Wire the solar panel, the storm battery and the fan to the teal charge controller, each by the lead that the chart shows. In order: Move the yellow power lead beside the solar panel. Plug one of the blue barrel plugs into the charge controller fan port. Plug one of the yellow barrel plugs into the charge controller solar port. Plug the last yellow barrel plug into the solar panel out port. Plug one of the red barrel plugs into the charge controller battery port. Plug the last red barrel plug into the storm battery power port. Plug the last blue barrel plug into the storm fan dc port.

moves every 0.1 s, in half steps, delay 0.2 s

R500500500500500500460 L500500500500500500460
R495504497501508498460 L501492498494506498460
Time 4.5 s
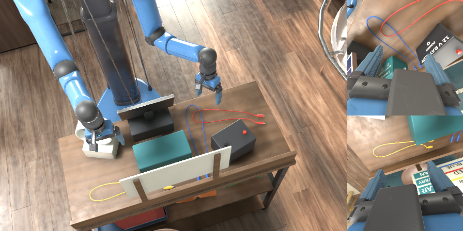C562 R413834397513599491597489519094e369807466 L510870468502597476578483439094e452836533

R487508493500520492460 L502480494487516494460
R481514487499532487500 L502470492480524490500
R474520483500540484500 L501460490474532489460
R468524479501548480460 L501450488469538485460
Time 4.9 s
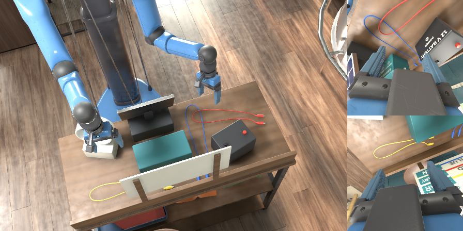C562 R411836395516598489598485509086e367808466 L511867467503595469572477434076e452836534

R463530476503556474462 L502442484461542481460
R462530473506560470500 L502442484460542479460
R462530471510560470500 L502446486462538478500
R462532471512560470500 L501450488468534479500
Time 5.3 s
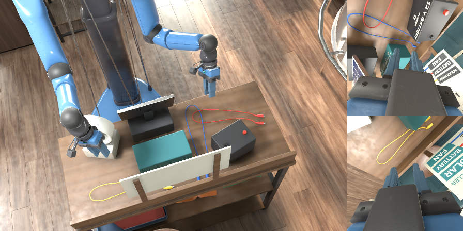C562 R404842390527595483590469471028e360813469 L511855464501584445546451426018e450836537

R462532473515558469500 L501458490474528483500
R462530473515556467500 L502468492479520486500
R460530473517556465500 L502476494484512490500
R460528473522554464500 L501486498489508495500
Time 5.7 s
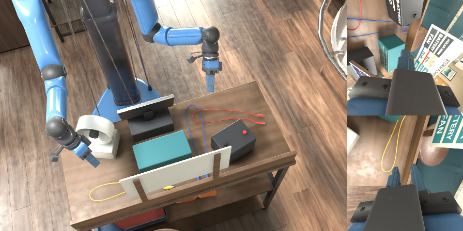C562 R395848384540588477558456432026e352818471 L511845461497569428520429432000e449836539

R462530473524552463500
R462530473525550461500
R462528473527550462500 L500500500
R463526476528546464500
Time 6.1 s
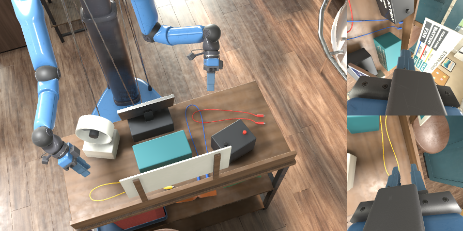C562 R388854379552581472518458411026e344820473 L511843461496564423514424436000e449836539

R464524478528540466500
R468522479527534470500
R476518483523526475500
R482514489518520480500
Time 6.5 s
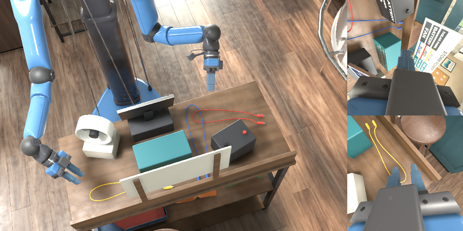C562 R378861372564570468472483406026e338819471 L511843461496564423514425436000e449836539

R486508492512514487500
R491504495506508493500
hold
hold
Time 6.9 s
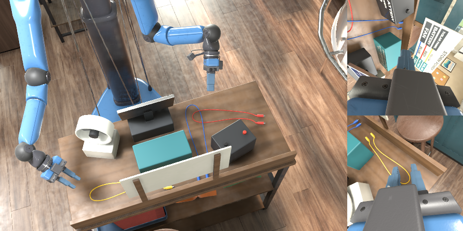C562 R375864370569565467458499409026e335817469 L511843460496564423514425436000e449836539

R500500500500500500500
R500504500 L500502500
R500514500e500514500 L500512500e498514499
R500526500e500530500 L500528500e500530500
R500538500e500540500 L500540500e498540501
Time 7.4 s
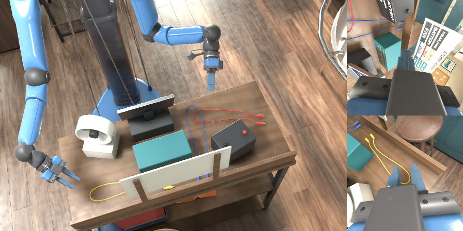C562 R374864370569564467457500410026e335817468 L511843461496564423514425436000e449836539

R500548500e500540500 L500546500e496542501
R500552500e500540500 L500550500e495542503
R500544500e500540500 L500544500e498540501
R500538500e500540500 L500538500e498540499
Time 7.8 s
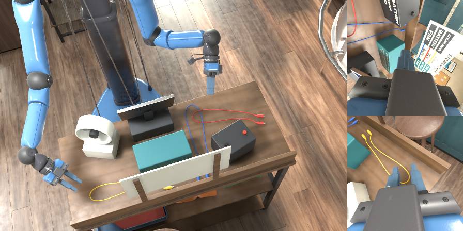C562 R374873370569564467457500410026e335825468 L511851461496564423514425436000e448844540

R500538500e500540500 L500538500e500540500
R500538500e500540500 L500538500e500540500
R500536500e499542502 L500538500e500540500
R500538500e499542502 L500540500e498540499
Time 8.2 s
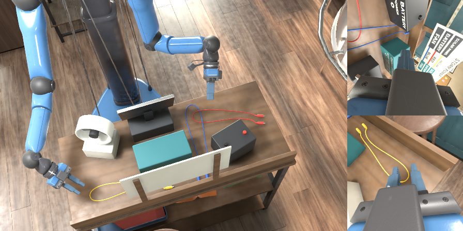C562 R374883370569564467457500410026e335834468 L511861460496564423514424436000e448853540

R499540502e500542500 L500540500e498540501
R500540500e500540500 L499538502e498540501
R500538500e500540500 L499538502e500540500
R500532500e499542502 L500534500e502540499
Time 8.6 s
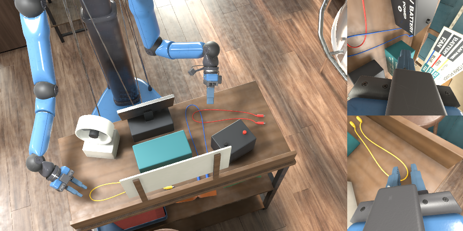C562 R374892370569564467457500410026e335843468 L511870460496564423514425436000e448862540

R500522500e499538502 L500522500e505536497
L500508500
R499502502
hold
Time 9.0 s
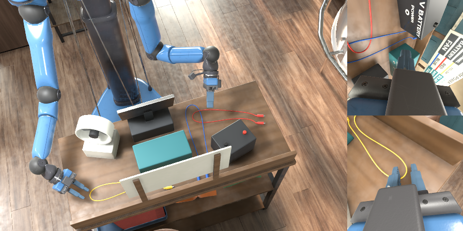C562 R374899370569564467457500410026e335852468 L511877460496564423514425436000e449871539

hold
hold
R507510496
R517520492
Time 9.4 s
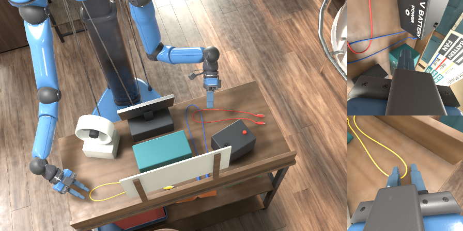C562 R374899370569564467457500410026e335852468 L511877460496564423514425436000e449871539

R521530491
R523534490
R521536491
R514532493
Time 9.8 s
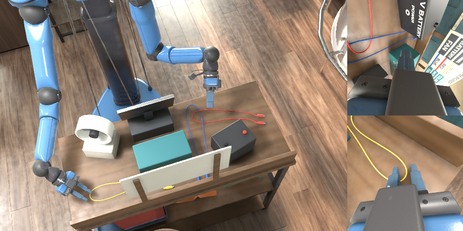C562 R377903368569564467457500410026e336850466 L511877460496564423514425436000e449871539

R509526496
R505516497
R504516499
R504516499502502501474
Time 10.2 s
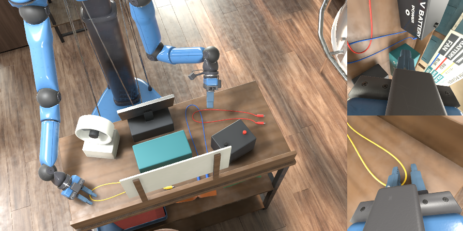C562 R381909367569564467457500410026e338846461 L511877460496564423514425436000e449871539

hold
hold
hold
hold
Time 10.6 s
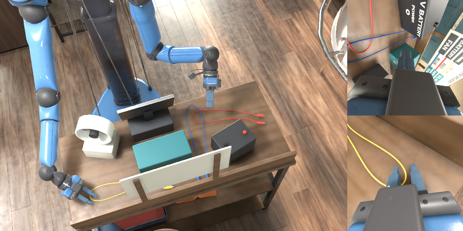C562 R381909367570564467457500410025e338845461 L511877461496564423514424436000e449871539

hold
hold
hold
R510496501
R517476498501498502500
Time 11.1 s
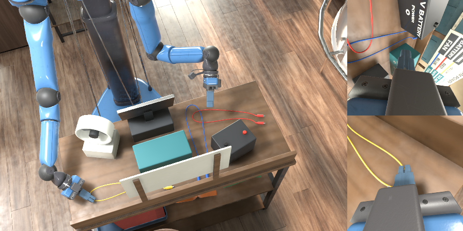C562 R381909366569564466456500410002e338845461 L511877461496564423514424436000e449871539

R520446495
R523428500
R528416503499500498500
R534408503
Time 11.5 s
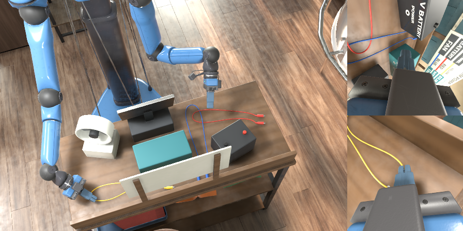C562 R384904366569565467457500410002e339847463 L512878460496564424514425436000e449871539

R540408504499502498500
R545406504
R546408506499502496500
R544406507499502496500
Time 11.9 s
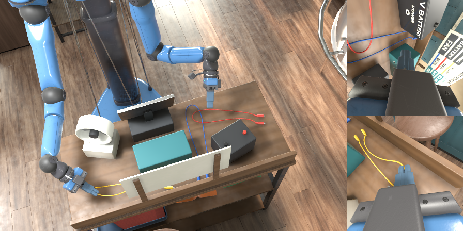C562 R391884366569564466456500410002e342850466 L511877461496564423514424436000e449871539

R543406509499502498500
R544404507499502498500
R545406508499502496500
R547408508499502496500
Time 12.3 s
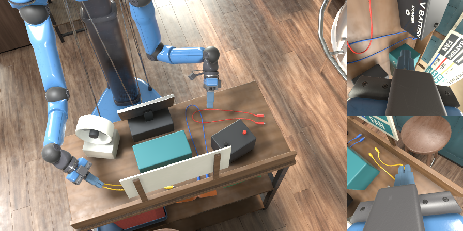C562 R401863368570562464454500411002e346848465 L511877460496564423514425436000e449871539

R547410510497502495500
R545412510497502495500
R541424511499504498500
R537434510499502498500
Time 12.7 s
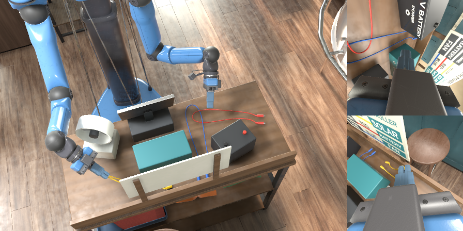C562 R411843370571559462453500412001e352844461 L511877460496564423514425436000e449871539

R527448507499502496500
R521458506
R519464505499500498500
R521462506497500497500
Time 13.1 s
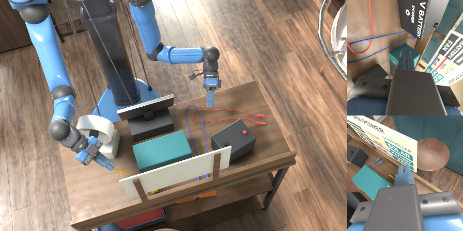C562 R419828372571557460451500413001e357839459 L511877460496564423514425436000e449871539

R526454511497502497500
R530442512497502497500
R535430516497502495500
R538424520499504496500
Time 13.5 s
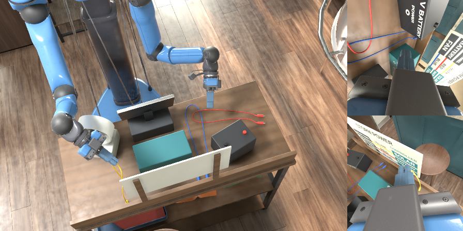C562 R424819373572555458450500413001e360836457 L511877460496564423514425436000e449871539

R533426523497504495500
R527434522497502495500
R520450520499502498500
R514458518499502498500
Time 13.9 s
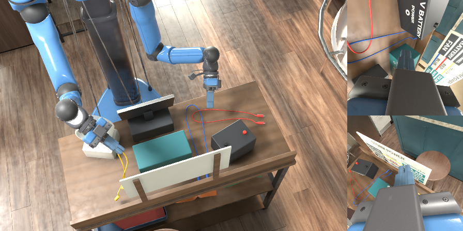C562 R432803377573552455448500415001e367830455 L511877460496564423514425436000e449871539

R510464517497502497500
R511464522
R513458530499502496500
R514450541497502495500
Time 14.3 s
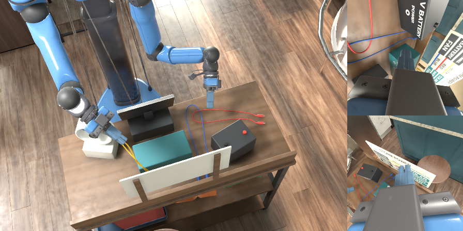C562 R435793381573550453446500416001e370826454 L511877460496564423514425436000e449871539

R514448557497504497500
R514450566499504498500
R512462563499502498500
R508472556499502498500
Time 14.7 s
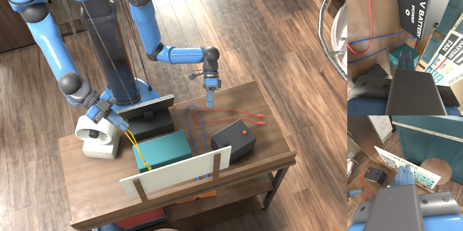C562 R438783391573547451445500417001e375824455 L511877460496564423514425436000e449871539

R505482543501502498500
R502488530500502500500
R502492515
hold
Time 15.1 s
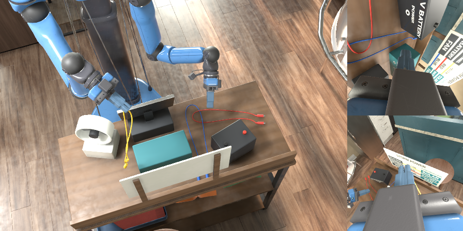C562 R440777403573545449443500418001e380824458 L511877461496564423514425436000e449871539

R500500500
hold
hold
hold
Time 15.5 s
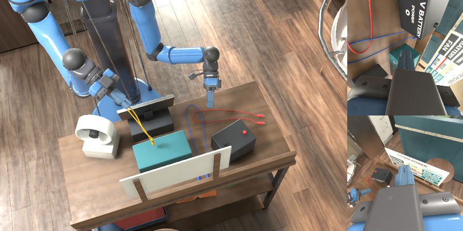C562 R441776405573545449442500418001e382823459 L511877460496564423514425436000e449871539

hold
hold
hold
hold
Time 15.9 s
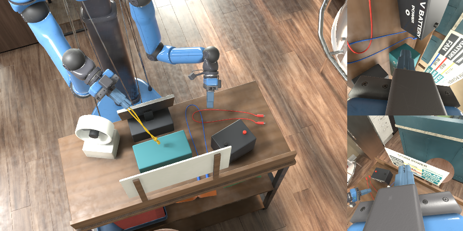C562 R441776405573545449443500418001e381824459 L511877460496564423514425436000e449871539

hold
hold
hold
hold
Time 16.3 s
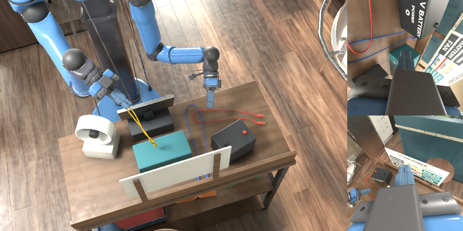C562 R441776405573545449443500418001e381824459 L511877460496564423514425436000e449871539

hold
hold
hold
hold
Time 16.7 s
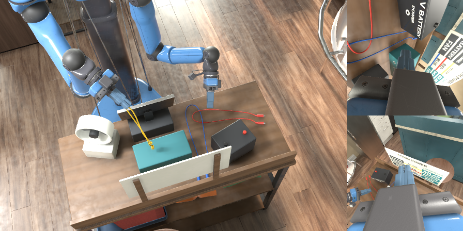C562 R441776405573545449443500418001e381824459 L511877460496564423514425436000e449871539

hold
hold
hold
hold
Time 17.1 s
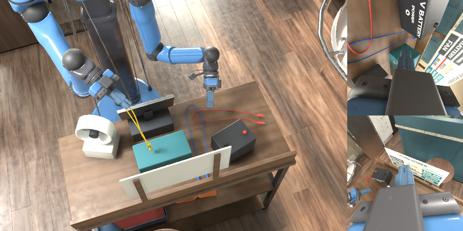C562 R441776405573545449443500418001e381824459 L511877460496564423514425436000e449871539

hold
hold
hold
hold
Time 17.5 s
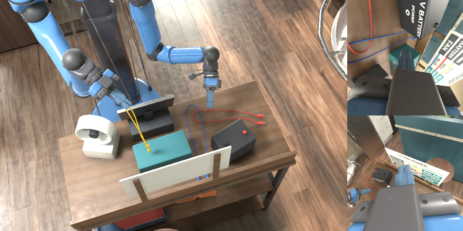C562 R441776405573545449443500418001e381824459 L511877460496564423514425436000e449871539

hold
hold
hold
hold
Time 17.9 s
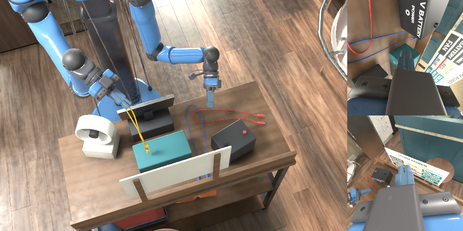C562 R441776405573545449443500418001e381824459 L511877460496564423514425436000e449871539

hold
hold
hold
hold
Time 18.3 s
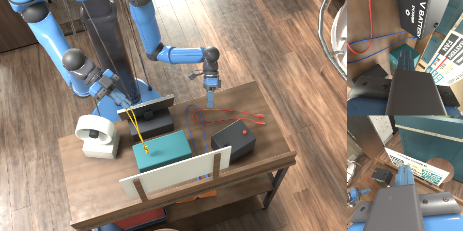C562 R441776405573545449443500418001e381824459 L511877460496564423514425436000e449871539

hold
hold
hold
hold
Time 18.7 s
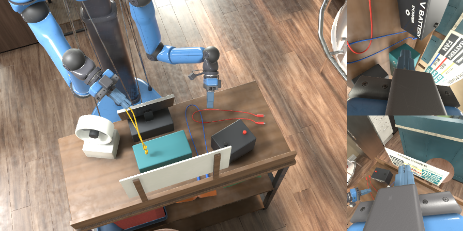C562 R441776405573545449443500418001e381824459 L511877460496564423514425436000e449871539

hold
hold
B500502500
B499507500
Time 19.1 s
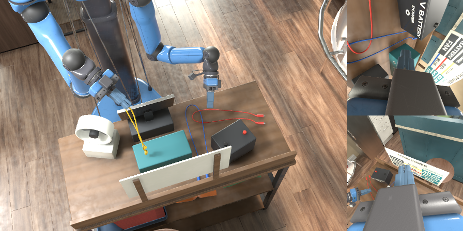C562 R441776405573545449443500418001e381824459 L511877460496564423514425436000e449871539

B498513500
B498519500
B497523500
B496528500
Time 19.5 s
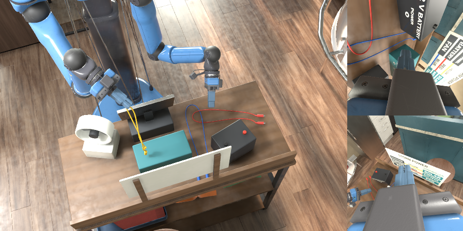C562 R442776405573545449443500418001e384824459 L514877461496564424514425436000e451871540

B496533500
B496537500
B495540500
B495544500
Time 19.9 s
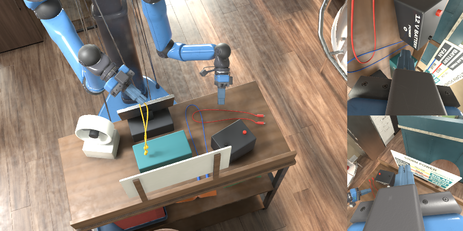C562 R455776409573545449443500418001e396824463 L526877465496564423514425436000e463871544

B495548500
B494550500
B493552500
B493553500
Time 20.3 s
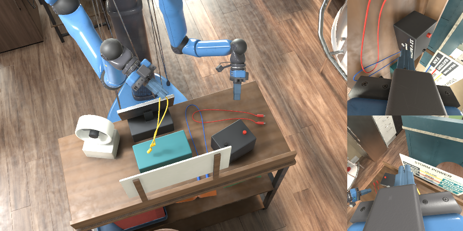C562 R474776414573545449443500418001e415824468 L545877470496564423514425436000e482871549

B494554500
B494554500
B494554500
B494553500
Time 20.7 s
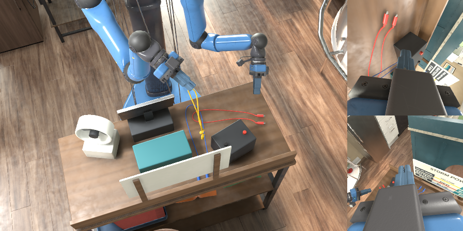C562 R497776422573545449443500418001e438824475 L568877477496564423514425436000e505871556

B494552500
B494550499
B494547500
B494544500
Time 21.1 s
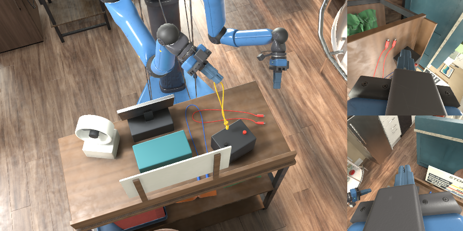C562 R520776428573545449443500418001e461824482 L591878484496564423514425436000e528871562

B495541500
B496537500
B496533500
B496529500
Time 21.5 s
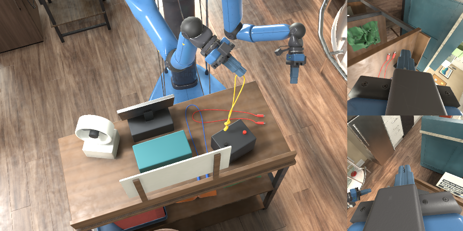C562 R539776434573545449442500418001e480824488 L610878489496564423514425436000e547871568

B497523500
B498518500
B499513500
B499508500
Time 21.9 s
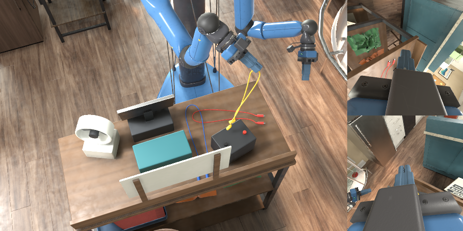C562 R552776438573546449442500418001e492824491 L623878493495564423514425436000e560871572

hold
hold
hold
hold
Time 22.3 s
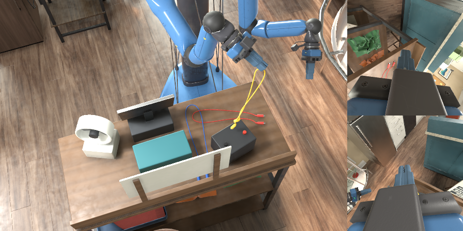C562 R556776438573546449442500418001e496824492 L626878494495564423514425436000e564871573

hold
hold
hold
hold
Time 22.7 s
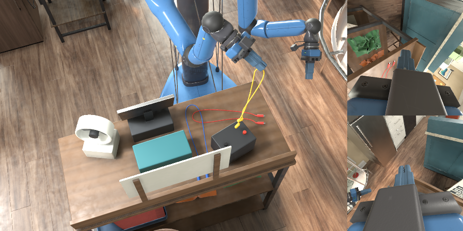C562 R555776438573545449442500418001e496824492 L626877494496564423514425436000e563871573

hold
hold
hold
hold
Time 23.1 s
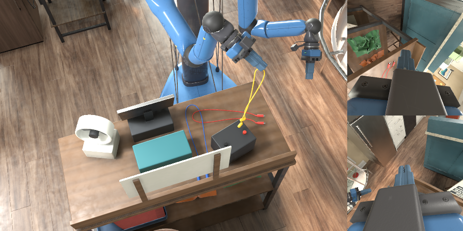C562 R555776438573545449442500418001e496824492 L626877494496564423514425436000e563871573

hold
hold
hold
hold
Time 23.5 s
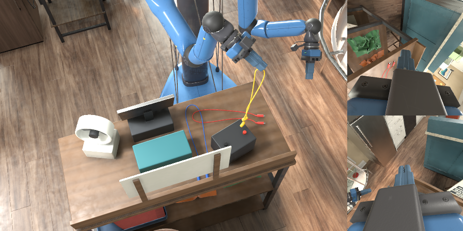C562 R555776438573545449442500418001e496824492 L626878494496564423514425436000e563871573

hold
hold
hold
hold
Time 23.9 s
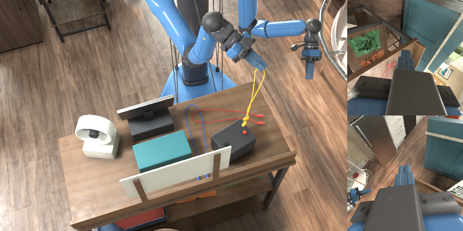C562 R555776438573545449442500418001e496824492 L626877494496564423514425436000e563871573

hold
hold
hold
hold
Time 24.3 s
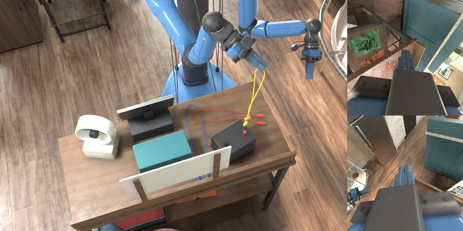C562 R555776438573545449442500418001e496824492 L626877494496564423514425436000e563871573

hold
hold
hold
hold
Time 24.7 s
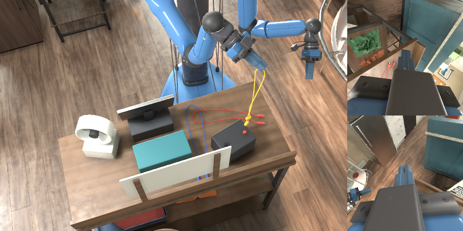C562 R555776438573545449442500418001e496824492 L626877494496564423514425436000e563871573

hold
hold
R501500519500496500500
R504500540498494499500
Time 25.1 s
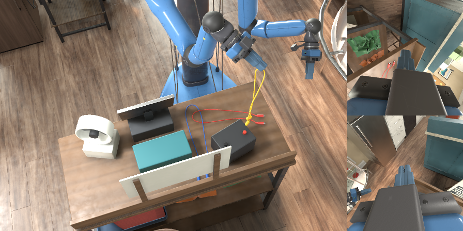C562 R555776438573545449442500418001e496824492 L626877494496564423514425436000e563871573

R507502560499490498500
R510502571499488498500
R510502577499486498500
R510506577501486498500
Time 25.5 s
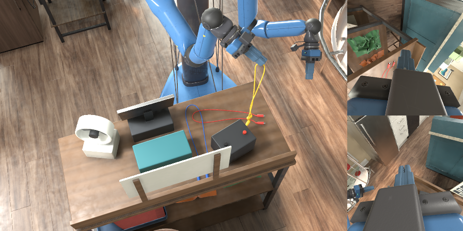C562 R556776444575545451445500416001e497826495 L626878494496564424514425436000e563871573

R510512577501484498500
R510518577499482498500
R512526573499480498500
R514534572501480498500
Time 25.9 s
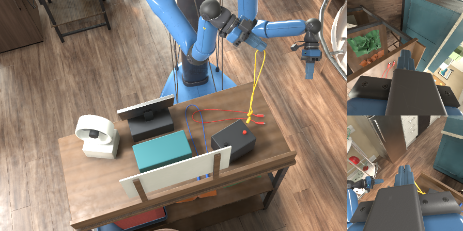C562 R558778463581543460456500410001e500831500 L626877494496564423514425436000e563871573

R513542568501478498500
R509550560500478500500
R504556549501482502500
R497560536501486504500
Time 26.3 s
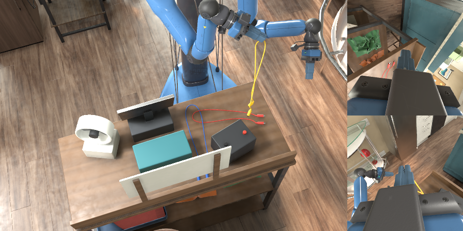C562 R561785479587541473470500405001e498839508 L626877494496564423514425436000e563871573

R490554522501492504500
R485546510501496504500
R485540502502498507500
R486536498502500507500
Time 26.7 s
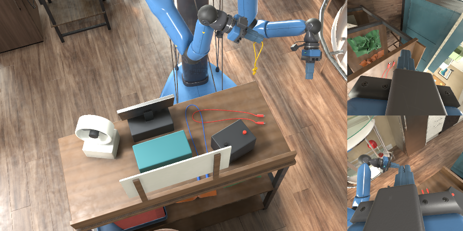C562 R561798488588543482480500402001e493849515 L626877494496564423514425436000e563871573

R480542497500502506500
R472552495500504506500
R465558491502508509500
R457562489504512509500
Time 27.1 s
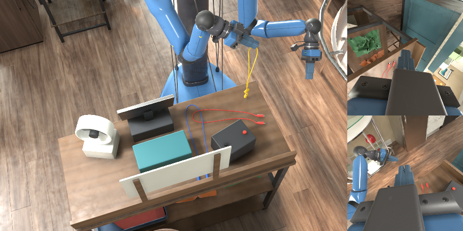C562 R558806488587547483480500402001e487854519 L626877494496564423514425436000e563871573

R452564485502516509500
R447564482502518507500
R441568480502520507500
R437574479504524509500
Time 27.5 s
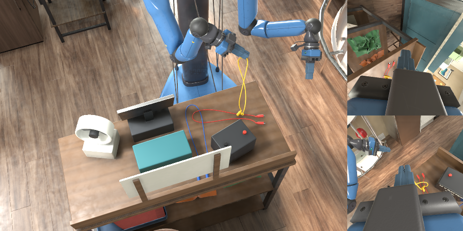C562 R548821485581553476472500404001e478861526 L626877494496564423514425436000e563871573

R435576479504526509500
R437578479502526507500
R439580480503530505500
R439580480503532505500
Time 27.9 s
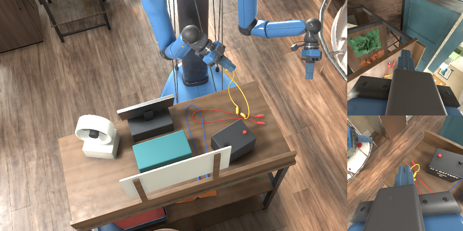C562 R534837480573559464455500411001e465868539 L626877494496564423514425436000e563871573

R441580480503534505500
R441582480501538502500
R441582480499540502500
R443582483499540502500
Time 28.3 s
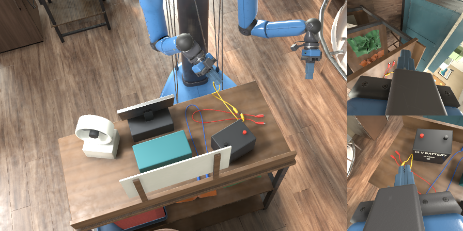C562 R521855476560562450436500424001e453871556 L626877494496564423514425436000e563871573

R443582483502538501500
R443584483502538501500
R443584483502540501500
R443582483500540500500
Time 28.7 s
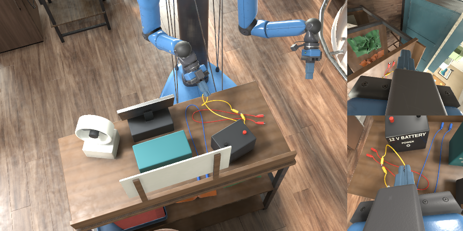C562 R508873472542563435416500446001e443870570 L626877494496564423514425436000e563871573

R444580485500538500500
R448576486502536501500
R456566488502532501500
R461554490500526500500
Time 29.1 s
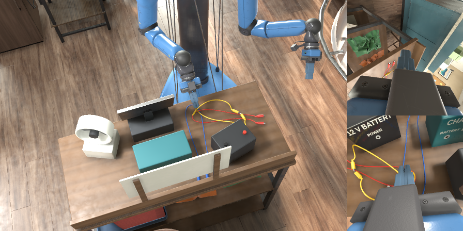C562 R495892468521563426404500473001e438869577 L626877494496564423514425436000e563871573

R471542492500520500500
R479532494502516501500
R488516497
R496504499
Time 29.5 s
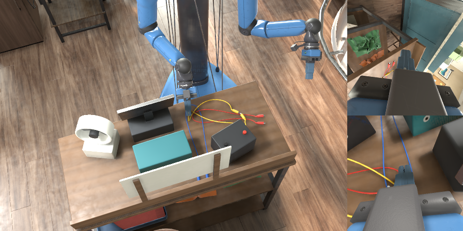C562 R486904466506564423400501493001e438869577 L626877494496564423514425436000e563871573

hold
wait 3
R502500501
hold
hold
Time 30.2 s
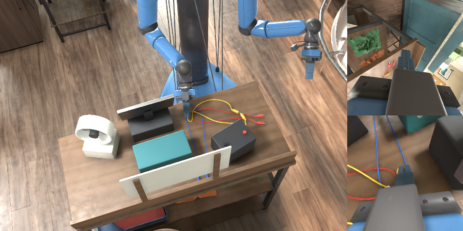C562 R485906465503564424400500496001e439869577 L626877494496564423514425436000e563871573

hold
R499498502500502500525
hold
R500500500
hold
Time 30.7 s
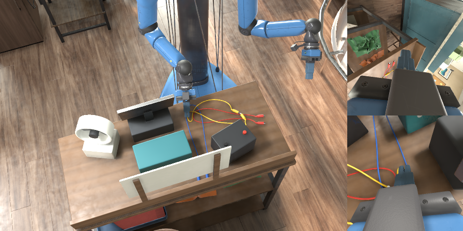C562 R485906466503564424400500497001e439869577 L626877494496564423514425436000e563871573

hold
hold
hold
hold
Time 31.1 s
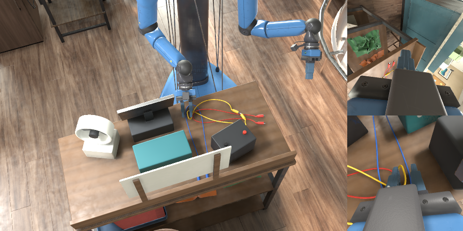C562 R485906466503564424400500497026e439869577 L626877494496564423514425436000e563871573

R500490506 L488500497500504500500
R499472518 L467502491500508500500
R498458531 L443502487499514498500
R497452536 L426502482499520498500
R498452532 L409502478499524498500
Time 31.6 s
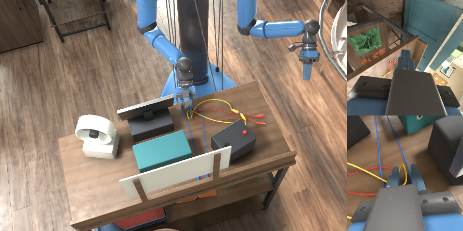C562 R485904467503564424400500497026e437868578 L623878493493564424512425435000e562871573

R501456521 L396504472499528498500
R506454510 L390504469499530498500
R509444496 L386504468499530498500
R515430483500498500500 L385502465499530498500
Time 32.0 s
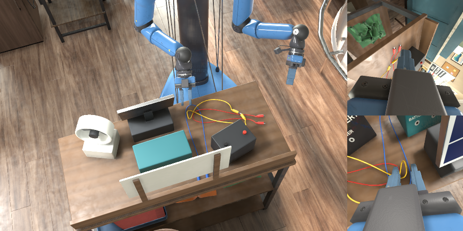C562 R485892474503564424400500497026e433867580 L600879487480564426497424435000e556871577

R518418472 L387500466499530498500
R519408461 L388498464498528499500
R520400456 L388498462498528499500
R515398450 L389496458499530498500
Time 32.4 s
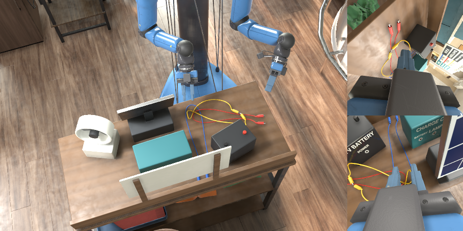C562 R488876470503564424400501496026e438869574 L575879480465564432481424438000e554871581

R504400445500502500500 L391494457501528498500
R487404441498506501500 L390494456501528498500
R469410438496508501500 L390492456499528498500
R449422437496510499500 L391492457498528499500
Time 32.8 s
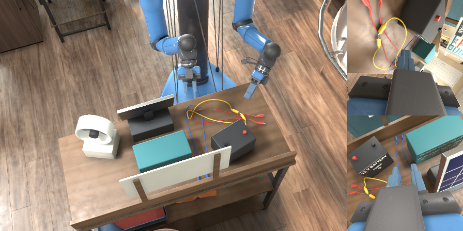C562 R490853459503564423400500497026e454871554 L550879471453565441466424444000e557871578

R432434436496510499500 L391496459498528499500
R416446441496512501500 L389498460496528499500
R403456451496512501500 L388500462496528499500
R396464462496508501500 L388504464498530499500
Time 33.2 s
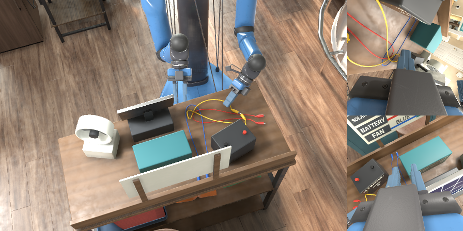C562 R478837445497562422400501504026e462867534 L526878462442565451454424453000e558871566

R392472471498506501500 L387508466498532499500
R390476479498506499500 L388512468496532499500
R389478483498506499500 L392514471496530501500
R388480487 L401514476496526501500
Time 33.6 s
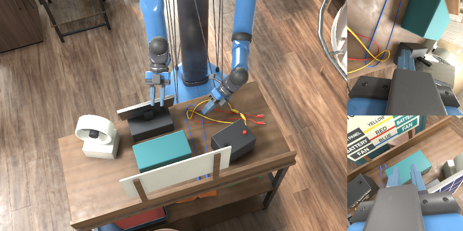C562 R454830437492560421401500510026e456864523 L501880454433565465444424467000e553868551

R387482491 L415514477498522501500
R386484492502502501500 L430514481498516499500
R388486495502504501500 L443514483498508499500
R391488496 L453514483
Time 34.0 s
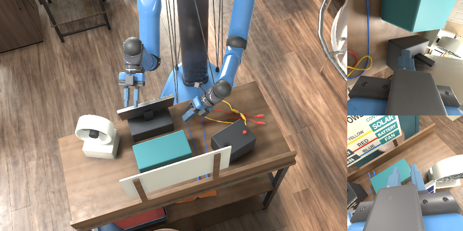C562 R432826434491560421401501512026e444861517 L482883450428564476439424479000e546863539

R399488498 L466512489
R413490500 L479506494
R427492501502502501500 L492502498
R444494502
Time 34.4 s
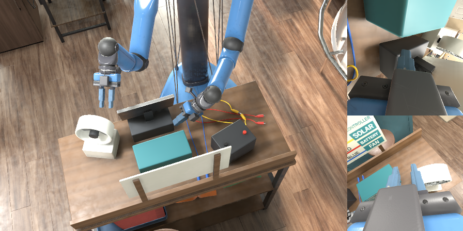C562 R405823433490561421401501513026e430857514 L470886446427565478438424481000e541859534

R460494502
R475498500
R490498499
hold
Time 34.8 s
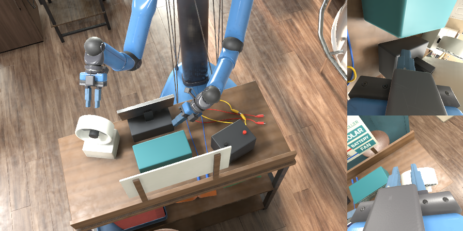C562 R394822433489562422401500514026e423854514 L470887446427564478438424481000e541859533

hold
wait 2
L492506498
L485514494
L479518492
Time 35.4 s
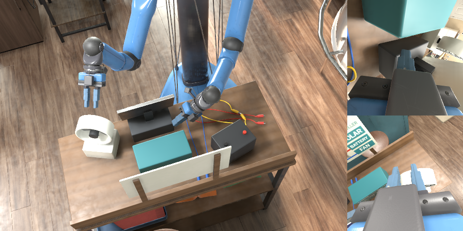C562 R393822433489562422401500514026e422854514 L470887446427564478438424481000e541859533

L479522492
L479522492
L481518495
L483516495
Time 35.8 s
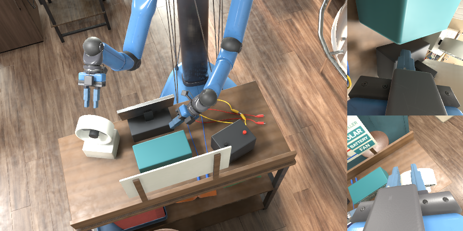C562 R393822433489562422401500514026e422854514 L466891445427564478438424481000e539858532

L485516496
L486514496
L485512500
L489506510
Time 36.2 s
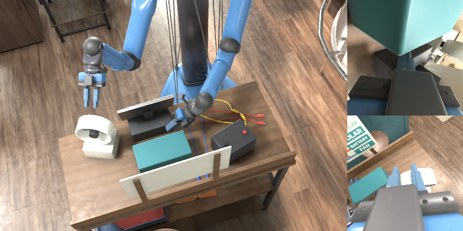C562 R393822433489562422401500514026e422854514 L462895443427564478438424481000e537856530

L493502519
L491500527
L487502532
L484502535
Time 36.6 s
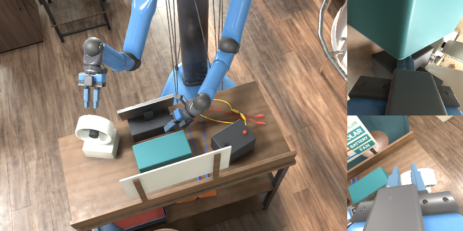C562 R394822432489562422401500514026e422854513 L460896444427564477438423481000e536856530

R497498505 L482502537
L481502539
L482502537
L484502535
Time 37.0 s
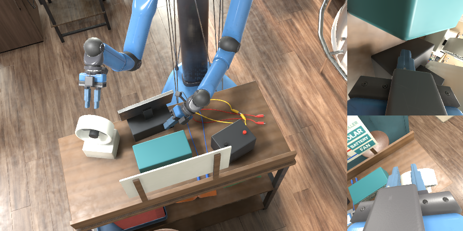C562 R394822432489562422401500514026e422854513 L459896448427564476438423481000e537859535

L484504537
L484502535
L485500531
hold
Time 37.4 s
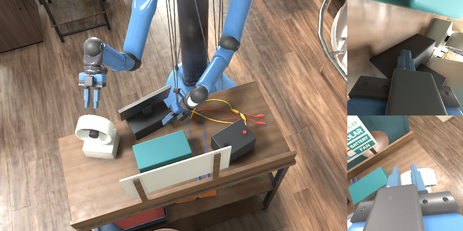C562 R394822432489562422401500514026e422854514 L457896453428564476438424481000e537861538

L492502514
L493500511
hold
hold
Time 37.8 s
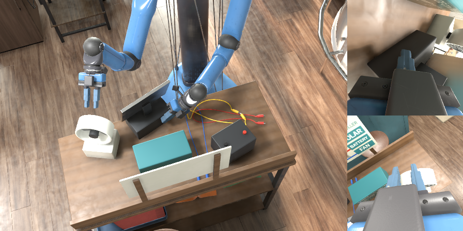C562 R394822433489562422401500514026e422854514 L456897456427564476438424481000e537861540

L514492504
L532484498500502500500
L544480489489502495500
L550484484474504487500
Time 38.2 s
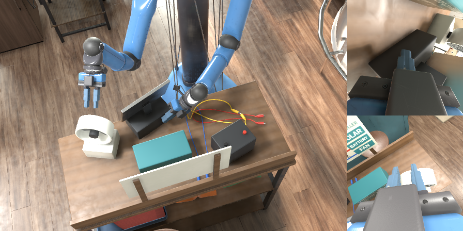C562 R393822433489562422401500514026e422854514 L458896456427565477438424481000e538862540

L548494482462508480500
L546504483451512473500
L556518486447512467500
L565526488447512465516
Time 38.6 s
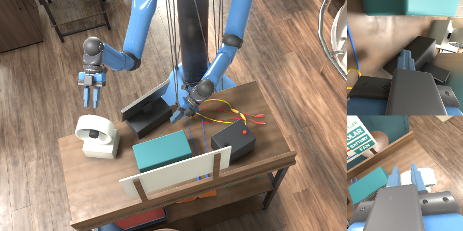C562 R393822433489562422401500514026e422854514 L467893453432566468431428497000e541864544

L565528490450514462500
L554522490453514459500
L536514491459512458500
L517506492467510460500
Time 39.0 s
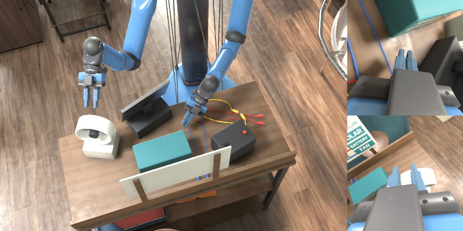C562 R393822433489562422401500514026e422854514 L482899450447565445415459533013e546868553

L504502493474508464500
L498498491481508470500
L494498484490504483500
L491498479498500493500
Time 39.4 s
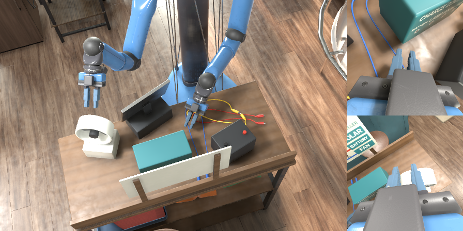C562 R393822433489562422401500514026e422854514 L486900448461564434411494546016e547869557

L493500486
L497500497500500500500
hold
hold
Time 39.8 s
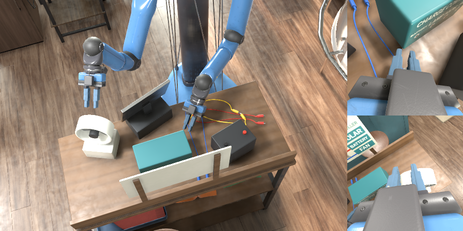C562 R393822433489562422401500514026e422854514 L484900445464564432412500547016e544868554

hold
hold
L499502496
L496502491
L493502486
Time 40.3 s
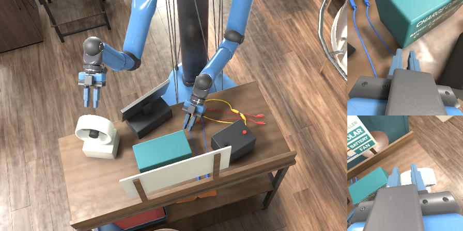C562 R393822433489562422401500514026e422854514 L484900445464564432412500547016e545868554

L492504483
L491502479
L492502477
L496502476
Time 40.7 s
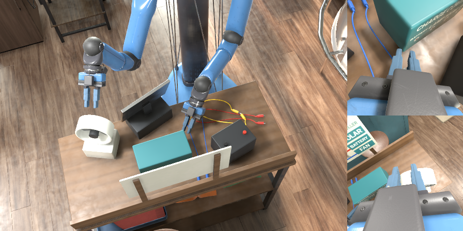C562 R393822433489562422401500514026e422854514 L483901442464564432412500547016e543867551

L501500473
L505500472
L507500465
L507500458
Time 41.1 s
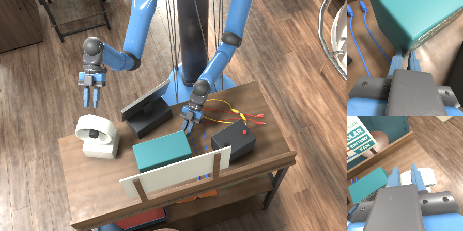C562 R393822433489562422401500514026e422854514 L482901438464565433412500547017e541865547

L499506496502500501500
hold
hold
hold
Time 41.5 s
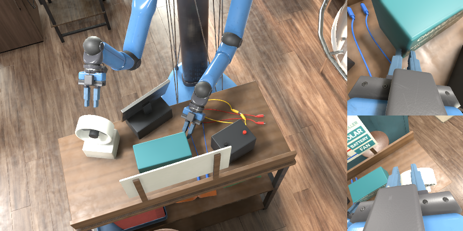C562 R394822433489562422401500514026e422854514 L482901436463565433412499548017e541865546

hold
L502504507
L504506516498500499492
L496510522498502499484
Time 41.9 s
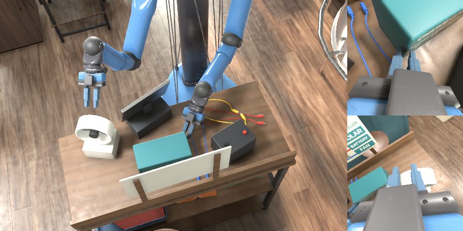C562 R393822433489562422401500514026e422854514 L482901436463565434412499548017e541865546

L486510521
L477512517499504498500
L470514511
L473514499500502500500
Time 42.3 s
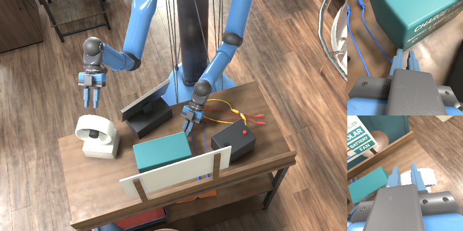C562 R393822433489562422401500514026e422854513 L482903439462564433413499549014e542866549

L480514489500502500500
L490510485
L495504486
hold
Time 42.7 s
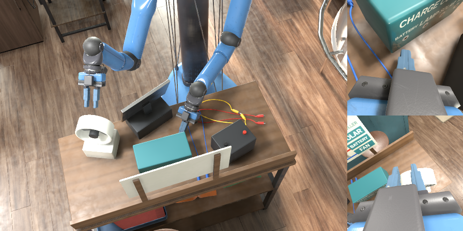C562 R393822433489562422401500514026e422854514 L476906440462564434414501551000e540865547

L501498498
hold
hold
hold
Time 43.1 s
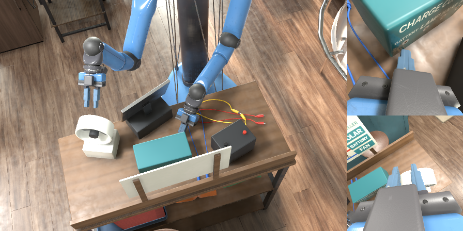C562 R393822433489562422401500514026e422854514 L475907438461564434414501551000e539864545

L501500496
L502500492
L503498490
L501498488
L502498484
L501498480
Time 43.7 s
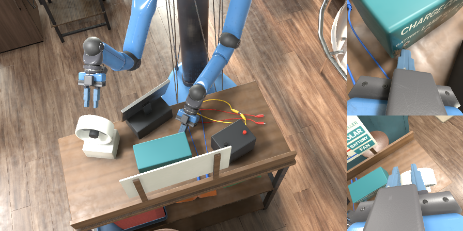C562 R393822433489562422401500514026e422854514 L475907437461564434414501551000e538864544

L500498477
L500498475
L498498475
L499502498500500500500
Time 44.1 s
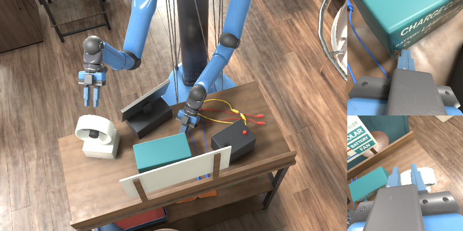C562 R394822434489561422401500514026e422854514 L476907436461565434414500551000e538863543

L495502503
hold
hold
hold
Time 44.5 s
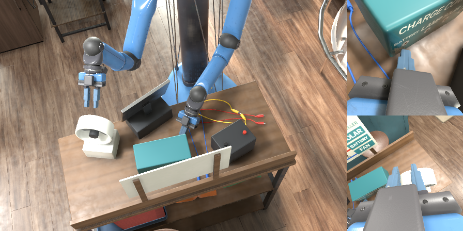C562 R393822433489562422401500514026e422854513 L476907435461565435414500551000e538863543

hold
L501498498498500501500
L500498494
L500500492499500502500
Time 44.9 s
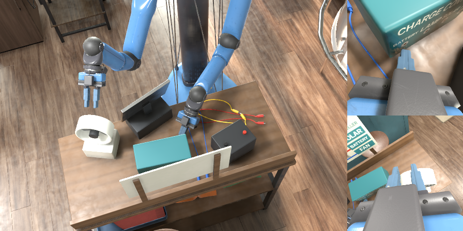C562 R393822433489562422401500514026e422854513 L476907435461565434414500551000e538863542

L500498492
L501496490
L499496487
L500496484
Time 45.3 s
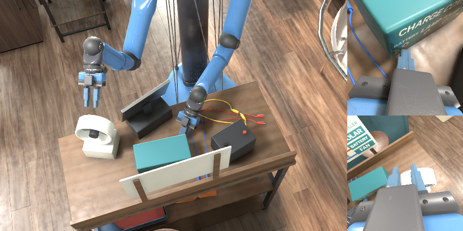C562 R393822433489562422401500514026e422854514 L476907434460564434414500551000e538863542

L500496484
hold
hold
hold
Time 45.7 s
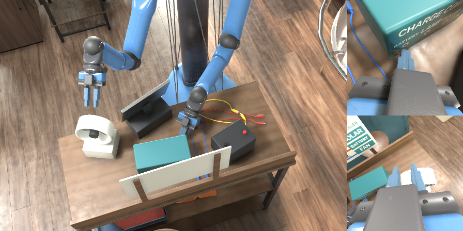C562 R394822433489561422401500514026e422854514 L476907433461564434414500551000e538862541

L497498487
L498498483
L497496479
L498496477
L496498476
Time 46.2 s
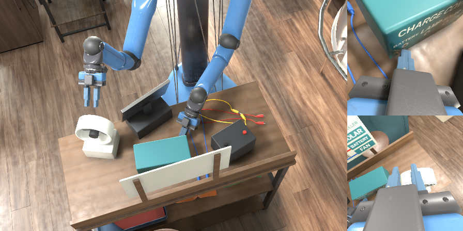C562 R394822434489561422401500514026e422854514 L476907433461564434414500551000e538862541

L494498476
L496498476
L494498476
L499502498500500500500
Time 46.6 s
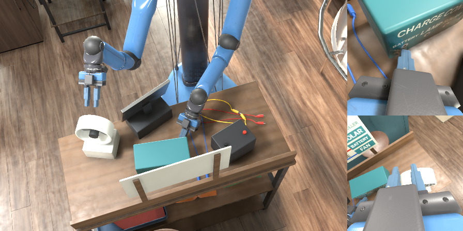C562 R394822434489561422401500514026e422854514 L476906431461564434414500551000e537861539

L499504498
hold
hold
hold
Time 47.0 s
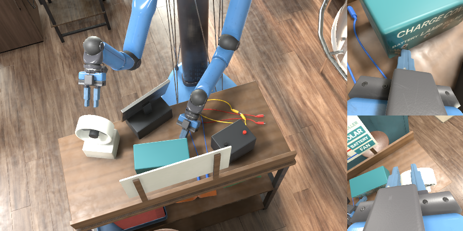C562 R394822433489562422401500514026e422854514 L476906430461564434414500551000e537861538

hold
L498480506
L498462514
L504456518502496499500
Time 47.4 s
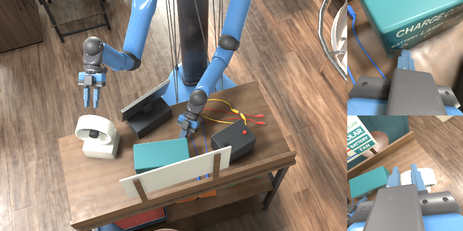C562 R393822433489562422401500514026e422854514 L476907430461564434414500551000e537861538

L512452516505492497500
L525446509509488496500
L536444503512486495500
L546442498512488493500
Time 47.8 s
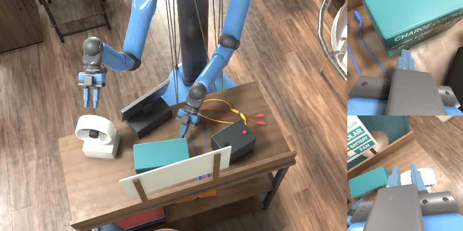C562 R393822433489562422401500514026e422854514 L477897433463566434413500549000e538862541

L550446491512490495532
L546452475509490496500
L541460463505490497500
L531468454502492499500
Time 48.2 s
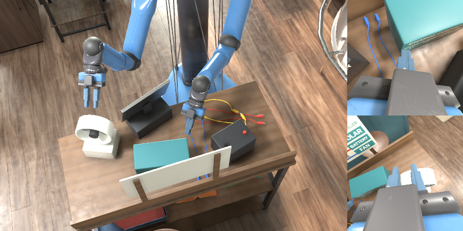C562 R393822433489562422401500514026e422854514 L486885433472573437409499540000e538861539

L523478452501492498500
L514486462500494500500
L509490473500496500500
L504494485
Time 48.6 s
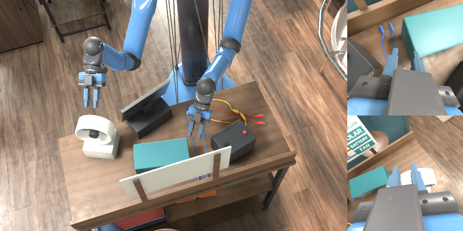C562 R393822433489562422401500514026e422854514 L493878425476574438406500535031e537856530

hold
hold
hold
hold
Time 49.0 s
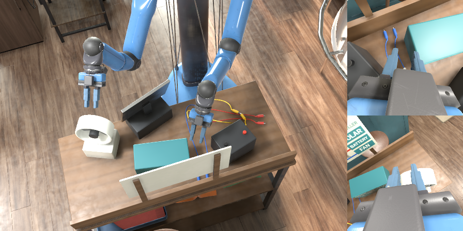C562 R393822433489562422401500514026e422854514 L495877419478575437405500533032e537854527

R504500499 L504500501 B500500499
R510500494500498500500 L510500501500498500500 B500500497
R515498491 L516498500500496500500 B500499495
R520498489500496500500 L523498500 B500498493
R524500486500496500500 L527500501500496500500 B500498490
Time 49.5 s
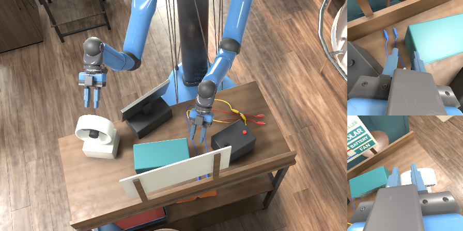C562 R394822433489562422401500514026e422854514 L495877419478575437405500532032e537855527

R529500483500496500500 L531502500500494500500 B499498488
R536500481500494500500 L537500500500494500500 B499498487
R541498480500494500500 L543498501500494500500 B500497485
R544498476500494500500 L548498500500494500500 B500497483
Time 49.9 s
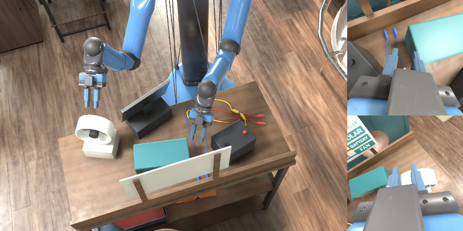C562 R394822433489562422401500514026e422854514 L495877420479575437405500532032e537856527

R546500473500492500500 L550500499500492500500 B500497482
R549500472500492500500 L554500500500492500500 B499497481
R553498471500490500500 L556500500500492500500 B499496479
R557498472498490499500 L560500501500490500500 B499496478
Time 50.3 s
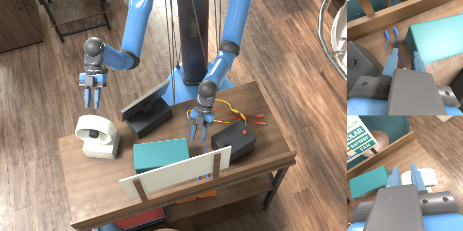C562 R394822432489562422401500514026e421854515 L496876419479575437405500532032e536858527

R558500470498490499500 L560498501498490499500 B500496478
R560500468500490500500 L562500500500490500500 B500496477
R561498466500490500500 L565502499500490500500 B500496477
R561500466500490500500 L564500500500490500500 B499496477
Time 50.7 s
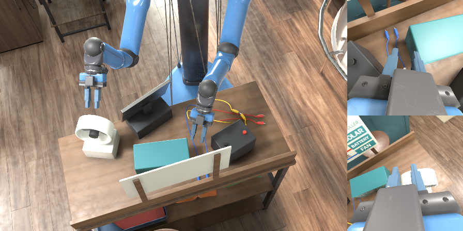C562 R395822432490562422401500513026e419853517 L496876420479574436405500532032e535860527

R560500468500492500500 L564500502501490498500 B499496477
R560498470500492500500 L564498502501490498500 B499496477
R558498470500490500500 L562498502500492500500 B500496477
R556500469500490500500 L558500499500492500500 B500496478
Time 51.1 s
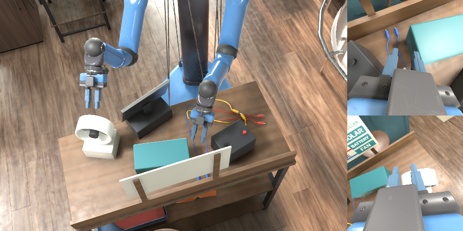C562 R395822432489562422401500514026e418852519 L496877420479574437405500531032e534862527

R554500469500492500500 L556500498500492500500 B500497479
R551498472500492500500 L554500500500492500500 B499497481
R548498475500492500500 L549498501500492500500 B499497482
R545498479498492499500 L545498502500492500500 B499497483
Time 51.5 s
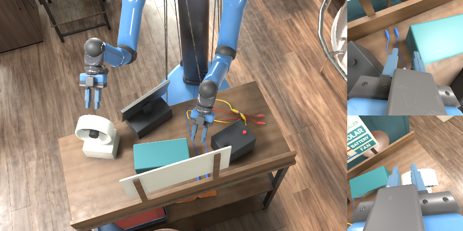C562 R395822432489562422401500514026e417851521 L496877419478575437405500532032e533864526

R539498479498494499500 L541498501500494500500 B500497484
R534500480500494500500 L537500500500494500500 B500497487
R529502483 L532502498500494500500 B500498489
R524500486500496500500 L527502501500496500500 B500499490
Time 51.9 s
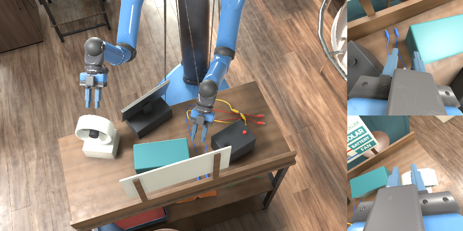C562 R395822432489561422401500514026e417850523 L496876420478574437405499532032e531865526

R521498491500496500500 L522498502 B500499492
R514498493 L516498500500498500500 B500499495
R507498496 B500499497
L502500501
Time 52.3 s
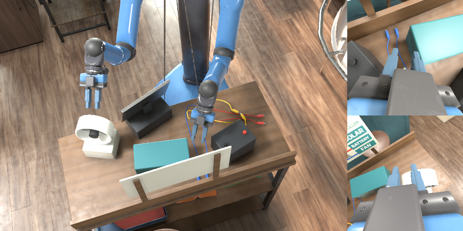C562 R395822432489562422401500513026e416850524 L497876419478574437405499532032e531865526

R500500500
hold
hold
L507510481509496505500
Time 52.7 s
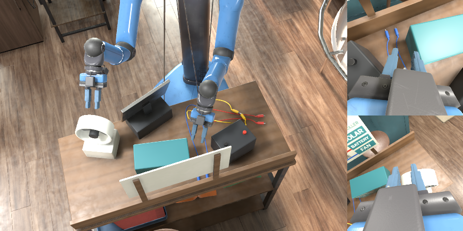C562 R395822432489562422401500514026e416849524 L496877419478574437405499532032e530865526

L513522460518492511500
L515530442526490513500
L516540434529490514500
L510548432530492510500
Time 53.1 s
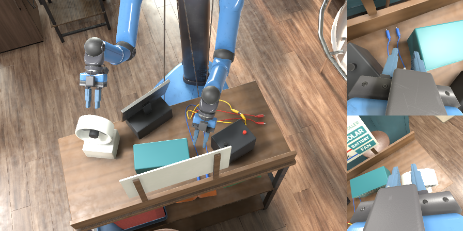C562 R395822432489562422401500514026e416849524 L498880414477579443404492528032e530863521

L502552438528494505500
L494546453520496501500
L490542468511498497500
L489536480505500497500
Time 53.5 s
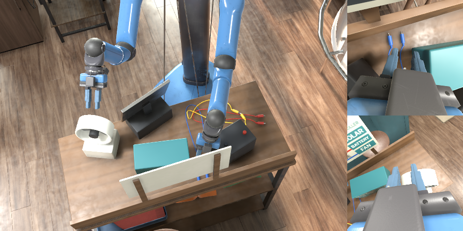C562 R395822432489562422401500514026e416849524 L500891399474588460404480519032e529852502

L492528490
L497514495
hold
L500500500
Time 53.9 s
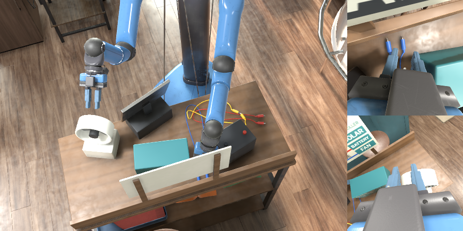C562 R395822432489562422401500514026e416849524 L498898395476590464403481518032e527846495

hold
hold
L499508496
L499518489
L495524486
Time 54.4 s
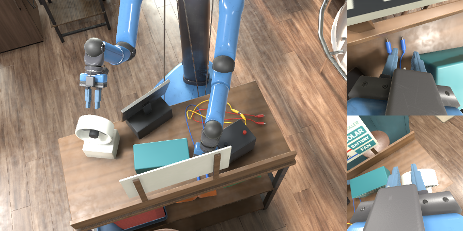C562 R395822432489562422401500514026e416849524 L498899395476590463403481518032e527846495

L495528486
L495530488
L496526491500500500486
L498520493
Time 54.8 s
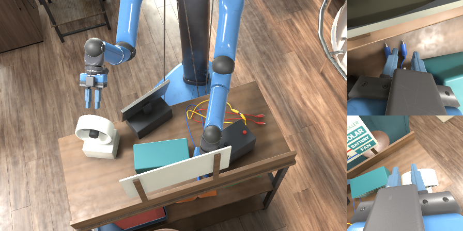C562 R395822432489562422401500514026e416849524 L497905392476590463403481518032e527842492

L497514495
L499508498
L500504500
L503502503499496498500
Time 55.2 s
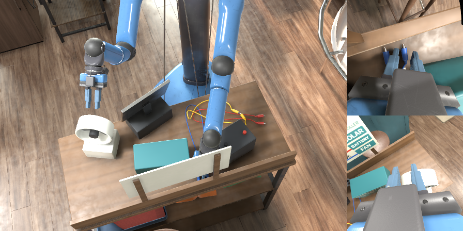C562 R395822432489562422401500514026e416849524 L496909390476590464403481518021e526838488

L507502504499492496500
L511502505498488491500
L515500504497484487500
L517502507498480485500
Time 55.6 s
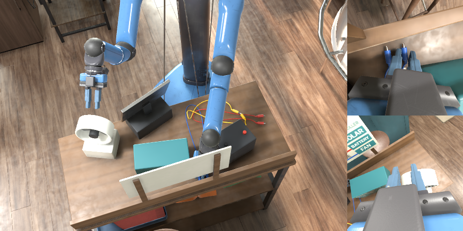C562 R395822432489562422401500514026e416849524 L497910391479590462402484514018e525839489

L521502508500478484500
L519502505500482484500
L515500504499484487500
L509502505500490492500
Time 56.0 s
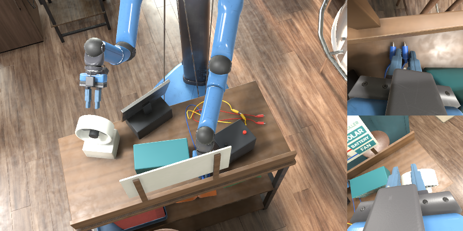C562 R395822432489562422401500514026e416849524 L501910392496591459400495499018e523842492

L503504503
L500504500
L500506500
hold
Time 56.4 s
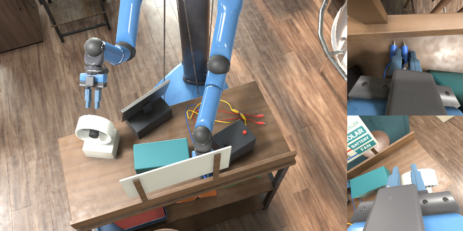C562 R395822432489562422401500514026e416849524 L503911392503591459400500493018e522841492

hold
L501502496
L502500494
hold
L501504498500500500482
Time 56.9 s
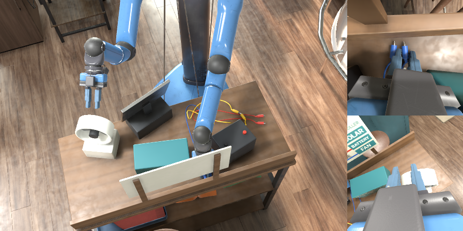C562 R395822432489562422401500514026e416849524 L503911392503591459400500493018e522841492

hold
hold
hold
hold
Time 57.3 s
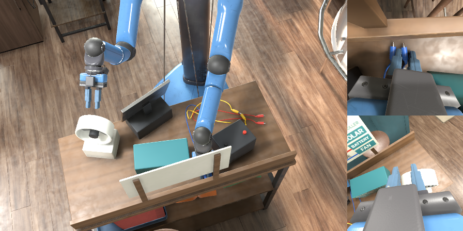C562 R395822432489562422401500514026e416849524 L503911392503591459400500494018e522840491

hold
hold
hold
R519508491504494499474 L502482501
R539518479506486500500 L502460501500500500500
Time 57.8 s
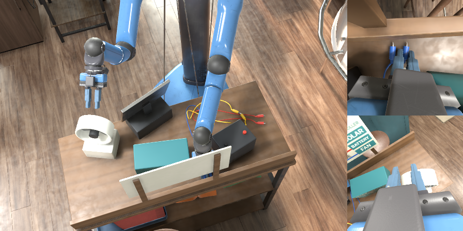C562 R395822432489562422401500514026e416849524 L503911392503591459400500493012e522840491

R555524471508480500500 L499448502497500503500
R566530468513474499500 L498446506493498504500
R578538465515468500500 L498440516485498509500
R587548461516462502500 L493428525479498515500
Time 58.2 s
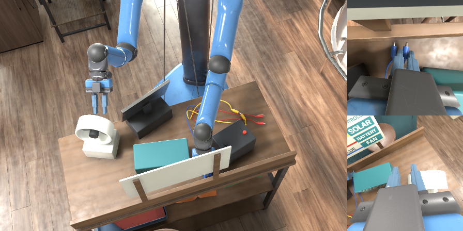C562 R404826427498566425400500502022e418848522 L503902392502591458400499493012e522843493

R589554462516458502500 L489422534475498524500
R588560463518456503500 L482420545475500531500
R586564465517456507500 L465430561482504537500
R583568466514458508500 L446442577487508540500
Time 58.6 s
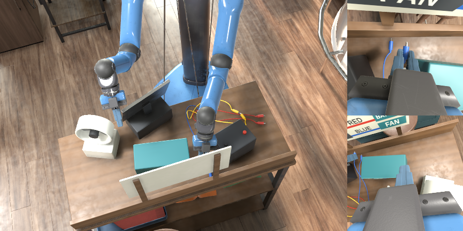C562 R423838418518575437404500472000e423845517 L501886398490582444402483493012e526854505

R582570466514462508500 L431458587496510540500
R578568465513466507500 L423472595504512538500
R571564465511472507500 L419484596509514536500
R566558468509478506500 L418492592512514534500
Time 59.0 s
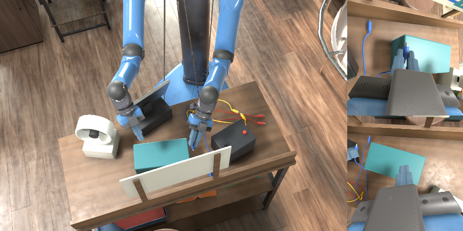C562 R442853410531584454417500444000e428838510 L489874416464571440410455500012e529863521

R555550473505482505500 L421502578515512531500
R545544477503486505500 L428514561515508529500
R531536483503490503500 L436526537514504526500
R518530488501494502500 L449538513511500522500
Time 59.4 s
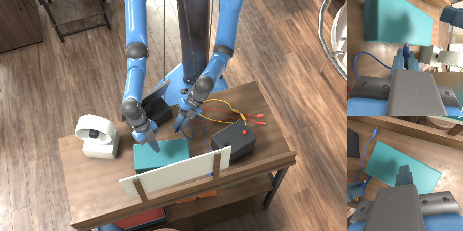C562 R456866403534587465427500431000e434829504 L471874435443565450424435502012e530867532

R508528494 L458544495507496519500
R502524499 L462548486506494516500
R500514500500500500500 L466540487503494511500
L470530490502496507500
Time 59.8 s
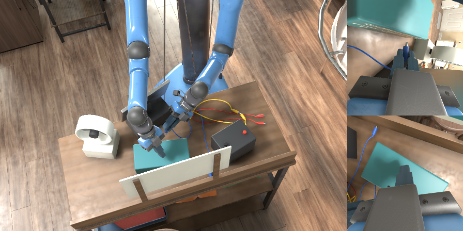C562 R459873401534588467430500428000e437824500 L461882437434559454435424496012e530868535

L472522495
R499500502 L476516498499500502500
L485508500
hold
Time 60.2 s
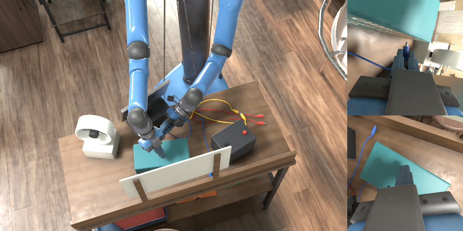C562 R459874401534588467430500428000e437824500 L454889435432557453439421493012e528867533

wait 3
L500500500
R498498499
hold
hold
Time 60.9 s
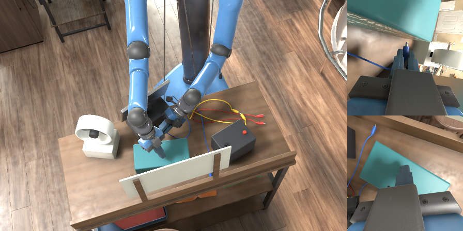C562 R459874401534588467430500428000e437824500 L453890435432556453439421494012e528867533

hold
R500506500 L488504499
R500514500 L476508498498498499500
R500518500500498500500 L466512495
R501522502 L460516494498498499500
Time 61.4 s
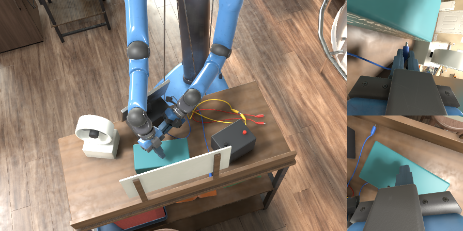C562 R459875401534588467430500428000e437824500 L452890434432556453439421494012e527867533

R500526500 L454520494500498500500
R501530502 L452526495500498500500
R500526500 L455528496
R500524500 L463526498
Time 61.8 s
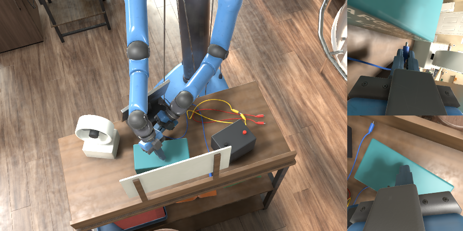C562 R459880401534588468431500428000e437823500 L443894433433556452439421493012e523866530

R500520500 L474520497
R499526502 L479518494
R502528501 L485518486
L489516478497490495500
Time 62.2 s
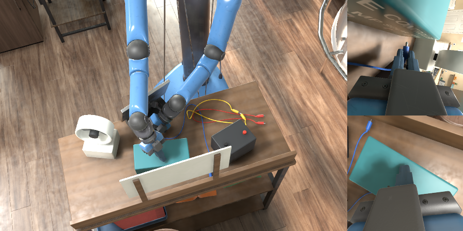C562 R459883401534588467431500428000e437822499 L435898433432556453439421494012e519863526

hold
hold
hold
hold
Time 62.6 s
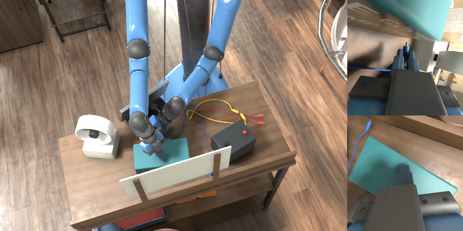C562 R459883401534588467431499428000e437821499 L433900432430555453440420495012e518862525

L496506491499492502500
R499528502 L496504493501496511500
L498506493500498515500
L498508493500502516500
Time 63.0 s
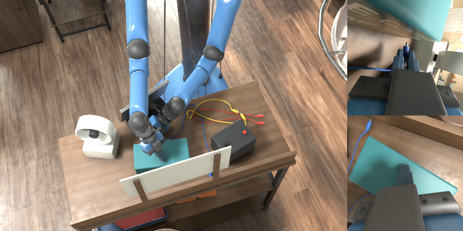C562 R459883401534588467431499428000e437821499 L433900432430554453442419495012e518863525

L500506494501502511500
L502502492501500504500
hold
hold
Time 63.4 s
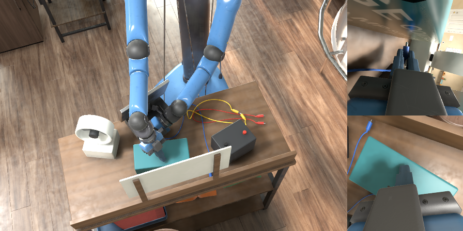C562 R459883401534588467431500428000e437822499 L433900431425546453450414495012e519863525

hold
L499504496
hold
L498506493
L498508491
hold
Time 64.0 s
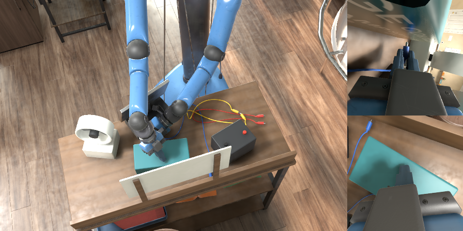C562 R459883401534588467431500428000e437822499 L433900431425546453450413495012e519863525

hold
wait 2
L500504494
L499504489
L500502485
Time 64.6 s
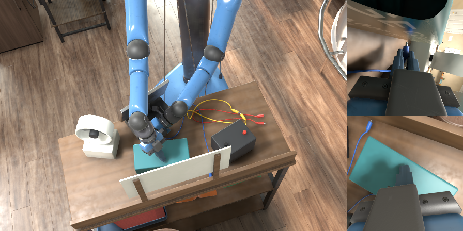C562 R459883401534588467431500428000e437822499 L433901430425546453450413495012e519863524

L502504484
L502506484
L499502479
L500502475
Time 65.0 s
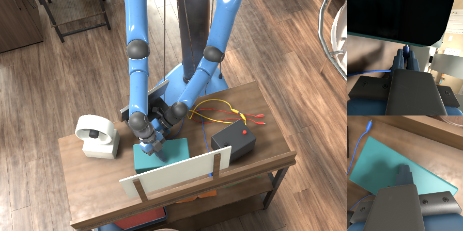C562 R459883401534588467431499428000e437822499 L433901429424546453451413495012e519862523

L501502473
L501502471
R499528502 L501500473
hold
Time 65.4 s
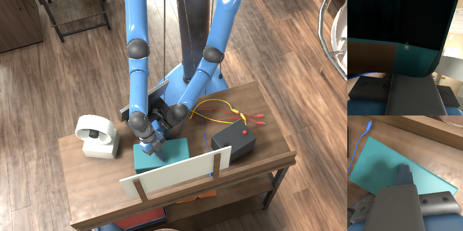C562 R459883401534588466431499428000e437821499 L433901427424547454450413494012e518861521

hold
L501500490
L501500498
L500500500
hold
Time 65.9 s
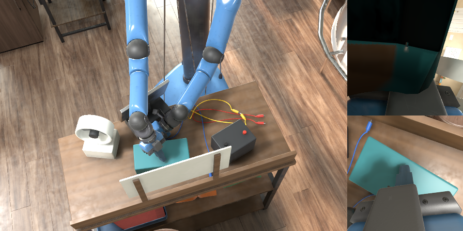C562 R459883401534588466431499428000e437822499 L433901427424547454450414494012e518861520

hold
hold
hold
L499504496
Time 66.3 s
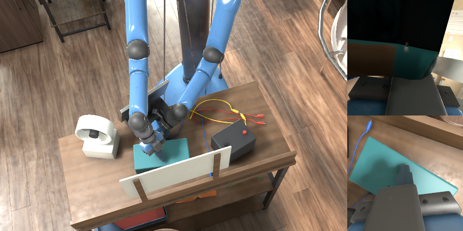C562 R459883401534588467431500428000e437821499 L433901427425546453450414494012e518861521

hold
hold
hold
L499504498502500501514
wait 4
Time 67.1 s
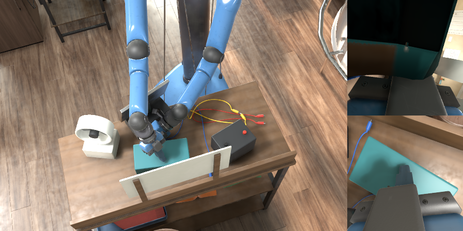C562 R459883401534588467431500428000e437821499 L433901427425546453451413494012e518861521

L501504496
R499522502 L507500498
R499506502 L521490508
R499486502 L533482515
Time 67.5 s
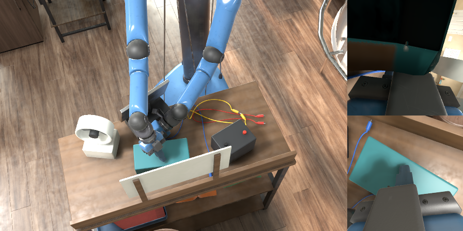C562 R459883401534588467431500428000e437821499 L433901427425546453451413494026e518861521

R499466502 L541478517499500498500
R501454502 L544478520497496495500
R501464504 L554482523496490493500
R501476502 L569486522493486488500
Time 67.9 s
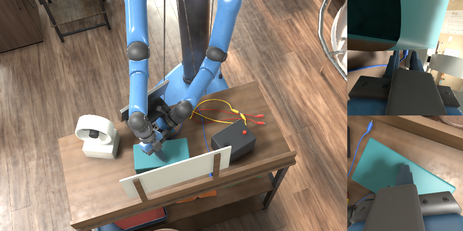C562 R459880401534588468431500428000e437824500 L440898429425547453450414494026e523865527

R500490500 L585488525493482481500
L598488528495478478496
L607486533497474474500
L610488538496472470500
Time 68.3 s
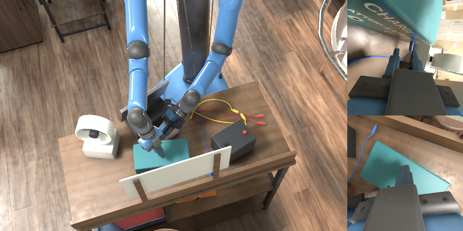C562 R459874402534588468431500428000e437824500 L455894435435551444442419492026e530869539

L611490540498472468500
L612494544500470467500
L611500548503468464500
L612504555508466461500
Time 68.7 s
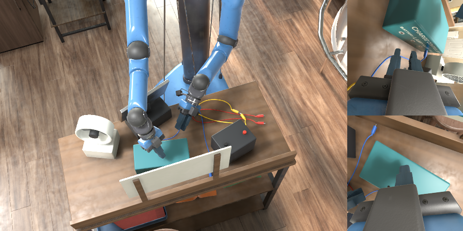C562 R459874401534588468431500428000e437824500 L479891443460561432429432481022e537871553

L610506560513466460500
L607508564521466460500
L606510568528466464500
L600510568532468471500
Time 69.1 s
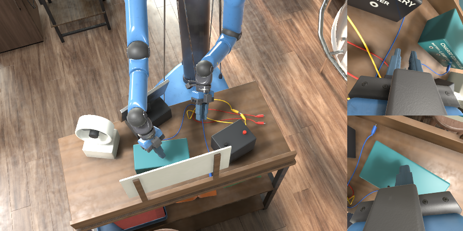C562 R459874401534588468431500428000e437824500 L504891455496571430420455459022e543871564

L590510565536474481500
L576508557536478489500
L562508548533482494500
L547510535525488498500
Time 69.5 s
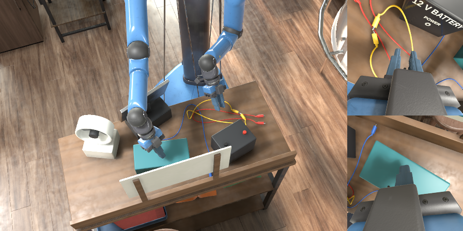C562 R459874401534588468431500428000e437824500 L526893470526583451426484435022e544871566

L532516521516492500500
L521522508510496501500
L515524498
L510522494
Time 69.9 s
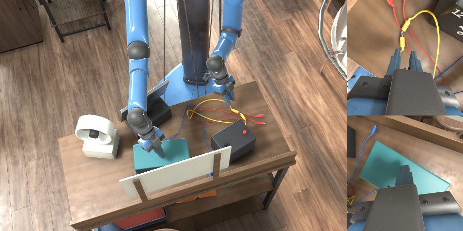C562 R459874401534588468431500428000e437824500 L537895478532590470433499426022e543871566

L503512497
hold
hold
hold
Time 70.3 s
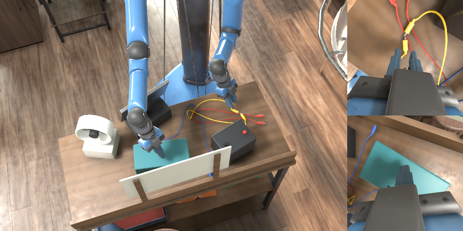C562 R459874401534588468431500428000e437824500 L540900477532591472433500426022e542871567

hold
hold
L501496502
hold
L501498502
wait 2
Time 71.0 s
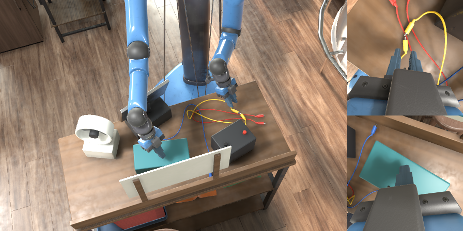C562 R459874401534588468431500428000e437824500 L540899477532591472433500426022e542871567

L503508497500492500497
L508516492500484500500
L511522489500480500500
L509526488500482500500
L508528492500488500500
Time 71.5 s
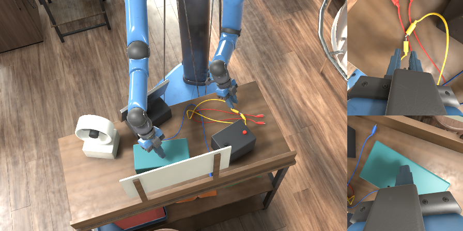C562 R459874401534588468431500428000e437824500 L541901476533591474438500422019e542871565

L507526496500494500500
L504520499
L502512501
L503506503
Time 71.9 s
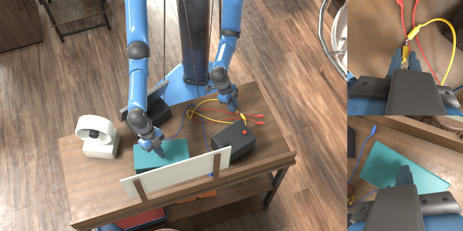C562 R459874401534588468431500428000e437824500 L543907474536591477446500416019e541871563

L504502507
L504502509
L504504509
L504506507500498500500
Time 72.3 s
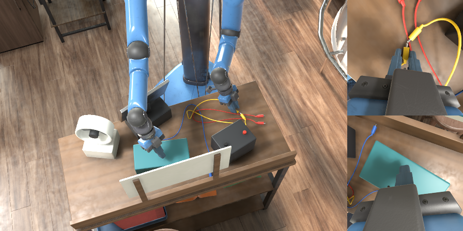C562 R459874401534588468431500428000e437824500 L543909475536591477446500416019e541871564

L504506507
L503506505
L500506500
L500504500
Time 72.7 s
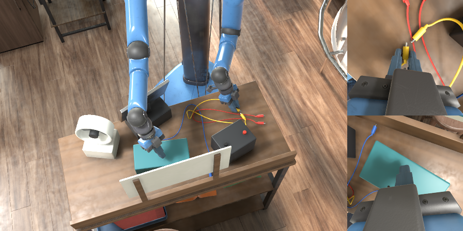C562 R459874401534588468431500428000e437824500 L544910477536591477447500415019e542871566

hold
hold
L500504500500500500481
hold
hold
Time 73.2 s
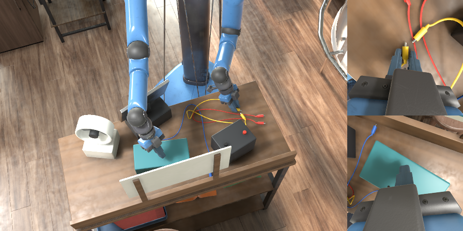C562 R459874401534588468431500428000e437824500 L544911477536591477447500415019e542871567

hold
hold
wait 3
L500484500
L498464499
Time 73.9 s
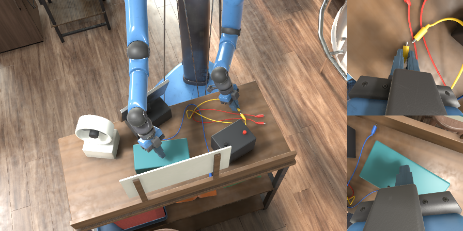C562 R459874402534588468431500428000e437824500 L544911477536590477447500415012e542871567

L496456499500502500500
L492460500
L476464498496506499500
L458466495490510499500
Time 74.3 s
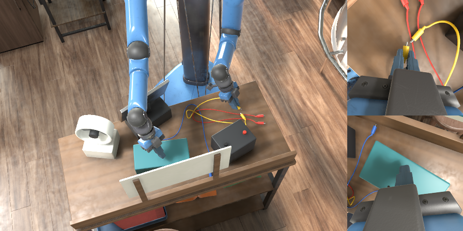C562 R459874401534588468431500428000e437824500 L544904477536591477446500416012e542871566

L438464492485516500500
L422460490483522502500
L405460485478526505500
L394462478473532509500
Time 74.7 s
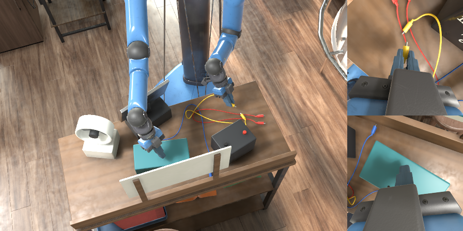C562 R459874401534588468431500428000e437824500 L535896476534588468440495420012e542871565

L391466467473536516500
L390472456475540522500
L392480440480542528500
L397488429486542529500
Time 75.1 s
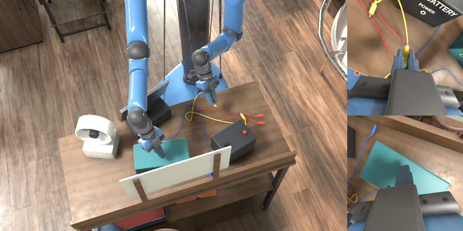C562 R459874401534588468431500428000e437824500 L512888471519582446424477439012e543871563

L405492423492540531500
L410492418496540532500
L418492418499538535500
L427494423501534535500
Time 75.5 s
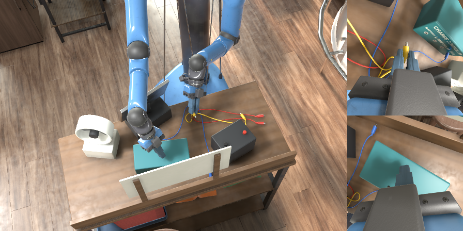C562 R459874401534588468431500428000e437824500 L489885456484576437417455467012e538871556

L439498434502528532500
L449506449504524524500
L459514468505516514500
L467518485502508507500
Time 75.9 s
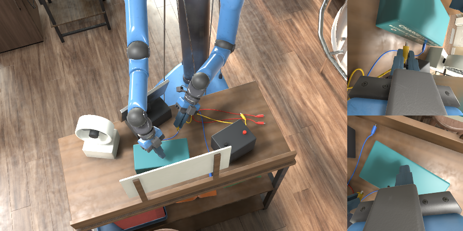C562 R459874401534588468431500428000e437824500 L473884440451568446425435487012e532870541

L472518495
L479516501
L487508501
hold
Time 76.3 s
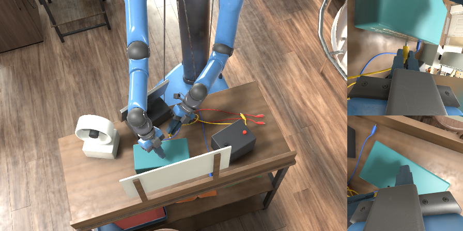C562 R459874401534588468431500428000e437824500 L464888436442566452428431492012e530868535

hold
L502500501
hold
hold
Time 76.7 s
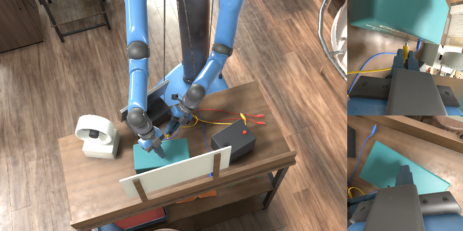C562 R459874401534588468431500428000e437824500 L463889436442566452428431492012e529868535

R500506500 L489506501
R500512500 L477514500
R500518500 L467520501
R500524500 L460524502498498501500
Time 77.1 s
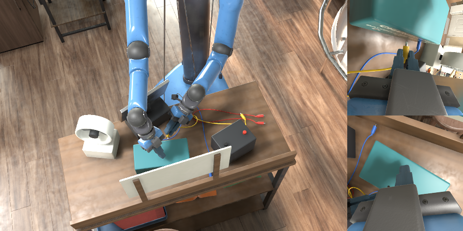C562 R459875401534588468431500428000e437824500 L462890436442566452428431492012e529868535

R500526500 L456528503
R499528502 L456528503
R500528500 L463524500498498499500
R500524500 L469520498
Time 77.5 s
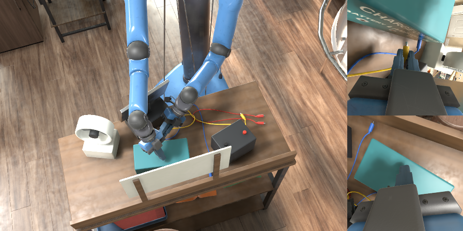C562 R459880401534588468431500428000e437823500 L453895436442565451429430492012e526867534

R500520500 L482514491
R500526500 L494510484
R499528502 L500508477
L502506476
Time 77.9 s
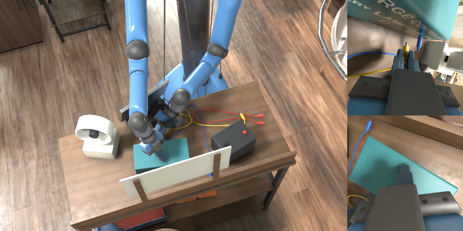C562 R459883401534588467431500428000e437822499 L447900436443565449429430492012e523866532

hold
L498502493
hold
hold
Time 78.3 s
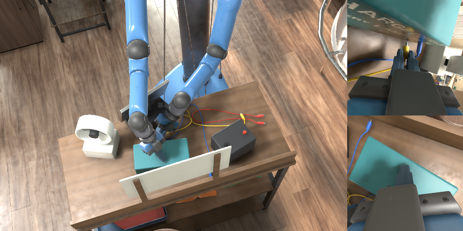C562 R459883401534588467431500428000e437822499 L447900432443565449429430492012e522865530

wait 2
L500504494
L500506492
L498506491
hold
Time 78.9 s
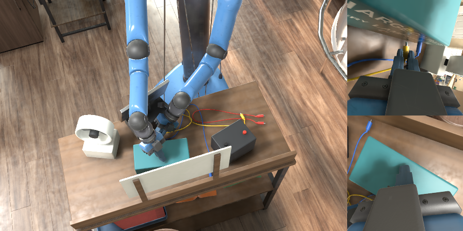C562 R459883401534588467431499428000e437822499 L447900432443565449429430492012e522865529

L500504494
hold
hold
hold
L500506494
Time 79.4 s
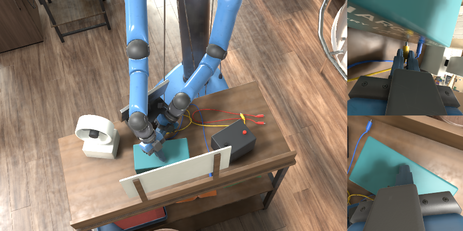C562 R459883401534588467431500428000e437822499 L447901432443565449429430492012e522865529

L500506492
L501504488
L502502484
L501504482
L502504478
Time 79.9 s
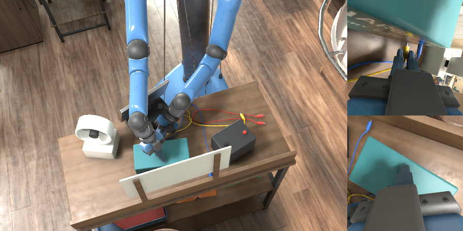C562 R459883401534588467431500428000e437822499 L447901431443565449429430492012e522865528

L502504476
L503502474
L503502472
R499528502 L503502474
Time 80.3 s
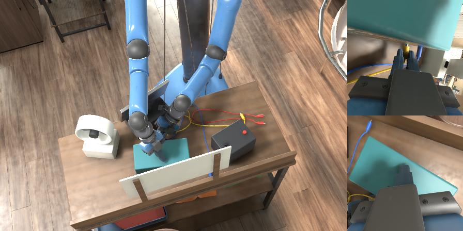C562 R459883401534588466431499428000e437822499 L447901429442565451429430492012e521864526

L502502476
hold
hold
L501502488
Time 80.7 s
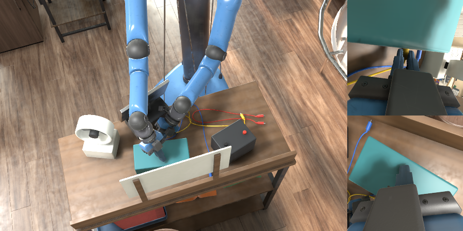C562 R459883401534588466431499428000e437821499 L447901428442565452428431492012e521863525

L501502498
L500502500
L500502500
hold
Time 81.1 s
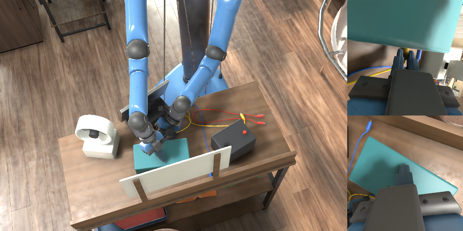C562 R459883401534588467431500428000e437822499 L447901428443565450428431492012e521864526

hold
hold
L499504496
hold
hold
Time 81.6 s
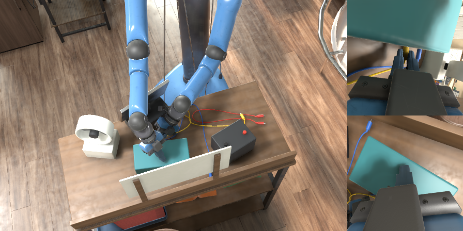C562 R459883401534588467431500428000e437821499 L447901428443565449429430492012e521864526

hold
L499504496500500500514
hold
hold
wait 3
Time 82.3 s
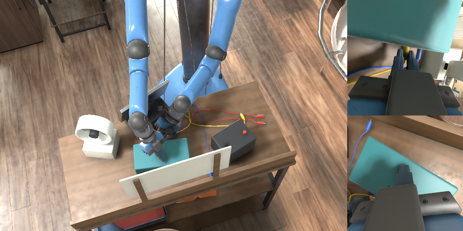C562 R459883401534588467431500428000e437821499 L447901428443564449429430492012e521864526

R499520502 L506498500
R499502502 L520482510502500501500
R501480502502496501500 L530468518
R505460503500490500500 L536464528500502500500
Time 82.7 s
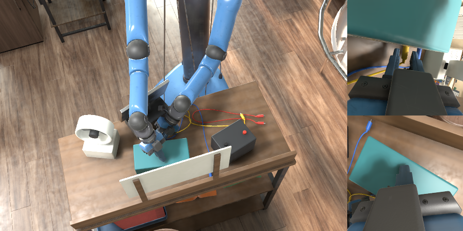C562 R459883401534588467431500428000e437822499 L448901429443564449429430492026e522864527

R512454509496482501500 L542462538498504499500
R523466516494470500500 L549462548494504498500
R539476525496458499500 L556466561495506497500
R562478533496450499500 L564476577497504497500
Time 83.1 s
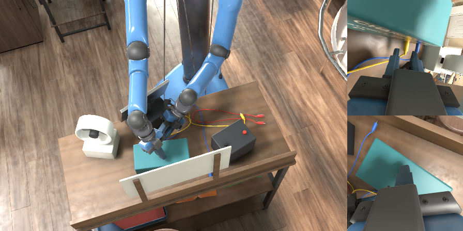C562 R460876402536588469437499423000e437823500 L456893434442564450429430493026e527867533

R584478541494444500535 L567486590497500497500
R595478548494442500500 L564494600499498496500
R596478550494444498500 L563498604499498496500
R589482546494448498500 L563502604499496496500
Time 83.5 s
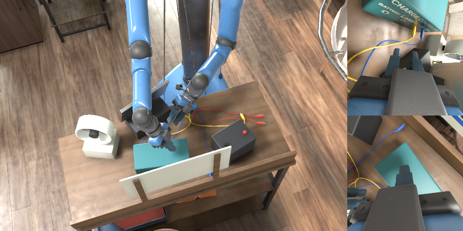C562 R473872409546587481469496405000e440823500 L469887451443564449427432497026e536871550

R576486541494452498500 L562506601499496496500
R564490533495460497500 L560506595497496495500
R549492525497468497500 L557506581
R538496520499476498500 L548506567497498497500
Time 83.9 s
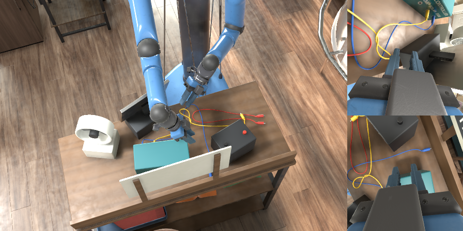C562 R493867419551586497509491401034e449820499 L483887474446566447425434496026e548869575

R524496512499484498500 L540506552495500497500
R511498505 L529506539495500497500
L519504524
R498500499 L508502510
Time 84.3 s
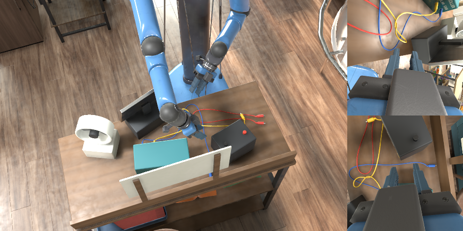C562 R502866423552585505528488405035e453815498 L495888489448565444423436497026e555862595

hold
hold
hold
hold
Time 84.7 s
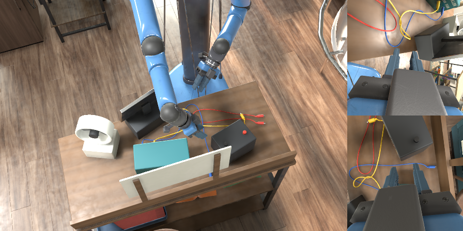C562 R502866424552585505529488405035e453815498 L497889492449565443422437497026e556859599

hold
L501498504
L500498506
L501498504
hold
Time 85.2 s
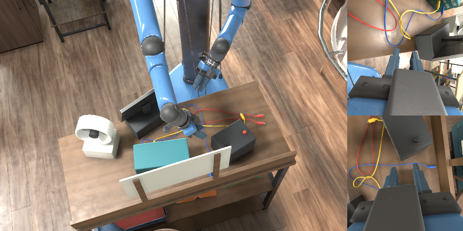C562 R502866424552585505528488405035e453815498 L497889493449565444422437497026e556859599

hold
hold
B500500506
B500501520
B500501537
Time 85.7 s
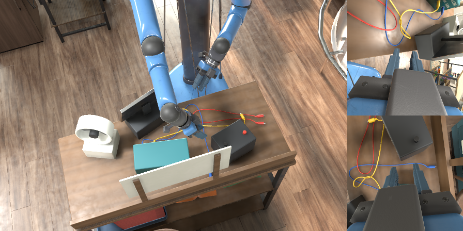C562 R502866424552585505529488405035e453815498 L497889493449565443422437497026e557859600

B500501551
B499501560
B499502563
B499502561
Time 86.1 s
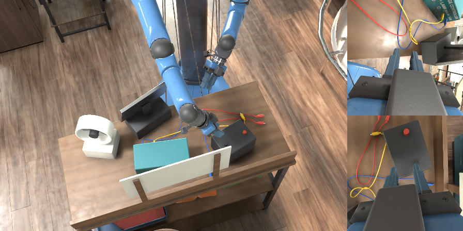C562 R524866426551585512540488409035e463815495 L510889494457565438423437487026e555859607

B499501554
B499501541
B500501524
hold
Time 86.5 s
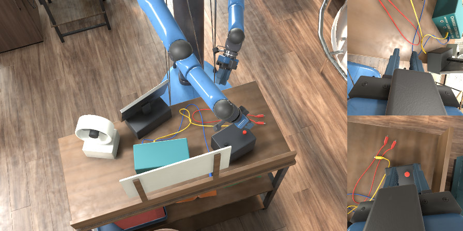C562 R552866435548585521556488418035e482815492 L527889500468565431427437474026e552859618

hold
hold
hold
hold
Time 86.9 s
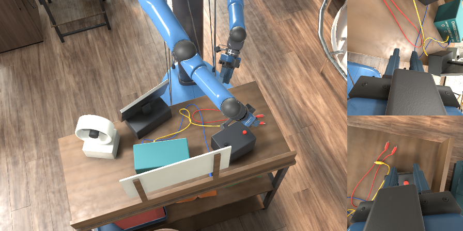C562 R556866436548585522558488419035e486815491 L529889500470565430428437472026e551859621

hold
R503508521498488501500
R503518544495472505500
R502528561492462508500
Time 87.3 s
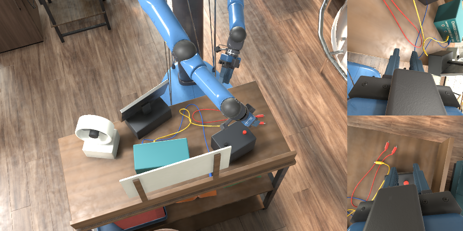C562 R556866437547585522559488420035e486815491 L529889501470565430428437472026e551859621

R502530569487454509500
R495538575485444510500
R488542576480438511500
R484548560476436514500
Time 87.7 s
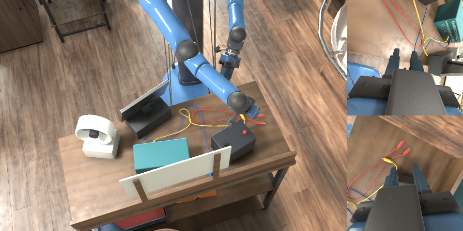C562 R557873451534590528582487444035e489822497 L529889500470565430428437472026e551859621

R481554540473438516500
R484554523474446514500
R487554511474452512500
R491552504477462508500
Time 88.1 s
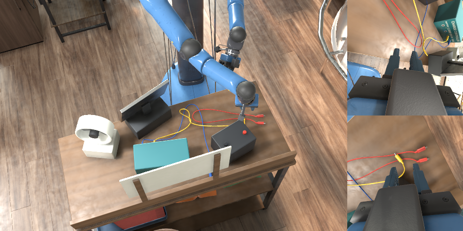C562 R553884462511597521599490490035e492832507 L529889501470565430428437472026e551859621

R495548505484474504500
R497542503491486502500
R499532502
R500518500
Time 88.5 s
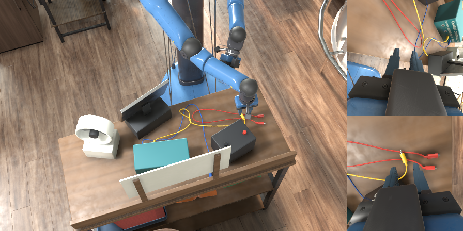C562 R551895464503600508599496516035e492838514 L529889500470565430428437472026e551859621

hold
hold
hold
R499504502495490503495
R497510503493478504500
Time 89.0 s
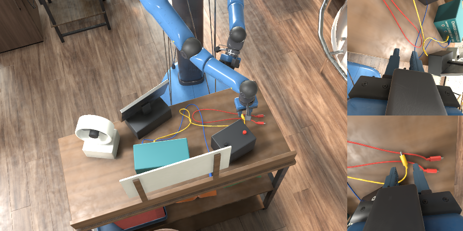C562 R551898464502600508598496517035e492838514 L529889500470565430428437472026e551859621

R499514504493478502500
R499516502494484500500
R499522502496490501500
R498530499
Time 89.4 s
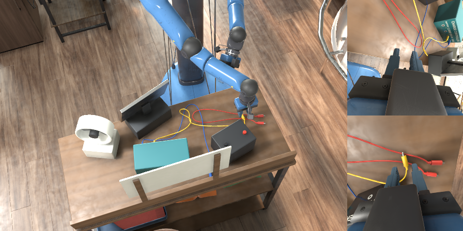C562 R551900464500600504596499529030e492839516 L529889500470565430428437472026e551859621

R500532500
R500532500
R500524500
R500516500
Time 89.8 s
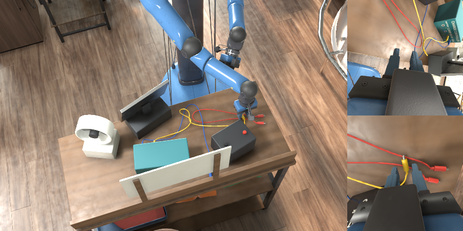C562 R551907464499600502594500533030e493840516 L529889500470565430428437472026e551859621

R500508500
hold
hold
R500500500500500500470
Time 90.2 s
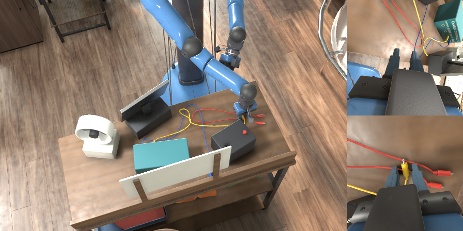C562 R551911464499600502594500533030e493839516 L529889500470565430428437472026e551859621

hold
hold
hold
hold
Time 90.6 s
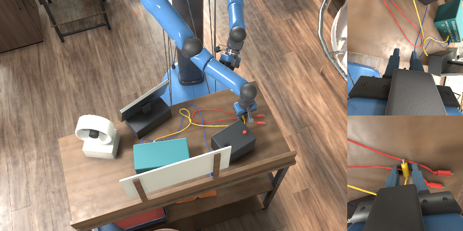C562 R551911464499600502594500533030e493839516 L529889500470565430428437472026e551859621

hold
hold
hold
R499496502 L500496500
R499484502e498490501 L500486500e500486500
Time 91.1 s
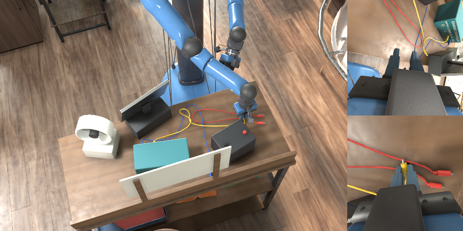C562 R551911464499600502594500533012e493839516 L529889500470565430428437472026e551859621

R500470500e499472502 L500472500e500470500
R500458500e500462500 L500458500e500460500
R500450500e498462501 L499450502e501460498
R500454500e498464501 L500454500e500460500
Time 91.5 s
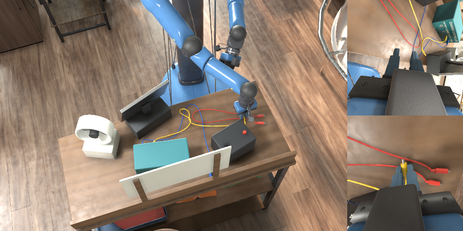C562 R551907464499600502594500533012e493836516 L529885500470565430428437472026e551856621

R500462500500500500500e498462501 L500460500e500462500
R500462500e500462500 L500462500e500460500
R500458500e499462502 L500460500e500460500
R500460500e500462500 L500460500e500460500
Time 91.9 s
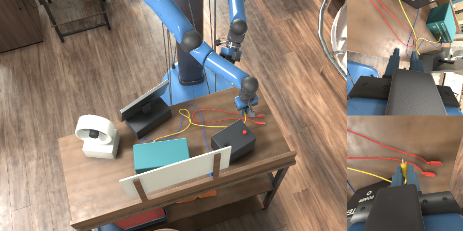C562 R551897464499600502594500533012e493828516 L529875500470565430428437472026e550847621

R499464502e500462500 L500464500e500460500
R500462500e500460500 L500462500e502460501
R500460500e500460500 L500460500e502460501
R500464500e500460500 L498464499e502460501
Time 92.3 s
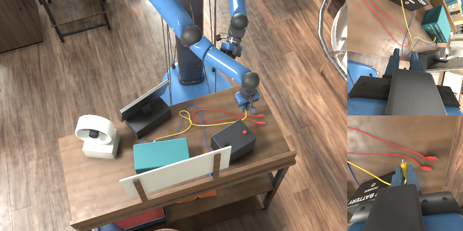C562 R551889464499600502594500533012e493819516 L529866500470565430428437472026e550839621

R500474500e501460498 L498474499e501460502
R500488500e501476498 L500488500e499476502
hold
hold
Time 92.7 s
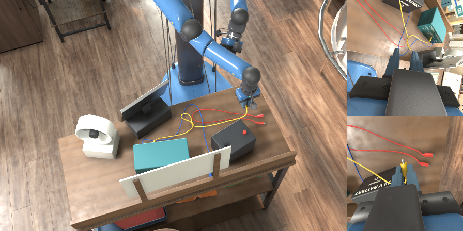C562 R551881464499600502594500533012e493810516 L529859500470565430428437472026e551830621

hold
hold
R483498516502514501500 L518486496499508496474
R465498536504528501500 L536474491498516491500
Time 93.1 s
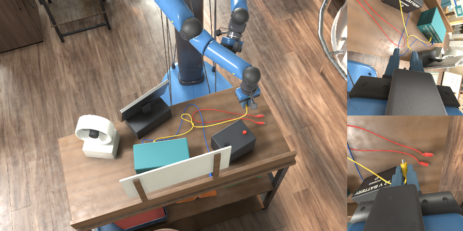C562 R551881464499600502594500533012e493809516 L529859500470565430428437472026e551829621

R449500553508540502500 L547460486495524486500
R438502560510548503500 L555450479492534483500
R431506564510556503500 L553440471491542479500
R429510566508562500500 L547434465490548475500
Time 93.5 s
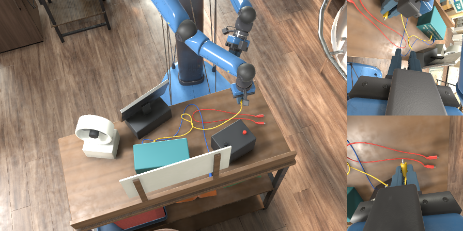C562 R545881471499600504599500515012e486819522 L536853499466566432421441482012e540832615

R433516557506562500500 L523438467490548477500
R434520545504558501500 L496446470491544479500
R421516541502560501500 L463454469491540481500
R402512542502564501500 L436458468492538483500
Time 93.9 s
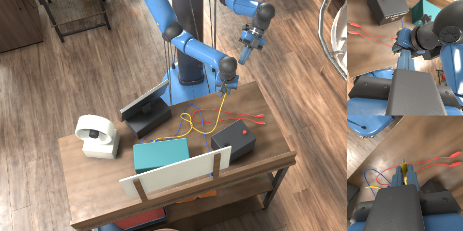C562 R530883484503600509595500470012e471832534 L545840492455567440412455515000e541840590

R391508543502564501500 L413464471492534483500
R387506542499564502500 L396472472491530485500
R388506541499562502500 L389478475492528490500
R388504539499560502500 L388482476494524492500
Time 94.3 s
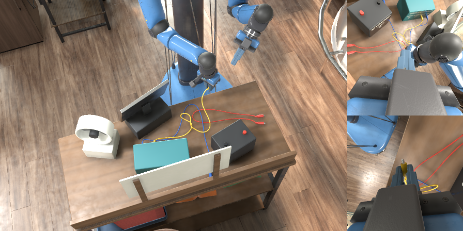C562 R510885494508599508571500430012e453840549 L533831485449570450415469543000e549841574

R387504536499560502500 L387484474494522492500
R385502534502560501500 L387486474491520494500
R385500527500558500500 L387490472491518494500
R383500521500554500500 L385494472491516495500
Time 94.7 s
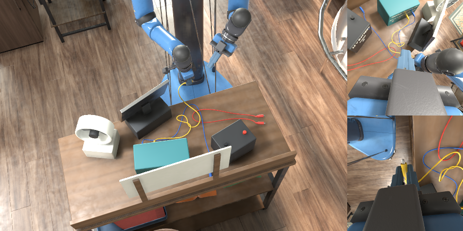C562 R485886502510599503531500405012e438841568 L508827479446572457423479561000e547840562

R383496510501552498500 L386496470490514497500
R386490494499552498500 L388498468488512497500
R395476474497556495500 L389504466488508499500
R406464458498560493500 L391510465487504501500
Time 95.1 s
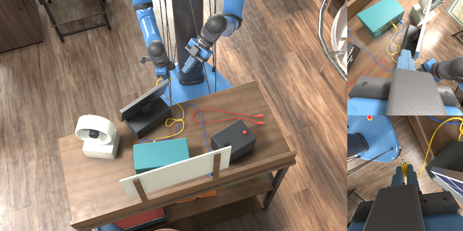C562 R459886507513599499488501401012e437838585 L482825473444572459431487571000e538838551

R421456446496562493500 L396512464487500501500
R437454442495558495500 L402514466487500501500
R450460447495550495500 L415514469489500501500
R459470458495540497500 L432512476489498501500
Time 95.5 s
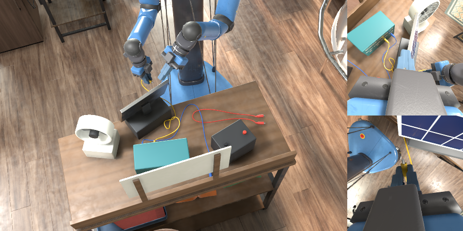C562 R438879499516598490445500416012e445839581 L458827466443568455434494575000e528834545

R472484472496528499500 L451514483
R482500483496518499500 L468516489496498501500
R488516491 L485522494
R493524496500502500500 L497524497498500501500
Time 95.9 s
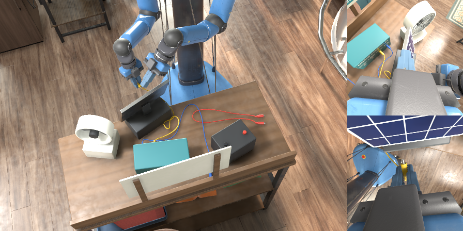C562 R429872490515597482422500437012e445841572 L442830460443565450434499575000e521831543

R496516499 L502516501
L502506501
hold
hold
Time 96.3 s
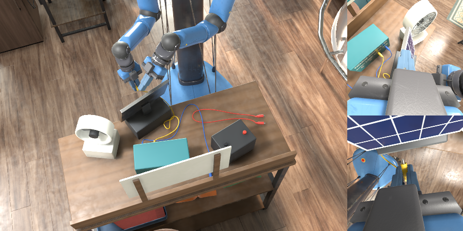C562 R427876489515597481420500440012e445841572 L440834460443564449434500575000e521831544

hold
hold
R498512501 L500506500
R494526500 L500514500
R490536499498500499500 L500520500
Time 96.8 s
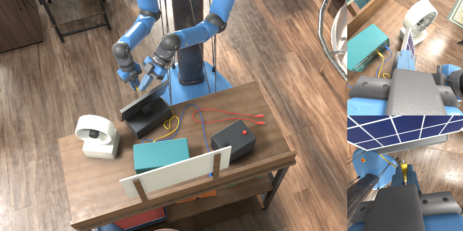C562 R427876489515597481420500440012e445841572 L440835460443564449434500575000e521831544

R488544499 L498522499
R488552499 L498526499
R486558498498500499500 L500528500
R485556500 L499528502
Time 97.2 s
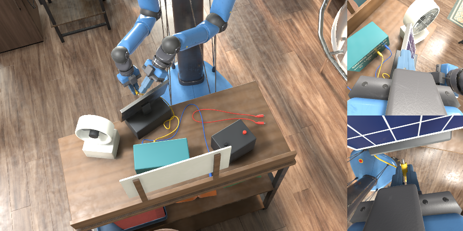C562 R425885489515597480420500440012e446841573 L439839459443564449434500575000e522832545

R487552501 L499524502
R490544497 L500520500
R494536492 L502526501
R499524487 L502528501
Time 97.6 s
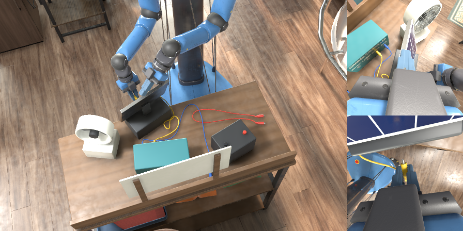C562 R422896489516597479420500440012e446841573 L439843459442563449434500575000e523833546

R507514483
R509508482
R508504484
R505500489499500498500
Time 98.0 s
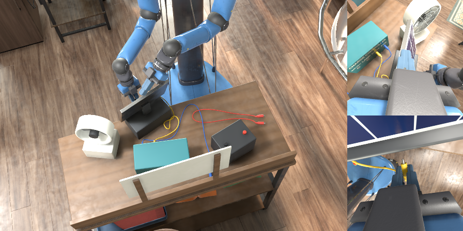C562 R423902486515597479420500440012e445841572 L439843460441562448434500575000e523833547

hold
hold
hold
hold
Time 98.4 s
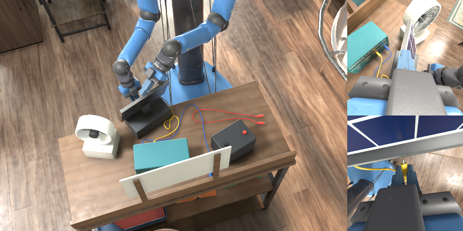C562 R424902485516596478420500440012e445841571 L439843460441562448434500575000e523833547

hold
R499502496
R498502493
hold
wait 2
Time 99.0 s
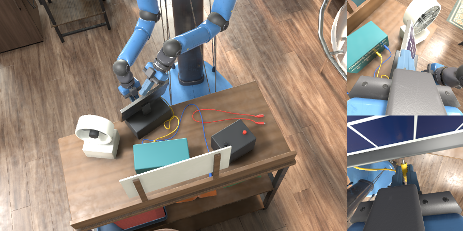C562 R424902484516596478420500440012e444841570 L439843460441562448434500575000e523833547

R501502498
R501504496
R502502492
R503502490
R505502489
R508500486
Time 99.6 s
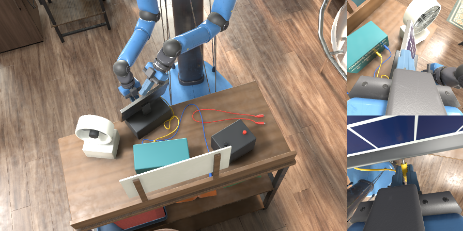C562 R424903484516596478420500440012e444841570 L439843460441562448434500575000e523833547

R508500484
R509500482
R510500478
R512500476
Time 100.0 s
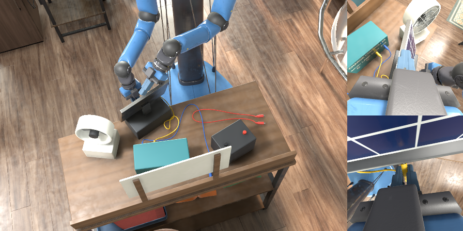C562 R425903483515597479420500440012e443841569 L439843460441562448434500575000e523833547

R512500476
R512502476
R510502480
hold
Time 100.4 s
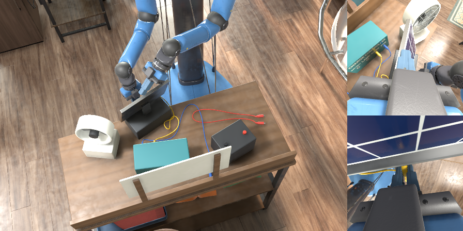C562 R426903482515597480420500441012e443841568 L439844460442562448434501575000e523833547

hold
R503502488
R499502496
R499502496
R499500496
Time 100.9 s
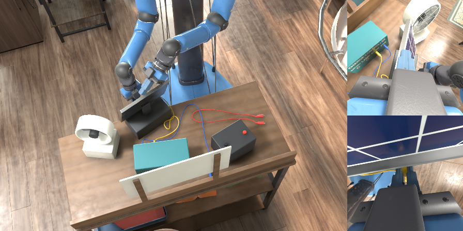C562 R426903481515597480420500440012e443841568 L439844460441562448434501575000e523833547

hold
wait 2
R499500496500500500514
hold
hold
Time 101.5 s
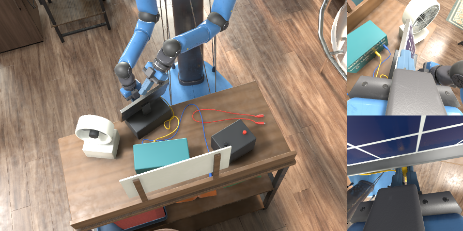C562 R426903481516596479420500440012e443841568 L439844460441562448434500575000e523833547

hold
hold
hold
R499492498 L505514495
R496470501 L505496495
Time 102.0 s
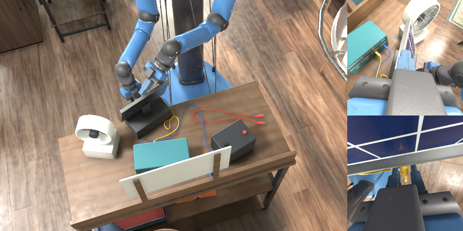C562 R426902482516596479420500440026e443841568 L439844460441562448434500575000e523833547

R495450505500502500500 L508480494503498495500
R497438503499502498500 L510466494501496498500
R496424499493504494500 L522470502501492498500
R494410492487508493500 L539484502502484499500
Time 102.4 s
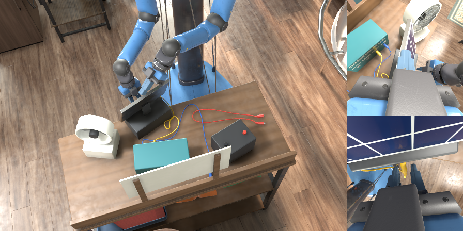C562 R425896482516596478420500441026e444841569 L439842459443564449434500575000e523833546

R493402480482510489500 L558494499502474499500
R491394463479514486500 L577500498503468497500
R487392447477518484474 L594508498503462497530
R484396436475518485500 L606516497503456497500
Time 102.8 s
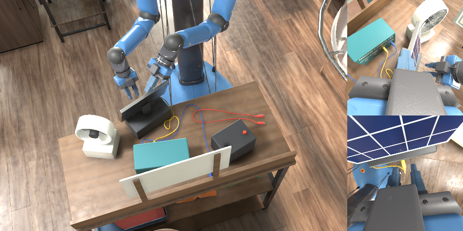C562 R424877480520593469416499445026e444841569 L448838459450565443425500566000e524834547

R483398431473520486500 L615526497505452497500
R484398429473520486500 L618534498507450498500
R486402428470520488500 L618540500507450498500
R491408431470520490500 L614546501507450498500
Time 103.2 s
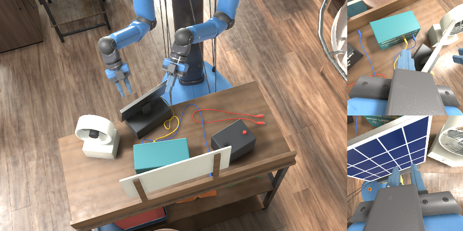C562 R420853467524583449409500458023e440841559 L470841459471568433408500539000e532837554

R496420439472518490500 L613552503509450498500
R499432448475516491500 L611556503509452498500
R503448459479512494500 L609556504506452500500
R501462471485508496500 L609556504506450500500
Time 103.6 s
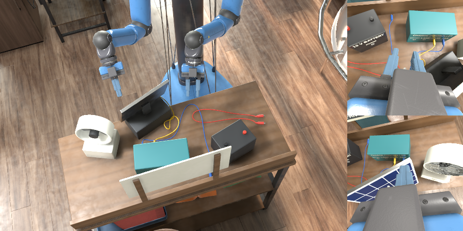C562 R418833452521567429404500472000e435840551 L496851459498572431400499502030e538840560

R502478484490506497500 L608558506506450500500
R500490492 L606556507506450502500
L604556507505450503500
L604558507504448501500
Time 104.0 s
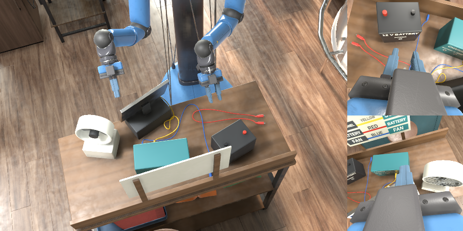C562 R418824445518558420402500479000e434840548 L520863460522576439406500466030e543841564

L599556508502450501500
L591552508502454501500
L578544508502460501500
L564536507502466501500
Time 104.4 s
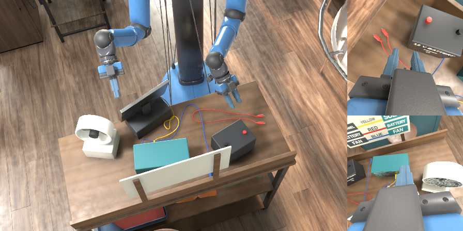C562 R418824444517558420402500479000e434840548 L543876461542578454426500433030e544841564

L548528505500472500500
L534520503500480500500
L522512504500488500500
hold
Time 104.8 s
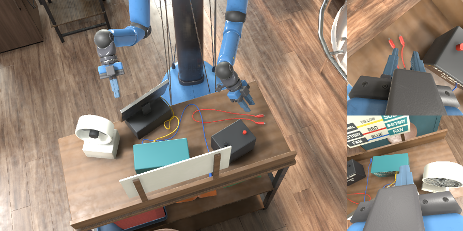C562 R418824444517558420402500479000e434840548 L558885463553579467447500415030e545840560

hold
hold
hold
R501500502
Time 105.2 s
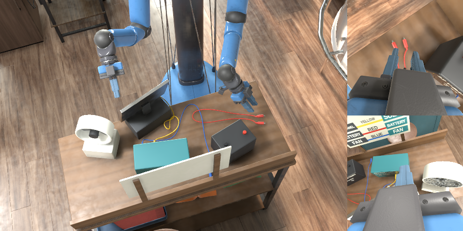C562 R418824444517558420402500479000e434840548 L561886463554579470452500412030e545840559

R501498504
hold
hold
hold
R502500501 L502500501
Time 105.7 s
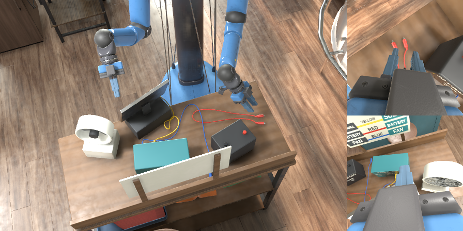C562 R418824445517558420402500479000e435840548 L561886463554579470452500412030e545840559

R506500500 L506500502 B500499499
R510500501 L509500505 B501498498
R514500502500498500500 L513500507500498500500 B501496497
R517500498 L516500508 B502495495
R521500499500498500500 L520500511500498500500 B502494494
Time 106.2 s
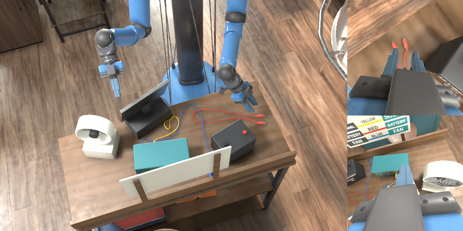C562 R419824445517558420402500479000e434840549 L561886463554579470451500413030e545840559

R525500500500496500500 L523500514500496500500 B502494493
R531500500 L527500515500496500500 B503493493
R535498501498496499500 L533498517500496500500 B503492491
R540498498 L536500520500496500500 B503490490
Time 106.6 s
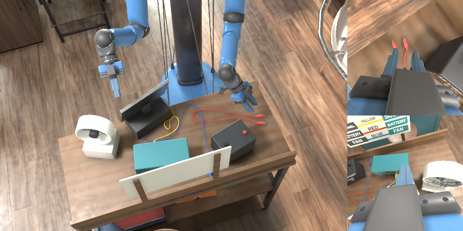C562 R419824445517558420402500479000e432840549 L561887463554579470452500412030e543840560

R540500498500496500500 L536500520500496500500 B504489489
R541500501500494500500 L539498523500496500500 B504489489
R546502500500494500500 L543500524501494498500 B504488488
R552500499500494500500 L547500525501494498500 B504487487
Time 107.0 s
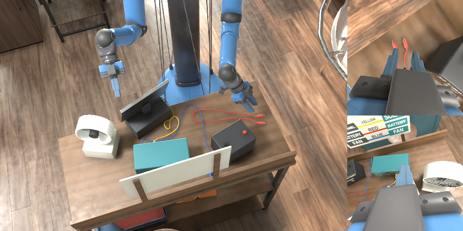C562 R419824445517557420402500479000e429841551 L561886463554579470452500413030e540841560

R554498500501494498500 L549498527500494500500 B505487486
R556498500500494500500 L551498528500494500500 B505486486
R556500500500494500500 L552500528500494500500 B505486485
R558500501500494500500 L554500529500494500500 B505485484
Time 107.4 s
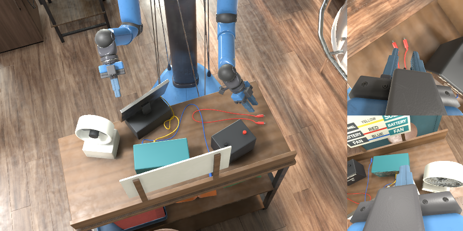C562 R419824445517557420402500479000e424841552 L561886463554579470452500412030e534841560

R560500501500494500500 L556498531500494500500 B505485484
R560500499500494500500 L556498531501494498500 B505484485
R560500499501492498500 L556500531499494498500 B505484484
R562498500501492498500 L558500532498494499500 B506484484
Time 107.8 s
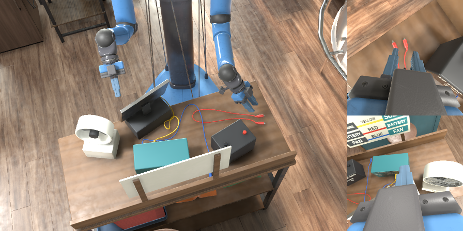C562 R419824445517557420402500479000e418841553 L561886463553579470452500412030e527841561

R562498500500494500500 L556498531500492500500 B506485484
R562500500500494500500 L556500529501492498500 B505485484
R560500499500492500500 L556500529501494498500 B505485484
R560500501500492500500 L556498531500494500500 B505484484
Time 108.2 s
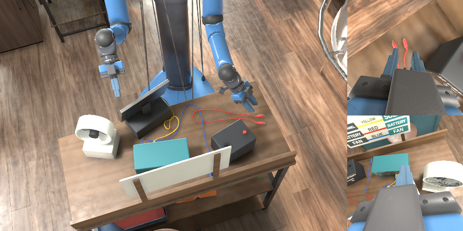C562 R419824445517557420402500479000e411841554 L561886463554579470452500412030e518841560

R558500501500494500500 L554498531500494500500 B505485485
R556500500500494500500 L552500530500494500500 B505485485
R556498500500494500500 L552500528500494500500 B505486485
R554498498500494500500 L549500525501494498500 B505487486
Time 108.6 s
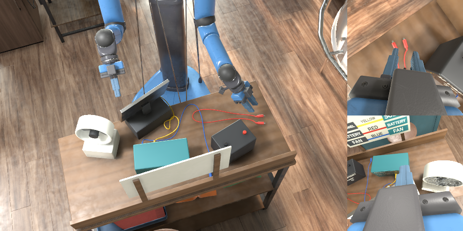C562 R419824445517558420402500479000e404841554 L561886463554579470451500413030e509841558

R552498499500494500500 L547500525501494498500 B505488487
R550500499500494500500 L545500524500494500500 B504488488
R546500500 L541498523500494500500 B504488488
R539498502499496498500 L538498522 B504489489
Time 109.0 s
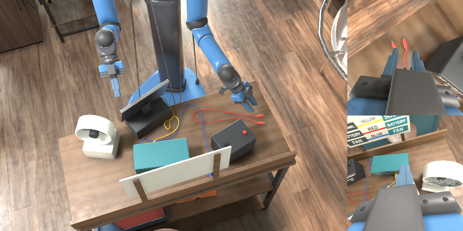C562 R419824445517558420402500479000e399841553 L561887463554579470451500413030e500841555

R537498502499494498500 L534498519500496500500 B503490490
R533500499 L533500517500496500500 B503491491
R531500500500496500500 L531500515500496500500 B503492492
R529500499 L526500513 B502493493
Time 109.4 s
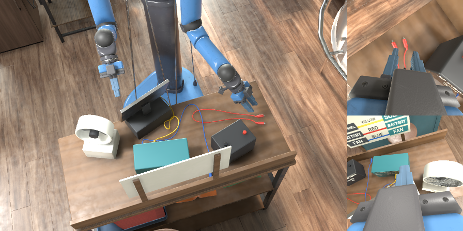C562 R418824445517557420402500479000e394840553 L561886463554579470451500413030e493841552

R525500498 L520500510501498498500 B502495494
R518498501500498500500 L518500511501498498500 B502496495
R514500502 L514500508500498500500 B501496496
R510500501 L509500505
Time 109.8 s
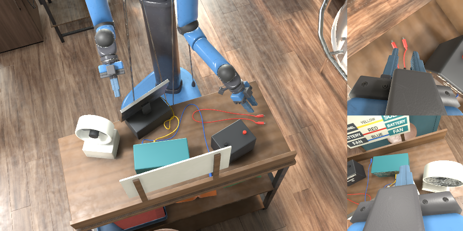C562 R419824445517557420402500480000e392840553 L561886463554579470451500413030e489841550

L503498503 B501499499
R502498501
hold
hold
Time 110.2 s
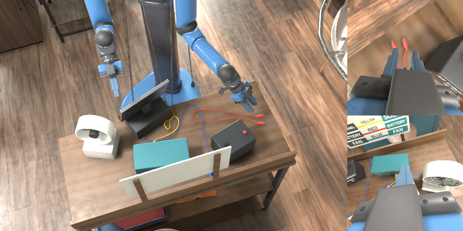C562 R418824445517557420402500480000e391840552 L561886463554579470451500413030e488841549

hold
R499500502
hold
hold
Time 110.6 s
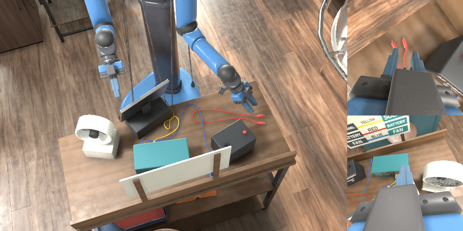C562 R419824445517557420402500480000e391840552 L561886463554579470451500413030e488841549

hold
L499510504499488498500
L498522508497474495500
L495534511498466493500
L496542515498462491500
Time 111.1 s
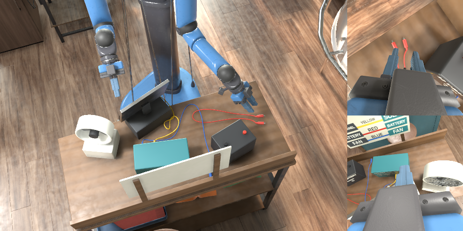C562 R419824445517557420402500480000e391840552 L561887463555578472455500411030e488841549

L503538511498464491500
L510528503498470493500
L515522500499482498500
L515520500
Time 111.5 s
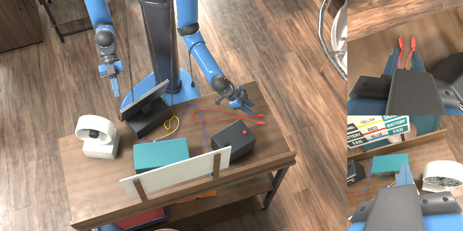C562 R419824445517557420402500480000e391840552 L561896466566574487480500402030e490841546

L510512501
hold
hold
hold
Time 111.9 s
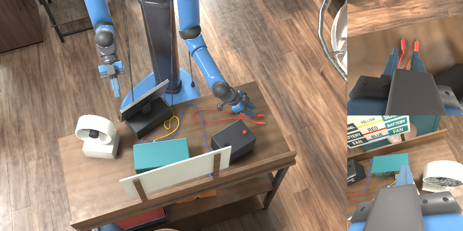C562 R419824445517557420402500480000e391840552 L563900466568573492488500401030e492841542

L508508500
L519518499
L527524501
L529528501500502500500
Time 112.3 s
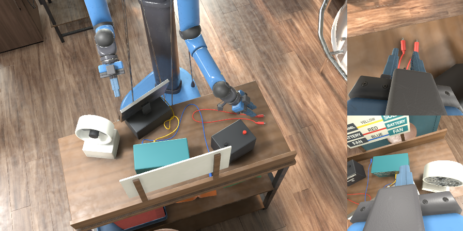C562 R419824445517557420402500480000e391840552 L564900466567573492488500401030e492841542

L525530498
L517528498
L511522499
L506514500
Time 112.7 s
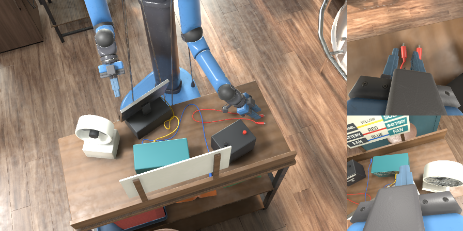C562 R419824445517557420402500480000e391840552 L570907466567573491487500401030e494841538

L502506501
hold
hold
L501504502500500500470
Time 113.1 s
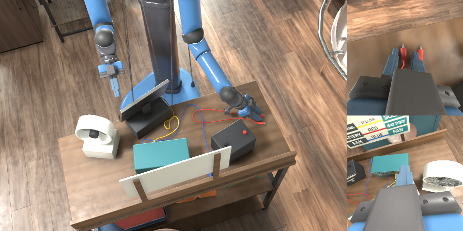C562 R418824445517557420402501480000e391840552 L572910465568573491487500401030e495841537

hold
hold
hold
hold
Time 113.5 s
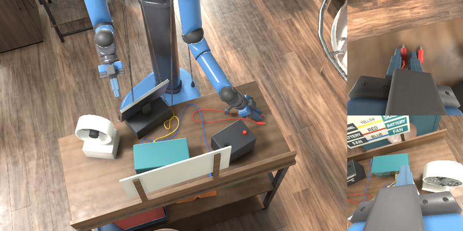C562 R418824445517557420402501480000e391840552 L572910466568573491487500401014e495841537

hold
L501506498
hold
hold
L494484500
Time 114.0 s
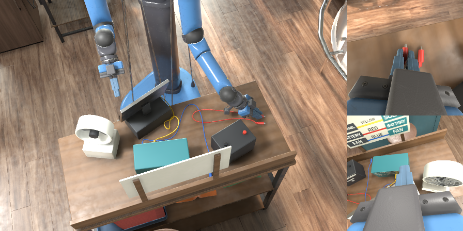C562 R418824445517557420402501480000e391840552 L572910466568573491487500401011e495841537

L487462501
L482448499500498500500
L476446498501496498500
L465440493502492499500
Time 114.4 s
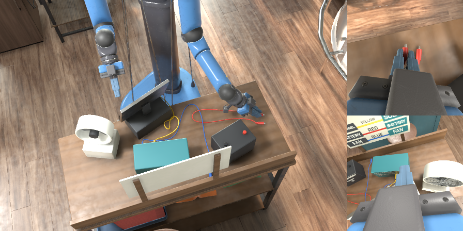C562 R419824445517557420402500480000e391840552 L570904465568573491487500401011e494841539

L454430486502488499500
L443420481501492498500
R501504496 L436412475499502498500
R504518485502502501500 L434408470495518497500
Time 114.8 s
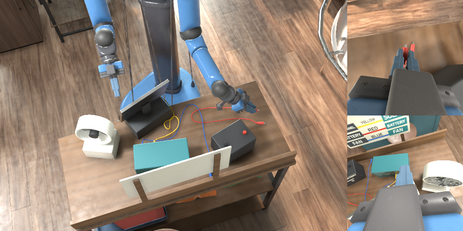C562 R419824445517557420402500480000e391840552 L561890463569572496493501400011e493841540

R508532471506502502500 L430408467490534497500
R510546455508504502500 L425410463485546500500
R511556443510506503500 L420416460485552502500
R509556434512506501500 L410428455487548503500
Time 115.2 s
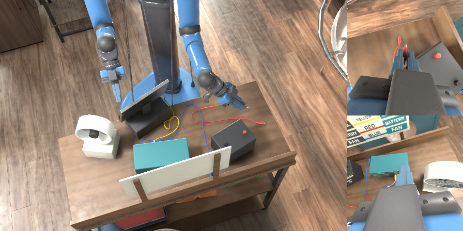C562 R420829440515560421402500481000e392840550 L545870457568571479475496403011e491841545

R506548429512506501500 L403440453489540503500
R500526432510504503500 L396452454489534503500
R493504440508504502500 L391460452491528504500
R486478453504504499500 L389466452493526504500
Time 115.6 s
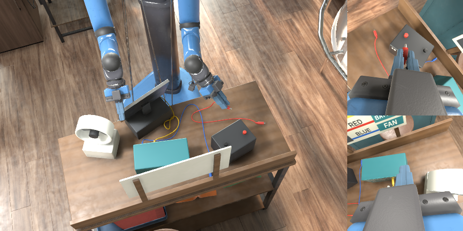C562 R422841426511566426401500485000e395837540 L525855448555569452445486418011e491841551

R483460462502504501500 L387470451492526506500
R490460468502504501500 L386472447494532509500
R501474471 L387476443497540512500
R520498472502502501500 L392486440500550516500
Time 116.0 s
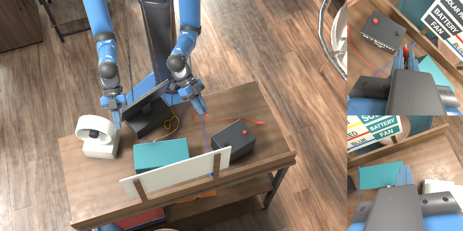C562 R419835415508569428401500488000e397832528 L500848437541567438430479431011e492841545

R538518473504502501500 L401496443501556519500
R552538475504500501500 L423512455502556517500
R564554478506500502500 L442530470502550515500
R574568480506500502500 L462552488501544513500
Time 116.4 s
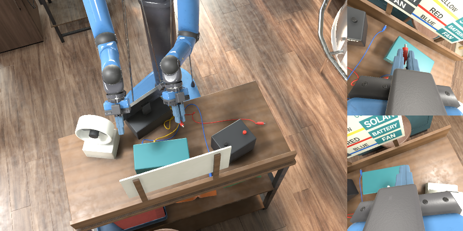C562 R424836409507570429401500490000e399828521 L478845425508570429413471461011e490841536

R579578482506498500500 L477570500499540510500
R579580484506498500500 L495580509500526508500
R576576485 L514580518
R567568489504500501500 L530568527502490501500
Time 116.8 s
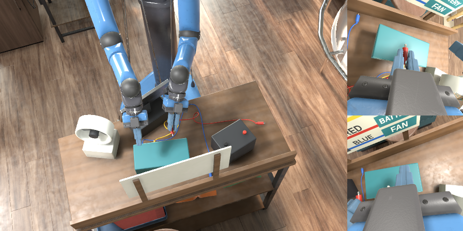C562 R440852404507574433401500489000e406824517 L470858423480571432408463489011e491841537

R554558492 L535554532502478499500
R539544494502498499500 L521548539498488499500
R526536497502498499500 L501546542494504500500
R515532498 L495542534493510502500
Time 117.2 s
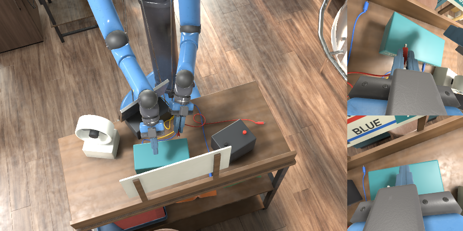C562 R454867401507576435401499489000e414817511 L476873429484571431409463482011e492841547

R504528499 L494538523495508503500
R498518499 L494536513498506501500
R498504499 L496532507
L497516503
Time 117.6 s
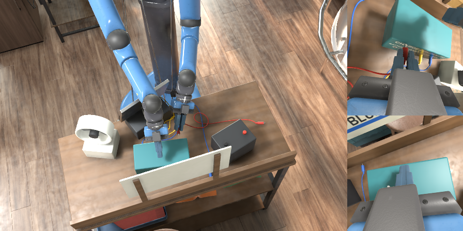C562 R457874401507576436401500489000e417813508 L475882435479568430409461489011e493840556

hold
hold
hold
hold
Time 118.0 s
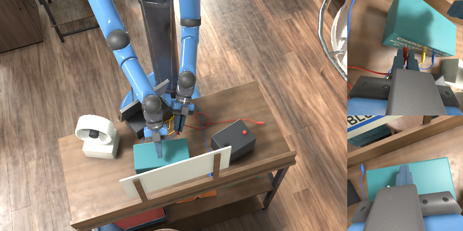C562 R457874401508576436401500489000e417813508 L475885436479568430409461490011e493840557

hold
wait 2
R502506501 L499508502
R504512501 L499520504500498500500
R504518499 L500530506
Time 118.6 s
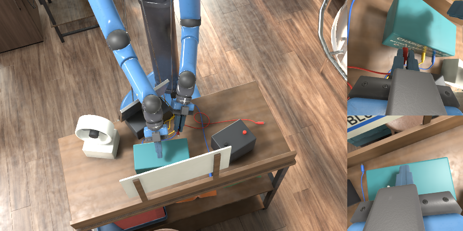C562 R457874401508576436401500489000e417813508 L475885436479568430409461490011e493840557

R504524499 L500536506498500499500
R502528501 L500540506
R502528499 L500540506498498499500
R502528499 L501534504
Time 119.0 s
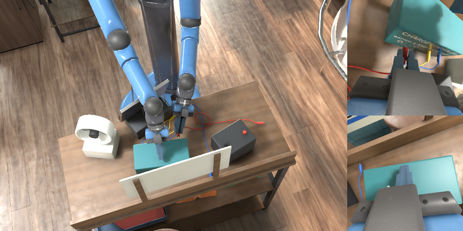C562 R457878401508576436401500489000e418811507 L475891437479568429409461489011e493840557

R500524500 L500526500
R499522502 L501516490
R497528503 L503510482
L504508478
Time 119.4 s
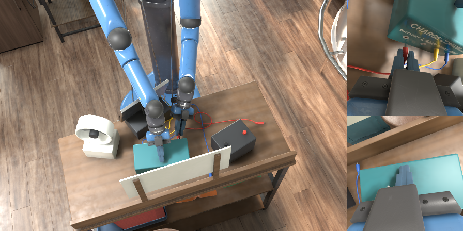C562 R458882400508576435401500489000e420805503 L474899438480567428409461489011e493840557

L504506478
L503504482
hold
hold
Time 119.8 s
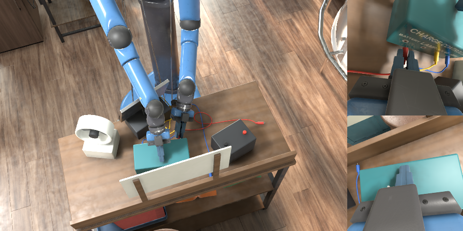C562 R458882400508575435401500489000e422801500 L475899435480567428408461489011e493841553

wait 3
L503508490
L505510489
L505508489
L503506490
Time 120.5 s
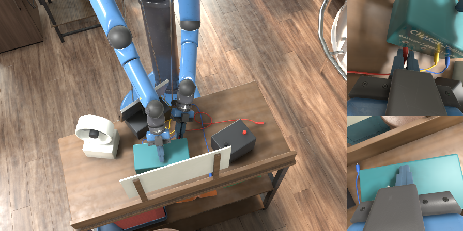C562 R458882400507575435401500489000e422801500 L475900434480567428408461489011e493841553

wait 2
L502506492
L503506490
L504506486
L502506484
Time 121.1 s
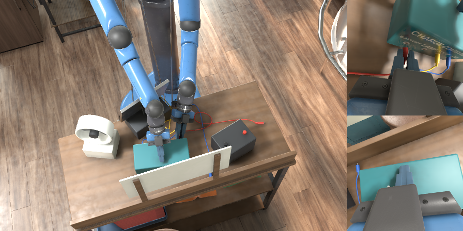C562 R458882400507575435401500489000e422800499 L475900434480567428408461489011e492841552

L503506482
L504504478
L505504474
L506504470
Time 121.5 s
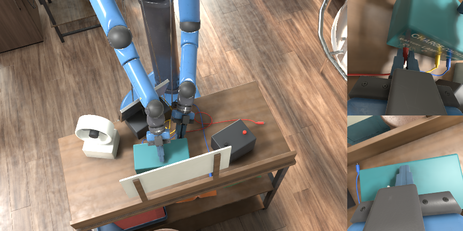C562 R458882400507575435401500489000e422800499 L475900433480567428408461489011e492841551

L506502469
L507502465
L505500466
L504500468
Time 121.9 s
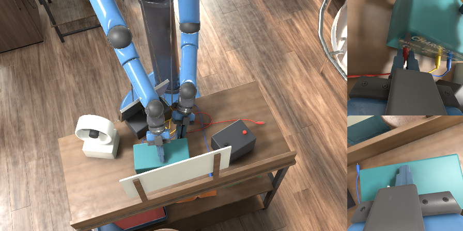C562 R458882400508575434401500489000e422800499 L475901431479568430408461489011e492841549

hold
hold
R497530505 L505500474498504501500
R497532505506498502500e502490494 L507500475501508502500
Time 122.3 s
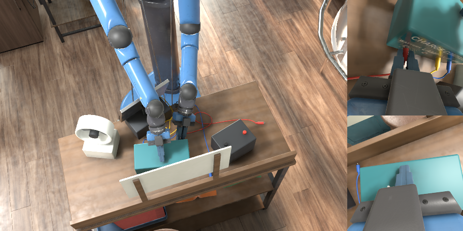C562 R458882400508575434401500489000e422801500 L476901430480568430408461489011e492841548

Re502488492 L504500476500506500500
R497532505506500500500
L502500476
hold
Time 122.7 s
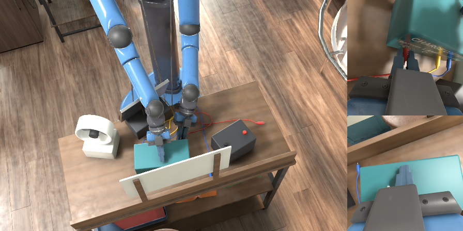C562 R458882400508575434401500488000e422798498 L476901430476570433408461492011e492841546

hold
L502498476500500500500
L503498474504502501500
L503498472
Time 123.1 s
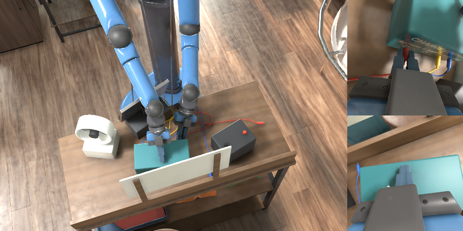C562 R458882400508575435401500488000e422798498 L476901430476570433408461492011e492841546

L504500470
L503500474
L503500472
L504500470
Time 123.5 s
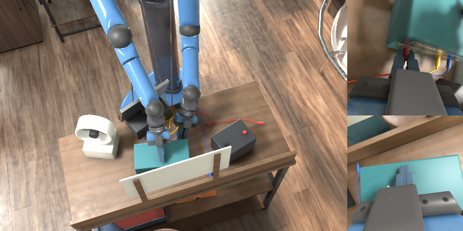C562 R458882400508575435401500488000e422798498 L477901429475572435408461492011e492841544

hold
hold
L503500482
L502500492
L499502496
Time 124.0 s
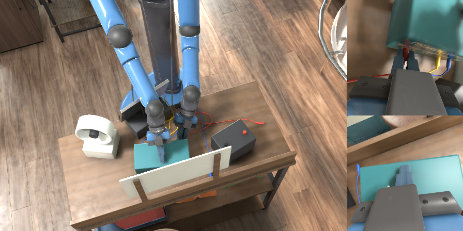C562 R458882400508575434401500488000e422798498 L477901429475572436408461492011e492841544

L499504496
hold
hold
hold
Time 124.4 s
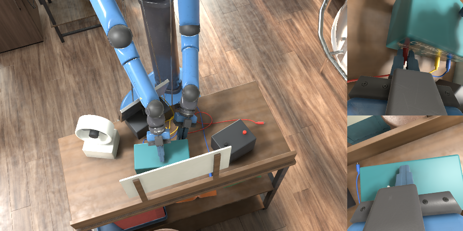C562 R458882400508576435401500488000e423798498 L477900429476571433408461492012e492841545

Re493520511 L502506492502500501500
hold
hold
hold
L502506492500500500514
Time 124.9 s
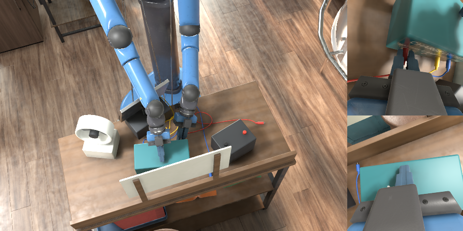C562 R458882400508576435401500488000e422799499 L477900429476571434408462492012e492842545

hold
hold
hold
hold
hold
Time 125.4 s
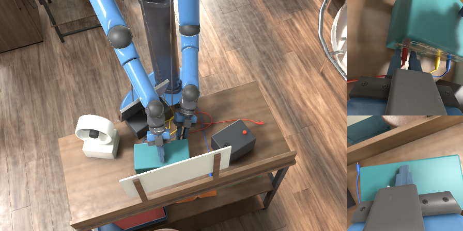C562 R458882400508576435401500488000e422799499 L477900429476571433408462492026e492841545

R495528505 L503502497
R497516505 L507490504501502502500
R497502505 L511478511
R497482505 L514470518500498500500
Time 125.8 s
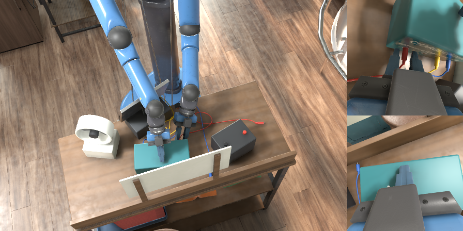C562 R458882400508576435401500488000e421802500 L477900430476571434408461492026e492841546

R499456504 L515464521
R499442504 L528460518497490495500
R499448504 L544460512496476491500
R500460500 L562458506495464486500
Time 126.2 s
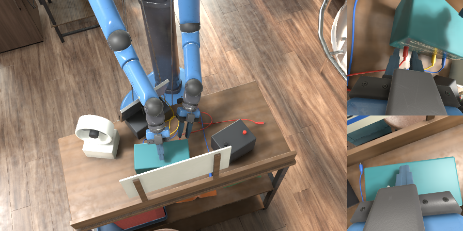C562 R458876400508577436401500488000e418811506 L481892433477571433408461491026e492841551

R501472498 L580454503494456484510
R501484498 L595454507496456482500
L608456514498458483500
L614462522500464484500
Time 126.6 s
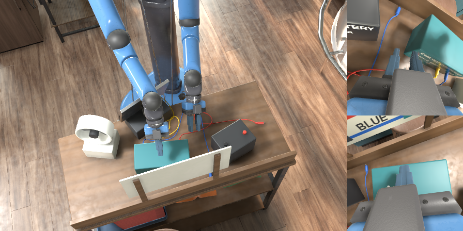C562 R458868401508577436401500488000e417814509 L496882435504569428411470467026e491840557

L617468527502470486500
L616472529503474488500
L615474528505478491500
L615480528506480491500
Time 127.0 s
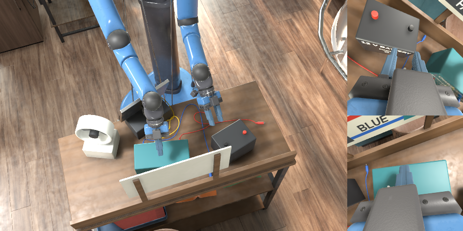C562 R458868401508577436401500488000e417814509 L521874440529568432419479445036e489840558

L614486530506478491500
L607498533506478491500
L597510534506476491500
L576526533506476491500
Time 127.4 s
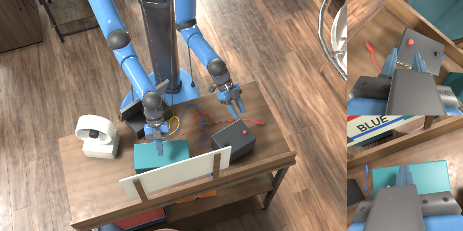C562 R458868401508577436401500488000e417814509 L546870447543568441428487432036e487841554

L552544530506476491500
L534560528506476493500
L516572525506476493500
L506574522506476493500
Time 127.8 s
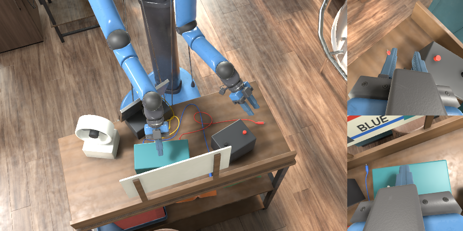C562 R458868401508577436401500488000e417814509 L561877453557568453441494420036e487841550

L503568519505480495500
L507556514503486497500
L509542506502492499500
L513530499502496501500
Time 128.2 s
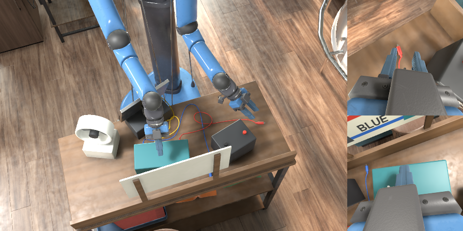C562 R458868401508577436401500488000e417814509 L563893458566567466454499411036e488841549

L514526495
L509518496
L504506499
L502500501
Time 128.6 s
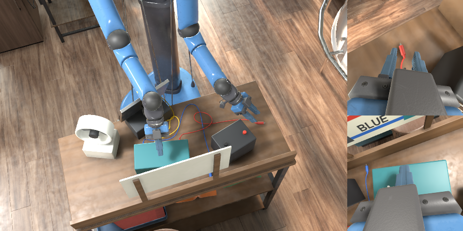C562 R458868401508577436401500488000e417814509 L565900458567567468457500410036e490841546

hold
hold
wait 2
L497496503
L497494505
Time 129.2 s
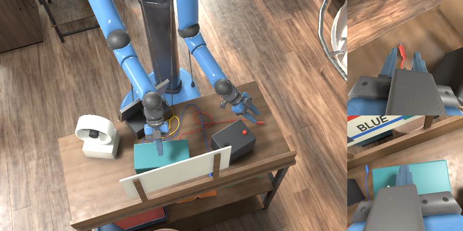C562 R458868401508577436401500488000e417814509 L566900458567567468457500410036e490841545

hold
hold
hold
L507508498
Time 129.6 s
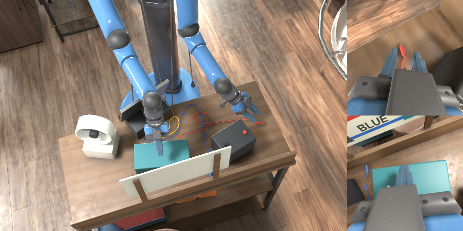C562 R458868401508577436401500488000e417814509 L565899458567567468457500410036e490841546

L514518495
L519526493500502500500
L519530491
L515530491
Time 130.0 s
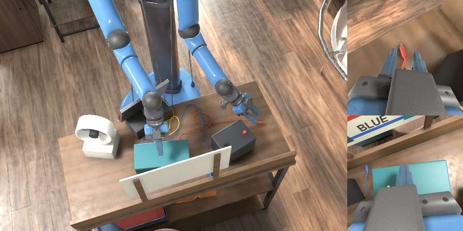C562 R458868401508577436401500488000e417814509 L567902457567567468457500410036e491842544

L512526493
L509520496
L505512497
L500508500
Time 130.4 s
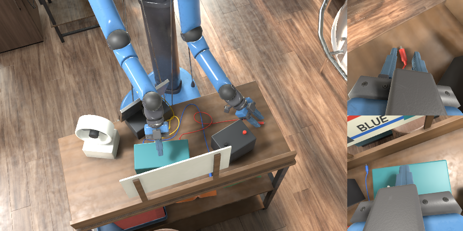C562 R458868401508577436401500488000e417814509 L571909456567567467456500410036e493842540

hold
hold
L499504502500500500464
hold
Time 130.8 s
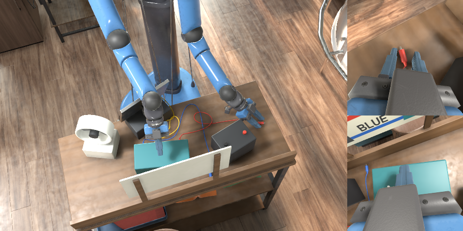C562 R458868401508577436401500488000e417814509 L571909455567567467456500410036e494841539

hold
hold
hold
hold
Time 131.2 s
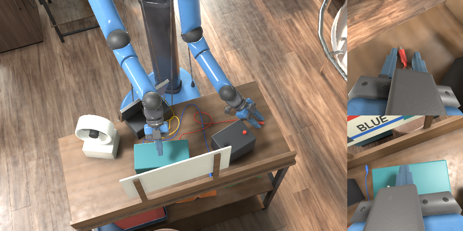C562 R458868401508577436401500488000e417814509 L571909455567566467456500410036e494841539

hold
hold
hold
hold
L493482502
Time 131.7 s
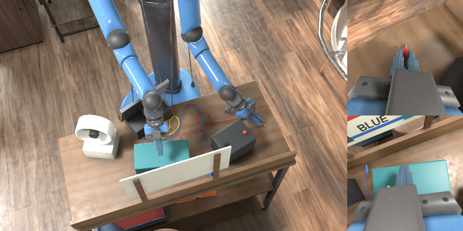C562 R458868401508577436401500488000e417814509 L571909456567566467456500410012e494841539

L486458505501502502500
L478438505502508501500
L469428506504512501500
L454418509508514502500
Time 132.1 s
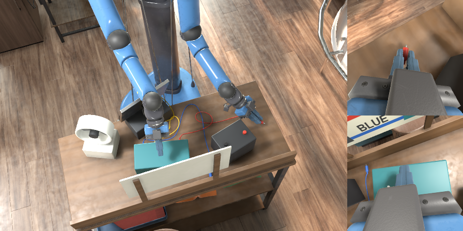C562 R458868401508577436401500488000e417814509 L569903456566567467455500411012e492842542

L442412509510514503500
L434416505512510503500
L430426498512508501500
L432442490509510498500
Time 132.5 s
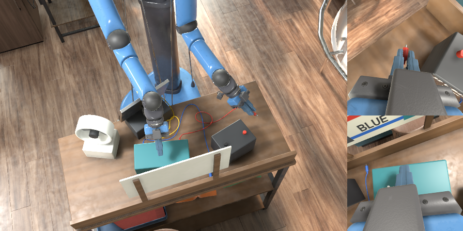C562 R458868401508577436401500488000e417814509 L558885458561570464446505416012e488841550

L436462483507518498500
L433484472503530495500
L426504466500540492500
L430520467496542491500
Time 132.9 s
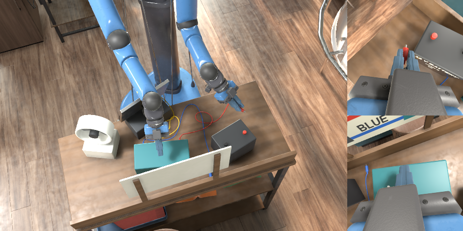C562 R458868401508577436401500488000e417814509 L543874455558572462437511423012e488841554

L441526472496538493500
L458528480497526497500
L474528489496514499500
L485530496498508499500
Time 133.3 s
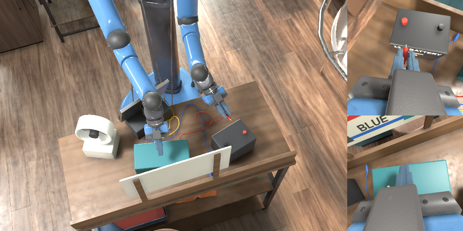C562 R458868401508577436401500488000e417814509 L529878449549568445418514444012e489840560

L489528501
L495516503
hold
L500500500
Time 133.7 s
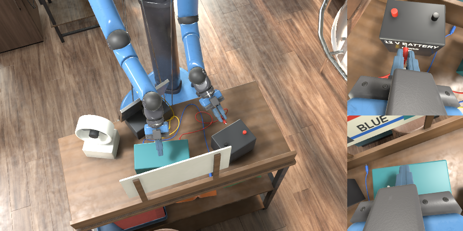C562 R458868401508577436401500488000e417814509 L526884448547567442416514448012e490840561

hold
L500502500
L496512501
L493524502
L488536505498500499500
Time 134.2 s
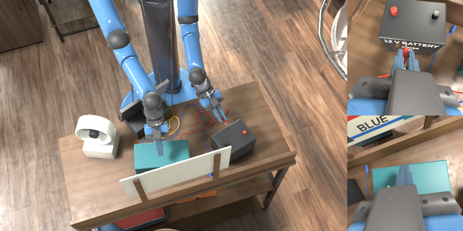C562 R458868401508577436401500488000e417814509 L525885448547567442416514448012e490840561

L486542505
L488542505498500499500
L491540502
L495530497
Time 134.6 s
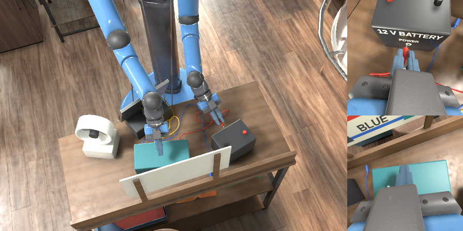C562 R458868401508577436401500488000e417814509 L523894449547566442416514448012e490840561

L501520490
L506510487
L510504486501500498500
L510500486
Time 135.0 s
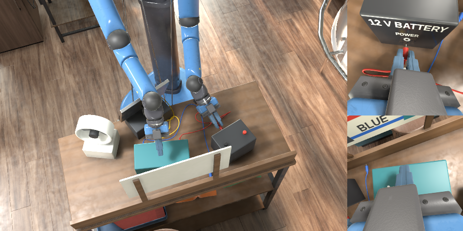C562 R458868401508577436401500488000e417814509 L523900447547566441416513448012e491840559

L508500486
L507500487
L507498487
L510498484
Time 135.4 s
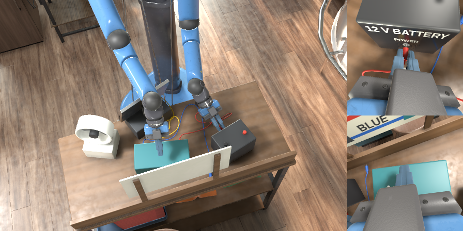C562 R458868401508577436401500488000e417814509 L524900444548566441416514448012e491841556

L511498480498500499500
L514498477
L515498473
hold
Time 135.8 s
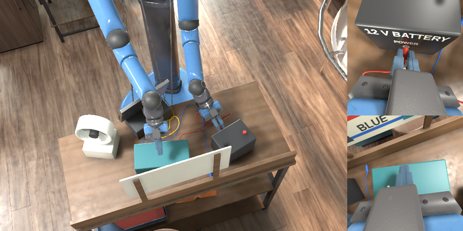C562 R457867401508577436401500488000e417814509 L525900444547567442416514448012e491841554

hold
hold
L504498493
L499498502
L497498503
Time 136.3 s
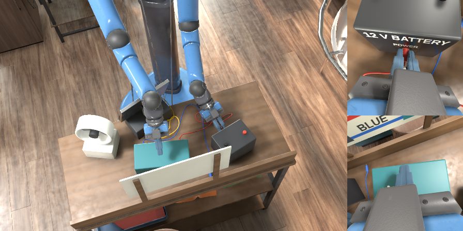C562 R457867401508577436401500488000e417814509 L526900442547567442416514448012e491841553

hold
hold
hold
hold
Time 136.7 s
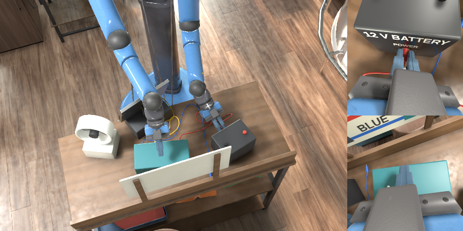C562 R458868400508577436401500488000e417814509 L526900442547566441416514448012e491841554

hold
L499498504500500500514
hold
hold
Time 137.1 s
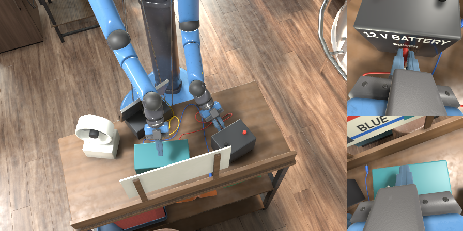C562 R458868401508577436401500488000e417814509 L526900442548565441416514448012e491841554

hold
L498498501
hold
L500496500
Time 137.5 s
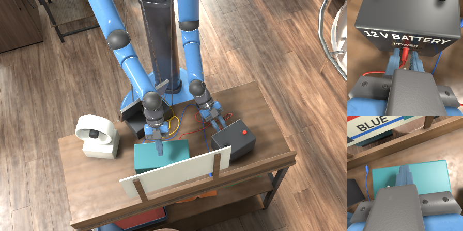C562 R458868401508577436401500488000e417814509 L526900443548565441416514448026e491841554

L492482508
L483466518
L481460518
L480462513499502502500
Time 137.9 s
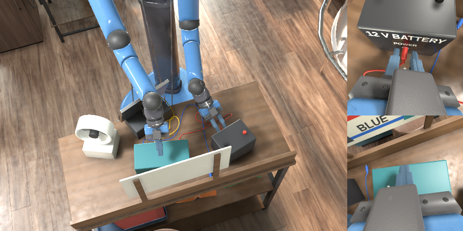C562 R458868401508577436401500488000e417814509 L524897444547566441416514448026e491841555

L476460498501506504500
L468454481502510509500
L458446464503512511500
L453442450505512514506
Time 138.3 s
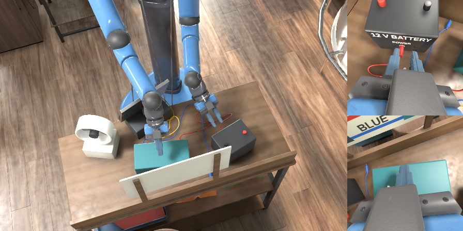C562 R458868401508577436401500488000e417814509 L519888445544567440414512450026e491840560

L452448431505510514500
L456462416504506509500
L465482408502502507500
L475502408
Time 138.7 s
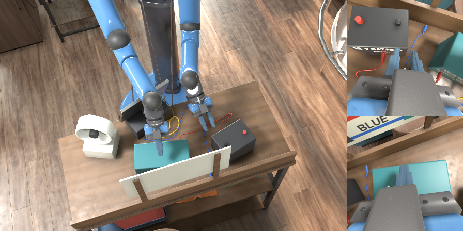C562 R458868401508577436401500488000e417814509 L509876432533572439410505458026e492841550

L487526418501500504500
L496546429501504504500
L505564441501510504500
L510576453501512504500
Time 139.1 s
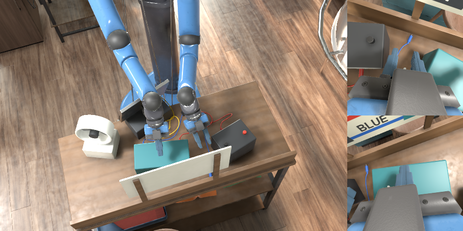C562 R458868401508577436401500488000e417814509 L504879413530574440409503458032e491841530

L512570464501510504500
L512556470
L509542475499504502500
L507530483
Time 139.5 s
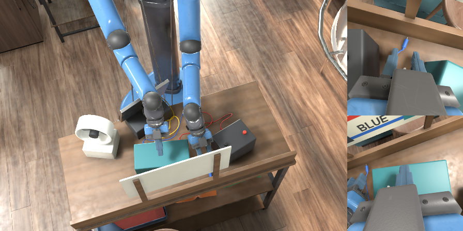C562 R458868401508577436401500488000e417814509 L506894402523576439406500465032e492838518

L504514493
hold
hold
L501500502
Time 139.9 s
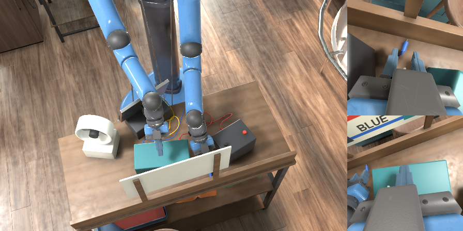C562 R458868401508577436401500488000e417814509 L507900399522576438406500466032e492837513

hold
hold
L502508492
L506516485500498500500
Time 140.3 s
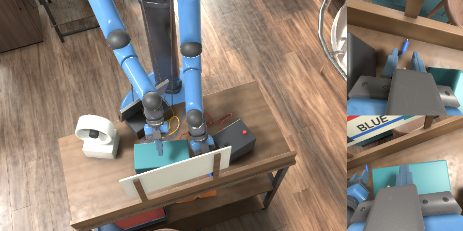C562 R458868401508577436401500488000e417814509 L507900399522576438406500466032e492837513

L510524480
L508530477
L507530481
L506526487
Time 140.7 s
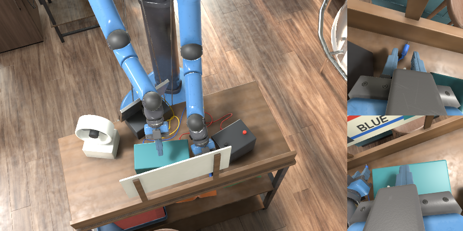C562 R458868401508577436401500488000e417814509 L509904396523576439406500465032e493835509

L504520493
L502514494500498500500
hold
hold
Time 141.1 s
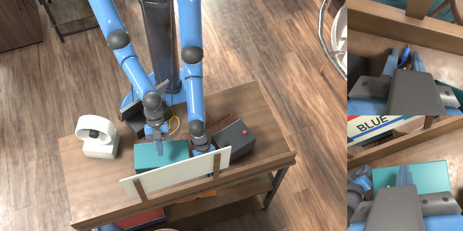C562 R458868401508577436401500488000e417814509 L510910393523576439406500465032e493832502

hold
L500504500500500500468
hold
hold
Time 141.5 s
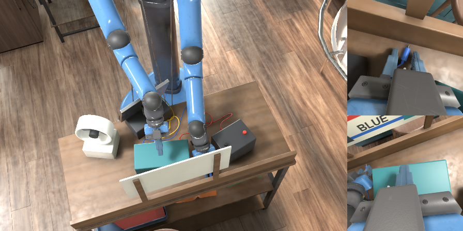C562 R458868401508577436401500488000e417814509 L510910393523576439406500465032e493831501

hold
L501504498
hold
hold
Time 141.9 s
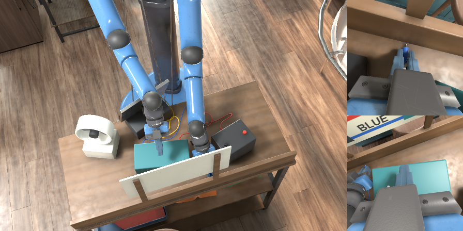C562 R458868401508577436401500488000e417814509 L510910393523575438406500465011e493831501

hold
L498484506
L497462512501500498500
L495438517497498497500
L495424528493496494500
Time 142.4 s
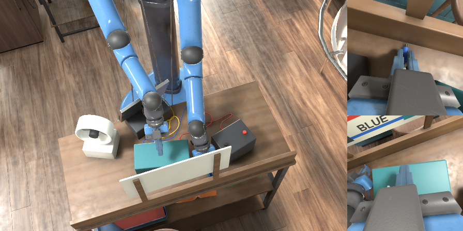C562 R458868401508577436401500488000e417814509 L510909393523576439406500465011e493832502

L497412536494492492500
L505404543494486492500
L520406549495476497500
L535414555498466499500
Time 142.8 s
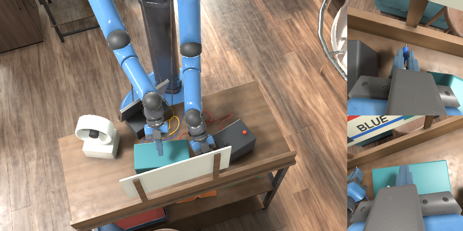C562 R458868401508577436401500488000e417814509 L509893399528573437408502462011e492837515

L551426563498462501500
L565440573498460501500
L574454580498460499500
L577466583496462499500
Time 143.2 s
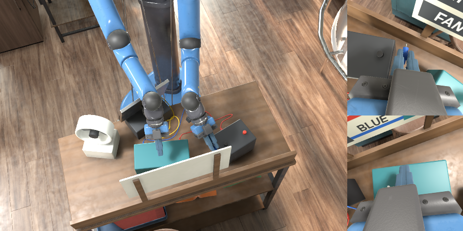C562 R458868401508577436401500488000e417814509 L516874411542571443418502442011e492840524

L577476585495464497500
L578480587493464494500
L578484589492462490500
L571488591493462488500
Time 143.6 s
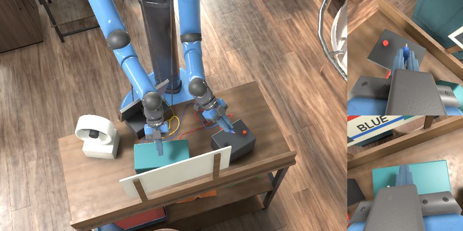C562 R458868401508577436401500488000e417814509 L532866429556569455438500422011e492841534

L559490598494460484500
L543492603494458482500
L517496598497462481500
R498496501 L491500589499472481500
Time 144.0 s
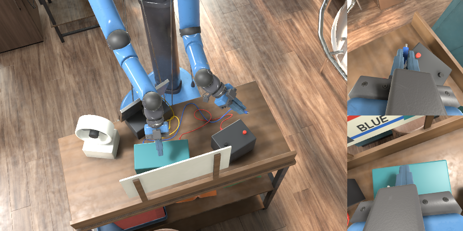C562 R458868401508577436401500488000e417814509 L547863449573562470462499407011e491842545

R485482502 L462504575501494488500
R470466504498498499500 L434510563503516497500
R456452509496496499500 L414514550505536503500
R444442514496496499500 L400516540508552508500
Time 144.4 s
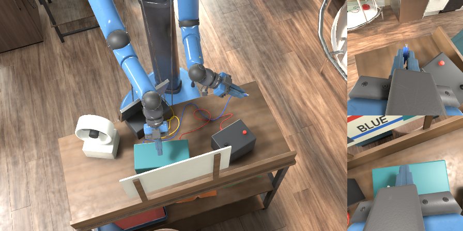C562 R457866401508577436401500488000e416815510 L546863469584552483479501402011e491840558

R430438521496496501500 L394518534510562511500
R419438526496496501500 L394520534511568511500
R410446534496498499500 L398520533513570512500
R404456541498498499500 L400520533513570512500
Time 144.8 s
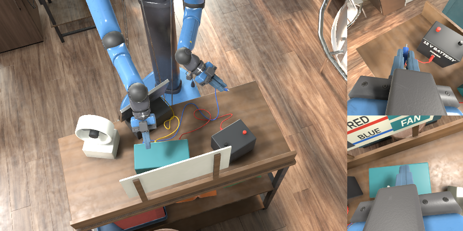C562 R444854404510575434401500485000e408823516 L525866479571557458446505416011e500832581

R401468546498498499500 L403520536516570510500
R398476549498498499500 L406520541519570507500
R400478550496498499500 L408518542517570505500
R400478548496498501500 L408518544517570505500
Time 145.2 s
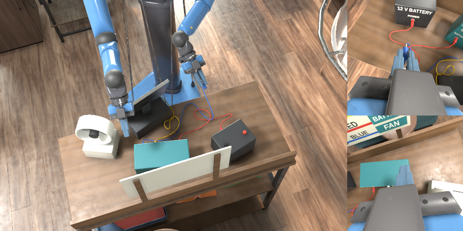C562 R423844413512573433401500483000e398830525 L503870486537567436411506455011e521821593

R403476545494498500500 L406518543518570503500
R409474538490496497500 L403518545516570500500
R424476529490496497500 L397520543515570498500
R438480523492498500500 L391520537513570497500
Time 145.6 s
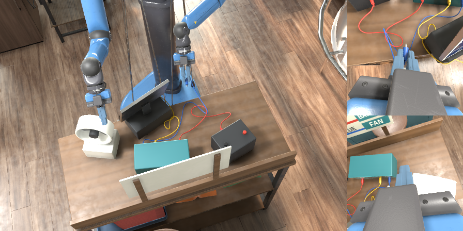C562 R402838424514570430402500481000e389836535 L483874496501576435400507506011e539814588

R452492516494498498500 L387516520511560499500
R466502512496498499500 L386514501506548502500
R482514506 L388512476501530504500
R495522503498500499500 L393508459498516508500
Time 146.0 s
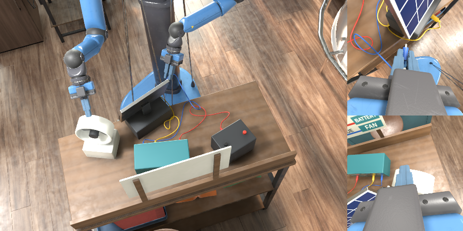C562 R389834430516566426402500478000e384838541 L464878503477582447413507549011e544819574

R500516500 L398506446498506508500
L404504439498498508500
L410502435497492510500
L415502432497486510500
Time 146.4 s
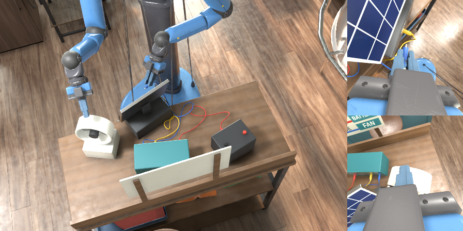C562 R385837431517564425403500478000e384839544 L437880495464580453424504565011e527832564

L417500430500482508500
L417500430500480506500
L420500429502476507500
L422500428504474509500
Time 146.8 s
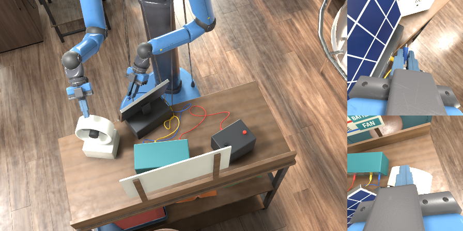C562 R385838431517564425403500478000e384839544 L418881480463577449418499557011e507840552

L427500433504468509500
L435500441502464509500
L445500456502464509500
L458504470502466509500
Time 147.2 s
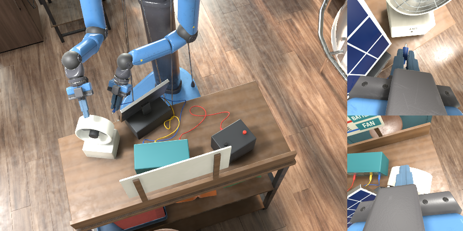C562 R385838431517564425403500478000e384839544 L400882464470577443408493539011e486841539

L473512485500474506500
L486518496499486504500
L494512500
hold
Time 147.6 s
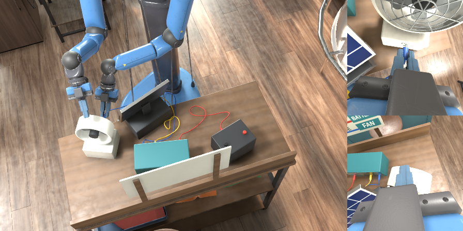C562 R385838431517564425403500478000e384839544 L391883456481576438402487515011e472839531

hold
hold
R500506500 L499510502
R501514498 L499522504
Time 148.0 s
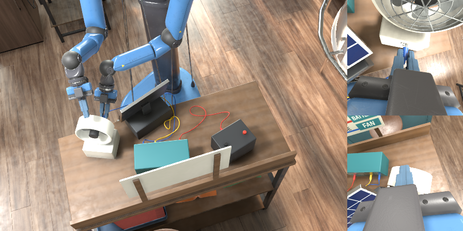C562 R385838431517564425403500478000e384839544 L390885456481575437402486513011e471838531

R502520499 L498530506
R502522499 L498536508498498501500
R502526499 L498538508
R502528499 L498538508
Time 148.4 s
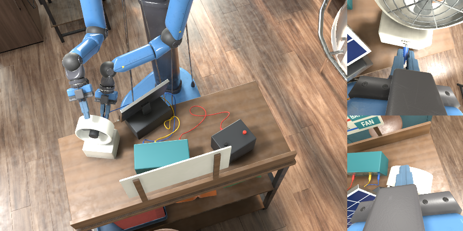C562 R386840430517564425403500478000e384839545 L390889457481576437402486513011e471838531

R502528501 L497534503
R500526500 L498526499
R500520500 L496516491
R499520502 L498508483
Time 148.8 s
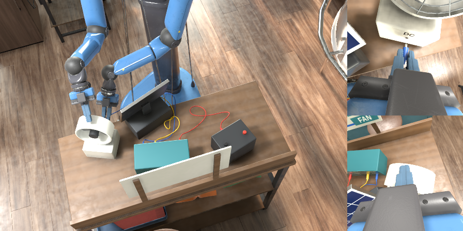C562 R386846430517564425403500478000e384839547 L389898458482575436402486512011e470838531

R499522502 L499504481
L498502483
L497502487
hold
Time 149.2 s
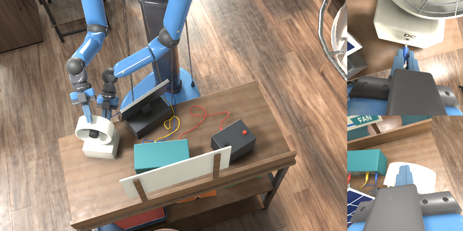C562 R386847430517562424403500478000e385840548 L389900456481575436402486512011e468837530

L497500497498500499500
hold
hold
hold
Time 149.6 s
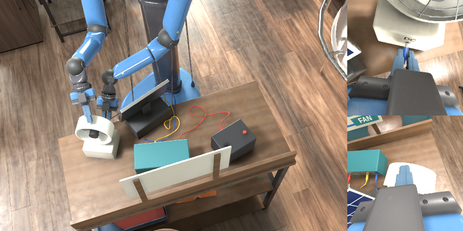C562 R386847430517562424403500478000e385840549 L389900454481575436402486512011e467837529

hold
hold
L497504495
hold
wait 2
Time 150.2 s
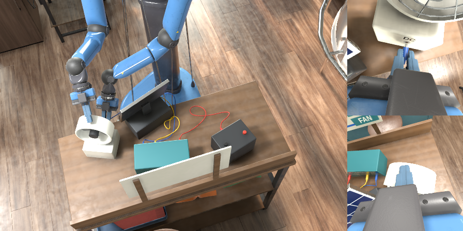C562 R386847430517562424403500478000e385840549 L388900454481574435402486512011e467837529

hold
L499502496
L500502492
L499502489
L497502487
L496500482
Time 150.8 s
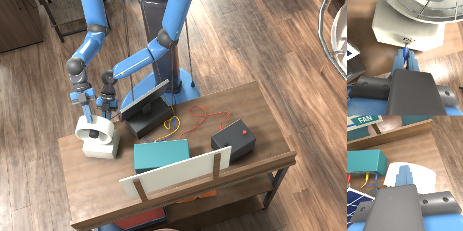C562 R386847430517562424403500478000e385840549 L388900454481574435402486512011e467837529

L497500479
L496500476
L497500474
L495500472
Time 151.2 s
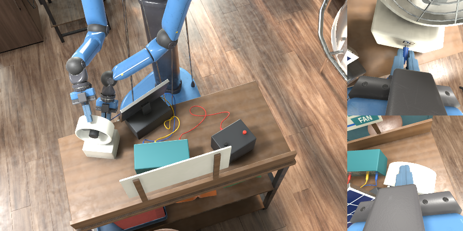C562 R386847431517562424403500478000e385840549 L388900452481575436402486513011e466836528

L496502476
L496502476
hold
hold
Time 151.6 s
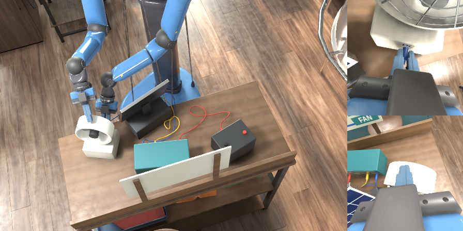C562 R386847431517562424403500478000e385840549 L388900451482575437402486513011e465836527

hold
L499502487
L499502498
L500502500
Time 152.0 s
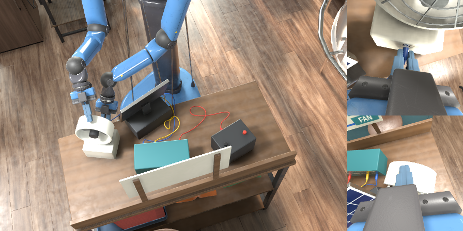C562 R386847431517562424403500478000e385840549 L388900451481575437402486513011e465836527

L500502500500500500500
hold
hold
hold
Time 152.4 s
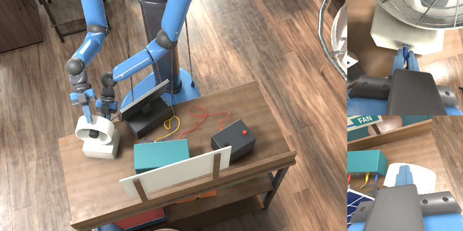C562 R386847430517562424403500478000e385840548 L388900451481574436402486513011e466836527

hold
L500502500500500500515
hold
hold
hold
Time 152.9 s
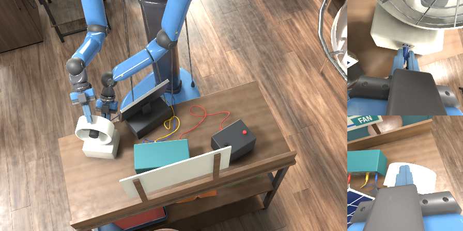C562 R386847430517562424403500478000e385840548 L388900451481574435402486513011e466836527

hold
hold
R499520498 L499498498
R498502499 L503484505
R498478499 L506468516
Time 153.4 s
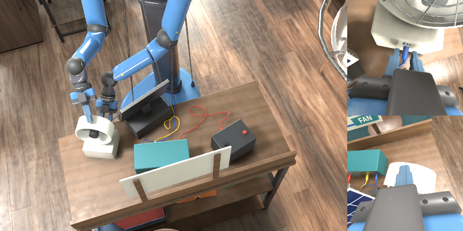C562 R386847430517562424403500478000e385840549 L388900452481574435402486513026e466837528

R500444500 L510452523502500499500
R500420508 L514438526
R500412515 L518424527502504499500
R502410517 L522414527504506499500
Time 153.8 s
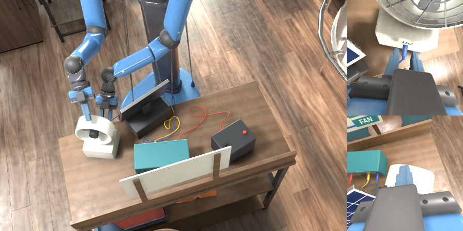C562 R386842430517564425403500478000e384839546 L389893454481575436402486513026e470838530

R502420515 L527406524502506499500
R499438512 L531404523500506500500
R498456508 L534404521
R500468506 L536408522498502499500
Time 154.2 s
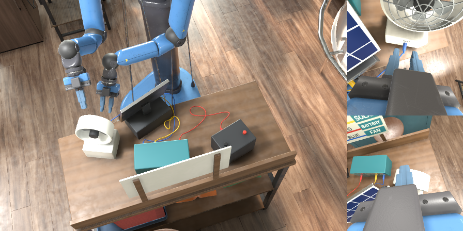C562 R386822434517564425403500478000e383837538 L394875461479576438402486516026e476840534

R501482504 L533416525498500499500
L529424524498496499500
L525436521498492499500
L520448518498492499500
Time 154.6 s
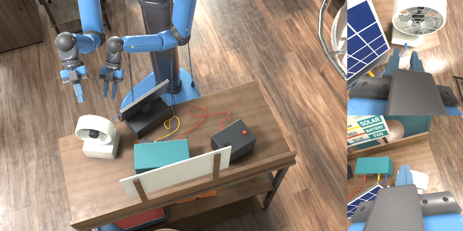C562 R386815435517564425403500478000e383835534 L402854466477575438403486519026e480841536

L515462514498494499500
L510474509500494500500
L505486505
hold
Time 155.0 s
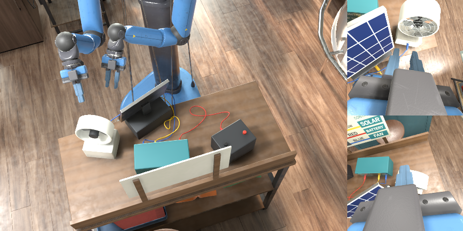C562 R386815435517564425403500478000e383835534 L406843470480575436402486515026e480841537

L500500500
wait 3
L501500502
hold
hold
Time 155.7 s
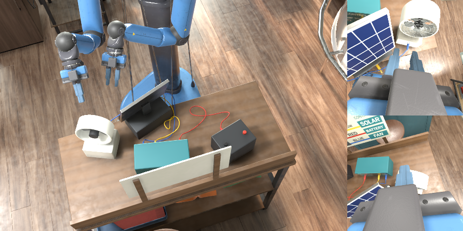C562 R386815435517564425403500478000e383835534 L407841471481575436402486512026e479840536

hold
R500500500500500500530
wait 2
L499498502
hold
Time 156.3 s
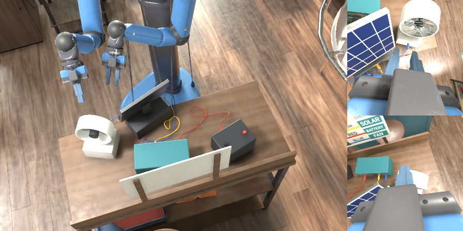C562 R386815435517564425403500478000e383835534 L407841471481575436402486512026e479840537

hold
hold
hold
hold
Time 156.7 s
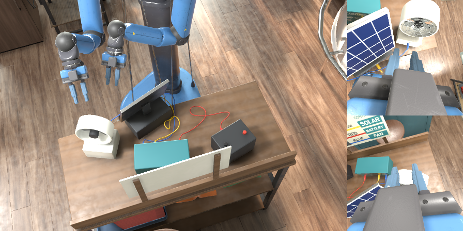C562 R386815435517564425403500478030e383835534 L407840471481575436402486512026e479840537

hold
hold
hold
hold
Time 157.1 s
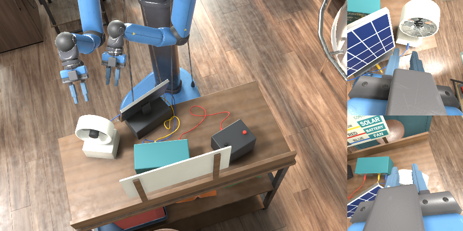C562 R386815435517564425403500478030e383835534 L407840471481575436402486512026e479840537

hold
hold
hold
hold
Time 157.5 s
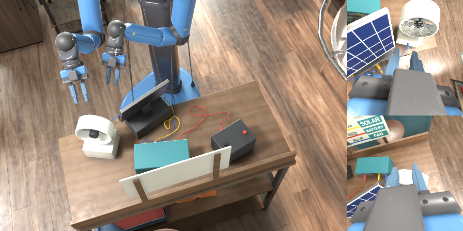C562 R386815435517564425403500478030e383835534 L407840471481575436402486512026e479840537

done
